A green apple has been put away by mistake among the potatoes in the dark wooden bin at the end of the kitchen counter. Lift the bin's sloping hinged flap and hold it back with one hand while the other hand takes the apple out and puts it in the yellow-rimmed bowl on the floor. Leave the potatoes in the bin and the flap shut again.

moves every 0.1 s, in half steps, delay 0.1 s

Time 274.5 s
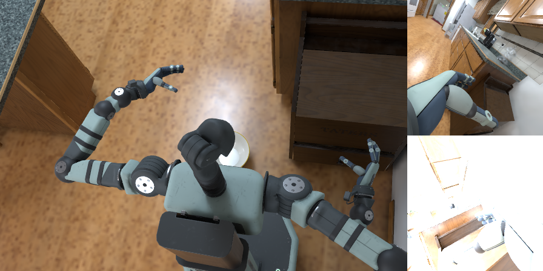C565 R572830373459504591585466540080t513490603i518589604m503590605r489590602e574791283 L432808440598510483485483403080t513510603i518411604m503411605r489410602e341810365

hold
R498504507499500499500e500510500 L514500501496496501500t500497501i500503501m500504500r500504500
R495510521499498496500e501522499 L534500504486492502500t500493501i500507501m500507500r500507500
R490516534499496493500e510532508 L555498507477490505500t500490501i500510501m500510500r500510500
R490522542498496491500e520534519 L568498509473486506500t500489500i500511500m500511500r500511500
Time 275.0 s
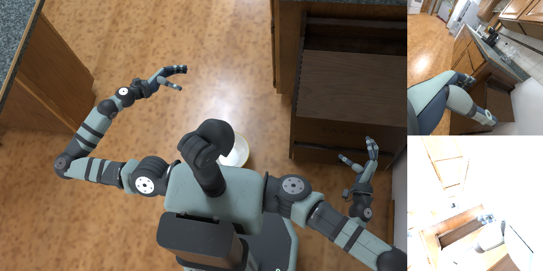C565 R570832377458505590583463541080t513490603i518589604m503590605r489590602e575795283 L438808441599510487490474404074t513504605i518418606m503417605r489416602e342805370

R488524549496496490500e531532537 L575498511469484507500t500489500i500510500m500511500r500511500
R488524552496496490500e535530547 L577500511469484507500t500495500i500502500m500502500r500506500
R486526556493494490500 L582504509469482504500t501480499i500511500m500507500r500505500
R486522556492494488500 L587504507467482503500t500497500i500502500m500502500r500501500
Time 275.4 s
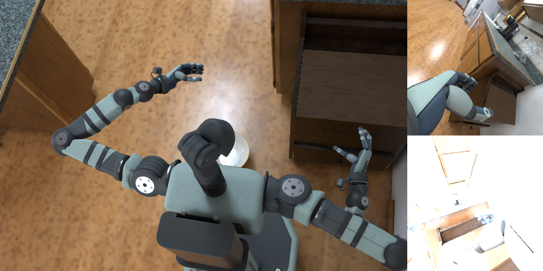C565 R568838388455511589579459545080t513490603i518589604m503590605r489590602e581802292 L455809444599512496502452412055t513493605i518426606m503425605r490426602e349786385

R487518557492494485500 L590510504467480503500i500503500m500504500r500503500
R490514558491494484500 L596512502469480501500
R490508555488494484500 L601516498472480499500
R492504548487492485500 L599520493473480497500m500501500
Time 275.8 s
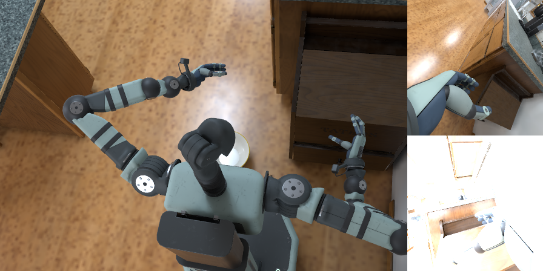C565 R565842401453522585572454552080t513490603i518589604m503590605r489590602e586804301 L475812445599514507514433427050t513492605i518429606m503429605r490429602e370767401

R494500541487492485500 L600522490475480496500
R497496535485492487500 L601522486473480495500e627468544
R500490527485494487500 L599524480473480495500
R502486517484494485500 L596524475476478495500
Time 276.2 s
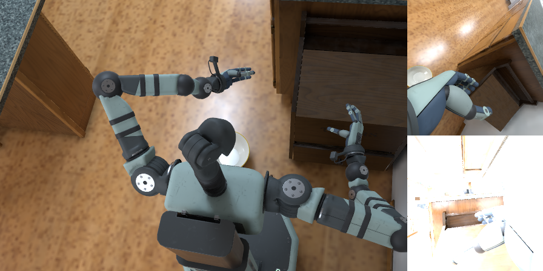C565 R565841409452538579563453562080t513490603i518589604m503590605r489590602e586803301 L500818443597513520522419446050t513492605i518429606m503429605r490429602e397759411

R502484509484494485500 L593522469476478495500
R506482503487494485500 L592522462475478493500
R506480495487494485500 L591524458475478493500
R505478487485494487500 L590524453476478495500
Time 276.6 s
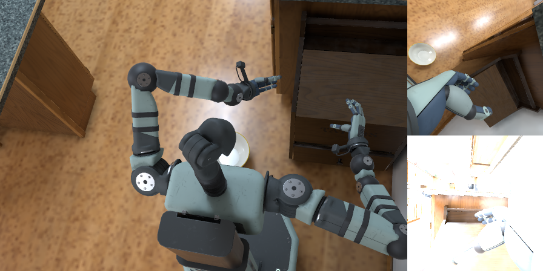C565 R567839410453550573556453569080t513490603i518589604m503590605r489590602e583800295 L518822436594513532525411463050t513492605i518429606m503429605r490429602e424757411

R506478483485496487500 L584522450476478495500
R508480482488496487500 L582520447476478495500
R505484485491496490500 L572518454479480495500
R503488486492498491500 L557514464485484495500
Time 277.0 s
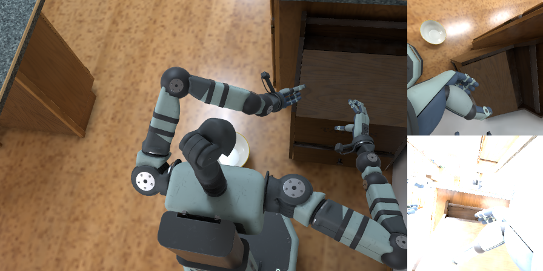C565 R569835406456562565549455575080t513490603i518589604m503590605r489590602e579797289 L538827426588517545526405484050t513492605i518429606m503429605r490429602e446761405

R502490490495498494500 L534508477492490497500
R499494496 L512502489
hold
L497498500500500500500
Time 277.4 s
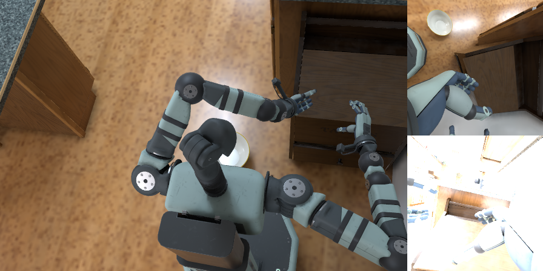C565 R569835405457564564548456576080t513490603i518589604m503590605r489590602e578796288 L541828424587517547526404487050t513492605i518429606m503429605r490429602e451763403

hold
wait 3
R496496498 L497496500
hold
hold
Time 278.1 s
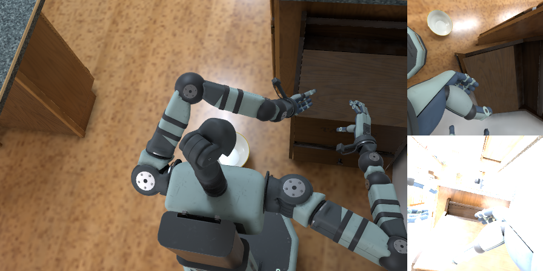C565 R569834405457564564548456576080t513490603i518589604m503590605r489590602e578796288 L541828424586517547526404488050t513492605i518429606m503429605r490429602e451763403

hold
R499500499 L497502497
R497508500e501506501 L497508497e500514503
R497518500e501518501 L497518500e500524503
R497526500e500530500 L497526500e500532500
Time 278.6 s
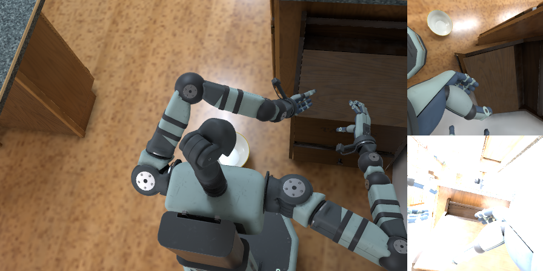C565 R569837405457564564548456576080t513490603i518589604m503590605r489590602e578798288 L541830424586517547526404488050t513492605i518429606m503429605r490429602e451765404

R499534499e500538500 L499534499e501538499
R499544499e501542501 L499544499e503544500
R499550499e504544504 L499552499e504548502
R499548499e503544503 L499548499e504546502
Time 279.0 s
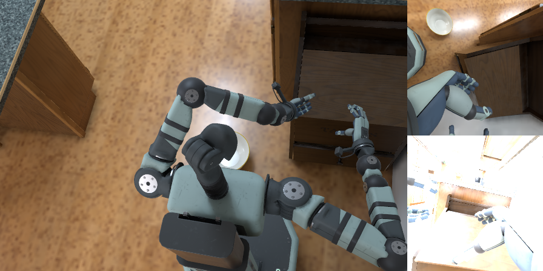C565 R569845405457564564548456576080t513490603i518589604m503590605r489590602e579806289 L541838424586517547526404488050t513492605i518429606m503429605r490429602e451774404

R499542499e501542501 L497542497e503544500
R497538500e501540501 L496538498e501542499
R497540500e501542501 L497540500e501542499
R497538500e500542500 L499538499e501542499
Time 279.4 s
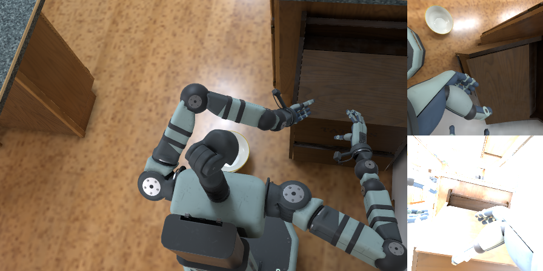C565 R569856405457563564548456576080t513490603i518589604m503590605r489590602e579815289 L541849424586517547526404488050t513492605i518429606m503429605r490429602e451783404

R499538499e500542500 L499538499e501542499
R497540497e500542500 L499542499e501544499
R499544499e500546500 L499544499e501546501
R499540499e501544501 L499540499e501544501
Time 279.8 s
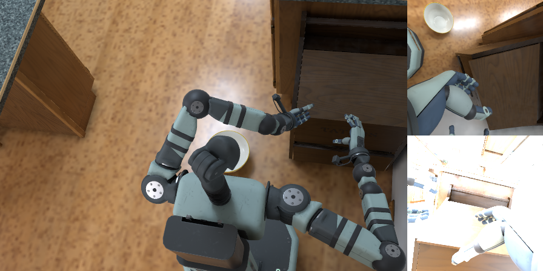C565 R569864405457563564548456576080t513490603i518589604m503590605r489590602e579825289 L541857424586517547526404488050t513492605i518429606m503429605r490429602e451793404

R499536499e501540501 L497536500e500540500
R499538499e501540501 L497540500e501540499
R497538500e501540501 L499540499e501540499
R497540500e501540501 L499538499e501542499
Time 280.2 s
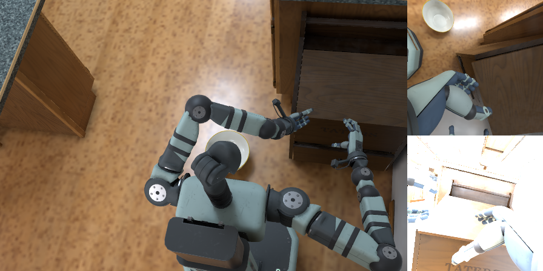C565 R569873405457563564548456576080t513490603i518589604m503590605r489590602e579833289 L541866424586517547526404488050t513492605i518429606m503429605r490429602e451801404

R499540499e500542500 L499538499e500544500
R499540499e500544500 L499540499e500544500
R499540499e500544500 L499542499e501542499
R499540499e501542501 L499542499e501542499
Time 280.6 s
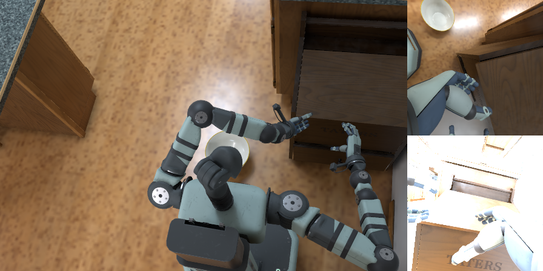C565 R569882405457563564548456576080t513490603i518589604m503590605r489590602e579843289 L541875424586517547526404488050t513492605i518429606m503429605r490429602e451811404

R499540499e500542500 L499540499e500542500
R499538499e500542500 L497538500e500542500
R499540499e501542501 L497540500e500542500
R499538501e500542500 L499538499e500540500
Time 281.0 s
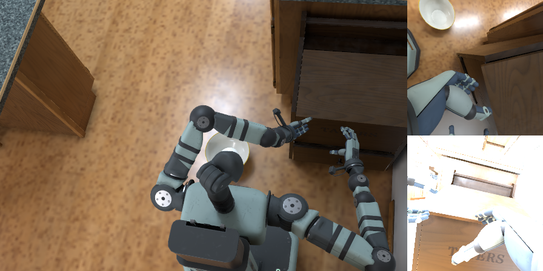C565 R569890405457563564548456576080t513490603i518589604m503590605r489590602e579851289 L541884424586517547526404488050t513492605i518429606m503429605r490429602e451819404

R499530501e499540499 L499530499e499538499
R499520499e497530497 L499520499e497528497
R499510499e499516496 L499510499
R499502499
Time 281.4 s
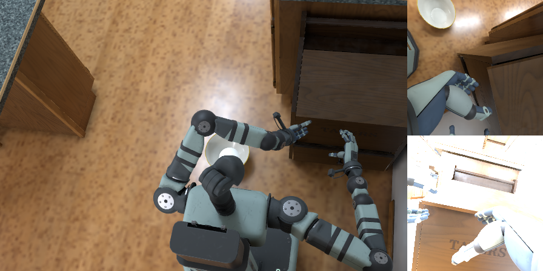C565 R569897405457564564548456576080t513490603i518589604m503590605r489590602e578858288 L541890424586517547526404488050t513492605i518429606m503429605r490429602e451825403

hold
hold
hold
L502502523
L506504546
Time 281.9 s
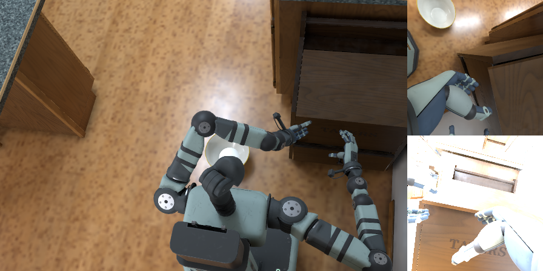C565 R569897405457563564548456576080t513490603i518589604m503590605r489590602e578858288 L541891425587517547526404487050t513492605i518429606m503429605r490429602e451826404

L507506553
L507500543t500498500i500501500m500502500r500502500
L503476524t500495500i500504500m500505500r500505500
L501452507t500492500i500508500m500509500r500508500
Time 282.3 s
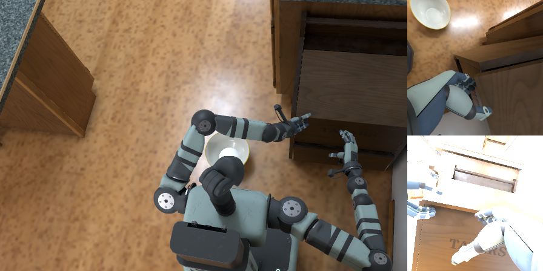C565 R569897405457564564548456576080t513490603i518589604m503590605r489590602e578858288 L542891434586518547526404488049t513492605i518430606m504430605r490430602e450828406

L499436501499498499500t500489500i500510500m500511500r500511500
L499426501497496494500t500489500i501500500m500501500r500512500
L497412503495492491500t500489500r500512500
L497396508492488485500t500490500m500497499r500509500
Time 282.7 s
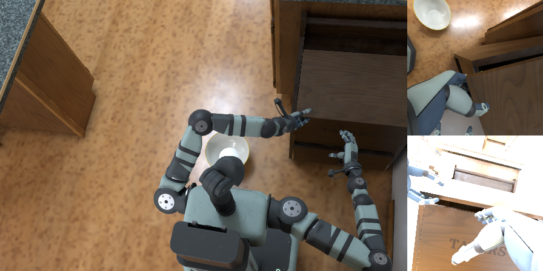C565 R569897405457563564548456576080t513490603i518589604m503590605r489590602e578858288 L542879433586518548525404491036t513480605i516430605m503434606r489440603e447822403

L497386514492488480500t500494500i502501500m500502499r501498499
L496380520493488474500t500500499i502504500m500505499
L497380530493488471500t500497498i501507500m500507499
L497382538493490471500t501493497i500510500m501510499r503503499
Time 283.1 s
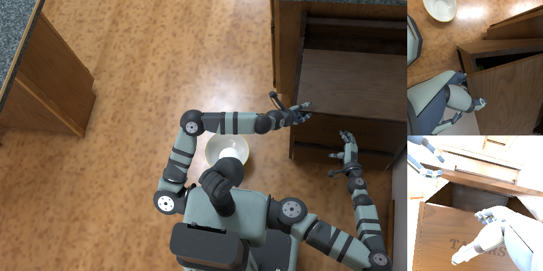C565 R569897405457563564548456576080t513490603i518589604m503590605r489590602e578858288 L541857432585511552513401501032t513474604i517428605m503430606r487435602e441815401

L499386550494492473500t501492497i500509500r503502500
L500392557496494474500i500508500r503501501
L502398547493502474500t500496499i500507500m500507499
L499402547493504474500m500507499
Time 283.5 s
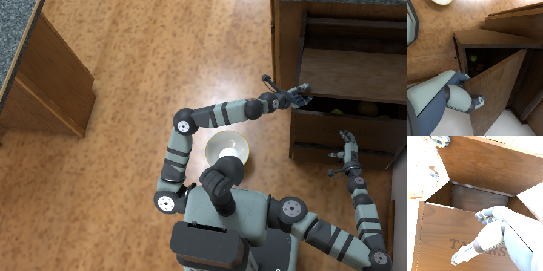C565 R569897405457564564548456576080t513490603i518589604m503590605r489590602e579858288 L541832442584499554493401510020t514466601i517432605m504435605r490438602e437813401

L499420544494506478500r500502500
R499498499 L501438537495506483500t500498500i500508499m500507499
L499464520
L498482507500500494500t500497499r500502500
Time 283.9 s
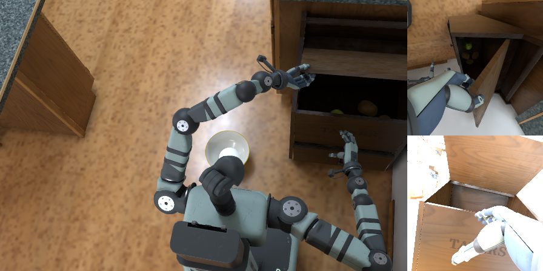C565 R569897405457564564548456576080t513490603i518589604m503590605r489590602e578858288 L542821449586492551482403515019t514466602i517432606m503437606r490439602e438814401

Lt500496498
Lt499496498
L497494497r500501500
Rt500497499i500504498m500501499 Lr500501500
Rt500490495i500511494m500507496r500504498
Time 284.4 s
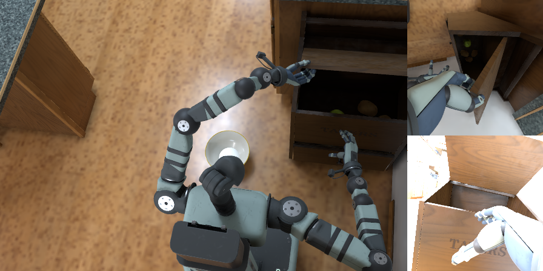C565 R569897405457564564548456576080t512489603i518590604m503590605r489590602e578858288 L542820450585491551481403515019t515466602i517432605m503436606r490441602e438814401

Rt500484490i500517489m500515491r500512494 Lr500501500
Rt499483488i500518488m500518489r500515491 Lr500501500
Rt499488490i500514490m500512492r500514490
Ri500509492m500509493
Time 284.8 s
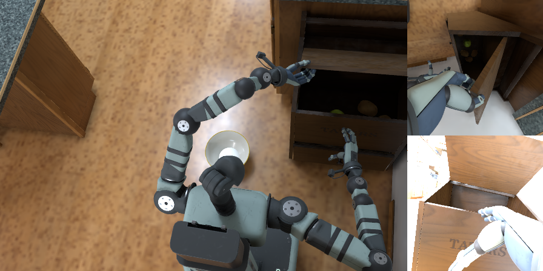C565 R569897405457564564548456576080t512472592i517605596m503607595r489604594e578858288 L542820450585491551481403515019t515466602i517432605m503436606r490442602e438814401

Ri500507493m500504496r500507494 Lt498496498
Rt501499498i500506493r500505496 Lm501507498
hold
hold
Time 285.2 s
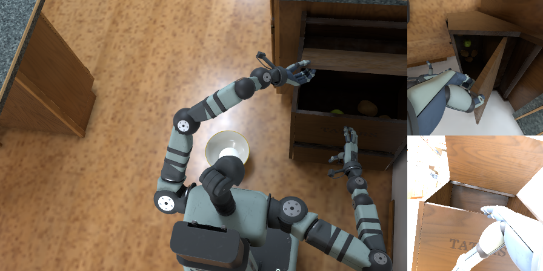C565 R569897405457564564548456576080t512469589i517611590m503610591r489611588e578858288 L542820450585491551481403515019t515466602i517433605m503436606r490443602e438814401

R502484526501500501500i500499500
R506470554i500498501
R509460575501498504500 Li501508499
R513454586503498506500
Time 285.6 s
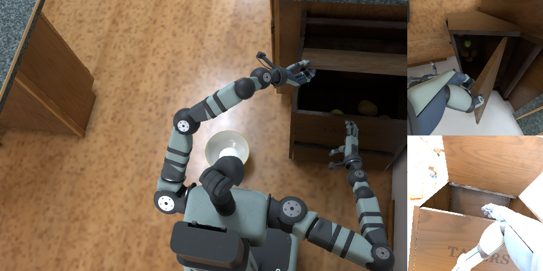C565 R570892415455562564548457576080t513469588i517610590m503611591r489611588e583860296 L542820449585491551481403515019t515467602i517433605m503437606r490443602e438814401

R514452593
R513452594503500503500
R513454594500500506500
R513460597494500505500 Lt497495498
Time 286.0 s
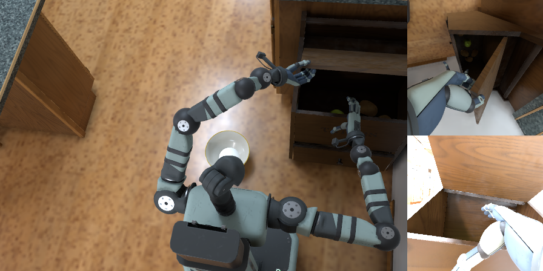C565 R574881438452560564550459576080t513469588i517610590m503611591r489611588e590863315 L542820449585491551481403515019t515467602i518433605m504437606r490443602e438814401

R513476597486500505500
R514494593477502505500
R512514573469504504500
R508528550464504503500
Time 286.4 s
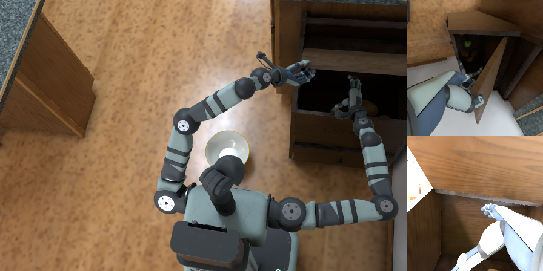C565 R577882456450569552552477582080t513469588i517610590m503611591r489611588e592862339 L542820450585491551481403515019t514467602i518433605m503437606r490443602e438814401

R504540529464504503500e490498572
R502546517466504501500e484498566
R502554511465504500500
R501554510463504498500
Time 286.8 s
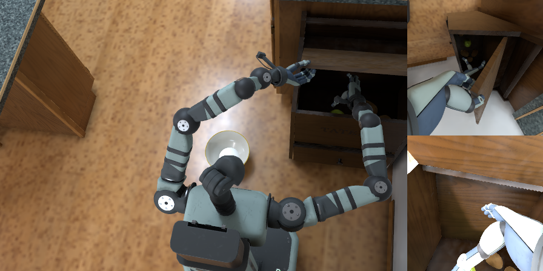C565 R577892459449578536554497584080t513469588i517610590m503611591r489611588e589861353 L542820450585491551481403515019t514467602i518433605m503437606r490443602e438813401

R501558507463504498500
R500560506463504495500
R498562504466504493500
R500560503471506492500
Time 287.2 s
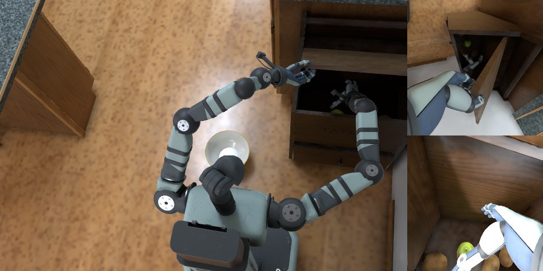C565 R578906460452586515556518581080t513469588i517610590m503611591r489611588e583859366 L542820450585491551481403515019t514467602i518433605m503437606r490443602e438813401

R500562500472506490500
R499562499472506487500
R497564497475506485500
R496568496477506483500
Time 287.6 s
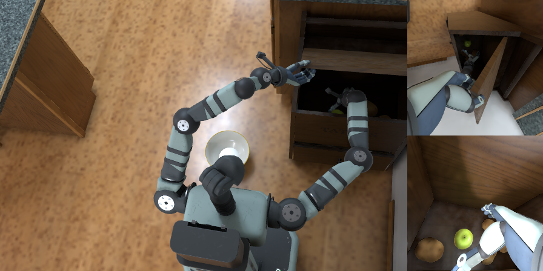C565 R578920459459591499562529573080t513469588i517610590m503611591r489611588e576859377 L542820450585491551481403515019t514467602i518433605m503437606r490443602e438813401

R496570493478504482500
R496568493478504482500
R497560494480504483500
R496546496485504487500
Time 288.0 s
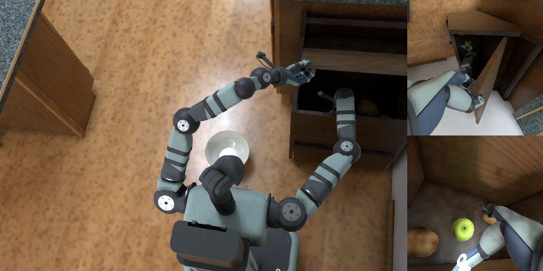C565 R578935458470594484568532566080t513469588i517610590m503611591r489611588e567863386 L542820450585491551481403515019t514467602i518433605m503437606r490443602e438813401

R497524497492502491500
hold
R497498497500500500500
hold
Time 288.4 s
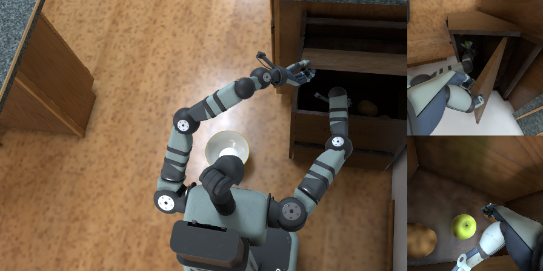C565 R578939458474595481570532564080t513469588i517610590m503611591r489611588e564865388 L542820450585491551481403515019t514467602i518433605m503437606r490443602e438813401

R499498499
R500502500
R499512501497500500500
R499526501496500498500
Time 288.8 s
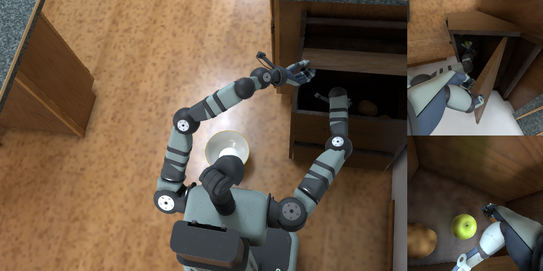C565 R578940458473594480570533564080t513469588i517610590m503611591r489611588e563866390 L542820450585491551481403515019t514467602i518433605m503437606r490443602e438813401

R500536503494498497500e458538528
R499540501494498497500
R497542497494498497500
R497532497496498496500
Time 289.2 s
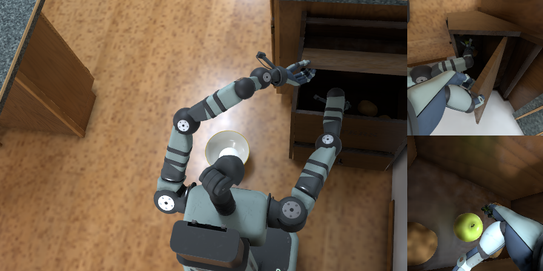C565 R578949459475594476569535563080t513469588i517610590m503611591r489611588e554873395 L542820450585491551481403515019t514467602i518433605m503437606r490443602e438814401

R496522496
R497510497500498497500
R500502494
hold
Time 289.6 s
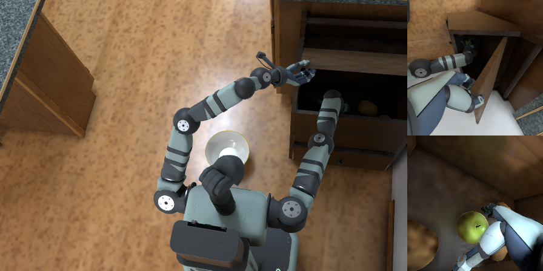C565 R578953458477594475569534564080t513469588i517610590m503611591r489611588e551875396 L542820450585491551481403515019t514467602i518433605m503437606r490443602e438814401

hold
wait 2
R497496497
R490500492496500501500
R477506481490500504500 Lt498494498i500507500
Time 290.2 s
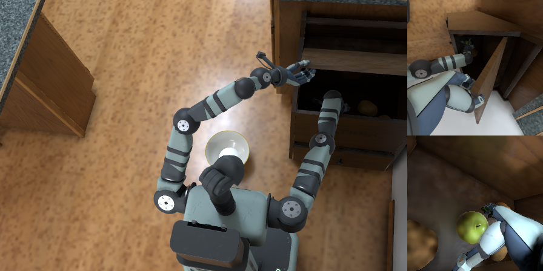C565 R578953458476594474569535563080t513469588i517610590m503611591r489611588e549875397 L542820450585491551481403515019t514467602i518433605m504437606r490443602e438814401

R470508473488498505500
R481504479493498504500
hold
R495498494
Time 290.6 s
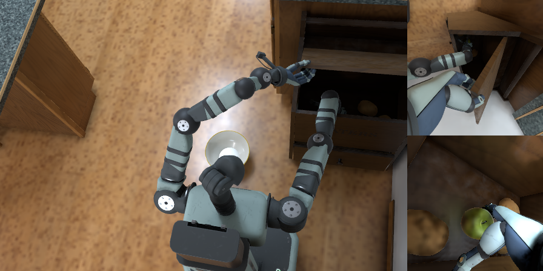C565 R574955455474591468567540562080t513469588i517610590m503611591r489611588e549876397 L542820450585491551481403515019t514467602i517433606m503437606r490443602e438813401

hold
hold
R500498497
R500500497503502500500t500501502i500498501r500497502
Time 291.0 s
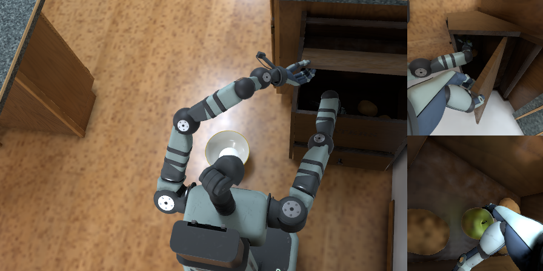C565 R574955455474591468567541562080t513469588i517610590m503611591r489611588e550876397 L542820450585491551481403515019t514467602i517433606m503437606r490443602e438813401

Rt500505505i500495504r500494505
R500496497t500508507i500492507r500491507
Rt500511508i500501500r500489508
Rt500508506r500489508
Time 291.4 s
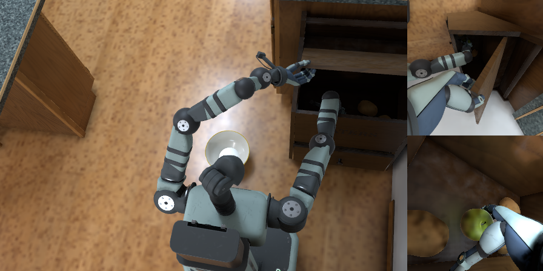C565 R574955455474592470568540562080t513478596i518607593m503611591r489602595e551876396 L542820450585491551481403515019t514467602i517433606m503437606r490443602e438813401

Rt500506504i500504496r500491506
Rt500503502r500502498 Lt497493497
Rt500503502
Rt500504502
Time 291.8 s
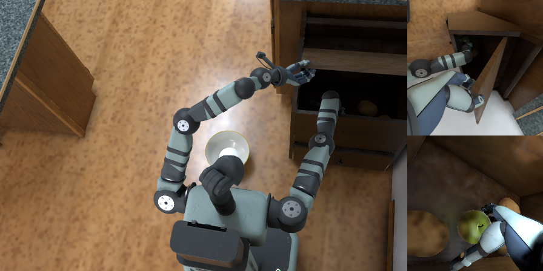C565 R574955455474592470568540562080t513482599i518610590m503611591r489600596e551876396 L542820450585491551481403515019t514467602i517433606m503437606r490443602e438813401

Rt500504502
Rt500504502
Rt500503502
hold
hold
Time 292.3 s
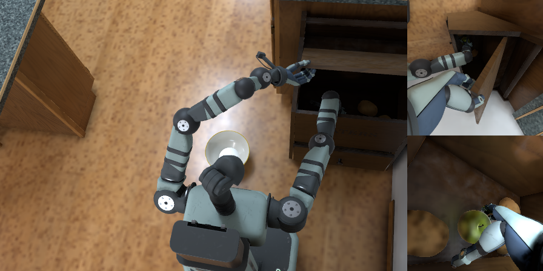C565 R574955455474592470568540562080t513487602i518610590m503611591r489602594e551876396 L542820450585491551481403515019t514467602i517433606m503437606r490443602e438813401

Rt500503501
Rt500506502
Rt500509502
Rt500511501
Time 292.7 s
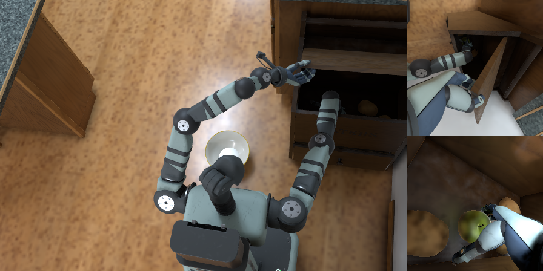C565 R574955455474592470568540562080t513492604i518610590m503611591r489602594e551876396 L542820450585491551481403515019t514467602i517433606m503437606r490443602e438813401

Rt500510501
Rt500502500
Rt500491499
hold
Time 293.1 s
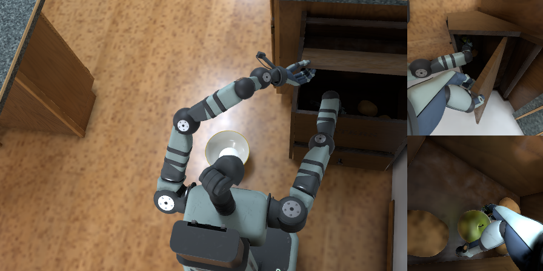C565 R574955455474592470568540562080t513498605i518610590m503611591r489602594e551876396 L542820450585491551481403515019t514467602i517433606m503437606r490443602e438813401

hold
Rt500499500
Rt500504501
Rt500508501
Rt500511501
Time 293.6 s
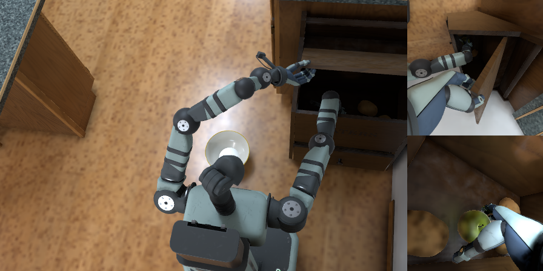C565 R574955455474592470568540562080t513493604i518610590m503611591r489602594e551876396 L542820450585491551481403515019t514467602i517433606m503437606r490443602e438813401

Rt500511500
Rt500495499
Rt500488498
Rt500488499
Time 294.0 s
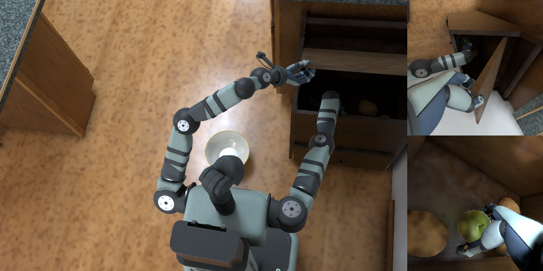C565 R574955455474592470568540562080t512499605i518610590m503611591r489602594e551876396 L542820450585491551481403515019t514467602i517433606m503437606r490443602e438813401

hold
Rt500501500
Rt500505501
Rt500509501
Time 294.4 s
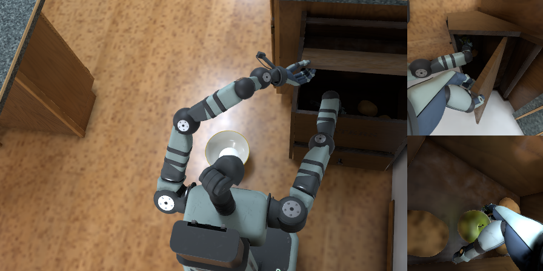C565 R574955455474592470568540562080t512492604i518610590m503611591r489602594e551876396 L542820450585491551481403515019t514467602i517433606m503437606r490443602e438813401

hold
hold
Rt500491498
hold
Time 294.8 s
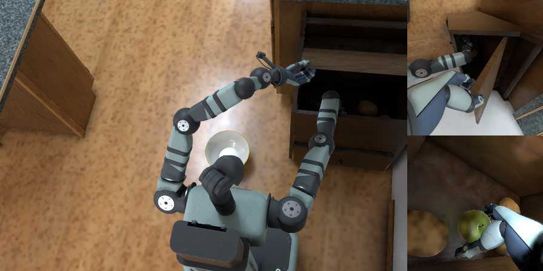C565 R574955455474592470568540562080t512499604i518610590m503611591r489602594e551876396 L542820450585491551481403515019t514467602i517433606m503437606r490443602e438813401

Rt500488497i500499501m500499501r500503498
Rt501502500i500493505m500495503r500501499
Rt500492496i500497502m500497502r500497502
Rt500496498i500495504m500494504r500492505
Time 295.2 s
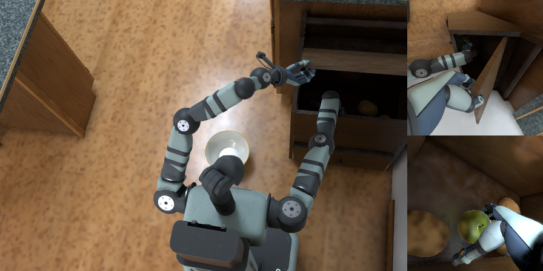C565 R574955455474592470568540562080t513490603i518607592m503608593r489604593e551876396 L542820450585491551481403515019t514467602i517433606m503437606r490443602e438813401

Rt500498501i500495505m500493506r500489507
Ri500491507m500490508r500489507
Ri500489508m500489508r500489504
Rt500503501i500488507m500488507r501503498
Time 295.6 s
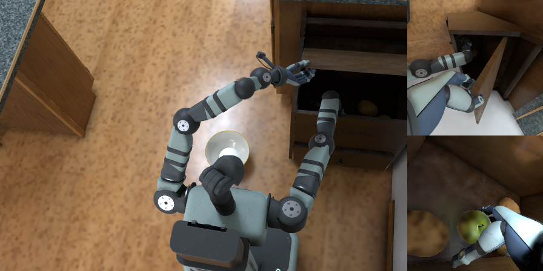C565 R574955455474592470568540562080t513488603i518600598m503600599r489594601e551876396 L542820450585491551481403515019t514467602i517433606m503437606r490443602e438813401

Rt500506502i500488506m500488505
Rt500509502i500495502m500492502
Rt500510501m500503498
Rm500505498
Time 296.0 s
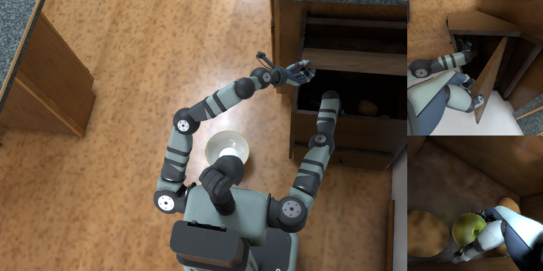C565 R574955455474592470568540562080t513495605i517589604m503588605r490597598e551876396 L542820450585491551481403515019t514467602i517433606m503437606r490443602e438813401

Rt500503500
Rt500503500
Rt500506500i500503499m500501500
Rt500509500
Rt500510500
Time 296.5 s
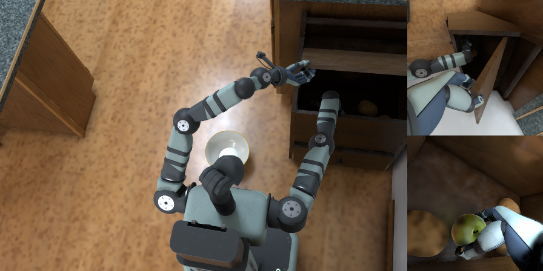C565 R574955455474592470568540562075t513503605i517589604m503594603r490598598e551876396 L542820450585491551481403515019t514467602i517433606m503437606r490443602e438813401

Rt500502500i500497501m500498500
R499498496t501517499i500487504m500493501r500498501
Rt502532494i499477505m500488502r500495502
Rt503541490i499474504m500487502r500494502
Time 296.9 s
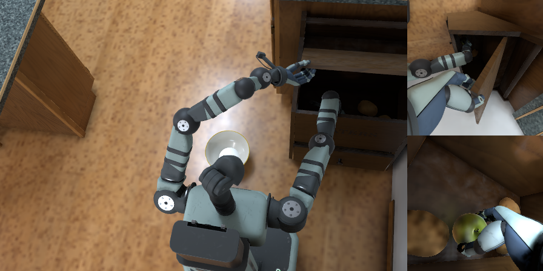C565 R574955455474592470568540562069t513507605i518589604m503590604r490597598e551876396 L542820450585491551481403515019t514467602i517433606m503437606r490443602e438813401

R499496496m500491501r500495502
R501488499503500500500t504543486i499470502m501486502r500496501
R504476504507502502500i499470501r500498501
R509462510511502503500r500498501
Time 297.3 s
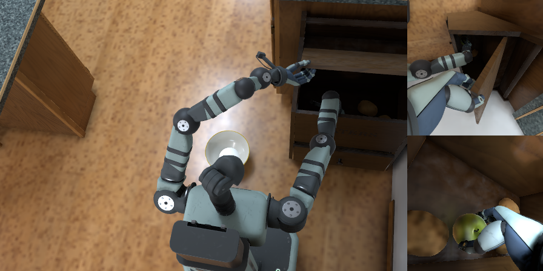C565 R574953455474592471568539562063t513511605i518586605m503588605r490591600e555874394 L542820450586491551481403515019t514467602i517433606m503437606r490443602e438814401

R509452513513502505500t504539486m501486501r500489503
R511444512515502505500
R508442509515502505500t503529487i499475498m500487499
R507438507517498506500t501515493i500480493m500483496r500495500
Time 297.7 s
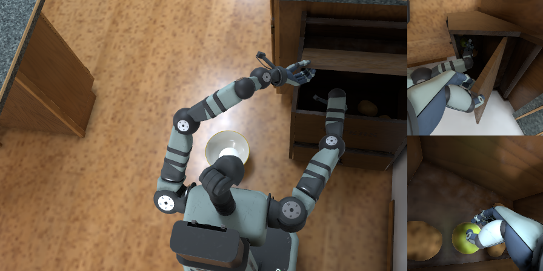C565 R577944458470594481568535565008t516546594i517560606m504574606r490581603e563869389 L542820450586491551481403515019t514467602i517433606m503437606r490443602e438813401

R503436506517496506500t496474512i501498500m500499500r500502499
R501458501t496473513m500500501r499499499
Ri500502501m500501501r499496499
Rt499488503m500494500r500491500
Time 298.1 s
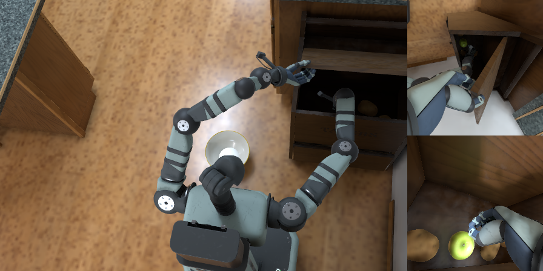C565 R578934460467594489565531569019t513530603i518555605m504569606r490580602e568865385 L542820450585491551481403515019t514467602i517433606m503437606r490443602e438814401

Rm500490500r500490500 Lt498493497m501506499
Rt500499500i500499500m500492500r500489500
Rt501516495i500490497m500498499r500489500
Rt503531486i499482493m500496497r500488500
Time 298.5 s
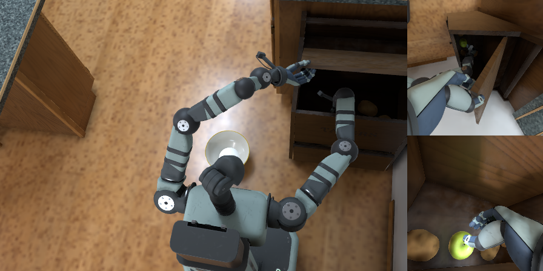C565 R578934460467594488565531569021t513524604i517555605m504560606r489568602e568865385 L542820449586491551481403515019t514466602i517433606m504437606r490443602e438813401

Rt505536480i499479491m500493497r500490500
Rt504524485i500486493m500493497
Rt500478507i501511503m500501502r501500500
Rt500472507i501515503m500508503r500505500
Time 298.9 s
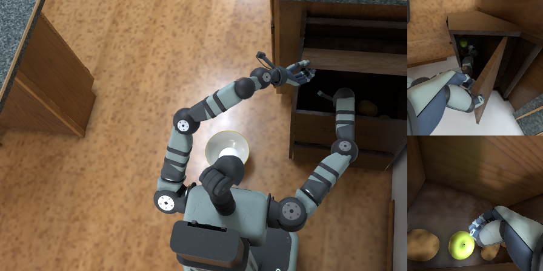C565 R578934460467594488565531569000t512545597i519546603m504553602r489557602e568865385 L542820449586491551481403515019t514466602i517433606m504437606r490443602e438813401

Rt500467508i499520504m500512503r500509500
Rt500476502i499516501m500512501r500511500
Rt500484500i500513500m500512500r500512500
Rt500487500i499511499m500511500r500512500
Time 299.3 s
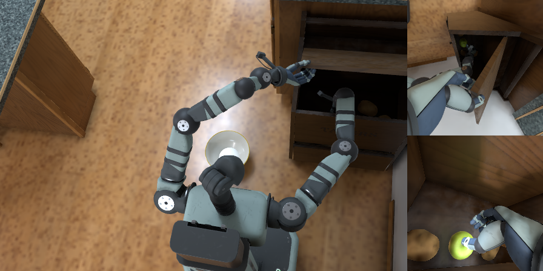C565 R578934460467594488565531569040t512513604i518566606m504566605r490566602e568865385 L542820449586491551481403515019t514466602i517433606m504437606r490443602e438813401

Rt500488500i499511499m500511500r500512500
Rt500488501i500511500m500512500r500511500
Rt500489500i500509501m500512500r500510500
Rt500489498i500509499m500512499r500509500
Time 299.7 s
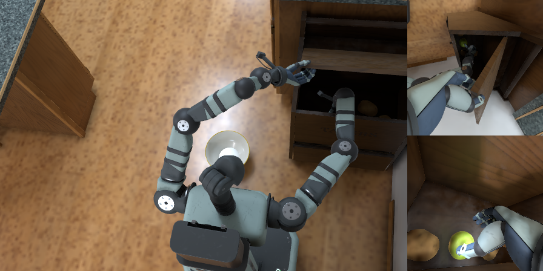C565 R578934460467594488565531569070t512498605i518581606m504580606r490581602e568865385 L542820449586491551481403515019t514466602i517433606m504437606r490443602e438814401

Rt501490496i500511496m500511497r500512498
Rt500489495i500512495m500511496r500512495
Rt500488494i500513493m500511494r500510495
Rt500488493i500512492m500512493r500510493
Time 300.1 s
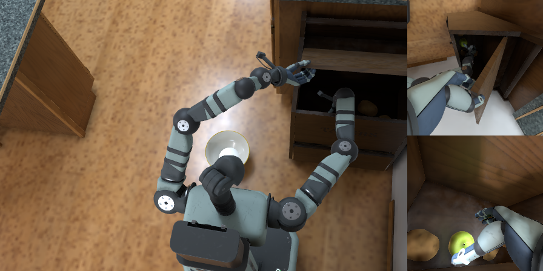C565 R578934460467594488565531569080t513486601i518593602m503594603r490594600e568865385 L542820449586491551481403515019t514466602i517433606m504437606r490443602e438814401

Rt500488492i500512491m500512492r500511493
Rt500489491i500512491m500512491r500512491
Rr500509493
Rr500506495
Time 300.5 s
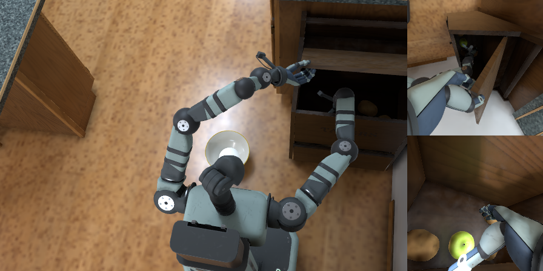C565 R578934460467594488565531569080t513471592i518607592m503608593r489607591e568865385 L542820449586491551481403515019t514466602i517433606m504437606r490443602e438814401

hold
R497504497497502500500t500499499
R496520493493510501500
R494544484486518502500
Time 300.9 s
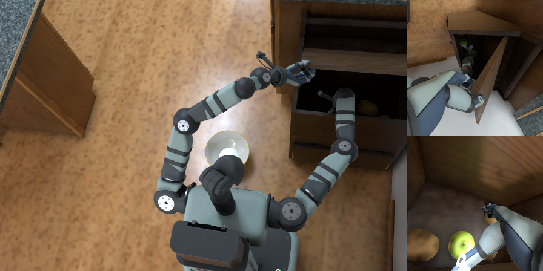C565 R578935460467594487566533567080t513469589i518610590m503611591r489611588e567866386 L542820449586491551481403515019t514466602i517433606m504437606r490443602e438814401

R491562476481526503500
R487568468480532502500
R486564467479532500500
R486552467482528498500
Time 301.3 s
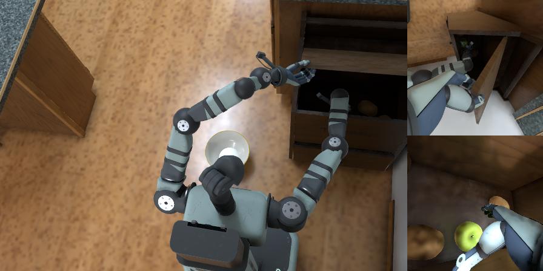C565 R576948454462591482577542547080t513469589i518610590m503611591r489611588e557873393 L542820449586491551481403515019t514466602i517433606m504437606r490443602e438813401

R487534474487522498500
R494516481493512498500
R495504494499504499500
hold
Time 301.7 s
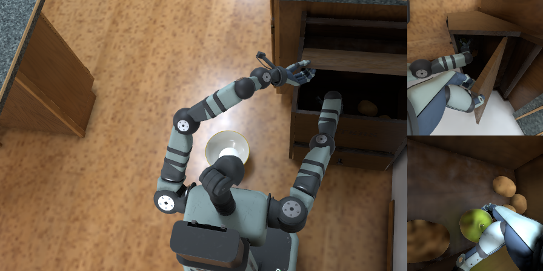C565 R574955450460589480583545533080t513469589i518610590m503611591r489611588e552876395 L542820449586491551481403515019t514466602i517433606m504437606r490443602e438813401

hold
R497500497t500501501i500499501m500499501r500499501
R497502494501500501500t500504504i500495504m500495504r500495504
Rt500508507i500492507m500492507r500492506
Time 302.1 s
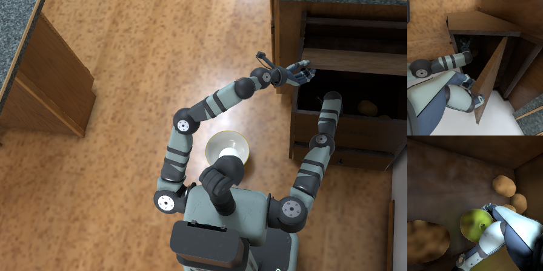C565 R573955451459589480583545533080t513470590i518609591m503610592r489610589e552876395 L542820449586491551481403515019t514466602i517433606m504437606r490443602e438813401

Rt500510508i500489508m500489508r500490508
R500502494t500509507i500488508m500501499r500489508
Rt500507504i500488507r500489508 L497496500
Rr500488506
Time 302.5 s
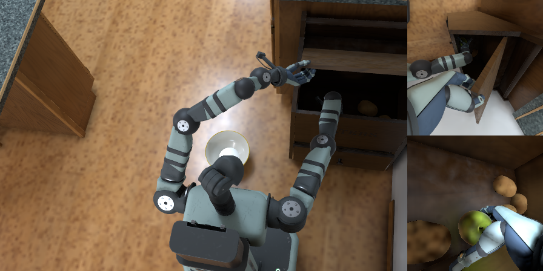C565 R574955451459589481583545533080t513480599i518597600m503606595r489598598e552876395 L542820449586491551481403515019t514466602i517433606m504437606r490443602e438814401

Rt500505502i500502499r500488504
R499502493t500506503r500488502 L499496499
Rt500507504r500502500
Rt500506503i500502498r500505499
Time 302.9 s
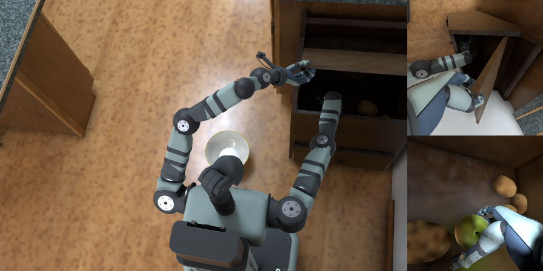C565 R573955451459589481583545533080t512486602i518598599m503609593r489586602e552876395 L542820449586491551481403515019t514466602i517433606m504437606r490443602e438814401

Rt500505502
Rt500507502
Rt500509501
Rt500508501i500501499
hold
Rt500498500i500502499
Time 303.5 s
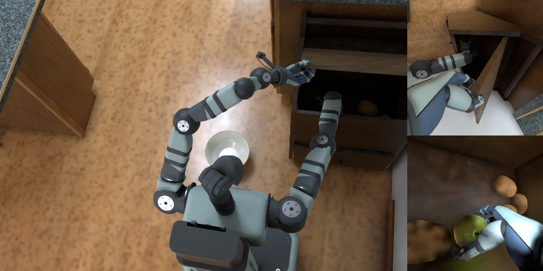C565 R573955451459589481583545533080t512497605i518600597m503609593r489592601e553876395 L542820449586491551481403515019t514466602i517433606m504437606r490443602e438814401

Rt500496500i500502499
Ri500502499
Rt500501500
Rt500504500
hold
Rt501500500
Rt500497500
Rt500496500
Rt500499500
Rt500502500
Rt500504500
Rt500501500
Rt500499500
Rt500496500
Rt500499500
Rt500501500
Rt500505500
Rt500503500
Rt500499500
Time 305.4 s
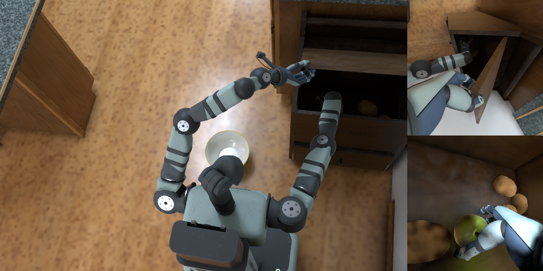C565 R573955451459589481583545533080t513498605i518601597m503609593r489592601e553876395 L542819449586491551481403515019t514466602i517433606m504437606r490443602e438814401

Rt500496500
hold
Rt500501500
Rt500505500
hold
Rt500500499
Rt500496500
Rt500495500
hold
Rt500502500
Rt500505500
hold
Rt500500499
Rt500495500
Rt500495500
Rt500497500
Rt500504500
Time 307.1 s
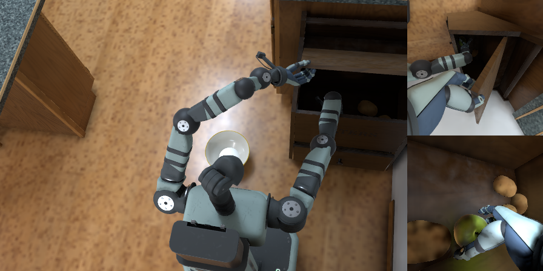C565 R573955451459589481583545533080t513499605i518601597m503609593r489592601e553876395 L542819449586491551481403515019t514466602i517433606m504437606r490443602e438814401

Rt500506500
Rt500504500
Rt500499500
Rt500495500
hold
Rt500500499
Rt500501500
Ri500498502m500498502
Rt500497500i500494505m500493506
Rt500496499i500491506m500486510r500499501
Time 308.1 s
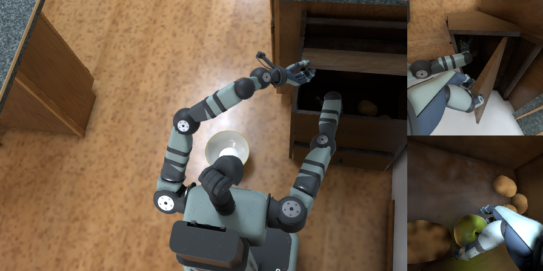C565 R573955451459589481583545533080t512495605i518600598m503607594r489592601e553876395 L542819449586491551481403515019t514466602i517433606m504437606r490443602e438814401

Rt500495499i500490506m500484511r500498501
Rt500496499m500488507
Ri500496502m500492504
Rm500496501
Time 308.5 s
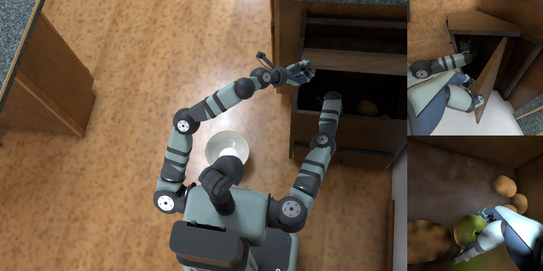C565 R573955451459589481583545533080t512490603i518590604m503592605r489591602e553876395 L542819449586491551481403515019t514466602i517433606m504437606r490443602e438814401

hold
R502502493
R503500494
R503498494m500498500
Rm500499500
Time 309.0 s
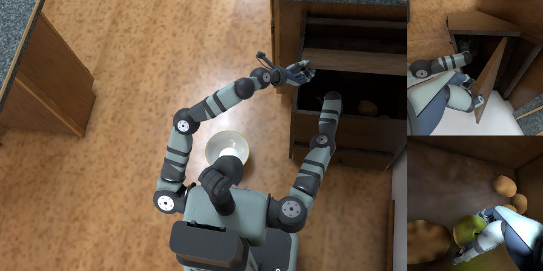C565 R574955451459589480583545533080t512490603i518589604m503590605r489591602e552876395 L542819449585491551481403515019t514466602i517432606m504436606r490443602e438814401

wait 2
Rt500502501i500497501m500496500r500496500
Rt500506501i500494501m500493500r500493500
Rt500509501i500491501m500490500r500490500
R499498496t500511500i500490500m500501500r500489500
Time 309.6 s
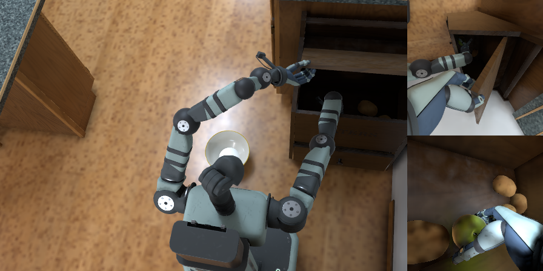C565 R574955450459589480583545533077t512494604i518583605m503584605r489584602e552876395 L542819449586491551481403515019t514466602i517432606m504437606r490443602e438813401

Rt500509500i500490500r500489500
Rt500500501i500499500m500497500r500495500
Rt500503502i499497501
Rt500504501i499495501m500492500r500498500
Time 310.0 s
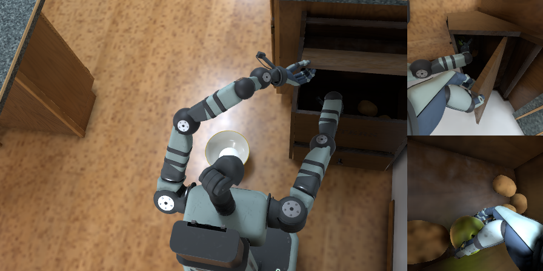C565 R574955450459589480583545533072t512496605i518580605m504582605r489576602e552876395 L542819449586491551481403515019t514466602i517432606m504437606r490443602e438813401

Rt500507502i499493501m500495501
Rt500509501m500496500
Rt500510501r500498500
R497496497t500511502i500494501m500496500
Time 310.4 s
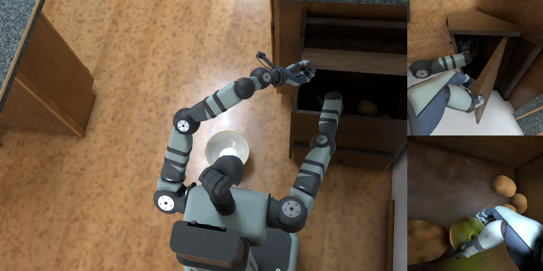C565 R574955450459589480583545533069t513497605i517578606m503580605r489575602e552876395 L542819449586491551481403515019t514466602i517432606m504437606r490443602e438813401

R499494499t500512501i500493500r500498500
R499488501501498499500t500514501i500492500m500495500
R500482506504496499500t500515501i500491500r500497500
R501476510506496500500t500515501i500491500m500494500
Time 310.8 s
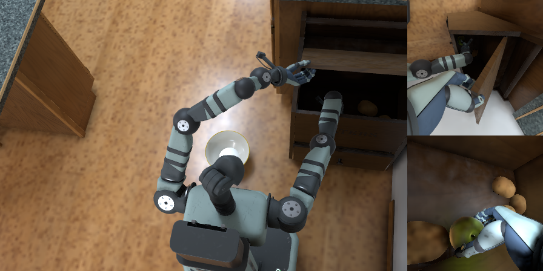C565 R574954451460590481583544535065t513500606i518577605m503579605r489574602e553875395 L542819449586491551481403515019t514466602i517433606m504437606r490443602e438813401

R501470513507494502500t499516501i500489500m500494500r501496500
R502468514510492502500t499516500i499489500m500493500r501496500
R502470511511492501500t500515500i499490500m500492500 Lt499493497m500506499
R500478508508494500500t501507499m500495500r500498500
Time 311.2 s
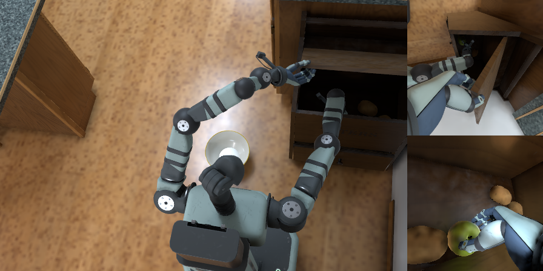C565 R575948455460590484580543542041t512515606i517566605m503572605r490570602e558872393 L542819449586491551481403515019t514466602i517433606m504437606r490443602e438813401

R498484507506496500500t501506498i500494499m500494499r500498500
R498492504503496500500t500503499i500499500m500495500r500499500
Rt500505499i500497500m500497500r500496500e496494504
Ri500496501m500496501r500493500
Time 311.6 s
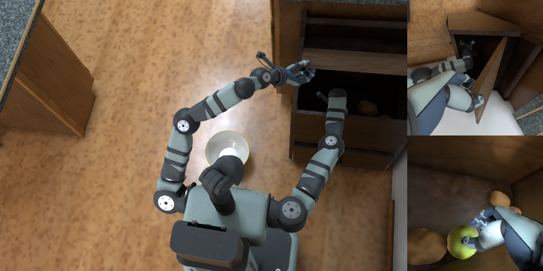C565 R575946456460591486579542545031t513520605i517562605m503566605r490568602e559870392 L542819449585491551481403515019t515466602i517432606m504437606r490443602e438813401

Ri500495500m500493500r500490500
Ri500495500m500490500r500490500
Rt501513497i500492498m500497499r500495500
Rt503528489i500484495m500495498r500497500
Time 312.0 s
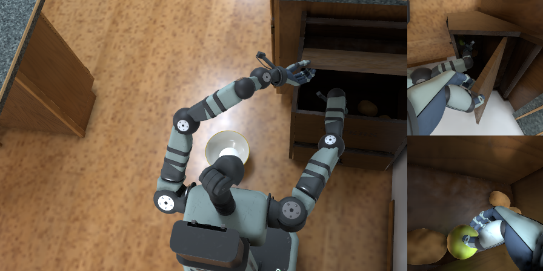C565 R575946456460591486579542545015t513528604i517554605m503558605r490557602e559870392 L542819449585491551481403515019t515466602i517432606m504437606r490443602e438813401

Rt505538479i500477490m500492496
Rt504528483m500491497
Rt503517489i498486494m500492498
Rt498468512i497518505m500507503r500503500
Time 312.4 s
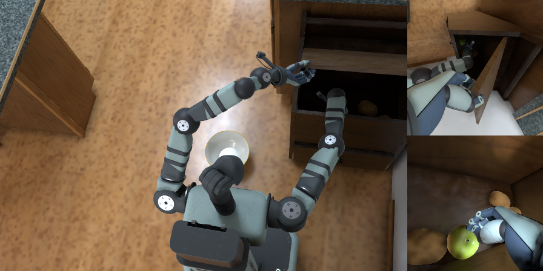C565 R575946456460591486579542545000t515556589i519537598m503550602r490556602e559870392 L542819449585491551481403515019t515466602i517432606m504437606r490443602e438813401

Rt498465514i499524507m500512503r500506500
Rt498461513i499525506m500515503r500509500
Rt500471505i499520502m500513501r500511500
Rt500480502i499514501m500512501r500511500
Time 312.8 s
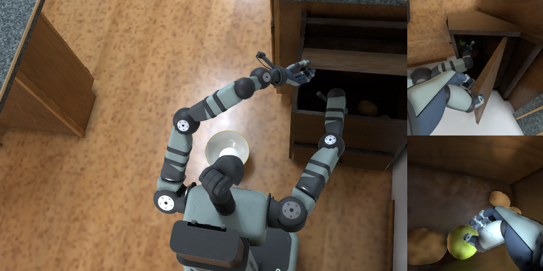C565 R575946456460591486579542545032t512518604i518563605m503564605r490565602e559870392 L542819449585491551481403515019t515466602i517432606m504437606r490443602e438813401

Rt500484500i499513500m500512500r500512500
Rt501487500i499512500m500512500r500512500
Rt500488500i500511500m500512500r500511500
Rt500488499i500511499m500512500r500511500
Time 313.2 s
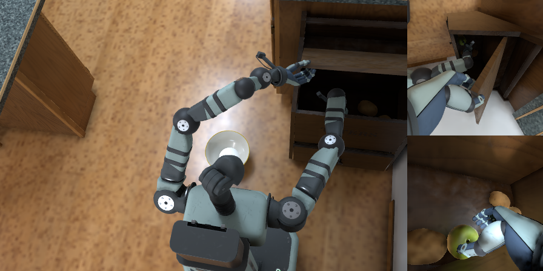C565 R575946456460591486579542545065t513501605i518579606m503579605r490579602e559870392 L542819449585491551481403515019t515466602i517433606m504437606r490443602e438813401

Rt500489499i500508499m500511500
Ri500507499r500506500
Rr500505500
hold
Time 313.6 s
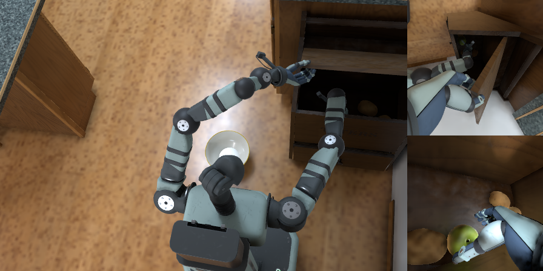C565 R575946456460591486579542545080t512490603i518589604m503589605r490588602e559870392 L542819449585491551481403515019t515466602i517433606m504437606r490443602e438813401

hold
R496504496497496497500
R489520488489488491500
R480536481481478485500
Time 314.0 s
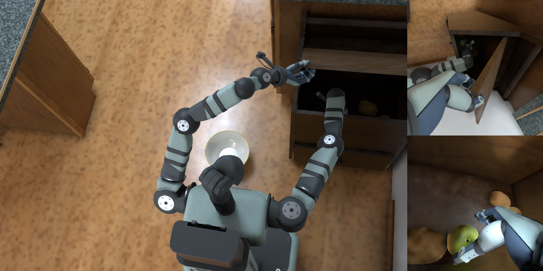C565 R574950455465591478578541547080t513490603i518588605m503589605r490590602e556871394 L542819449585491551481403515019t515466602i517433606m504437606r490443602e438813401

R476540476477472483500e438534527
R480530478482478486500e451534520
R487514485e473522511
R495502491496498498500e486504502
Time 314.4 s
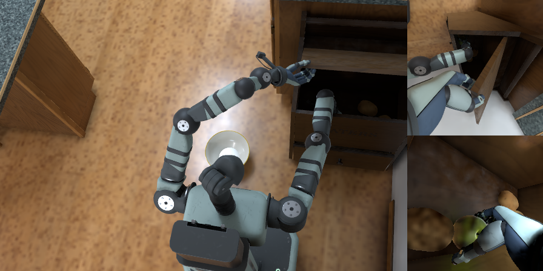C565 R571955451475590465575541553080t513490603i518588605m503589605r490590602e547876397 L542819449585491551481403515019t515466602i517432606m504437606r490443602e438813401

Re493500501
Re496502498
R499498496500500500500e496502498 L499496499
Re496502498
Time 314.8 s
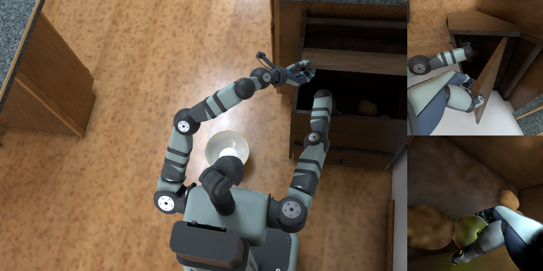C565 R571955451476590465574541553080t513490603i518588605m503589605r490590602e547876398 L542819449585491551481403515019t515466602i517432606m504437606r490443602e438813401

R499498496t500504501i500499500m500499500r500499500
Rt500508502i500496501m500496500r500496500
Rt500511501i500493500m500493500r500492500
Rt500513500i500502499m500490500r500490500
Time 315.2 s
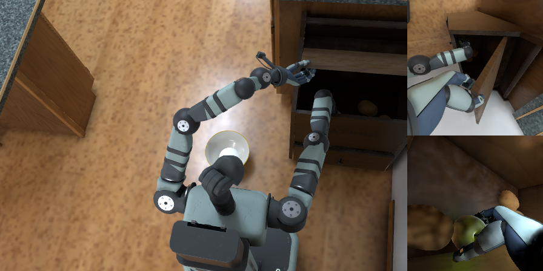C565 R571955451476590465574541553072t513498605i518582606m503585605r490585602e547876398 L542819449585491551481403515019t515466602i517432606m504437606r490443602e438813401

Rt500511500m500489500r500489500
Rt500498500m500488500r500489500
Rt500504501i500495501m500499500r500498500
Rt500513501i500490502m500498500
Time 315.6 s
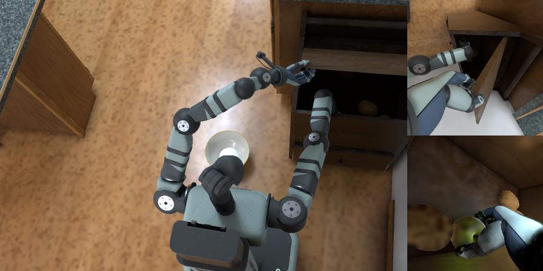C565 R571955451476590465574541553070t513498605i518584605m503580605r490576602e547876398 L542819449585491551481403515019t515466602i517432606m504437606r490443602e438813401

Rt500523500i500487502
Rm501497500r500499500
Rt500519500
Rm501496500
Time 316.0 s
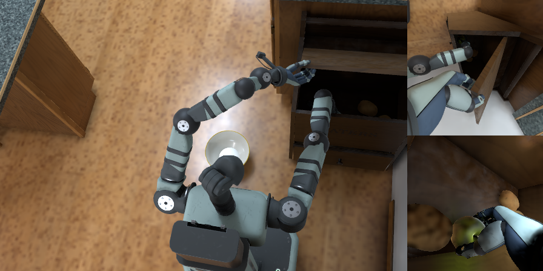C565 R571955451476590464574541553066t513501605i518581606m503581605r490577602e547876398 L542819449585491551481403515019t515466602i517432606m504437606r490443602e438813401

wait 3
R500496497
R500492497
R501490499
R501488499
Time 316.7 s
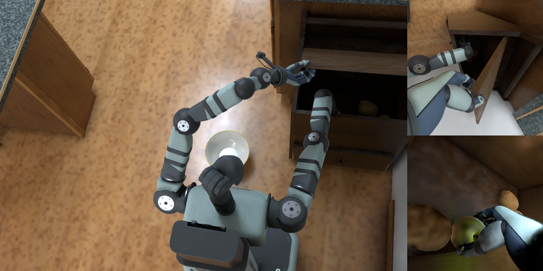C565 R571954451476590464574541553065t513503605i518580606m504581605r489577602e546875398 L542819449585491551481403515019t515466602i517433606m504437606r490443602e438813401

R500488500e490498501
R499488499i499492501m500494500r500497500e493498501
R499488499e493498501
R499492496e496500501
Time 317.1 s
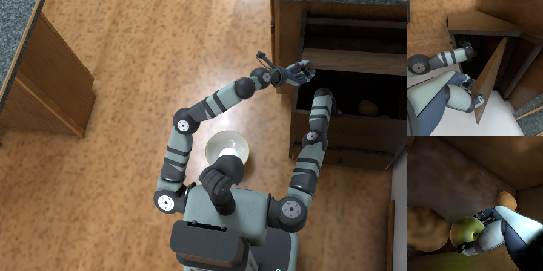C565 R572953452475590465575541553063t513505605i518580606m504582605r489577602e545875399 L542819449586491551481403515019t515466602i517432606m504437606r490443602e438813401

Re497502500
hold
hold
Rt500511499i499494500m500495500
Rt500504500i500498500m500498500r500499500
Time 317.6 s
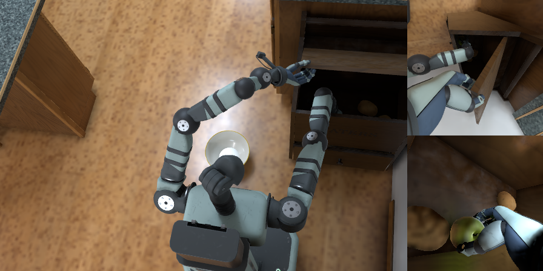C565 R572953452475590465574541553063t513505605i518580606m503581605r489577602e545875399 L542819449586491551481403515019t515466602i517432606m504437606r490443602e438813401

Rt500499500i500501500m500501500r500501500
hold
Rt500499500i500502500m500502500r500502500
Rt500499500i500502500m500502500r500502500
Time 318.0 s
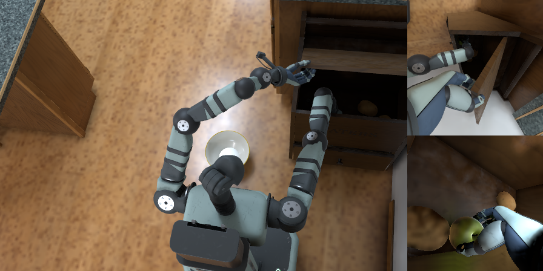C565 R572953452475590465574541553066t513503605i518581606m503582605r489578602e545875399 L542819449585491551481403515019t515466602i517432606m504437606r490443602e438813401

Rt500497500i500503500m500504500r500504500
Rt499490499i500506499m500506500r500508500
Rt499486498i500505499m500506500r500511500
Rt499490498i500504499
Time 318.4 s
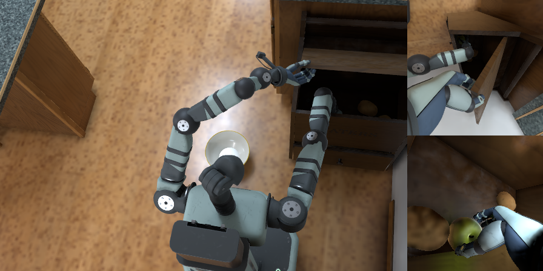C565 R572953452476590465575541553076t513497605i518586605m503587605r489584602e545875399 L542819449585491551481403515019t515466602i517433606m504437606r490443602e438813401

hold
hold
Ri500501500
Lt498494497
hold
Ri500501500
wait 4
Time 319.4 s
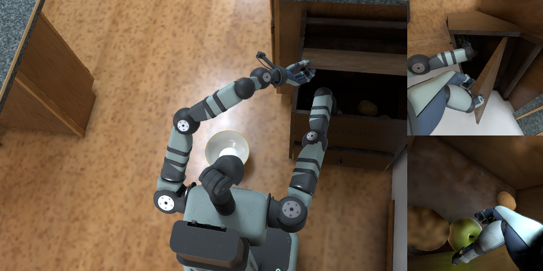C565 R572953452475590465574541553080t512490603i518588605m503590605r489590602e545875399 L542819449585491551481403515019t515467602i517433606m504437606r490443602e438813401

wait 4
R497498497503504500500
R497498497503512500500
R497498497504522502500
R494498497507534502500e506498497
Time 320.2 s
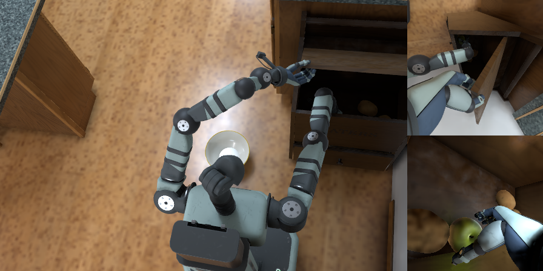C565 R571953453471591470580540544080t512490603i518588605m503590605r489590602e545875399 L542819449586491551481403515019t515466602i517433606m504437606r490443602e438813401

R495500494508544500500
R496502493508550500500e515494492
R496504490507550502500e509496495
R499504487507548502500e512498495
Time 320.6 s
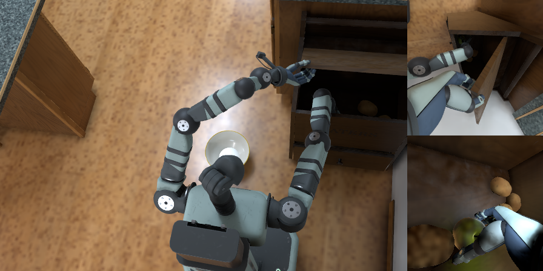C565 R571954452463592485590539519080t512490603i518588605m503590605r489590602e549873397 L542819449585491551481403515019t515467602i517433606m504437606r490443602e438813401

R499504487506542500500e507500493
R501502489504532499500e506500497
R499500493501520499500
Rm500499500
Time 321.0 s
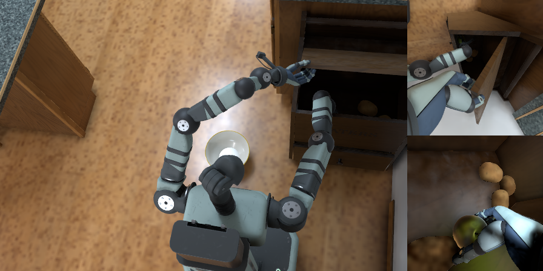C565 R571955451461592497592539498080t512490603i518588605m503590605r489590602e550873397 L542819449585491551481403515019t515466602i517433606m504437606r490443602e438813401

hold
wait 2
R499496496
R497496494
hold
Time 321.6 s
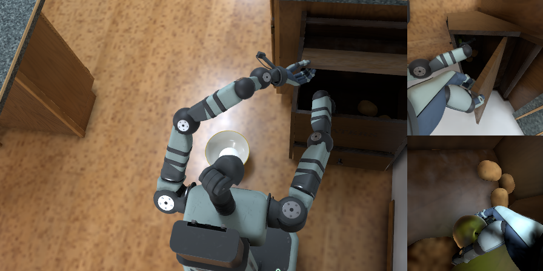C565 R571955451461592497592539497080t512490603i518588605m503590605r489590602e551873397 L542819449585491551481403515019t515467602i517433606m504437606r490443602e438813401

R499496496
hold
hold
Rt500506501i500499500m500498500r501499500
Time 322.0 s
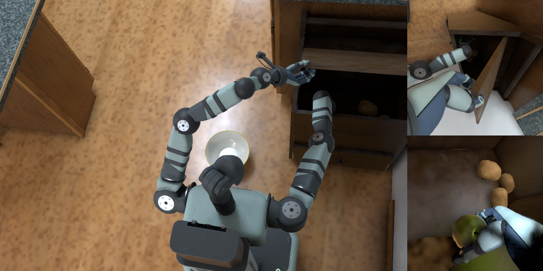C565 R571955450461592497592539498080t512490603i518588605m503590605r489590602e551873396 L542819449585491551481403515019t515466602i517433606m504437606r490443602e438813401

Rt500510501i500495501m500495500r501495500
Rt500512501i500494501m500491500r500492500
Rt500512500i500502499m500489500r500490500
Rt500511500m500489500r500489500
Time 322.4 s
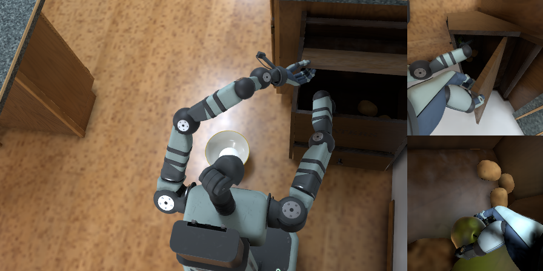C565 R571955450461592497592539497069t512500604i518581607m503583605r489583602e551873396 L542819449585491551481403515019t515466602i517433606m504437606r490443602e438813401

Rt500503500i500504499m500500501r500497500
Rt500506501i500501500m500498501
Rt500511501i500497501m500496501
Rm500495500
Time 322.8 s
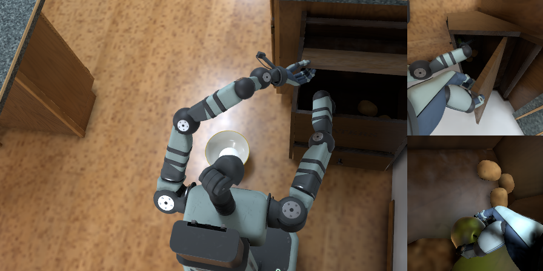C565 R571955451461592497592539498068t513503605i518583606m503584606r489579602e551873396 L542819449585491551481403515019t515466602i517433606m504437606r490443602e438813401

Rt500511500i500496501r500499500
Rm501494500
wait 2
Rt499511500
R497498497501500504500
R497498497504498516500
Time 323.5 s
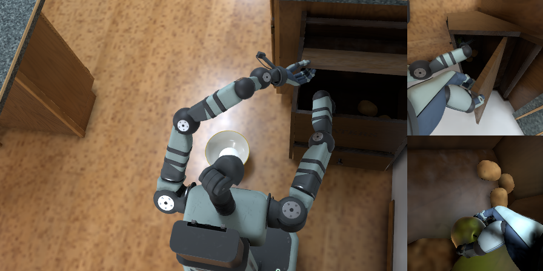C565 R571955450460592497592540498067t513503605i518582607m503584605r489579602e551873396 L542819449585491551481403515019t515466602i517433606m504437606r490443602e438813401

R497498497507496529500e515512489
R499496496511494536500e518518487
R500494494514494536500
R500494494511494527500e513510491
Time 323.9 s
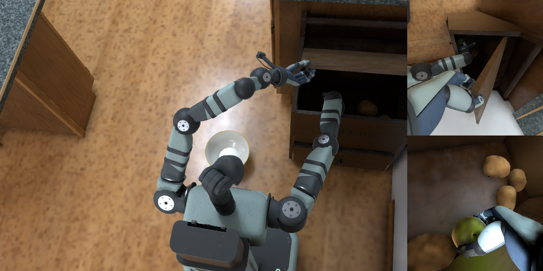C565 R571954450440580501580559504067t512503605i518582606m504584605r489579602e556874393 L542819449585491551481403515019t515466602i517433606m504437606r490443602e438813401

R499496496506498513500e499510499
R497496497504500504500 Lt497494497
R497496497501500501500
hold
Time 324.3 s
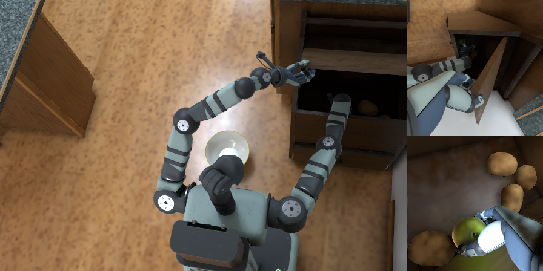C565 R571953450436576503576564507067t512503605i518582607m503584605r489580602e557875393 L542819449585491551481403515019t514467602i517433606m504437606r490443602e438813401

Rt500510500m500493500r500498500
Rt500505500i500499500m500497500r500499500
Rt500499500i500501500m501500500r500501500
Rm500501500
Rt500499500i500501500r500501500
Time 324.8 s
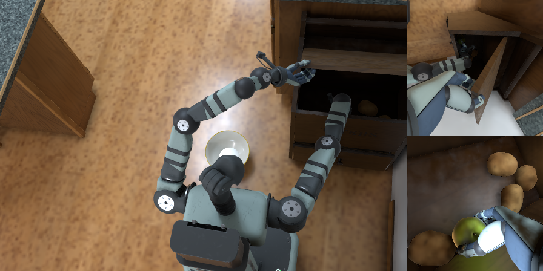C565 R571953451436576503576564507069t512502605i518582606m503585605r489580602e556875393 L542819449586491551481403515019t514467602i517433606m504437606r490443602e438813401

Rt500499500i500501500m500501500r500501500
Rt500498500m500502500r500502500
Rt500494500i500501500m500505500r500506500
Rt500489499i500503499m500503500r500506500
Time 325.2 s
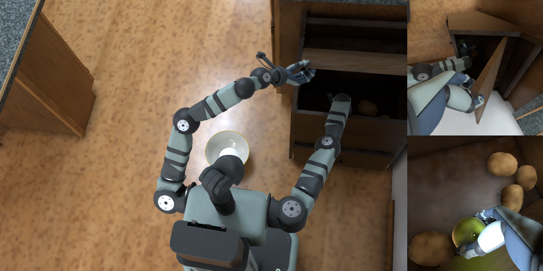C565 R571953451436576503576564507072t512501605i518583606m503587605r489582602e556875393 L542819449586491551481403515019t514467602i517433606m504437606r490443602e438813401

Rt500490499i500504499r501506500
Ri500504498r501505500
Ri500503499
Rr500501500
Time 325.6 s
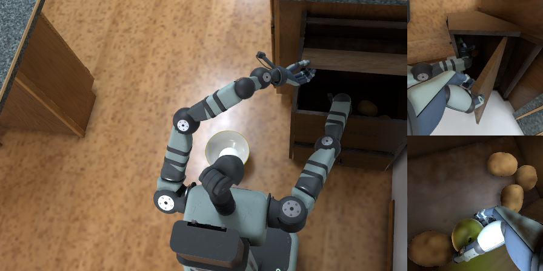C565 R571953451435576503576564507080t512490603i518586605m503589605r490590602e556875393 L542819449586491551481403515019t514467602i517433606m504437606r490443602e438813401

Ri500503499
hold
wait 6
Rt501497499i500505498m500502499r500501500
Rt501490495i500512494m500508496r500505498
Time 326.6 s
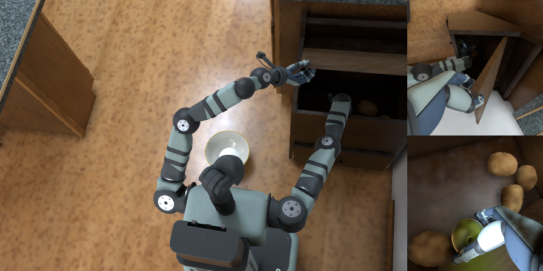C565 R571953451435576503576564507080t512489603i518590604m503590605r490590602e556875393 L542819449586491551481403515019t514467602i517433606m504437606r490443602e438813401

Rt499484491i499515491m500515491r500509495
Rt498483488i500517487m500516489r500516489
Rt500487490i500513489r500516488
Rt501493493m500509493
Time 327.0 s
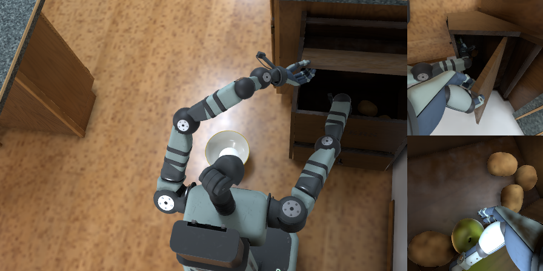C565 R571953451435576503576564507080t512473594i518605596m503604596r490601595e556875393 L542819449586491551481403515019t514467602i517433606m504437606r490443602e438813401

Rm500505496r500507494
hold
R496498496
R489498497499496496500
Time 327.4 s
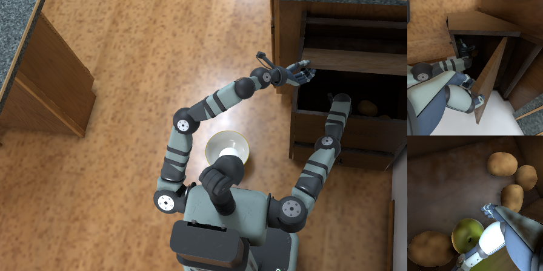C565 R571953451436576503576564507080t513469589i518610590m503611591r490611587e556875393 L542819449586491551481403515019t514467602i517433606m504437606r490443602e438813401

R475498499493490490500e488496508
R462498500488484481500e477488516
R456502494486482475500e476484519
R464504487486484475500e478486515
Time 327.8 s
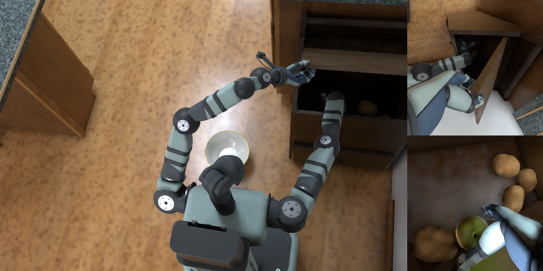C565 R565954450444582493582557510080t513469589i518610590m503611591r490611587e554873395 L542819449586491551481403515019t514467602i517433606m504437606r490443602e438813401

R475504488489488483500e481492512
R489500491495494491500
hold
hold
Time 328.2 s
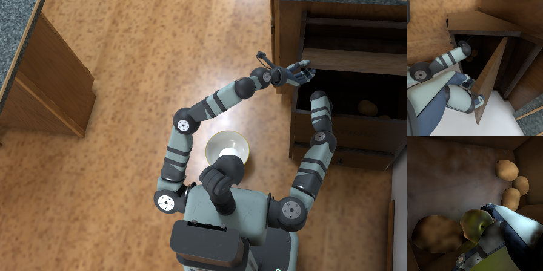C565 R562955449453587484587549512080t513469589i518610590m503611591r490611587e552871396 L542820450586491551481403515019t514467602i517433606m504437606r490443602e438813401

R493502495
R492504494t500501501i500498501m500498501r500498502
Rt500504504i500495504m500495504r500495505
hold
Rt500504504m500501500r500495504
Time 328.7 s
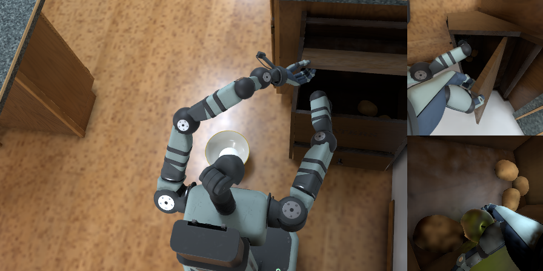C565 R562955449453587485587548513080t513472592i518606593m503608593r490608591e553871396 L542820450586491551481403515019t514467601i517433606m504437606r490443602e438813401

Ri500496503r500494504
Rt500502501i500496503r500494504
Rt500502501i500501500r500495504
Rt500502502r500501500
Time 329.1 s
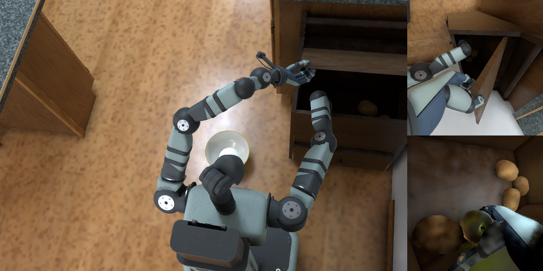C565 R562955449453587485587548513080t513474594i518604595m503610592r490602595e553871396 L542820450586491551481403515019t514467602i517433606m504437606r490443602e438813401

Rt500503502r500501499
Rt500503502
hold
Rt500502502
hold
hold
hold
Rt500501500
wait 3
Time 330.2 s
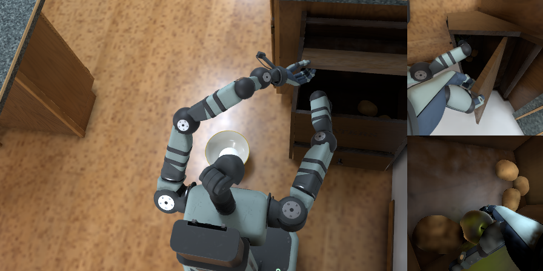C565 R562955449453587485586549513080t513479598i518605594m503610592r489603594e553871396 L542820450585491551481403515019t514467602i517433606m504437606r490443602e438813401

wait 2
Rt500497498i500496502m500499501
Rt500501500i500494503m500498501r500499501
Rt500499499i500495503m500496503r500497502
Rt500501501i499500500m500494504r500495504
Ri500501499m500495504r500494504
Rm500495504r500499500
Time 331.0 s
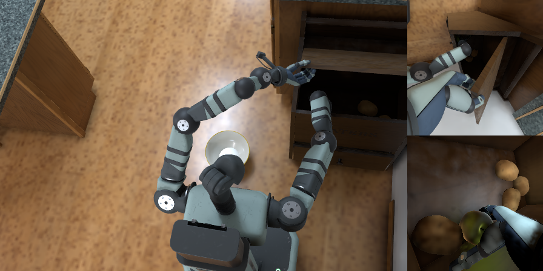C565 R562955449453587485587549513080t513479598i518603595m503604596r489600597e553871396 L542820450586491551481403515019t514467602i517433606m504437606r490443602e438813401

Rt500501501m500495504
Ri500501499m500497502
Rt500502500i500502499m500500499r500501499
Rt500503501m500501499
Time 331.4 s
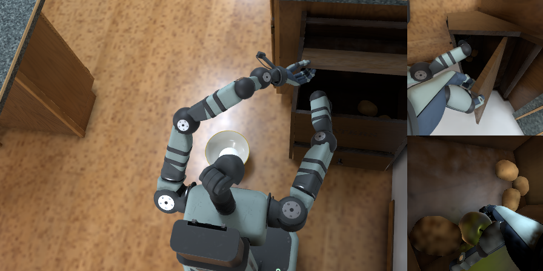C565 R562955449453587485586549513080t513482599i518605594m503604597r489601595e553871396 L542820450586491551481403515019t514467602i517433606m504437606r490443602e438813401

hold
Rr500501500
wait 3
Rt500499500m500499500r500499500
Rt499500500i500498502m500498501r500498501
Rt500496498i500499501
Rt500501500i500495503m500495503r500495503
Ri500494504m500499500r500495503
Rt500502501r500495503
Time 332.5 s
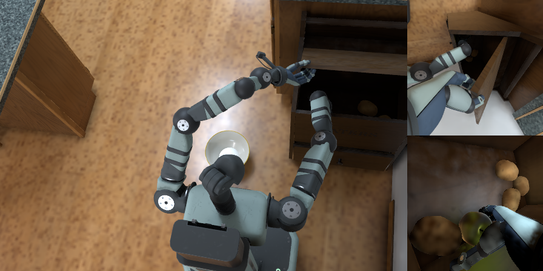C565 R562955449453587485586549513080t513483599i518600597m503602598r489597598e553871396 L542820450586491551481403515019t514467602i517433606m504437606r490443602e438813401

Ri500496503m500501499r500498501
Ri500495503r500501500
Ri500495503
Rt500501501i500499500
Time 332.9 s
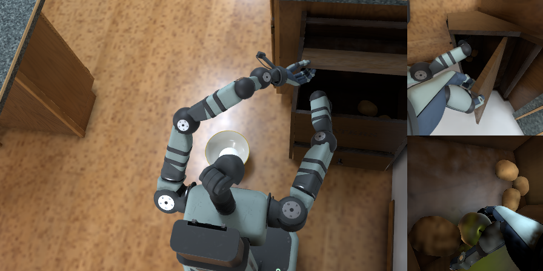C565 R562955449453587485587549513080t513483600i518597600m503602597r489598598e553871396 L542820450586491551481403515019t514467602i517433606m504437606r490443602e438813401

hold
Rt500502501i500501499
Rt500502501
Rt500502501i500501500
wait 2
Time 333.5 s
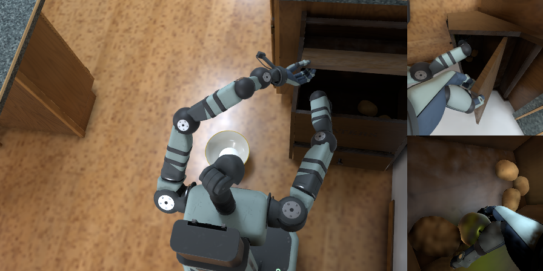C565 R562955449453587485586549513080t513486601i518598599m503602597r489598598e553871396 L542820450586491551481403515019t514467602i517433606m504437606r490443602e438813401

Rt500501501
Rt500504502
Rt500505502
Rt500506502
Rt500505502
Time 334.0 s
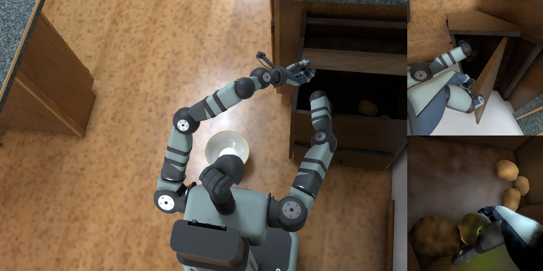C565 R562955449453587485586549513080t513491604i518598599m503602597r489598598e553871396 L542820450586491551481403515019t514467602i517433606m504437606r490443602e438813401

Rt500503501
hold
Rt500503501
Rt500505500
Rt500501500
Rt500503500
Rt500495499
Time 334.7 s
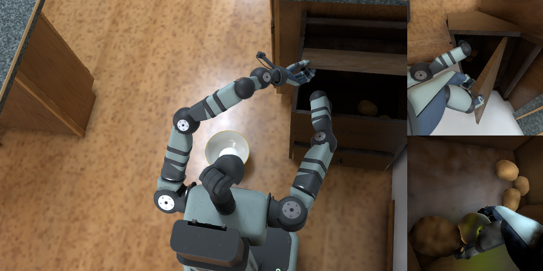C565 R562955449453587485586549513080t513496605i518598599m503602597r489598598e553871396 L542820450586491551481403515019t514467602i517433606m504437606r490443602e438813401

hold
Rt500495499
Rt500499500
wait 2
Rt500502501
Rt500504501
Rt500505500
Rt500505500
Rt500498500
Rt500493499
hold
Rt500499500
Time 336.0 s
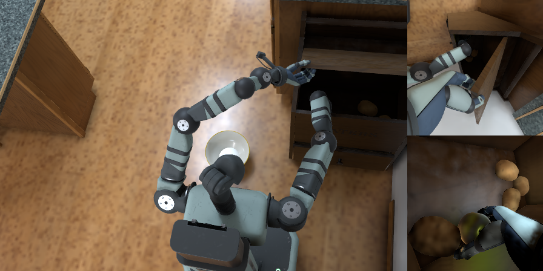C565 R562955449453587485586549513080t513492604i518598599m503602597r489598598e553871396 L542820450586491551481403515019t514467602i517433606m504437606r490443602e438813401

Rt500504501
Rt500505501
Rt500505500
Rt500500499
Rt500496499
Rt500492499
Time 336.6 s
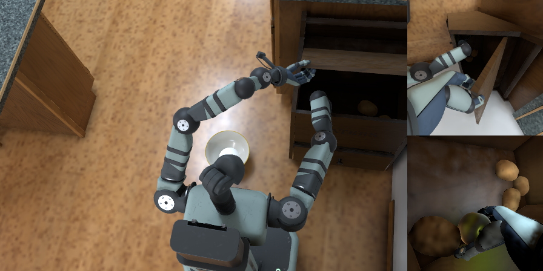C565 R562955449453587485586549513080t513491604i518598599m503602597r489598598e553871396 L542820450586491551481403515019t514467602i517433606m504437606r490443602e438813401

hold
Rt500498500
Rt500503501
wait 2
Rt500504501
Rt500505500
hold
Rt500497500
Rt500493499
Rt500493499
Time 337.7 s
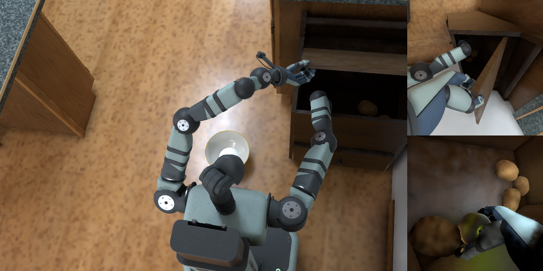C565 R562955449453587485586549513080t513493604i518598599m503602597r489598598e553871396 L542820450586491551481403515019t514467602i517433606m504437606r490443602e438813401

Rt500499500
Rt500504501
Rt500505501
Rt500506501
Rt500499500
Rt500496499
hold
Rt500498500
hold
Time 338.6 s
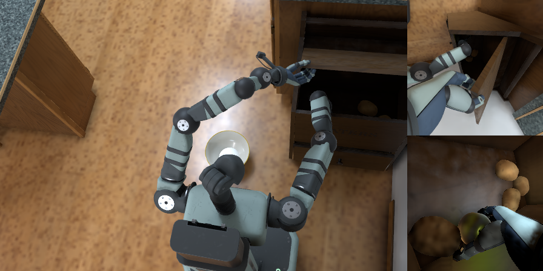C565 R562955449453587485586549513080t513492604i518598599m503602597r489598598e553871396 L542820450586491551481403515019t514467602i517433606m504437606r490443602e438813401

hold
Rt500503501
Rt500504501
Rt500499500
Rt500501500
Rt500503500
Rt500504500
Rt500497500
Rt500493499
hold
Rt500499500
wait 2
Rt500503501
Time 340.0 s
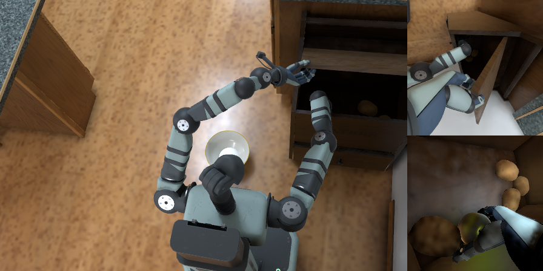C565 R562955449453587485586549513080t513494605i518598599m503602597r489598598e553871396 L542820450586491551481403515019t514467602i517433606m504437606r490443602e438813401

Rt500506500
Rt500505500
hold
Rt500494499
Rt500492499 Lt498493497m500506498
hold
Rt500499500
Rt500502501
Rt500503501
Rt500503501
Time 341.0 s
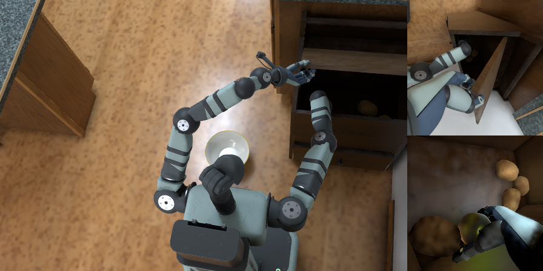C565 R562955449453587485586549513080t513493604i518598599m503602597r489598598e553871396 L542820450585491551481403515019t514467601i517433606m503437606r490443602e438813401

Rt500506500
Rt500505500
hold
Rt500494499
Rt500492499
hold
Rt500499500
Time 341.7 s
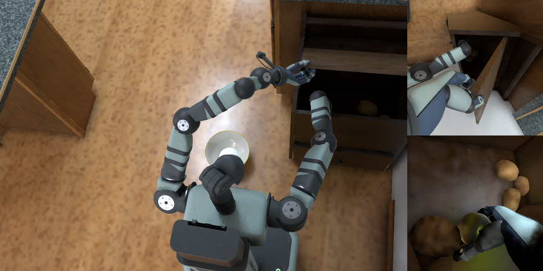C565 R562955449453587485586549513080t513493604i518598599m503602597r489598598e553871396 L542820450585491551481403515019t514467601i517433606m503437606r490443602e438813401

Rt500502501
hold
Rt500504501
Rt500506500
Rt500503500
Rt500497500
Rt500493499
hold
Rt499500500
Rt500505501
hold
Rt500505500
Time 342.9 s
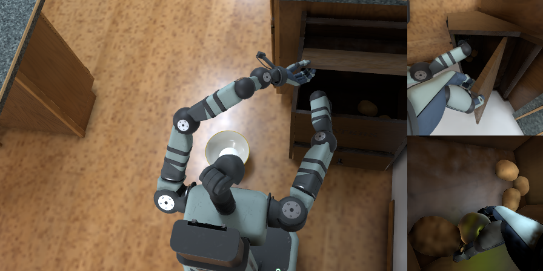C565 R562955449453587485586549513080t513493604i518598599m503602597r489598598e553871396 L542820450585491551481403515019t514467601i517433606m503437606r490443602e438813401

Rt500497500
Rt500495499
Rt500494499
Rt500499500
Rt500504501
Rt500505501
Rt500506501
Rt500499500
Rt500496499
hold
Rt500498500
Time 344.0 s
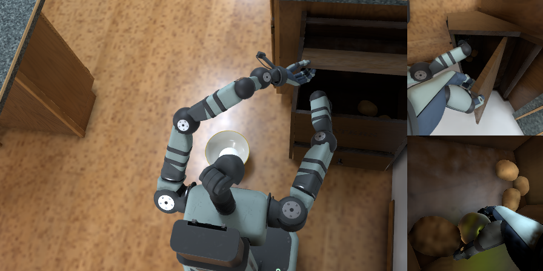C565 R562955449453587485586549513080t513493604i518598599m503602597r489598598e553871396 L542820450585491551481403515019t514467601i517433606m503437606r490443602e438813401

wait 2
Rt500503501
Rt500505500
R498502491t500499500
R500502494t500501500
Rt500496499
hold
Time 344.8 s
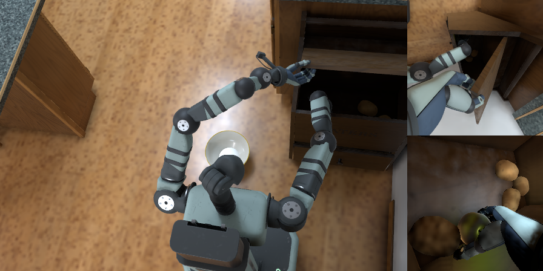C565 R562955449453587484586549513080t513495605i518598599m503602597r489598598e552871396 L542819449585491551481403514019t514467601i517433606m503437606r490443602e438813401

R497504494
L497496497
Rt500499500
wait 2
Rt500501501 L499496499
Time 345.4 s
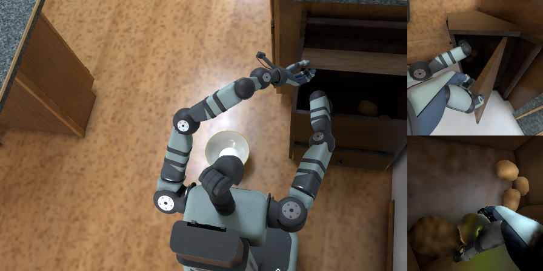C565 R562955449453587484586549513080t513492604i518598599m503602597r489598598e551871396 L542819449585491551481403515019t514467601i517433606m503437605r490443602e438813401

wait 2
Rt500505501
Rt500505500
Rt500499500
Rt500496499
Rt500494499
Rt500498500
hold
Rt500502501
Rt500504501
Rt500501500
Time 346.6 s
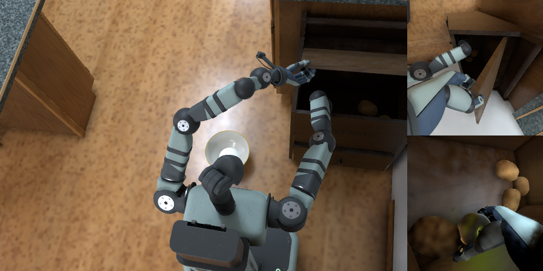C565 R562955449453587484586549513080t513493604i518598599m503602597r489598598e552871396 L542819449585491551481403515019t514467601i517433606m503437605r490443602e438813401

Rt500503500
Rt500502500
Rt500497500
Rt500494499
Rt500495499
Rt500501500
Rt500505501
Rt500504501
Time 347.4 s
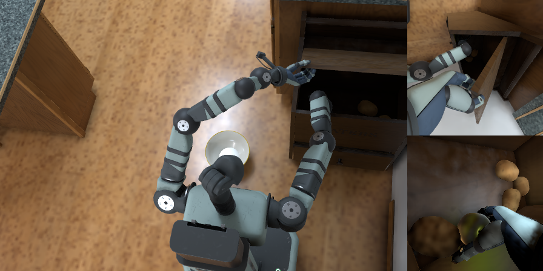C565 R562955449453587484586549513080t513493604i518598599m503602597r489598598e552871396 L542819449585491551481403515019t514467601i517433606m503437605r490443602e438813401

Rt500499500
Lm501505499
hold
Rt500501500
Rt500505500
Rt500502501
Rt500498500
Rt500495499
Rt500499500
Rt500503500
Rt500501500
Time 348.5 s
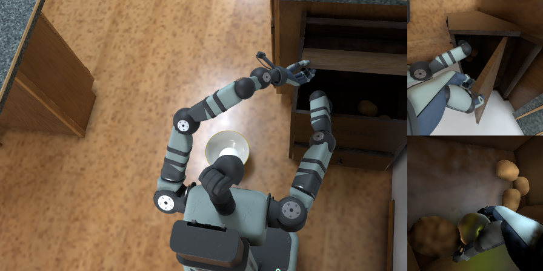C565 R562955449453587484586549513080t513493604i518598599m503602597r489598598e552871396 L542819449586491551481403515019t514467601i517433606m503437605r490443602e438813401

Rt500502500
Rt500501500
Rt500498500
Rt500495499
Rt500496499
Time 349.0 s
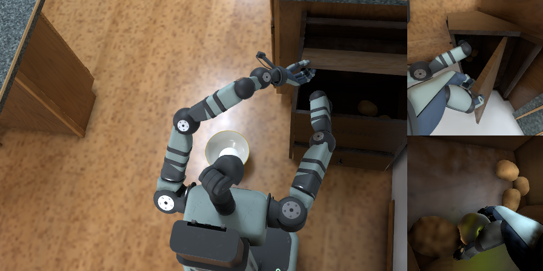C565 R562955449453587484586549513080t513492604i518598599m503602597r489598598e552871396 L542819449586491551481403515019t514467601i517433606m503437605r490443602e438813401

Rt500500501
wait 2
Rt500502501
Rt500505500
hold
Rt500504500
Rt500495500
Rt500492499
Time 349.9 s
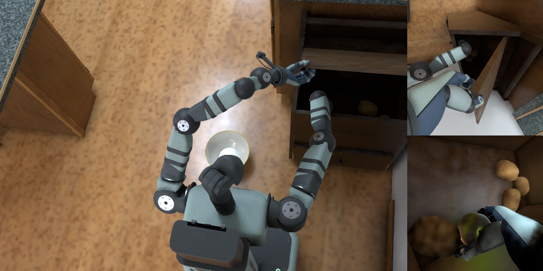C565 R562955449453587484586549513080t513497605i518598599m503602597r489598598e552871396 L542819449586491551481403515019t514467601i517433606m503437605r490443602e438813401

Rt500493499
Rt500501500
Rt500505501
Rt500502501
Rt500499500
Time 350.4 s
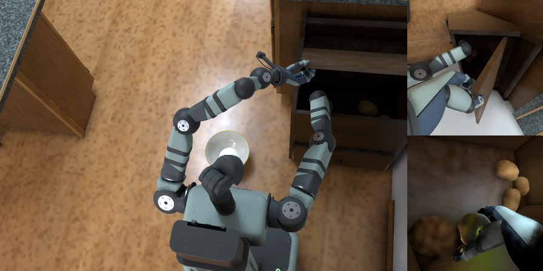C565 R562955449453587484586549513080t513494605i518598599m503602597r489598598e552871396 L542819449586491551481403515019t514467601i517433606m503437605r490443602e438813401

hold
Rt500501500
Rt500505500
hold
Rt500498500
Rt500493499
hold
Rt500499500
Rt500502501
hold
Rt500505501
Rt500505500
Rt500501500
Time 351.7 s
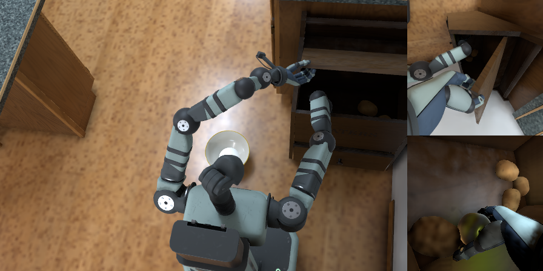C565 R562955449453587484586549513080t513494604i518598599m503602597r489598598e552871396 L542819449586491551481403515019t514467601i517433606m503437605r490443602e438813401

Rt500496499
Rt500493499
Rt500495499
Rt500499500
Rt500502501
hold
Rt500504501
Rt500506500
Rt500503500
Rt500497500
Rt500493499
hold
Rt500501500
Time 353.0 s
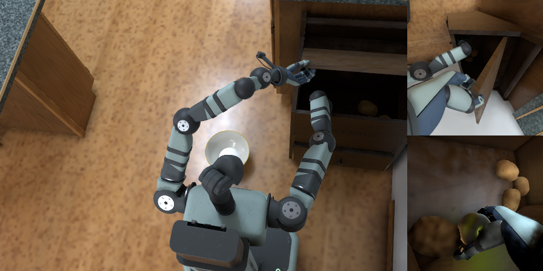C565 R562955449453587484586549513080t513491604i518598599m503602597r489598598e552871396 L542819449586491551481403515019t514467601i517433606m503437605r490443602e438813401

Rt500505501
Rt500502501
Rt500499500
hold
Rt500501500
Rt500505500
hold
Rt500498500
Rt500493499
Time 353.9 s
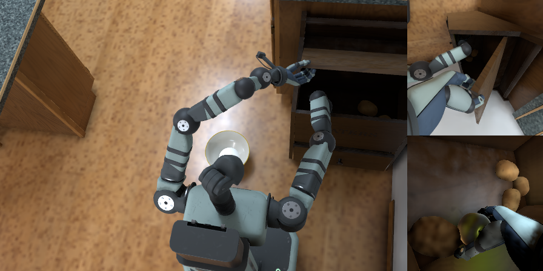C565 R562955449453587484586549513080t513493604i518598599m503602597r489598598e552871396 L542819449586491551481403515019t514467601i517433606m503437605r490443602e438813401

hold
Rt500499500
Li499508499m501505500
hold
Rt500505501
Rt500505500
Rt500503500
Rt500496499
Rt500492499
hold
Rt500499500
Rt500503501
hold
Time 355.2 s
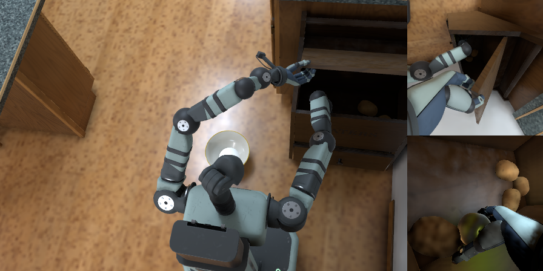C565 R562955449453587484586549513080t513493604i518598599m503602597r489598598e552871396 L542819449586491551481403515019t514467602i516433605m503437606r490443602e438813401

Rt500504501
Rt500505500
hold
Rt500498500
Rt500493499
hold
Rt500499500
R503492497t500490495i500499501m500495504
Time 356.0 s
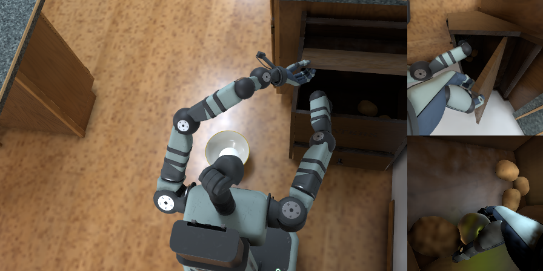C565 R562955449453587484586549513080t513491604i518598599m503602597r489598598e552871396 L542819449586491551481403515019t514467602i516433605m503437606r490443602e438813401

R508474503500498500500m500495503e493482504
R509450510507496502500i500499500e514462498
R505436512510492505500e527454489
R504444507510486505500t500505503i500493504m500497502r500495503
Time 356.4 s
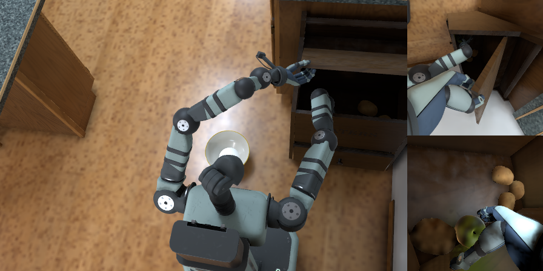C565 R564946451452587486585550517080t513482599i518597600m503598600r489598598e555864395 L542819449586491551481403515019t514467602i516434605m504437606r490443602e438813401

R500462503506478503500t500509505i500491505m500494504r500491504
R501474501503474503500t500511505i500488506m500491505r500488504 Li501506499
R501486501500472503500t500511503i500488503m500489503r500488502
R500492500499474501500t500511501i500489501m500489501r500489501
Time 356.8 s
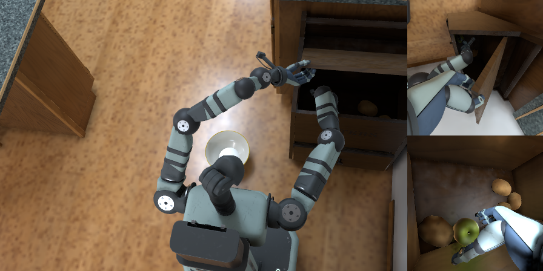C565 R565941452454586478578551536078t513494605i518583606m503587605r489585602e557860393 L542819449586491551481403515019t514467602i517433605m504437606r490443602e438813401

R500492500499474501500t500509500i500490500m500489500r500489500
R500492500500474503500t500504500i500491500m500489501r500489500
R500494497499474501500t500504500i500490500m500489501r500489500
R500496497499474501500t500506500i500489500m500489500r500489500
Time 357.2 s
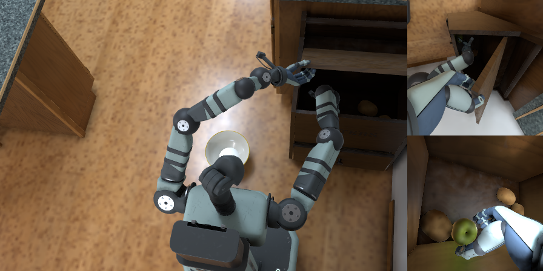C565 R565940451457585470570553548061t513501605i518573606m503576606r489573602e556859394 L542819449586491551481403515019t514467602i517433605m504437606r490443602e438813401

R499496499499474501500t500510500i500491500m500489500r500495500
R499498496499476501500t500511500i500496500m500495500r500495500
R499498496499476501500t500509500i500497500m500495500r500497500
R497498497499478501500t500504500i500496500m500498500
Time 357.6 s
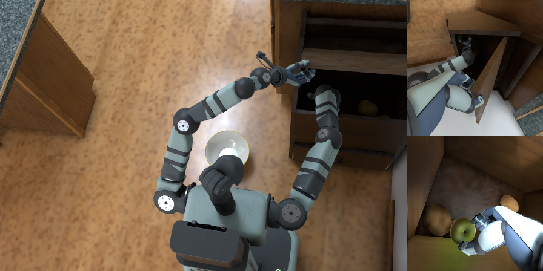C565 R565939451462584461559554560041t513512605i518565606m503567605r489566602e556859394 L542819449586491551481403515019t514467602i517434605m504437606r490443602e438813401

R497500497499480501500t501515498i499489498m500493499
R497500494499480501500t500501500i500500499m500498500
R499502493499480501500t499500500i500503500
R497502494499480501500
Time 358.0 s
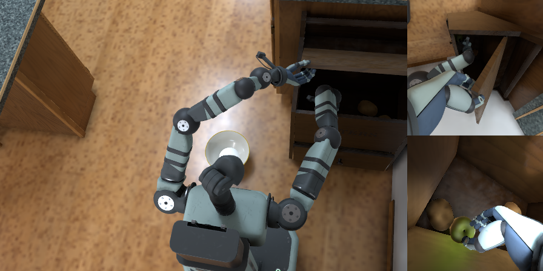C565 R565940450468583455549555567031t513517604i518561605m503562605r489565602e555859395 L542819449586491551481403515019t514467602i517434605m504437606r490443602e438813401

R497502494499480501500m500501500
R497502494499480501500t500499500
R497502494499480501500
R497502494497480500500
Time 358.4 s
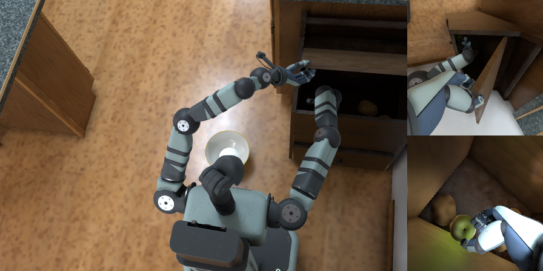C565 R565941449474582449538557573036t512515604i518564605m503563605r489565602e554859395 L542819449586491551481403515019t514467602i517434605m504437606r490443602e438813401

R496500493497480500500
R497500494499486501500
hold
hold
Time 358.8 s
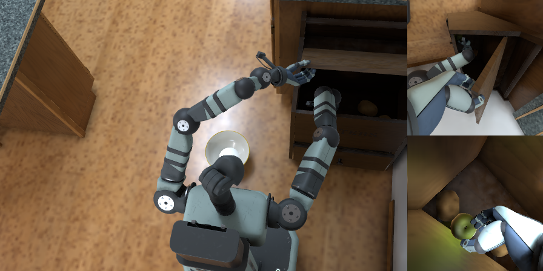C565 R565941448479582446530558576036t512515604i518564605m503563605r489565602e553859395 L542819449586491551481403515019t514467602i517434605m504437606r490443602e438813401

hold
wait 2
Re493518504
Re490528507
Re485530508
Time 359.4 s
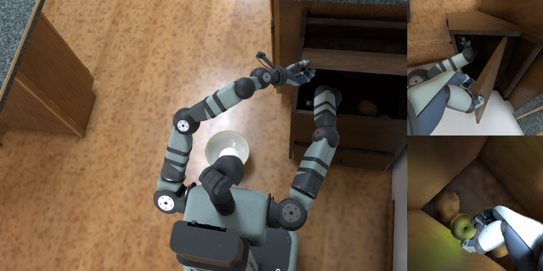C565 R565941448479582446530558576036t512515604i518564605m503563605r489565602e553861396 L542819449586491551481403515019t514467602i517434605m504437606r490443602e438813401

R497498497e481528509
Re475528512
Re471526513
Re474520510
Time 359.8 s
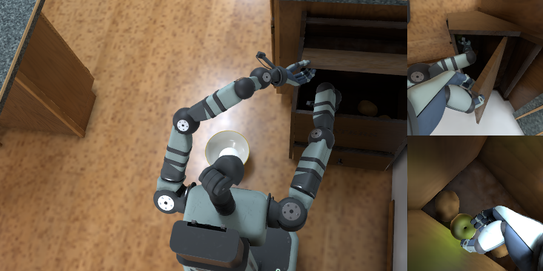C565 R565941448479582446530558576036t512515604i518564605m503563605r489565602e549867398 L542819449586491551481403515019t514467602i517434605m504437606r490443602e438813401

hold
hold
hold
hold
R495510488
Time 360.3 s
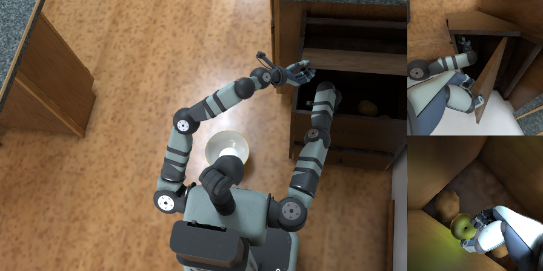C565 R565941448479582446530558576036t512515604i518564605m503563605r489565602e547868399 L542819449586491551481403515019t514467602i517434605m504437606r490443602e438813401

R492516485501500499500
R495514491
R496512496501500499500t500498500i500501500m500502500r500501500
R497508500i500502500m500503500r500502500
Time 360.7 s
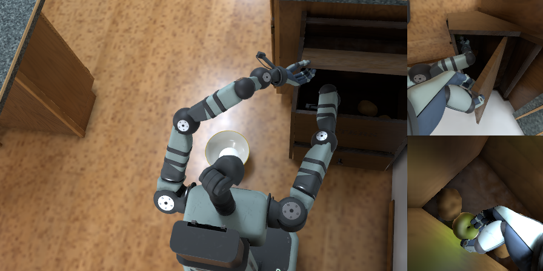C565 R564945447479582447530557576035t512515604i518563605m503563605r489565602e553868396 L542819449586491551481403515019t514467602i517434605m504437606r490443602e438813401

R500504503504500499500t500499500m500503500r500501500
R502502509t500496500i500507501m500508501r500503500e499498501
R505502509504500499500t500499500i500506501m500506501r500501500e490502504
R505502512t500496500i500511500m500510501r500504500e478504512
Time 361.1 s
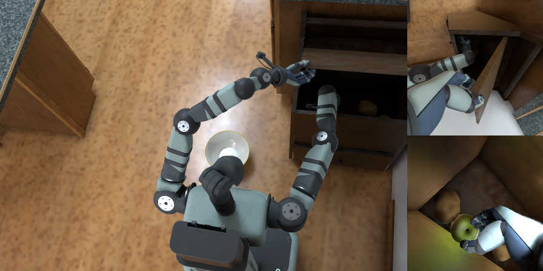C565 R565945449480584449531554578039t512512604i517562605m503565605r489567602e553868396 L542819449586491551481403515019t514467602i517434605m504437606r490443602e438814401

R505506512504500499500t501500500i500509500m500506501r501500500e477510510
R502504511506498497500t500497500i500507500m500505500r500503500
R502502509t500495500i500504500m500503500r500505500
R500502503501500499500i500502500m500502500
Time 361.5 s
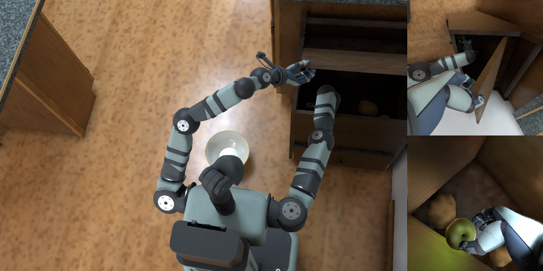C565 R566947452481585451531552580050t512510605i517572605m503572605r490570602e549870398 L542819449586491551481403515019t514467602i517434605m504437606r490443602e438813401

hold
R500496497
hold
hold
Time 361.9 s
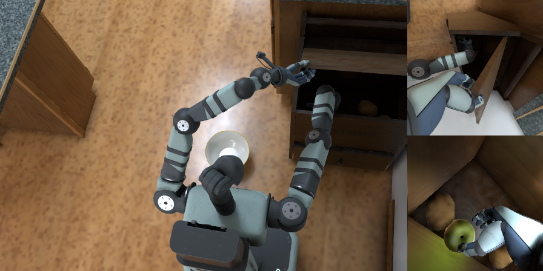C565 R567947453481586452531552580054t512506605i517573605m503573605r489573602e548870398 L542819449586491551481403515019t514467602i517434605m504437606r490443602e438813401

R497490494t500502500i500498500m500498500r500499500
R498480491t500505500i500495500m500495500r500495500 Lt497493497i501506500m500506498
R496476490499500501500i500495500e520478492
R494478484494500503500t500505500i500495500m500495500r500495500
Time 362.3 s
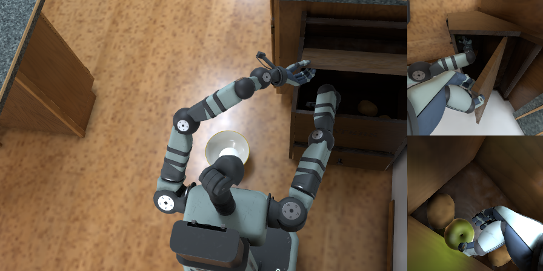C565 R566944452481585451531552580047t512510605i517569605m503569605r489570602e551867397 L542819449586491551481403515019t514467602i517433605m504437606r490443602e438813401

R491482481491500502500t500504500i500495500m500495500r500495500
R492490480491500502500t500504500i500495500m500495500r500495500
R492498483t501500500i500499500m500499500
R492504483496500501500t501509499i500495499m500497499e515492492
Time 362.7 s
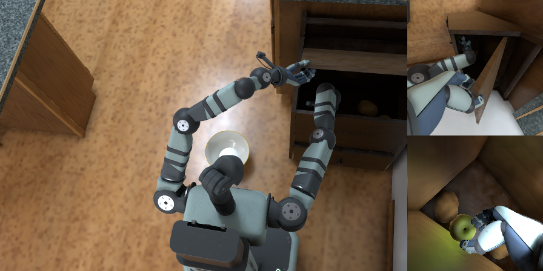C565 R565942448480582447530557577038t512514605i517564605m503564605r489564602e552865396 L542819449585491551481403515019t514467602i517433605m503437606r490443602e438813401

R495508486t500501500i500499500m500499500e509498495
R496512493t500503500i500498500
R499514496t499498500i500501500
R497514497t500499500
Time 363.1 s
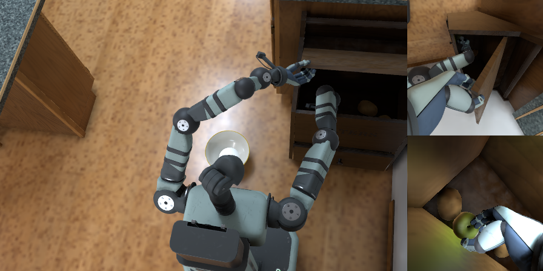C565 R564945447479582446530558576033t513516604i517563605m503562605r489564602e553865396 L542819449585491551481403515019t514467602i517433605m503437606r490443602e438813401

Ri500501500
hold
R497504494m500504501
Ri500503501
hold
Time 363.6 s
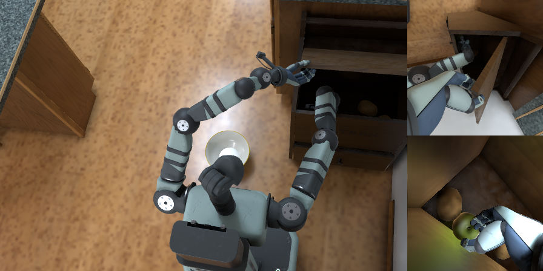C565 R564945447480582446530557576032t513516604i517561605m503560604r489564602e553866396 L542819449585491551481403515019t514467602i517433605m503437606r490443602e438813401

Ri501504501m500505501
R499504499m500506502
R501504501i501505501
R501504504m500507502
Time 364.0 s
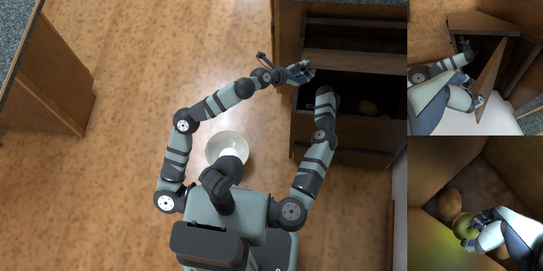C565 R565945448479582446530558576032t513516604i518560605m504560604r489564602e552866396 L542819449585491551481403515019t514467602i517433605m503437606r490443602e438813401

R501504504i500507501m500508502
R500504503500500500500
Ri500508501m499509502
Ri500509501m499509502
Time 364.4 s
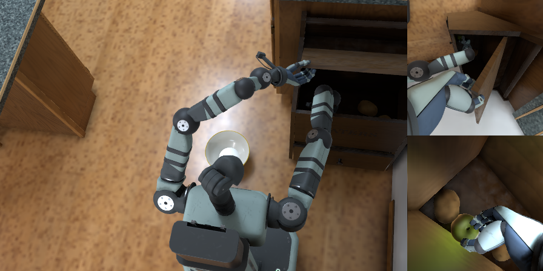C565 R565945449479582446530557576033t513516604i518560605m504562605r489564602e548868398 L542819449585491551481403515019t514467602i517433605m503437605r490443602e438813401

hold
R497504494i501509501
R498506491i501509501
R495508488i501510501
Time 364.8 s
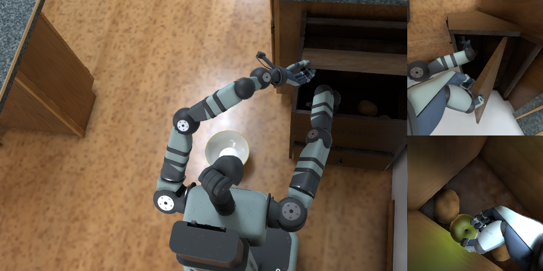C565 R565945449479582447530557576034t513516604i518561605m503563605r489564602e549868398 L542819449585491551481403515019t514467602i517433605m503437606r490443602e438813401

R495512488
R495514488e512498492
R494516487i501510501m500505502e512500495
R494514484e509506495
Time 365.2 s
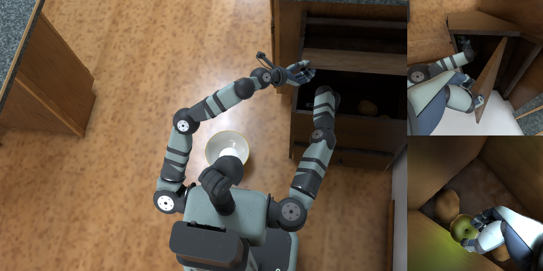C565 R565945449480583448530556577034t513516604i518562605m503564605r489564602e552865396 L542819449585491551481403515019t514467601i517433605m503437606r490443602e438813401

hold
Ri501510500
R494516487i501510500
Rm500504501
R495514488
R495500491m501504502
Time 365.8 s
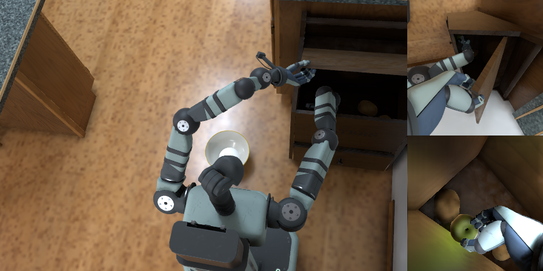C565 R565945448480583448530556577035t513516604i518563605m503564605r489564602e553865396 L542819449585491551481403515019t514467601i517433605m503437605r490443602e438813401

R495484494i501510501m501503502
R497470497499496501500
R500462497499492501500i500501500m500498500
R499472496i499493499m499496498
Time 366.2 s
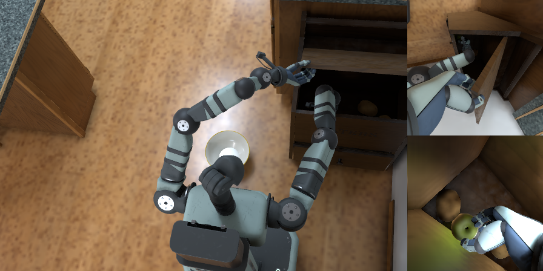C565 R565940448480582446528558577041t513516604i519572606m504567607r489564602e553862396 L542819449586491551481403515019t514467602i517433605m503437605r490443602e438813401

Ri499492499
Ri499493500
Ri500497500m500499500
hold
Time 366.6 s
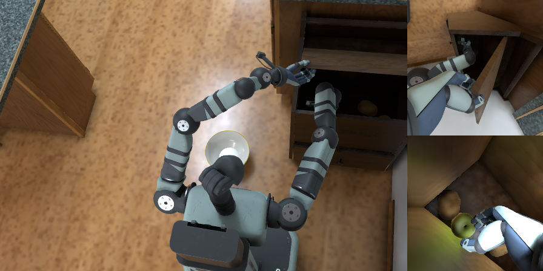C565 R565939448481582445527558577035t513515604i518564605m503563605r489564602e553861396 L542819449586491551481403515019t514467602i517433605m503437605r490443602e438813401

Rt508505501i501510500m500504501r500501500
Rt529518496i504526497m500523502r499511501
Rt543536485i508548484m501544497r496532497
Rt537551470i510546477m501555484r493548487
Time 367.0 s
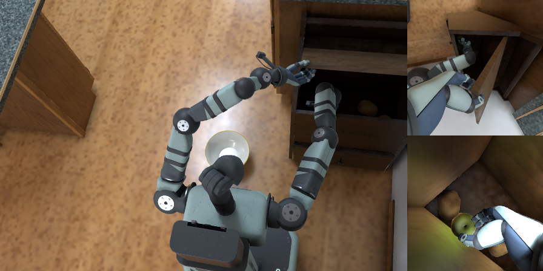C565 R565939448481581445527558577044t539529602i521588603m503584608r488575604e553861396 L542819449586491551481403515019t514467602i517433605m503437605r490443602e438813401

Rt518545470m502545478r493544481
Rt504527480i504517484m501528479r495528482
Rt498512491m501513487r497515485
Rt499504497r499508491
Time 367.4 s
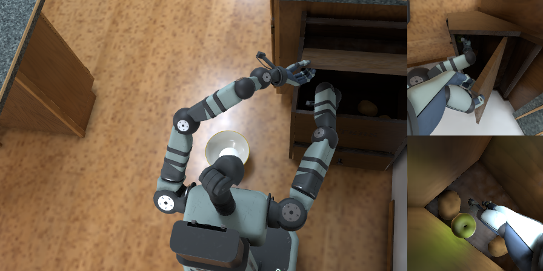C565 R565939448481582445527558577041t559572574i529621580m505630585r481620584e553861396 L542819449586491551481403515019t514467602i517433605m503437605r490443602e438813401

Rt499502499
Ri500498502m500499501r500497503
Ri500496505m500496505r500496505
hold
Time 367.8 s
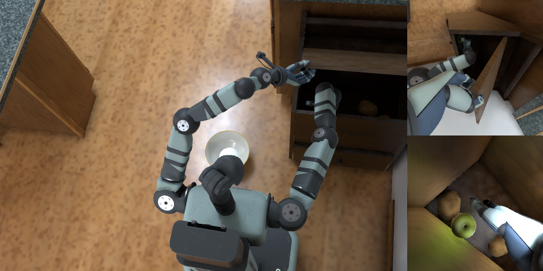C565 R565939448481582445527558577039t558574573i528621580m505630584r481621582e553861396 L542819449586491551481403515019t514467602i517433605m503437605r490443602e438813401

Ri500499501m500500499r500500501
Rt499501500i500499502m500499501r501498502
Rt498502499i499497504m500496504r501496504
Rt497502499i499493507m500491509r501494506
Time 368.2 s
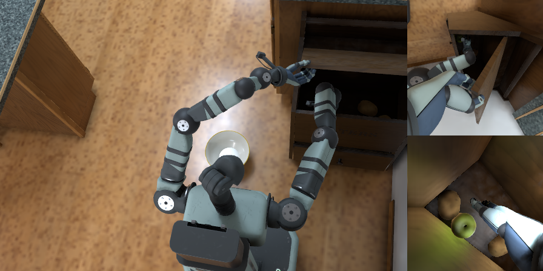C565 R565939448481582445527558577036t557574573i528619583m505628587r482617587e553861396 L542819449585491551481403515019t514467602i517433605m503437605r490443602e438813401

Rm500492508r500496503
Rt502498501i500502498m500502498r499505495
hold
hold
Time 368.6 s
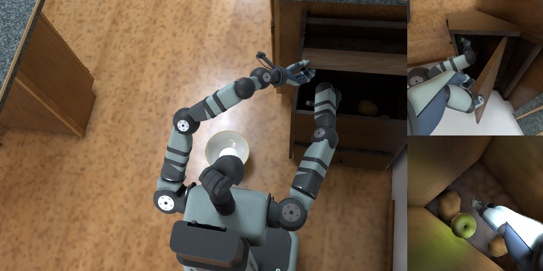C565 R565939448481582445527558577035t558574573i528618585m505626589r481618586e553862396 L542819449585491551481403515019t514467602i517433605m503437605r490443602e438813401

hold
hold
Ri500502498m500498502r500502498
Ri500499501m500495505r500499501
Ri500496504r501495504
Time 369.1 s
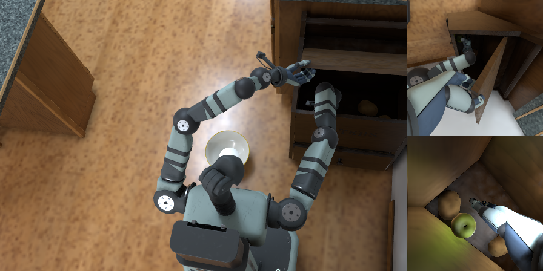C565 R565939448481582445527558577035t558573573i528618584m505624591r481620584e553862396 L542819449585491551481403515019t514467602i517433605m503437605r490443602e438813401

Rt499501500i501502498m500498502r500502498
Rt498502499i500498502m500495505r501497503
Ri499493506m500489508r501490508
Ri498488510m500485510r502484513
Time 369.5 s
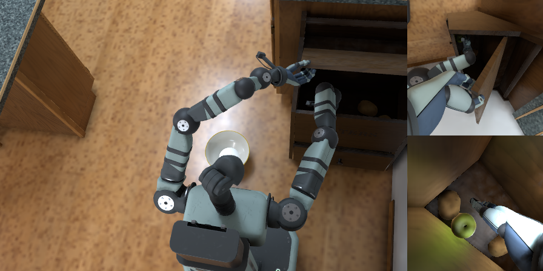C565 R565939448481582445527558577027t556575572i528613589m505616598r482611593e553862396 L542819449585491551481403515019t514467602i517433605m503437605r490443602e438813401

Rt498501499i498489508m500486508r501488508
Rt502499500i500502498m500508494r499508493
hold
Rt502498501
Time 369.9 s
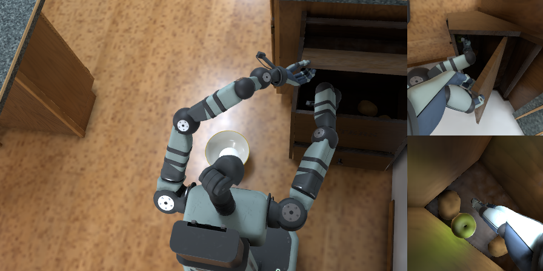C565 R565939448481582445527558577026t557575572i527611590m505617597r482609594e553862396 L542819449585491551481403515019t514467602i517433605m503437605r490443602e438813401

hold
hold
R496496498500510500500i501503497m500504496r500504495
R494494500499522499500i501506494m500507493r499507493
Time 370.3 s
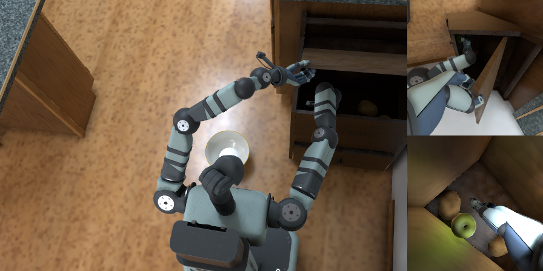C565 R565939448479581446529558576031t557574573i527613588m505621593r482614591e553862396 L542819449585491551481403515019t514467602i517433605m503437605r490443602e438813401

R490494501499530499500i501508492m500509491r499509490e497494503
R487494501500536500500i501507492m500508491r499509489e503490497
R489492499500538500500e501494499
R489492499499538499500e496496501
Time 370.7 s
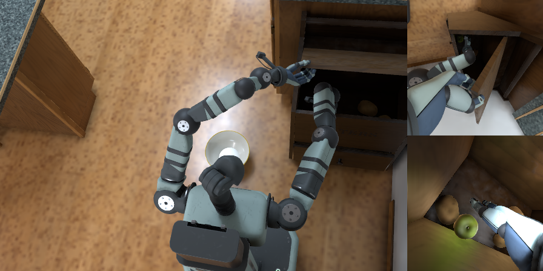C565 R562938449466581452547559566039t557574573i529621581m505631584r481621582e553860396 L542819449585491551481403515019t514467602i517433605m503437605r490443602e438813401

R487494501499536499500e498496504
R487494501500538500500e501494499
R489494499500538500500e500494497
R489494499499538499500
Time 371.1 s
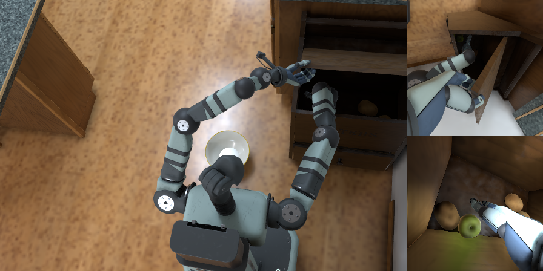C565 R560937450455581462564559549039t558574573i529620582m505630584r481622582e554858395 L542819449585491551481403515019t514467602i517433605m503437605r490443602e438813401

R487494501499536499500
R486496502500538500500e499498501
R487496501500538500500e500496500
R487494501500538500500e500494500
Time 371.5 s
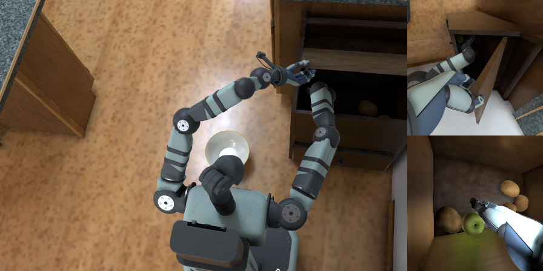C565 R556936451445581477576559526039t558574573i529620582m505630584r481622582e554857395 L542819449585491551481403515019t514467602i517433605m503437605r490443602e438813401

R484494501500536500500e497494500
R484494501499536499500e499492501
R483496499499536499500e499496501
R480494499500534500500e497492500
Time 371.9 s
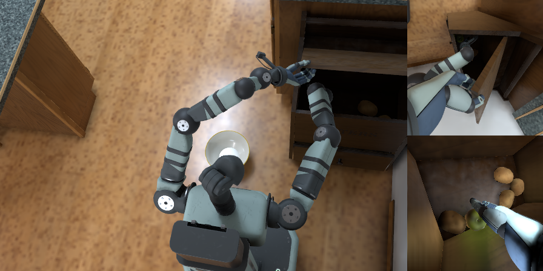C565 R554935452442581490581559507039t558574573i529620582m505630584r481622582e554855395 L542819449585491551481403515019t514467602i517433605m503437605r490443602e438813401

R479494500500532500500e496492501
R477496499499528499500
R480502499499522499500
R485506498500516500500
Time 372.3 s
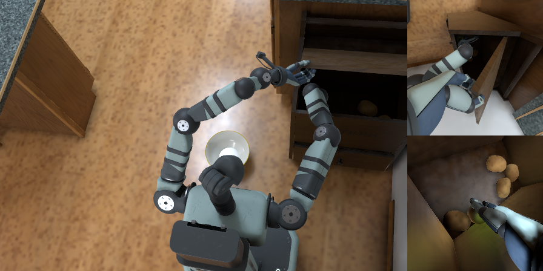C565 R549935452441581502581558490039t558574573i529620582m505630584r481622582e554854395 L542819449585491551481403515019t514467602i517433605m503437605r490443602e438813401

R490504498
R497500497500502500500
hold
R499498499
hold
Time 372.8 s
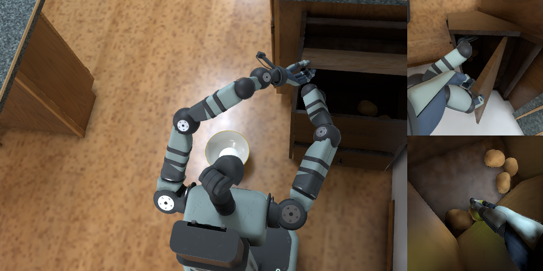C565 R548936452441581504580559487039t558574573i529620582m505630584r481622582e554854395 L542819449585491551481403515019t514467602i517433605m503437605r490443602e438813401

hold
hold
R500500500
hold
R499498499
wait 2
R499508499
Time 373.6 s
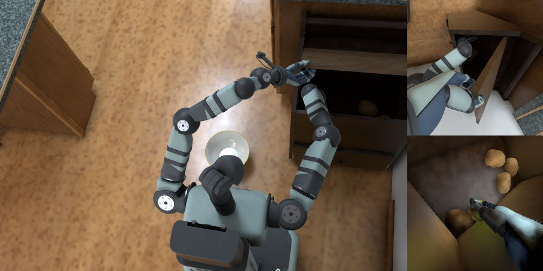C565 R548936453441581504580559487039t558574573i529620582m505630584r481622582e554855395 L542819449585491551481403515019t514467602i517433605m503437605r490443602e438813401

R499518496
R499520496
R500514497
R503508497
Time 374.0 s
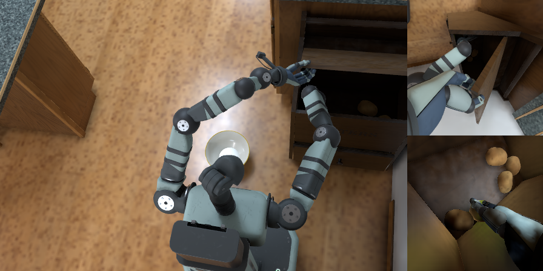C565 R549940452442581504580558487039t558574573i529620582m505631584r481622582e554857395 L542819449585491551481403515019t514467602i517433605m503437605r490443602e438813401

R506506497500498500500
R509504495500496503500m500502497
R513504494
R515504492501498504500
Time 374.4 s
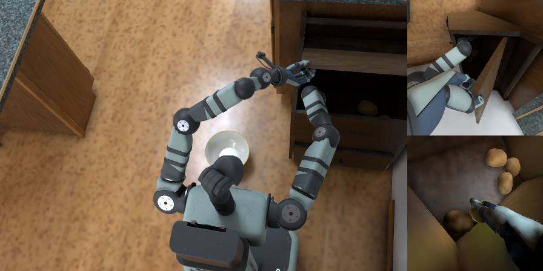C565 R550940452442581503581558488039t558574573i529620582m506631583r481622582e554857395 L542819449585491551481403515019t514467602i517433605m503437605r490443602e438813401

R512504495501496504500m499501498
R506504495m499500499
Rm499499500
R499502496m498499500
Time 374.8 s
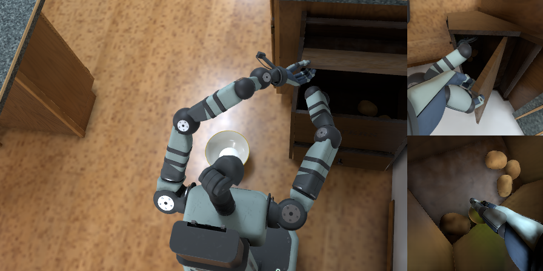C565 R553940452442581502581558490040t558574573i529620582m506633580r481622582e555857394 L542819449585491551481403515019t514467602i517433605m503437605r490443602e438813401

Rm498498500
hold
Rm498499499
Rm499499500
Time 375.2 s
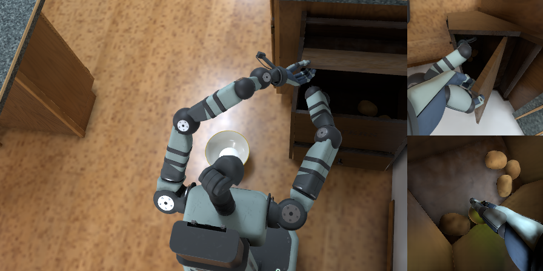C565 R553940452442581502581558490040t558574573i529620582m505632580r481622582e555857394 L542819449585491551481403515019t514467602i517433605m503437605r490443602e438813401

Rm499498503
Rm500497505
R503502497501500504500m500496506
R512502495m500496506
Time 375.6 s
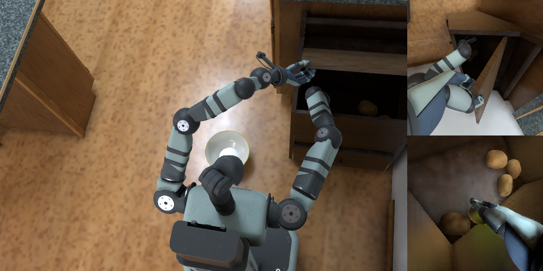C565 R553940452441581502580559490040t558574573i529620581m504632580r481622582e555857394 L542819449585491551481403515019t514467602i517433605m503437605r490443602e438813401

R517504492501498507500
R519506491501494510500m499497505
R519506491501494510500
R517506492501494510500m499497505
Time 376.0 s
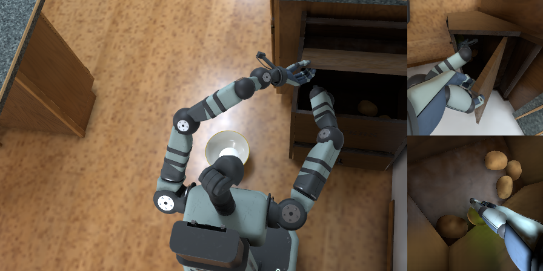C565 R557940451439579501579561493040t558574573i529620581m504633580r481622581e558857393 L542819449585491551481403515019t514467602i517433605m503437605r490443602e438813401

R514506495501496510500 Lt498493497i500507499m501505499
R512508495501496510500m501496506r500503496
R506506497i500502497r500503496
R500504497i500503496m502495507r500502496
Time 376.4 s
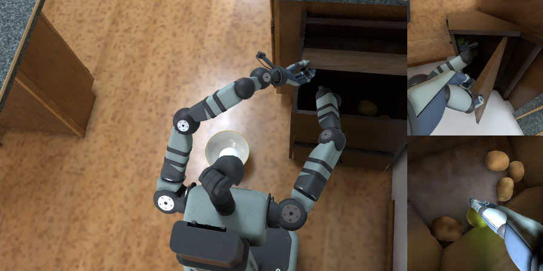C565 R561941450436577500576564495041t558574573i529621581m503633580r481623580e558858393 L542819449586491551481403515019t514467602i517433605m504437605r490443602e438813401

R494502497500500506500r500501498
Ri500503496r500500499
Ri500501499m501495507r500501499
Rm501494507
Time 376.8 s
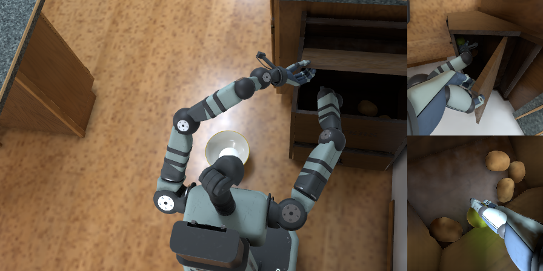C565 R561941450435576500576565495042t558574573i529624577m504633581r481623580e558859393 L542819449586491551481403515019t514467602i517433605m504437605r490443602e438813401

R500504497501500507500i500499501
R510508496501500510500m501494508
R516510496499500511500
R516510496499500511500m500494508
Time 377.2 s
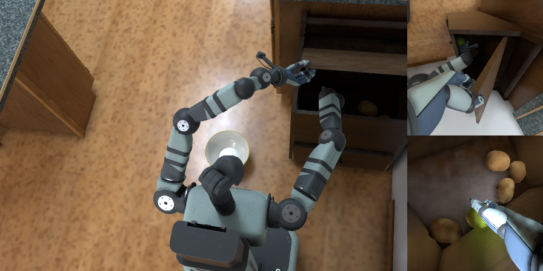C565 R563942450433575500575567495041t558574573i529623578m506633581r481625578e558861393 L542819449586491551481403515019t514467602i517433605m504437605r490443602e438813401

R516508496501500510500
R517506495501500510500
R516506496501500507500m499499501 L497498500
R517506498500500506500m499500499
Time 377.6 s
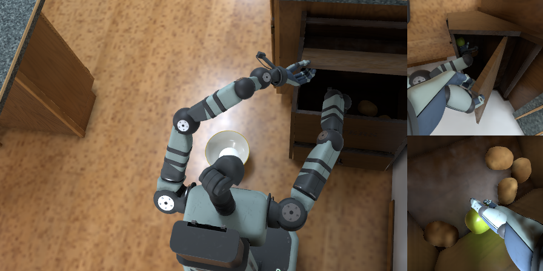C565 R567944450428570500570572495038t558574573i529623578m505627588r481625578e556865394 L542819449586491551481403515019t514467602i517433605m504437605r490443602e438813401

R514504498501500504500m499502497
R511504498m500504494
R510504496m500505493
R509502498
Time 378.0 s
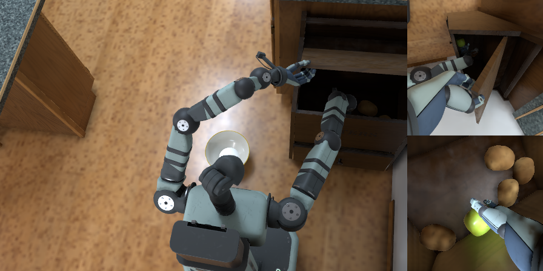C565 R570946450427568500568573496038t558574573i529623578m505627588r481625578e555868394 L542819449586491551481403515019t514467602i517434605m504437605r490443602e438813401

hold
hold
R500494497m500503496
R506472503501506499500
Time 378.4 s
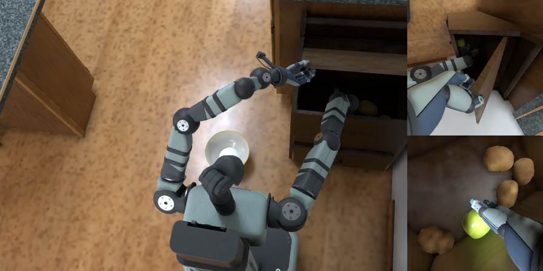C565 R571946450427568501568573496039t558574573i529623578m505629586r481625578e555868395 L542819449586491551481403515019t514467602i517434605m504437605r490443602e438813401

R506444513506514500500
R496434528508522503500e496476504
R483438540510526505500e483486511
R465450554511530506500
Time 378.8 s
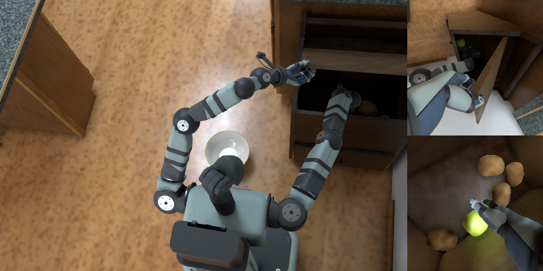C565 R571935455427567512566574491040t558574573i529623578m505630584r481625578e554863395 L542819449586491551481403515019t514467602i517434605m504437605r490443602e438813401

R453462559514534509500
R438482559514534509500
R428498560514534509500e459522521
R422514554512534510500e460528518
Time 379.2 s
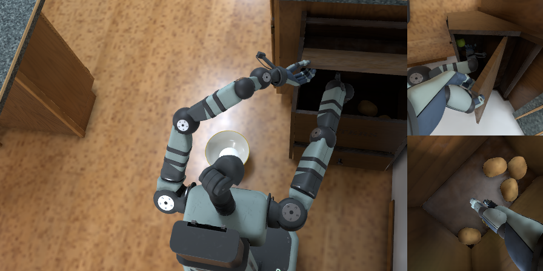C565 R559929470429559539557580482040t557574573i529623578m505630584r481625578e548864398 L542819449586491551481403515019t514467602i517434605m504437605r490443602e438813401

R423522549512532510500e483526508
R430524542511526509500e507524496
R440524535510522508500e509528495
R452530525507514505500e500526500
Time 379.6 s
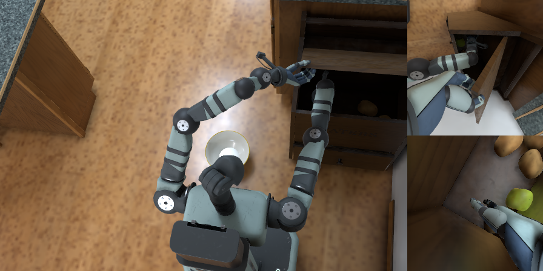C565 R546934480434551555548585478040t558574573i529623578m505630584r481625578e547870399 L542819449586491551481403515019t514467602i517434605m504437605r490443602e438813401

R465538513504508502500e490528501
R477538505e484526501
R487532498501500501500e486522502
R492518491e496518498
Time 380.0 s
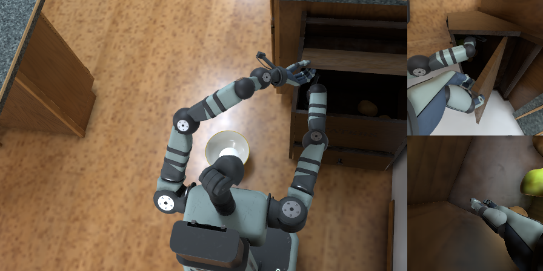C565 R539942483437549560545586477040t558574573i529623578m505630584r481625578e545875399 L542819449586491551481403515019t514467602i517434605m504437605r490443602e438813401

R495506486499496501500e507506493
R497500481497494500500e516502494
R494498481497494500500
R494498481497494503500r499500500
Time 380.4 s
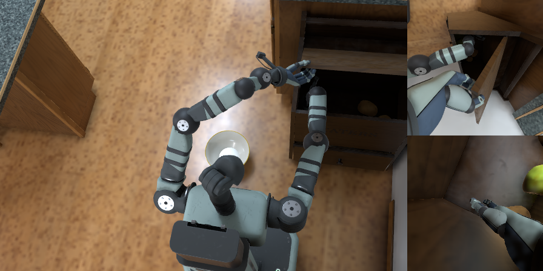C565 R538943480434549557545586478040t558574573i529623578m505630584r482624579e548876397 L542819449586491551481403515019t514467602i517434605m504437605r490443602e438813401

R492498480497494503500
R494498481496496501500
R495500483497496500500
R495500488499496501500
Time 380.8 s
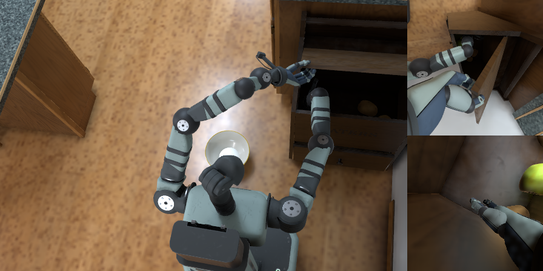C565 R537943477432549554545586477040t558574573i529623578m505630584r482623580e551876396 L542819449586491551481403515019t514467602i517434605m504437605r490443602e438813401

Rr497501497
R499498496
Rr496502496
Rr496503494
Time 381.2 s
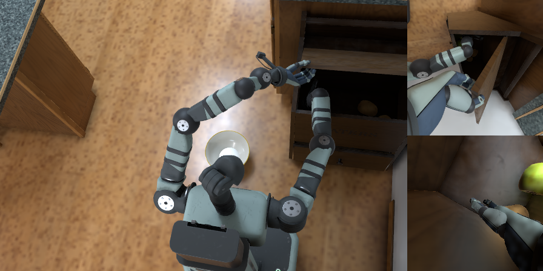C565 R537944477430549553545587478040t558574573i529623578m505630584r482622582e552876395 L542819449586491551481403515019t514467602i517434605m504437605r490443602e438813401

Rr496504493
R500496497r496504492
R507484499497498497500r496504492
R514466501496496496500r497504491
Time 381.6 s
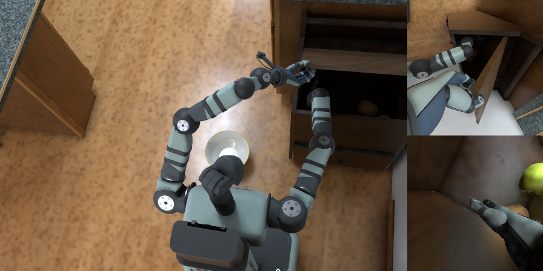C565 R538943477430550552545586478040t558574573i529623578m505630584r479623579e550875396 L542819449586491551481403515019t514467602i517434605m504437605r490443602e438813401

R519444497495490491500r500502496
R525434486491482487500r502500500e472444517
R534442475489478483500r503499503e484448509
R543464467490478480500r502499503e498464504
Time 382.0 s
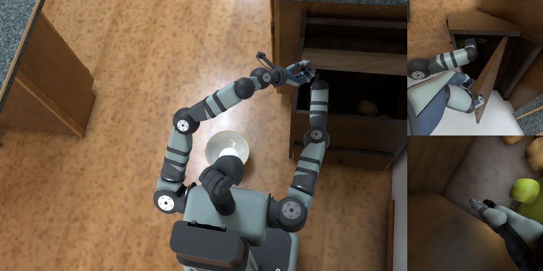C565 R543932475430557543553582478040t558574573i529623578m505630584r479625576e546864399 L542819449586491551481403515019t514467602i517434605m504437605r490443602e438813401

R549486461488478478500e509472495
R556498457488478475500e515478492
R557506456487478474500e512484495
R557512456487476474500e507490493
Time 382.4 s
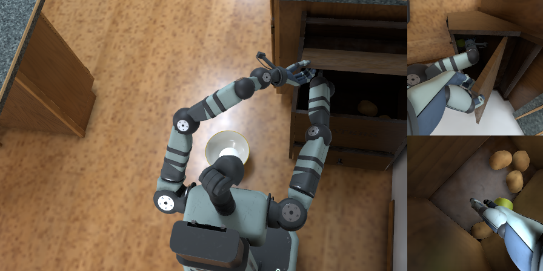C565 R554930467435571526569570482040t558574573i529623578m505631584r481625578e549859398 L542819449586491551481403515019t514467602i517434605m504437605r490443602e438813401

R557516456487476474500e512496495
R560518456490478474500e519500491
R559522455490478474500
R556524457491480476500
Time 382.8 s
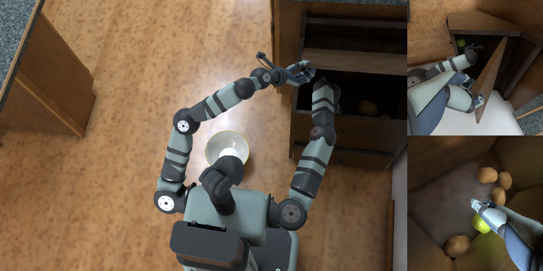C565 R569936456449586507585552491040t558574573i529623578m505631584r481624578e553858396 L542819449586491551481403515019t514467602i517434605m504437605r490443602e438813401

R548522464492484480500
R537516472494488484500
R519508482496492490500
hold
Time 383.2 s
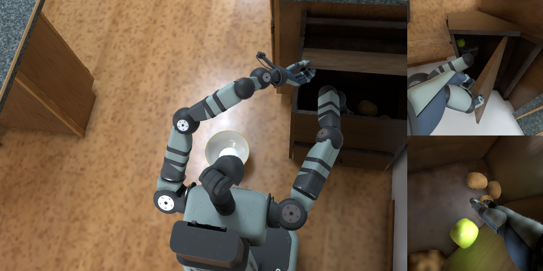C565 R578940450458591499591542497040t558574573i529623578m505631584r481624578e557858393 L542819449586491551481403515019t514467602i517434605m504437605r490443602e438813401

hold
R499498499
hold
Rt503494504i499497504m500499500
Rt503471519i495488514m500493507r501496505
Rt487443531i492479520m499480516r505486514
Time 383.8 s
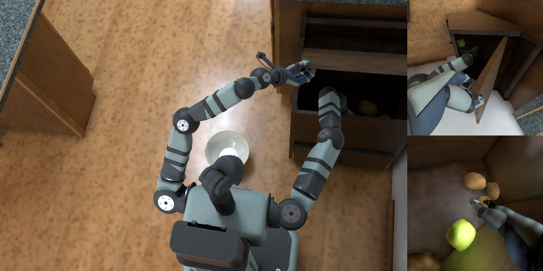C565 R578940450459591499591541498044t560567578i528620582m505628587r481624579e557858393 L542819449586491551481403515019t514467602i517434605m504437605r490443602e438813401

Rt459428528i491473521m499469518r507479518
Rt454441515i493480513m499469513r507477516
Rt467463502i496485508r505479511
Rt487483497m500489501r502485506
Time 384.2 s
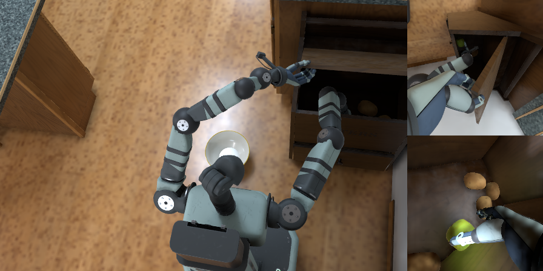C565 R578940450459591499591541498080t520497605i518594602m504594605r488599599e557858393 L542819449586491551481403515019t514467602i517434605m504437605r490443602e438813401

Rt493493498r501491503
hold
R497502500
R494512503500496497500e495520507
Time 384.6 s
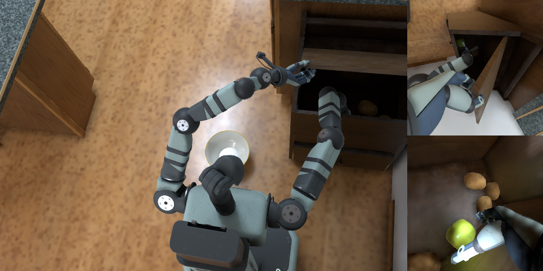C565 R578940450459591499591541498080t513490603i518588605m504590605r489590602e557858394 L542819449586491551481403515019t514467602i517434605m504437605r490443602e438813401

R491526502502492493500e498534504
R489538499500492492500e497544503 Le503502500
R492544494499494490500e497552503
R493546490498494491500e497552500
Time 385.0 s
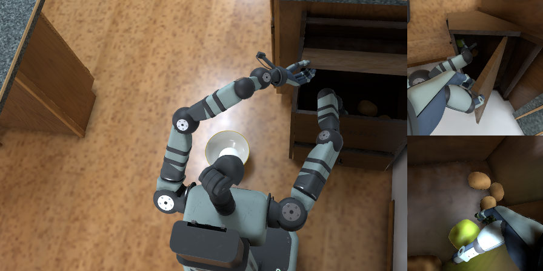C565 R576948450464593496593536503080t513490603i518588605m504590605r489590602e557866394 L542819449586491551481403515019t514467602i517434605m504437605r490443602e438813401

R498534486496496493500e494538500
R498522489e496526501
R499508493
R500502494499500499500
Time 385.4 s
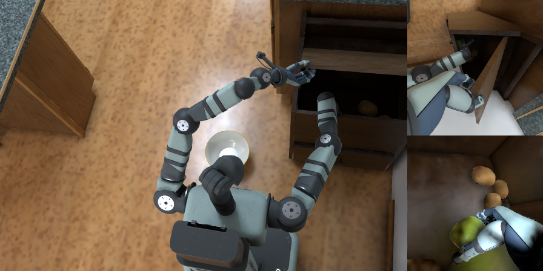C565 R576953449467594494594533504080t513490603i518588605m504590605r489590602e557871393 L542819449586491551481403515019t514467602i517434605m504437605r490443602e438813401

hold
R499502496
Rt500501500i500499500m500499500r500498500
Rt500504501i500495501m500496500r500495500
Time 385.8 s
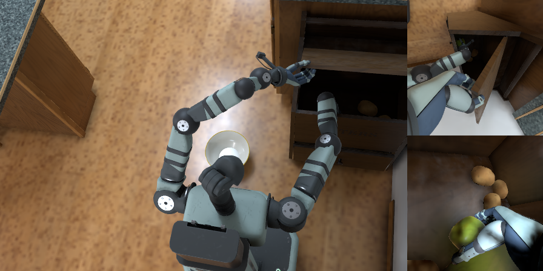C565 R577953448468595494595532504080t513490603i518587605m504589605r489590602e556871394 L542819449586491551481403515019t514467602i517434605m504437605r490443602e438813401

Rt500507501i500492500m500492500r500491500
Rt500510501i500492500m500490500r500490500
Rt500511500i500494499m500489500r500489500
Rt499506500i500504499m500489500r500489500
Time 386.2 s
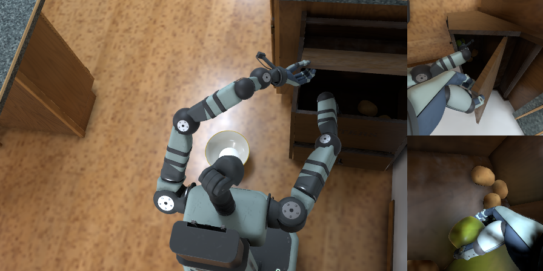C565 R577953448468595494595532504068t513498604i517579606m504579605r490579602e556871394 L542819449586491551481403515019t514467602i517434605m504437605r490443602e438813401

Rt500498500i500505500m500488500r500489500
Rt500507501i500496501m500499500r500499500
R496502496t500519501i500489501m500499500r500499500
Rt500531499i500484500m500500499r500504500
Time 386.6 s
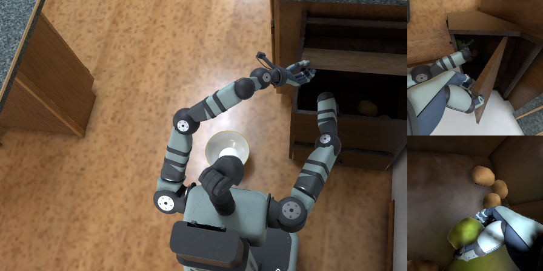C565 R577953448468595494595532504066t513498604i517577606m504576606r489574602e556871393 L542819449586491551481403515019t514467602i517434605m504437605r490443602e438813401

Rt500527500m500496500r500498500
Rt501525499m500495499
Ri500488500
Rt501523499m500494499
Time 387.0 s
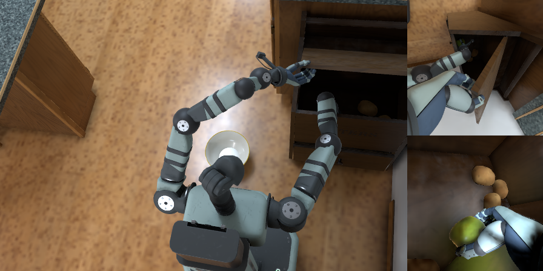C565 R576953448468594494594533504064t513500605i518577605m503577605r489575602e556871393 L542819449586491551481403515019t514467602i517434605m504437605r490443602e438813401

Rm500494500
Rt501520500i500490501m500495500
Rt500508500i500496500m500498500r500499500
Rt500499500i500501500m500501500r500501500
hold
Ri500501500m500501500r500501500
Rt500500501i500501500m500501500r500502500
Rt500499500i500502500m500503500r500503500
Rt500495500i500506500m500507500r500507500
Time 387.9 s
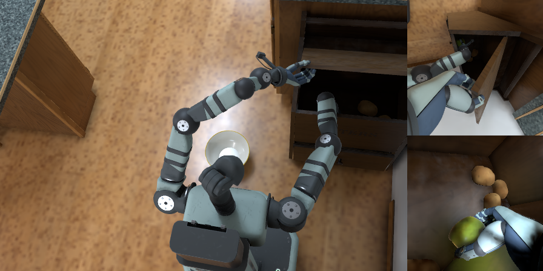C565 R576953448468594494595532504069t512497604i518579605m503578605r489576602e556871393 L542819449586491551481403515019t514467602i517434605m504437605r490443602e438813401

Rt500492498i500508499m500510500r500512500
Ri500507499m500509500r500509500
R499502496t500496499i500504499r500506500
Rr500503500
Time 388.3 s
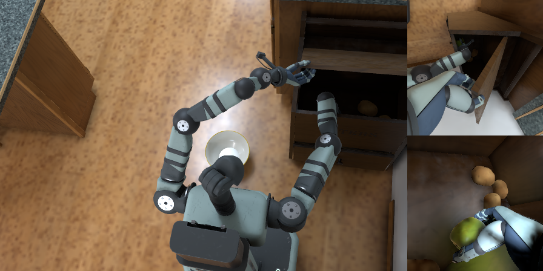C565 R576953448468595494595532504080t512490603i518588605m503589605r489587602e556871393 L542819449586491551481403515019t514467602i517434605m504437605r490443602e438813401

Ri500501500
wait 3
R499500496
R499494496e496496501 Le500494506
R499482496e496484501 L497498500e495488510
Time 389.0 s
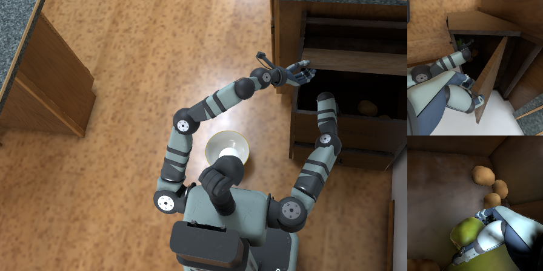C565 R576953448468594493595532504080t512489603i518589604m503590605r489590602e556871393 L542819449586491551481403515019t514467602i517434605m504437605r490443602e438813401

R499470499e496474501 Le492484515
R499468499e496474501 Le494482517
R499472499e496478501 L497496500e495484515
R499480499e496484501 Le498490510
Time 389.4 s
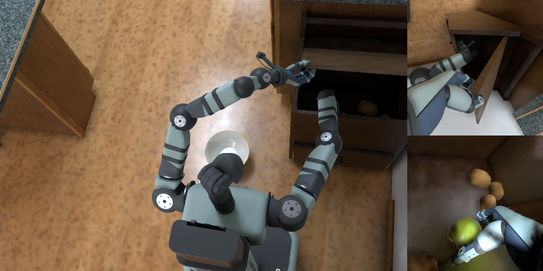C565 R577947448468594494595532504080t512489603i518589604m503590605r489590602e556865393 L542819449586491551481403515019t514467602i517434605m504437605r490443602e436809404

hold
hold
hold
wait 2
R499506499500502500500
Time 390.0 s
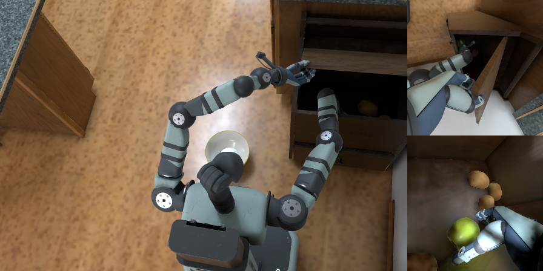C565 R577947448468594494595532504080t512489603i518589604m503590605r489590602e556864393 L542819449586491551481403515019t514467602i517434605m504437605r490443602e435809404

R500518500500504500500
R503528497500504500500
R505530493499506499500e466540510
R502526493499506499500
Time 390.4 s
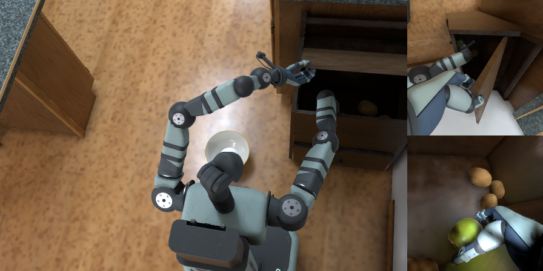C565 R577952448468594495595532501080t512489603i518589604m503590605r489590602e552869395 L542819449586491551481403515019t514467602i517434605m504437605r490443602e435808405

R499516490
R499502496500500500500
hold
hold
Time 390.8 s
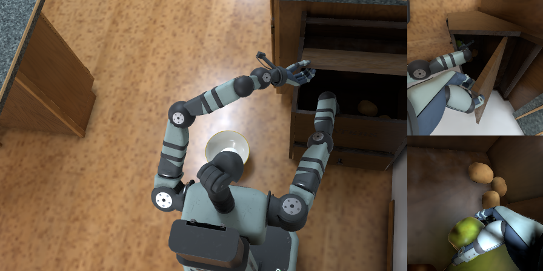C565 R577954447467594494595533499080t512489603i518589604m503590605r489590602e549872396 L542819449586491551481403515019t514467602i517434605m504437605r490443602e435808405

hold
hold
R499496496
R497494494
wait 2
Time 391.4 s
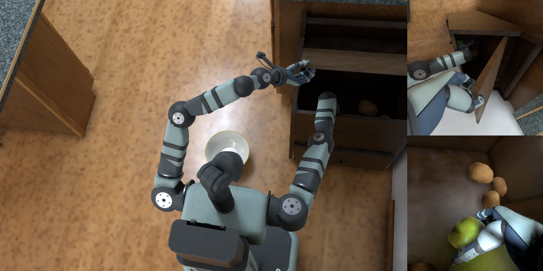C565 R577954447467594494594533499080t512489603i518589604m503590605r489590602e551871395 L542819449586491551481403515019t514467602i517434605m504437605r490443602e435808405

hold
R502498496t500504501i500497501m500496500r501496500
R504498496t500505501i500495501m500495500r501495500
R506496497m500495500r500495500
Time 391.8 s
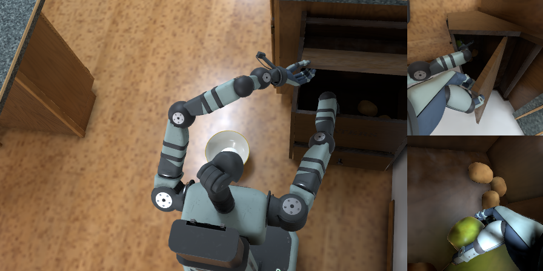C565 R578954447467594494595533499080t512492604i518587605m503587605r490587602e551871395 L542819449586491551481403515019t514467602i517434605m504437605r490443602e435808405

R504496499t500504501i500495500m500495500r500495500
R503496497t500506501i500499500m500499500r500495500
R503496497t500512502i500496501m500498500
Rt500515502i500496502m500498501
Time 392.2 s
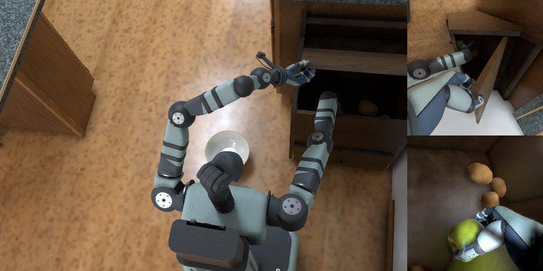C565 R579954447467594494594533499073t512497605i518583605m503583605r490581602e549872396 L542819449586491551481403515019t514467602i517434605m504437605r490443602e435808405

R499498496t501519501i500492502m500496500
Rt501519499i500490501m500494500r500498500
Rt501516499i500490501
Rt500516499i499489500m500494500r500497500
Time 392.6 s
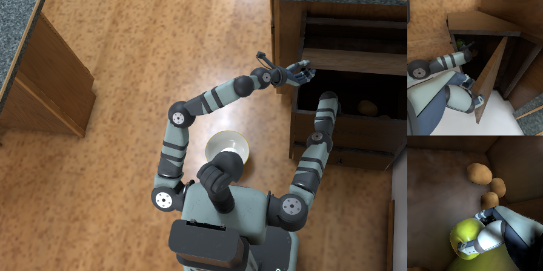C565 R579954447467594494594533499060t513507606i518579607m503581605r490579602e549872396 L542819449586491551481403515019t514467602i517434605m504437605r490443602e435808405

Rt500516498i499488500m500493500r500497500
hold
Ri499488500r500498500
Rt499518498i499487500m501492500r500498500
R499496496t499519498i499486500m501491500r500497500
R499490499501498501500
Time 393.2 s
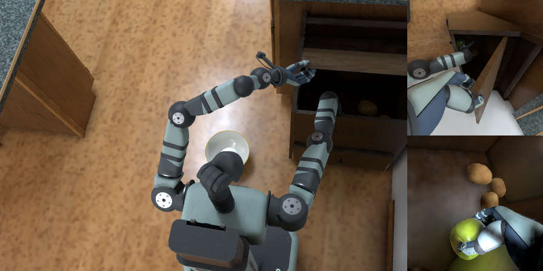C565 R579954447467594494595533499059t513507605i518578606m503580605r490576602e549872396 L542819449586491551481403515019t514467602i517434605m504437605r490443602e435808405

R500482503504496504500
R500472508505496506500r500497500
R499466511507494507500
R498464513508492506500
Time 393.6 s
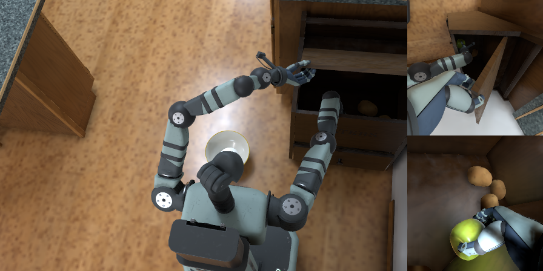C565 R580950449464593496593536503056t513508605i518574606m503579606r489576602e553868395 L542819449586491551481403515019t514467602i517434605m504437605r490443602e435808405

R499466511508492506500t500520497m500490499r501495500
R499468511508492506500
R498468513510490508500
R499464514512488508500i499493499m501490499
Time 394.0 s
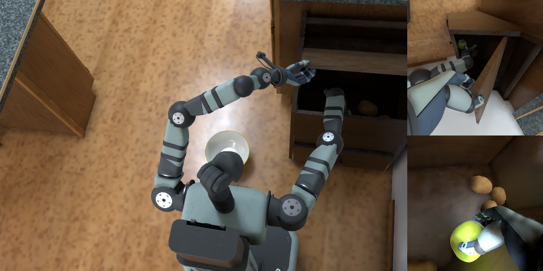C565 R580944452460592499591540511054t513509605i518572606m503578605r489576602e559864392 L542819449586491551481403515019t514467602i517434605m504437605r490443602e435808405

R499458517515486508500
R499458520515484508500
R499456520515484508500
R499462517514486506500
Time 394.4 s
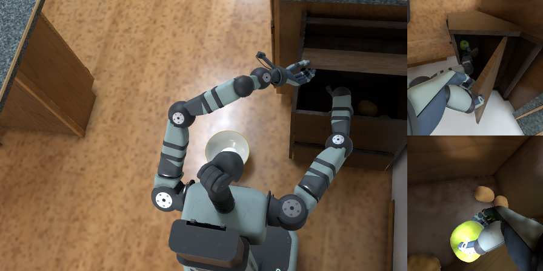C565 R580936457455589504587543525054t513508605i518572605m503578605r489576602e565860387 L542819449586491551481403515019t514467602i517434605m504437605r490443602e435808405

R499470514513490505500
R498482507
hold
hold
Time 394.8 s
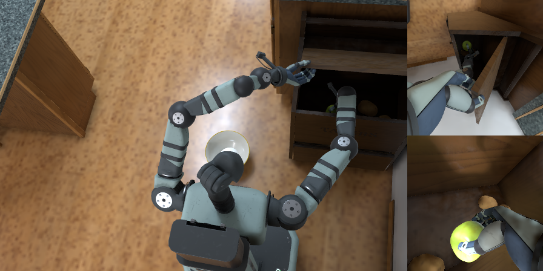C565 R580931459452587507584543533054t513508605i518572605m503578605r489576602e568858386 L542819449586491551481403515019t514467602i517434605m504437605r490443602e435808405

hold
hold
Lt499493497i501506500m500505500
hold
R497498500
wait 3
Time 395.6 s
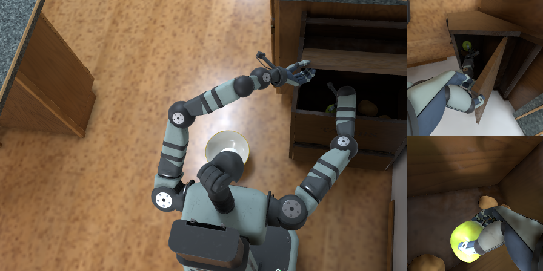C565 R579931460452587507584543533054t513508605i518572605m503578605r489576602e567858386 L542819449586491551481403515019t514467602i517433605m503437606r490443602e435808405

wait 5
R497476500506496500500
R494456503513494502500
R491434505520492504500
R488422505522488504500e536482459
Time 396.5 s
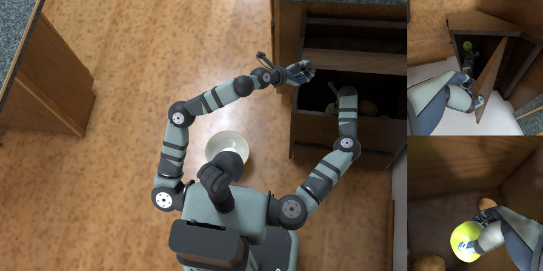C565 R579925460451586511582542538054t513509605i518572605m503578605r489576602e573855381 L542819449586491551481403515019t514467602i517433605m503437606r490443602e435808405

R487404506527486505500e539480451
R484394504529484506500e535476452
R479390498529484506500e534480448
R472392487528484504500
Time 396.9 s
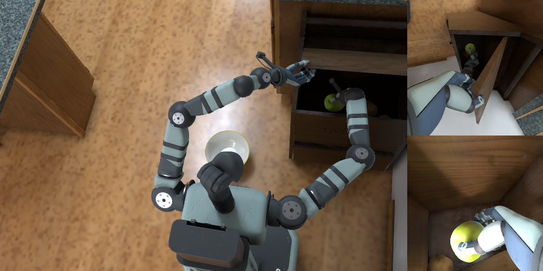C565 R576905462446581523576535555053t513509605i518572605m503578605r489576602e581851369 L542819449586491551481403515019t514467602i517433605m503437606r490443602e435808405

R468396477527484500500t499520497i498493500r502495500
R463400469526482498500
R452406460521482500500
R440418455518482499500
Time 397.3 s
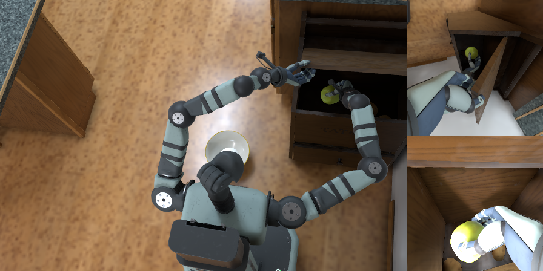C565 R567881455442575532567521571053t512508605i517571606m503578605r490576602e587847357 L542819449586491551481403515019t514467602i517433605m503437606r490443602e435808405

R427434450514482498500
R418444445513482496500
R412458445509482498500
R408468446506482497500
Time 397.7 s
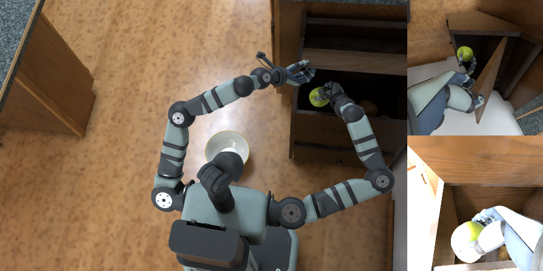C565 R553870446440574532559513580053t512508605i517571606m503578605r490576602e589845349 L542819449586491551481403515019t514467602i517433605m503437606r490443602e435808405

R402482449504484496500e500498500
R400496456503484497500
R400518467500484497500t501522496i499493499m500488499
R399532478500486497500i500495500
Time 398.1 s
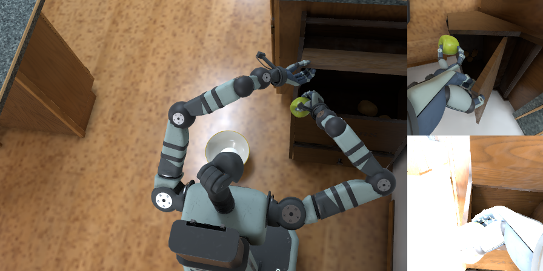C565 R532868436439574527549509586051t512509605i517569606m504577605r490577602e588843352 L542819449586491551481403515019t514467602i517433605m503437606r490443602e435808405

R400548488499486499500
R408556497497488500500
R415566505496490498500e470518571
R419572512496490498500e465532575
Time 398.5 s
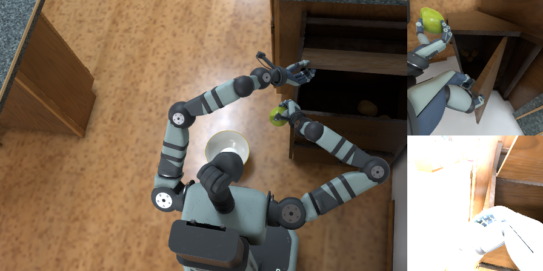C565 R512879434438575520541510591050t512510605i517568606m504577605r490577602e583844365 L542819449586491551481403515019t514467602i517433605m503437606r490443602e435808405

R424576518494492500500
R425578519496492498500
R430580518496492498500
R431582519496494498500
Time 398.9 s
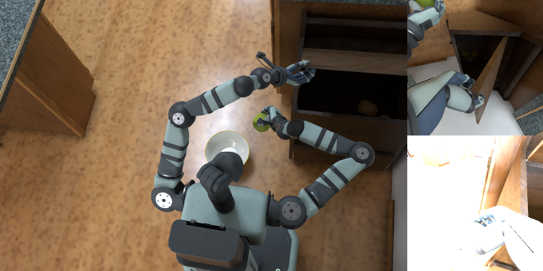C565 R496896437437577513535513593050t512510605i517568606m504577605r490577602e574852379 L542819449586491551481403515019t514467602i517433605m503437606r490443602e435808405

R431584519496496498500
R433582518497496497500e445556547
R434584517497496497500
R436586515497496497500
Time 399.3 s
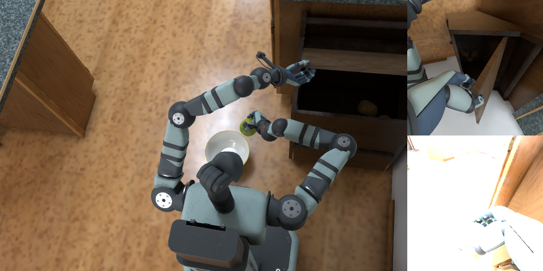C565 R481915442438578509532515594050t512510605i517568606m504577605r490577602e562863390 L542819449586491551481403515019t514467602i517433605m503437606r490443602e435808404

R438586516499496496500
R438588516e437560523
R440590514502498496500
R441590513500500494500
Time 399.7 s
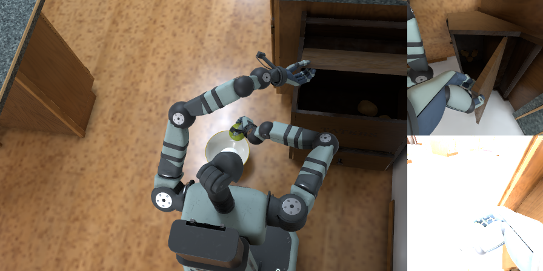C565 R468934445440580506530516594050t512510605i517568606m504577605r490577602e549875395 L542819449586491551481403515019t514467602i517433605m503437606r490443602e435808404

R443588514500500494500
R446586514500500494500
R451578512
R458564511500500497500e439540496
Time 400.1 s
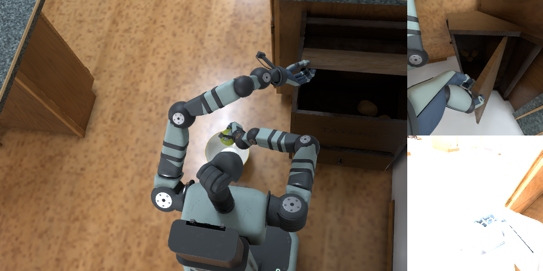C565 R456954448443582505530515594050t512510605i517568606m504577605r490577602e533884397 L542819449586491551481403515019t514467602i517433605m503437606r490443602e435808404

R469550507
R477536505500500497500
R490516504
R496504501
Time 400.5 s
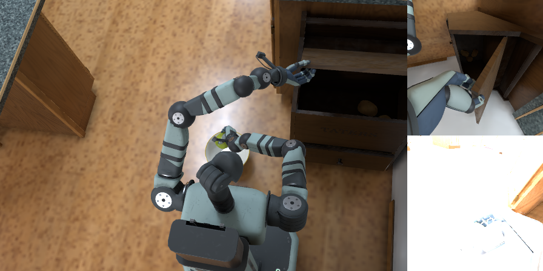C565 R449964450444583505530514594050t512510605i517568606m504577605r490577602e525889396 L542819449586491551481403515019t514467602i517433605m503437606r490443602e435808405

Lt498493497m500506498
hold
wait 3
R501498501
hold
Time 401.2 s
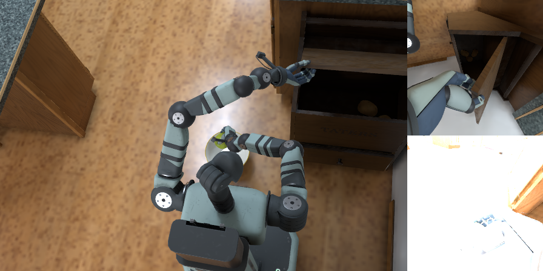C565 R449965450444583505530514594050t512510605i517568606m504577605r490577602e525889396 L542819449585491551481403515019t514467602i517433605m503437606r490443602e435808405

hold
hold
R500500497
R500506497e500508500 L499496499e507508496
R500514500e500518500 Le509514492
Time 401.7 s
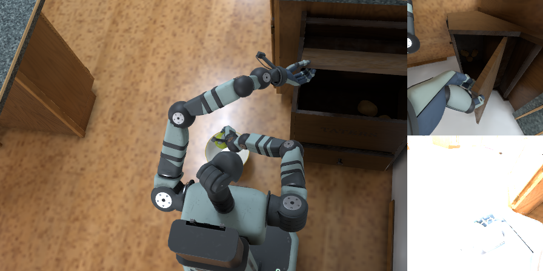C565 R450966450444583505530514594050t512510605i517568606m504577605r490577602e525890396 L542819449585491551481403515019t514467602i517433605m503437606r490443602e436809404

R500520500e500524500 L499494499e510516488
R500526500e500530500 Le513520485
R499530499e500534500 Le516524482
R500534500e500538500 Le519526480
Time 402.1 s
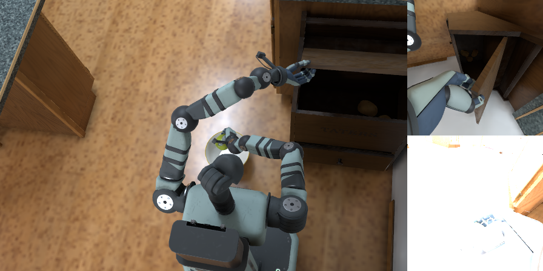C565 R449973450445583505530514594050t512510605i517568606m504577605r490577602e525896396 L542819449586491551481403515019t514467602i517433605m503437606r490443602e438813401

R500536500e500540500 L499496499e521528478
R500536500e500540500 Le524530476
R499534499e500538500 Le525530477
R500530500e500532500 Le524526478
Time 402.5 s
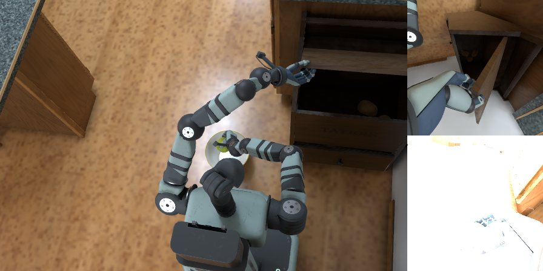C565 R449980450444583505530514594050t512510605i517568606m504577605r490577602e525904397 L542819449586491551481403515019t514467602i517433605m503437606r490443602e442819396

R501526499e500528500 L499498499e521524481
R501518499e500522500 Le516520488
R500510500
hold
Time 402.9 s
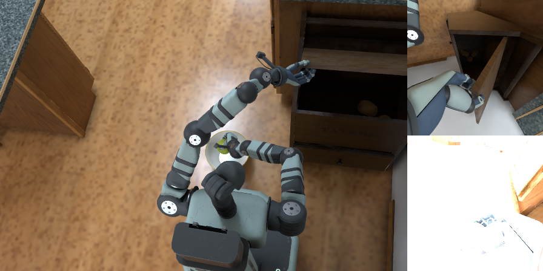C565 R450984450444583505530514594050t512510605i517568606m504577605r490577602e525909396 L542819449585491551481403515019t514467602i517433605m503437606r490443602e446823393

R499500499
hold
hold
R500502500
R501524499
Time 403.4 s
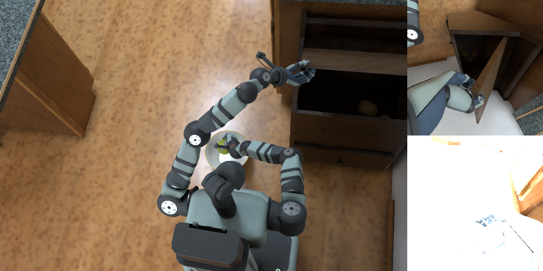C565 R450985450444583505530514594050t512510605i517568606m504577605r490577602e525909396 L542819449585491551481403515019t514467602i517433605m503437606r490443602e445822393

R501550499
R501568499
R501576499
R500568500
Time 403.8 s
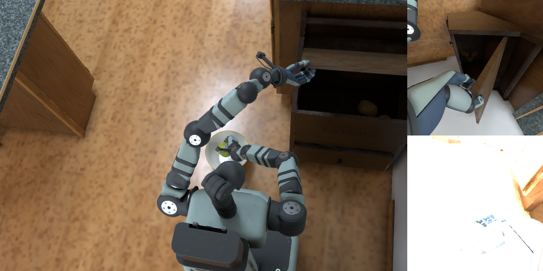C565 R450999450444583505530515594050t512510605i517568606m504577605r490577602e518916393 L542819449585491551481403515019t514467602i517433605m503437606r490443602e446823393

R500554500
R501540501
R503532500501500499500
R500526500
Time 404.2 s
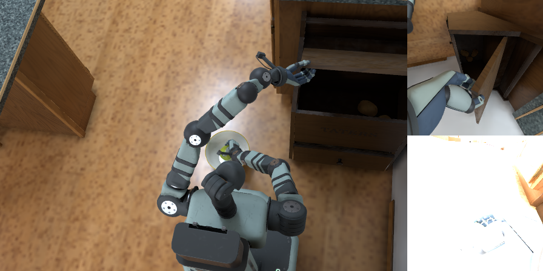C565 R450999450445583505530514594050t512510605i517568606m504577605r490577602e511921389 L542819449585491551481403515019t514467602i517433605m503437606r490443602e446823393

R499524499
R500524500
R501520501
R500510500
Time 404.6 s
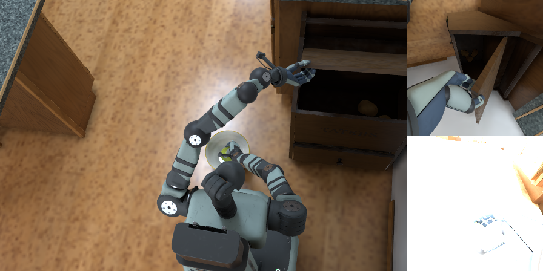C565 R450999450445583505530514594050t512510605i517568606m504577605r490577602e504925384 L542819449585491551481403515019t514467602i517433605m503437606r490443602e446823393

R501504499t500516498i500497500m499491499r502496500
Rt500505500i500499500m500497500r501499500
Rt500499500i500501500m500501500r500501500
hold
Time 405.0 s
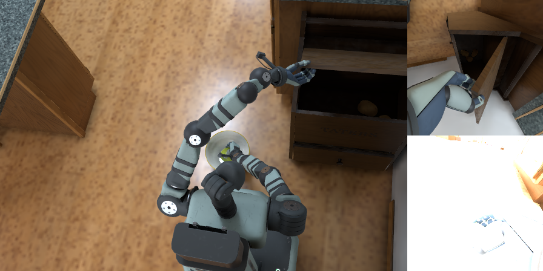C565 R450999450445583505530514594052t512508605i517568606m503578605r490578602e503925384 L542819449585491551481403515019t514467602i517433605m503437606r490443602e446823393

Ri500502500m500501500r500501500
Rt500499500m500501500r500501500
Rt500497500i500504500m500503500r500503500
Rt500491500i500508500m500506500r500506500
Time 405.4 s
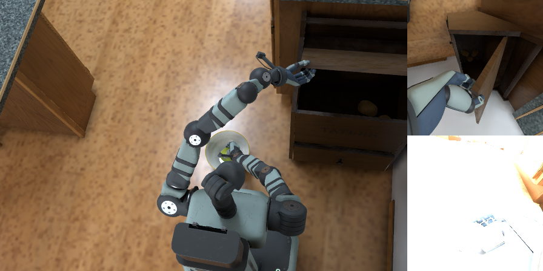C565 R450999450445583505530514594057t513506605i517571606m503580605r489581602e503925384 L542819449585491551481403515019t514467602i517433605m503437606r490443602e446823393

Rt500489500i500511500m500509500r500507500
Rt500488500i500512500m500509500r500506500
Rt500489499i500511499r500506500
Ri500508498
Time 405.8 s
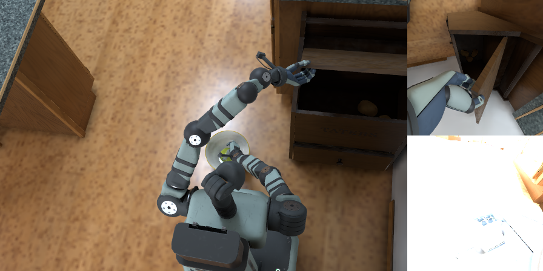C565 R450999450445583505530514594080t513493604i518585606m503589605r489588602e503925384 L542819449585491551481403515019t514467602i517433605m503437606r490443602e446823393

hold
hold
hold
hold
hold
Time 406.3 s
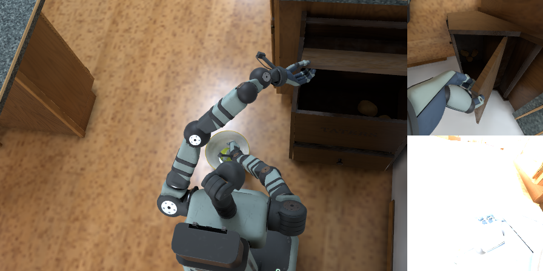C565 R450999450445583505530514594080t513490603i517587605m503590605r489590602e503925384 L542819449585491551481403515019t514467602i517433605m503437606r490443602e446823393

hold
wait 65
R506484497 L497524481505496506500
R511470498 L496552463509494513500
R517460498501500501500e567480529 L496576455512492519500
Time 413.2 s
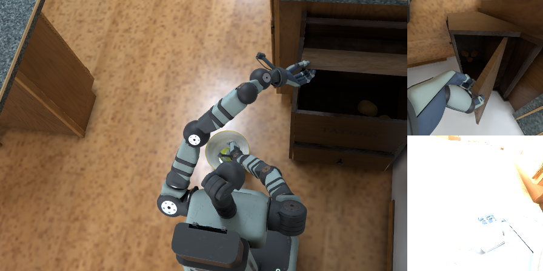C565 R451999450445583506531514594080t513490603i517588605m503590605r489590602e509923387 L541823447585493552484402512018t514467602i517434605m503439605r490443602e442822394

R517454495e568478524 L496592455512492522500t499491497i499505500m502504500r500501500
R519448494501502504500 L498602459510494523500
R520446490501504507500 L499606466510498523500t500491497m501503500
R526442481502504511500 L503610476510502526500i500504499m500505499r500501500
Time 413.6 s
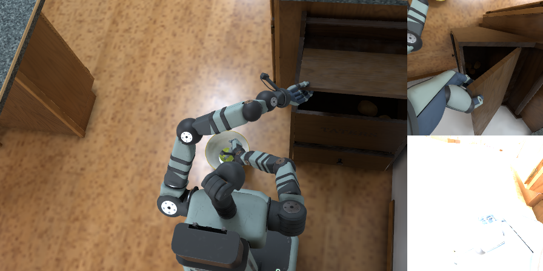C565 R454999449443582507531513594080t513490603i517588605m503590605r489590602e523918392 L541842438583501556499400504013t512464601i516437606m505440606r490443602e440822396

R532436473504504513500 L503608486510504526500t501493497
R543440467502504509500 L505604493510506523500r500502500
R551448461 L504602496512510522500
R554458459499500501500 L504598499511512517500m500505499r500503499
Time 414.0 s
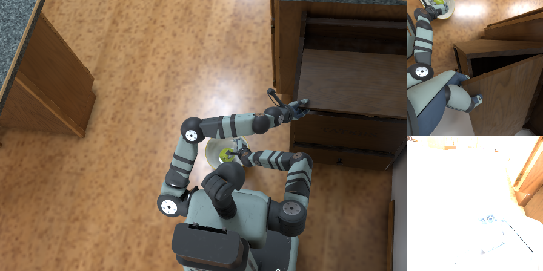C565 R462990443438578511533514593080t513490603i517588605m503590605r489590602e541910392 L541865435584512553517401496010t512462600i517439605m504441606r490442602e444827399

R550466463e566476483 L504588496508510515500t501496499i500501500m500504499
R542472469499498499500e552482483 L502570493507508510500t500498499m500501499r500501500
R531478477 L502554490504506507500t499498499i499500500m500498500r500499500
R518488487499500499500 L503544489t498498499i499500500
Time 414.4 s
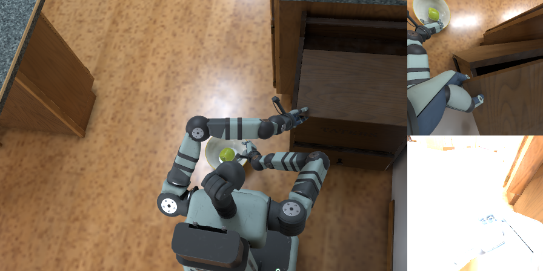C565 R473983436438578510533514593080t513490603i517588605m503590605r489590602e552906389 L541882435586516548525404488014t514466602i517438605m504442605r489442603e446832402

L502540493500502503500i500499500m500498500r500499500
R500498500 L499534493t499500500m500499500r500498500
L495528486t499503500i500497500m500498500r500496500
L489518464t500512502i500493500m500494500r500493500
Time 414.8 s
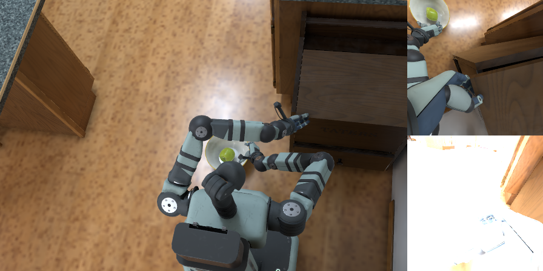C565 R474982435439578510533515593080t513490603i517588605m503590605r489590602e553905389 L542890433587517547526404487014t512464601i517436605m504438606r489440603e448834403

L483506443t500520503i500490500m499491499r500491500
L470486438t500522503i501490500m499492499r500491500
L457470444t500517502i501495500
L454462458t500511501i501499500m500499500
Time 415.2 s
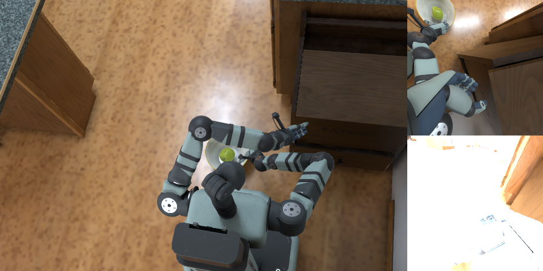C565 R474982435439578510533515593080t513490603i517588605m503590605r489590602e553905389 L537890422587517547526404487043t512484604i517426605m504430605r489431603e445830401

L460464468i500501500
L477478483t501503500i500502500
Li500503500
hold
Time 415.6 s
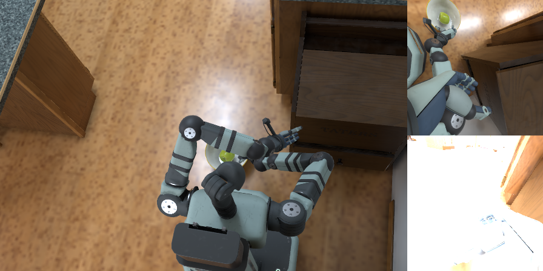C565 R474982435439578509533515593080t513490603i517588605m503590605r489590602e553905389 L531884416587517547526404487050t512491605i517427605m504430605r489429603e440826400

L500498500
hold
L499498499
hold
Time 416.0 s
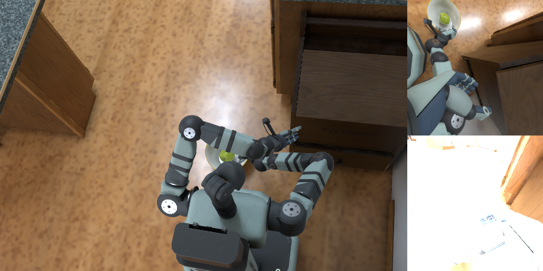C565 R474982435439578509533515593080t513490603i517588605m503590605r489590602e553905389 L531884417587517547526404487050t513492604i517429605m504430605r489429603e440826400

hold
hold
hold
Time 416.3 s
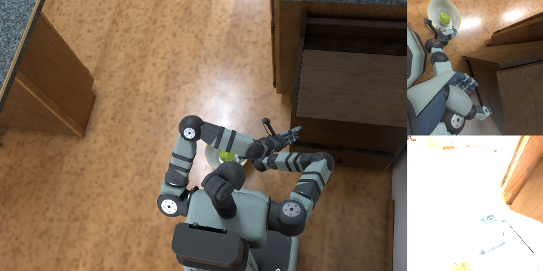C565 R474982435439578509533515593080t513490603i517588605m503590605r489590602e553905389 L531884417587517547526404487050t513492604i517429605m504430605r489429603e440826400

hold
hold
hold
hold
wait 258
done
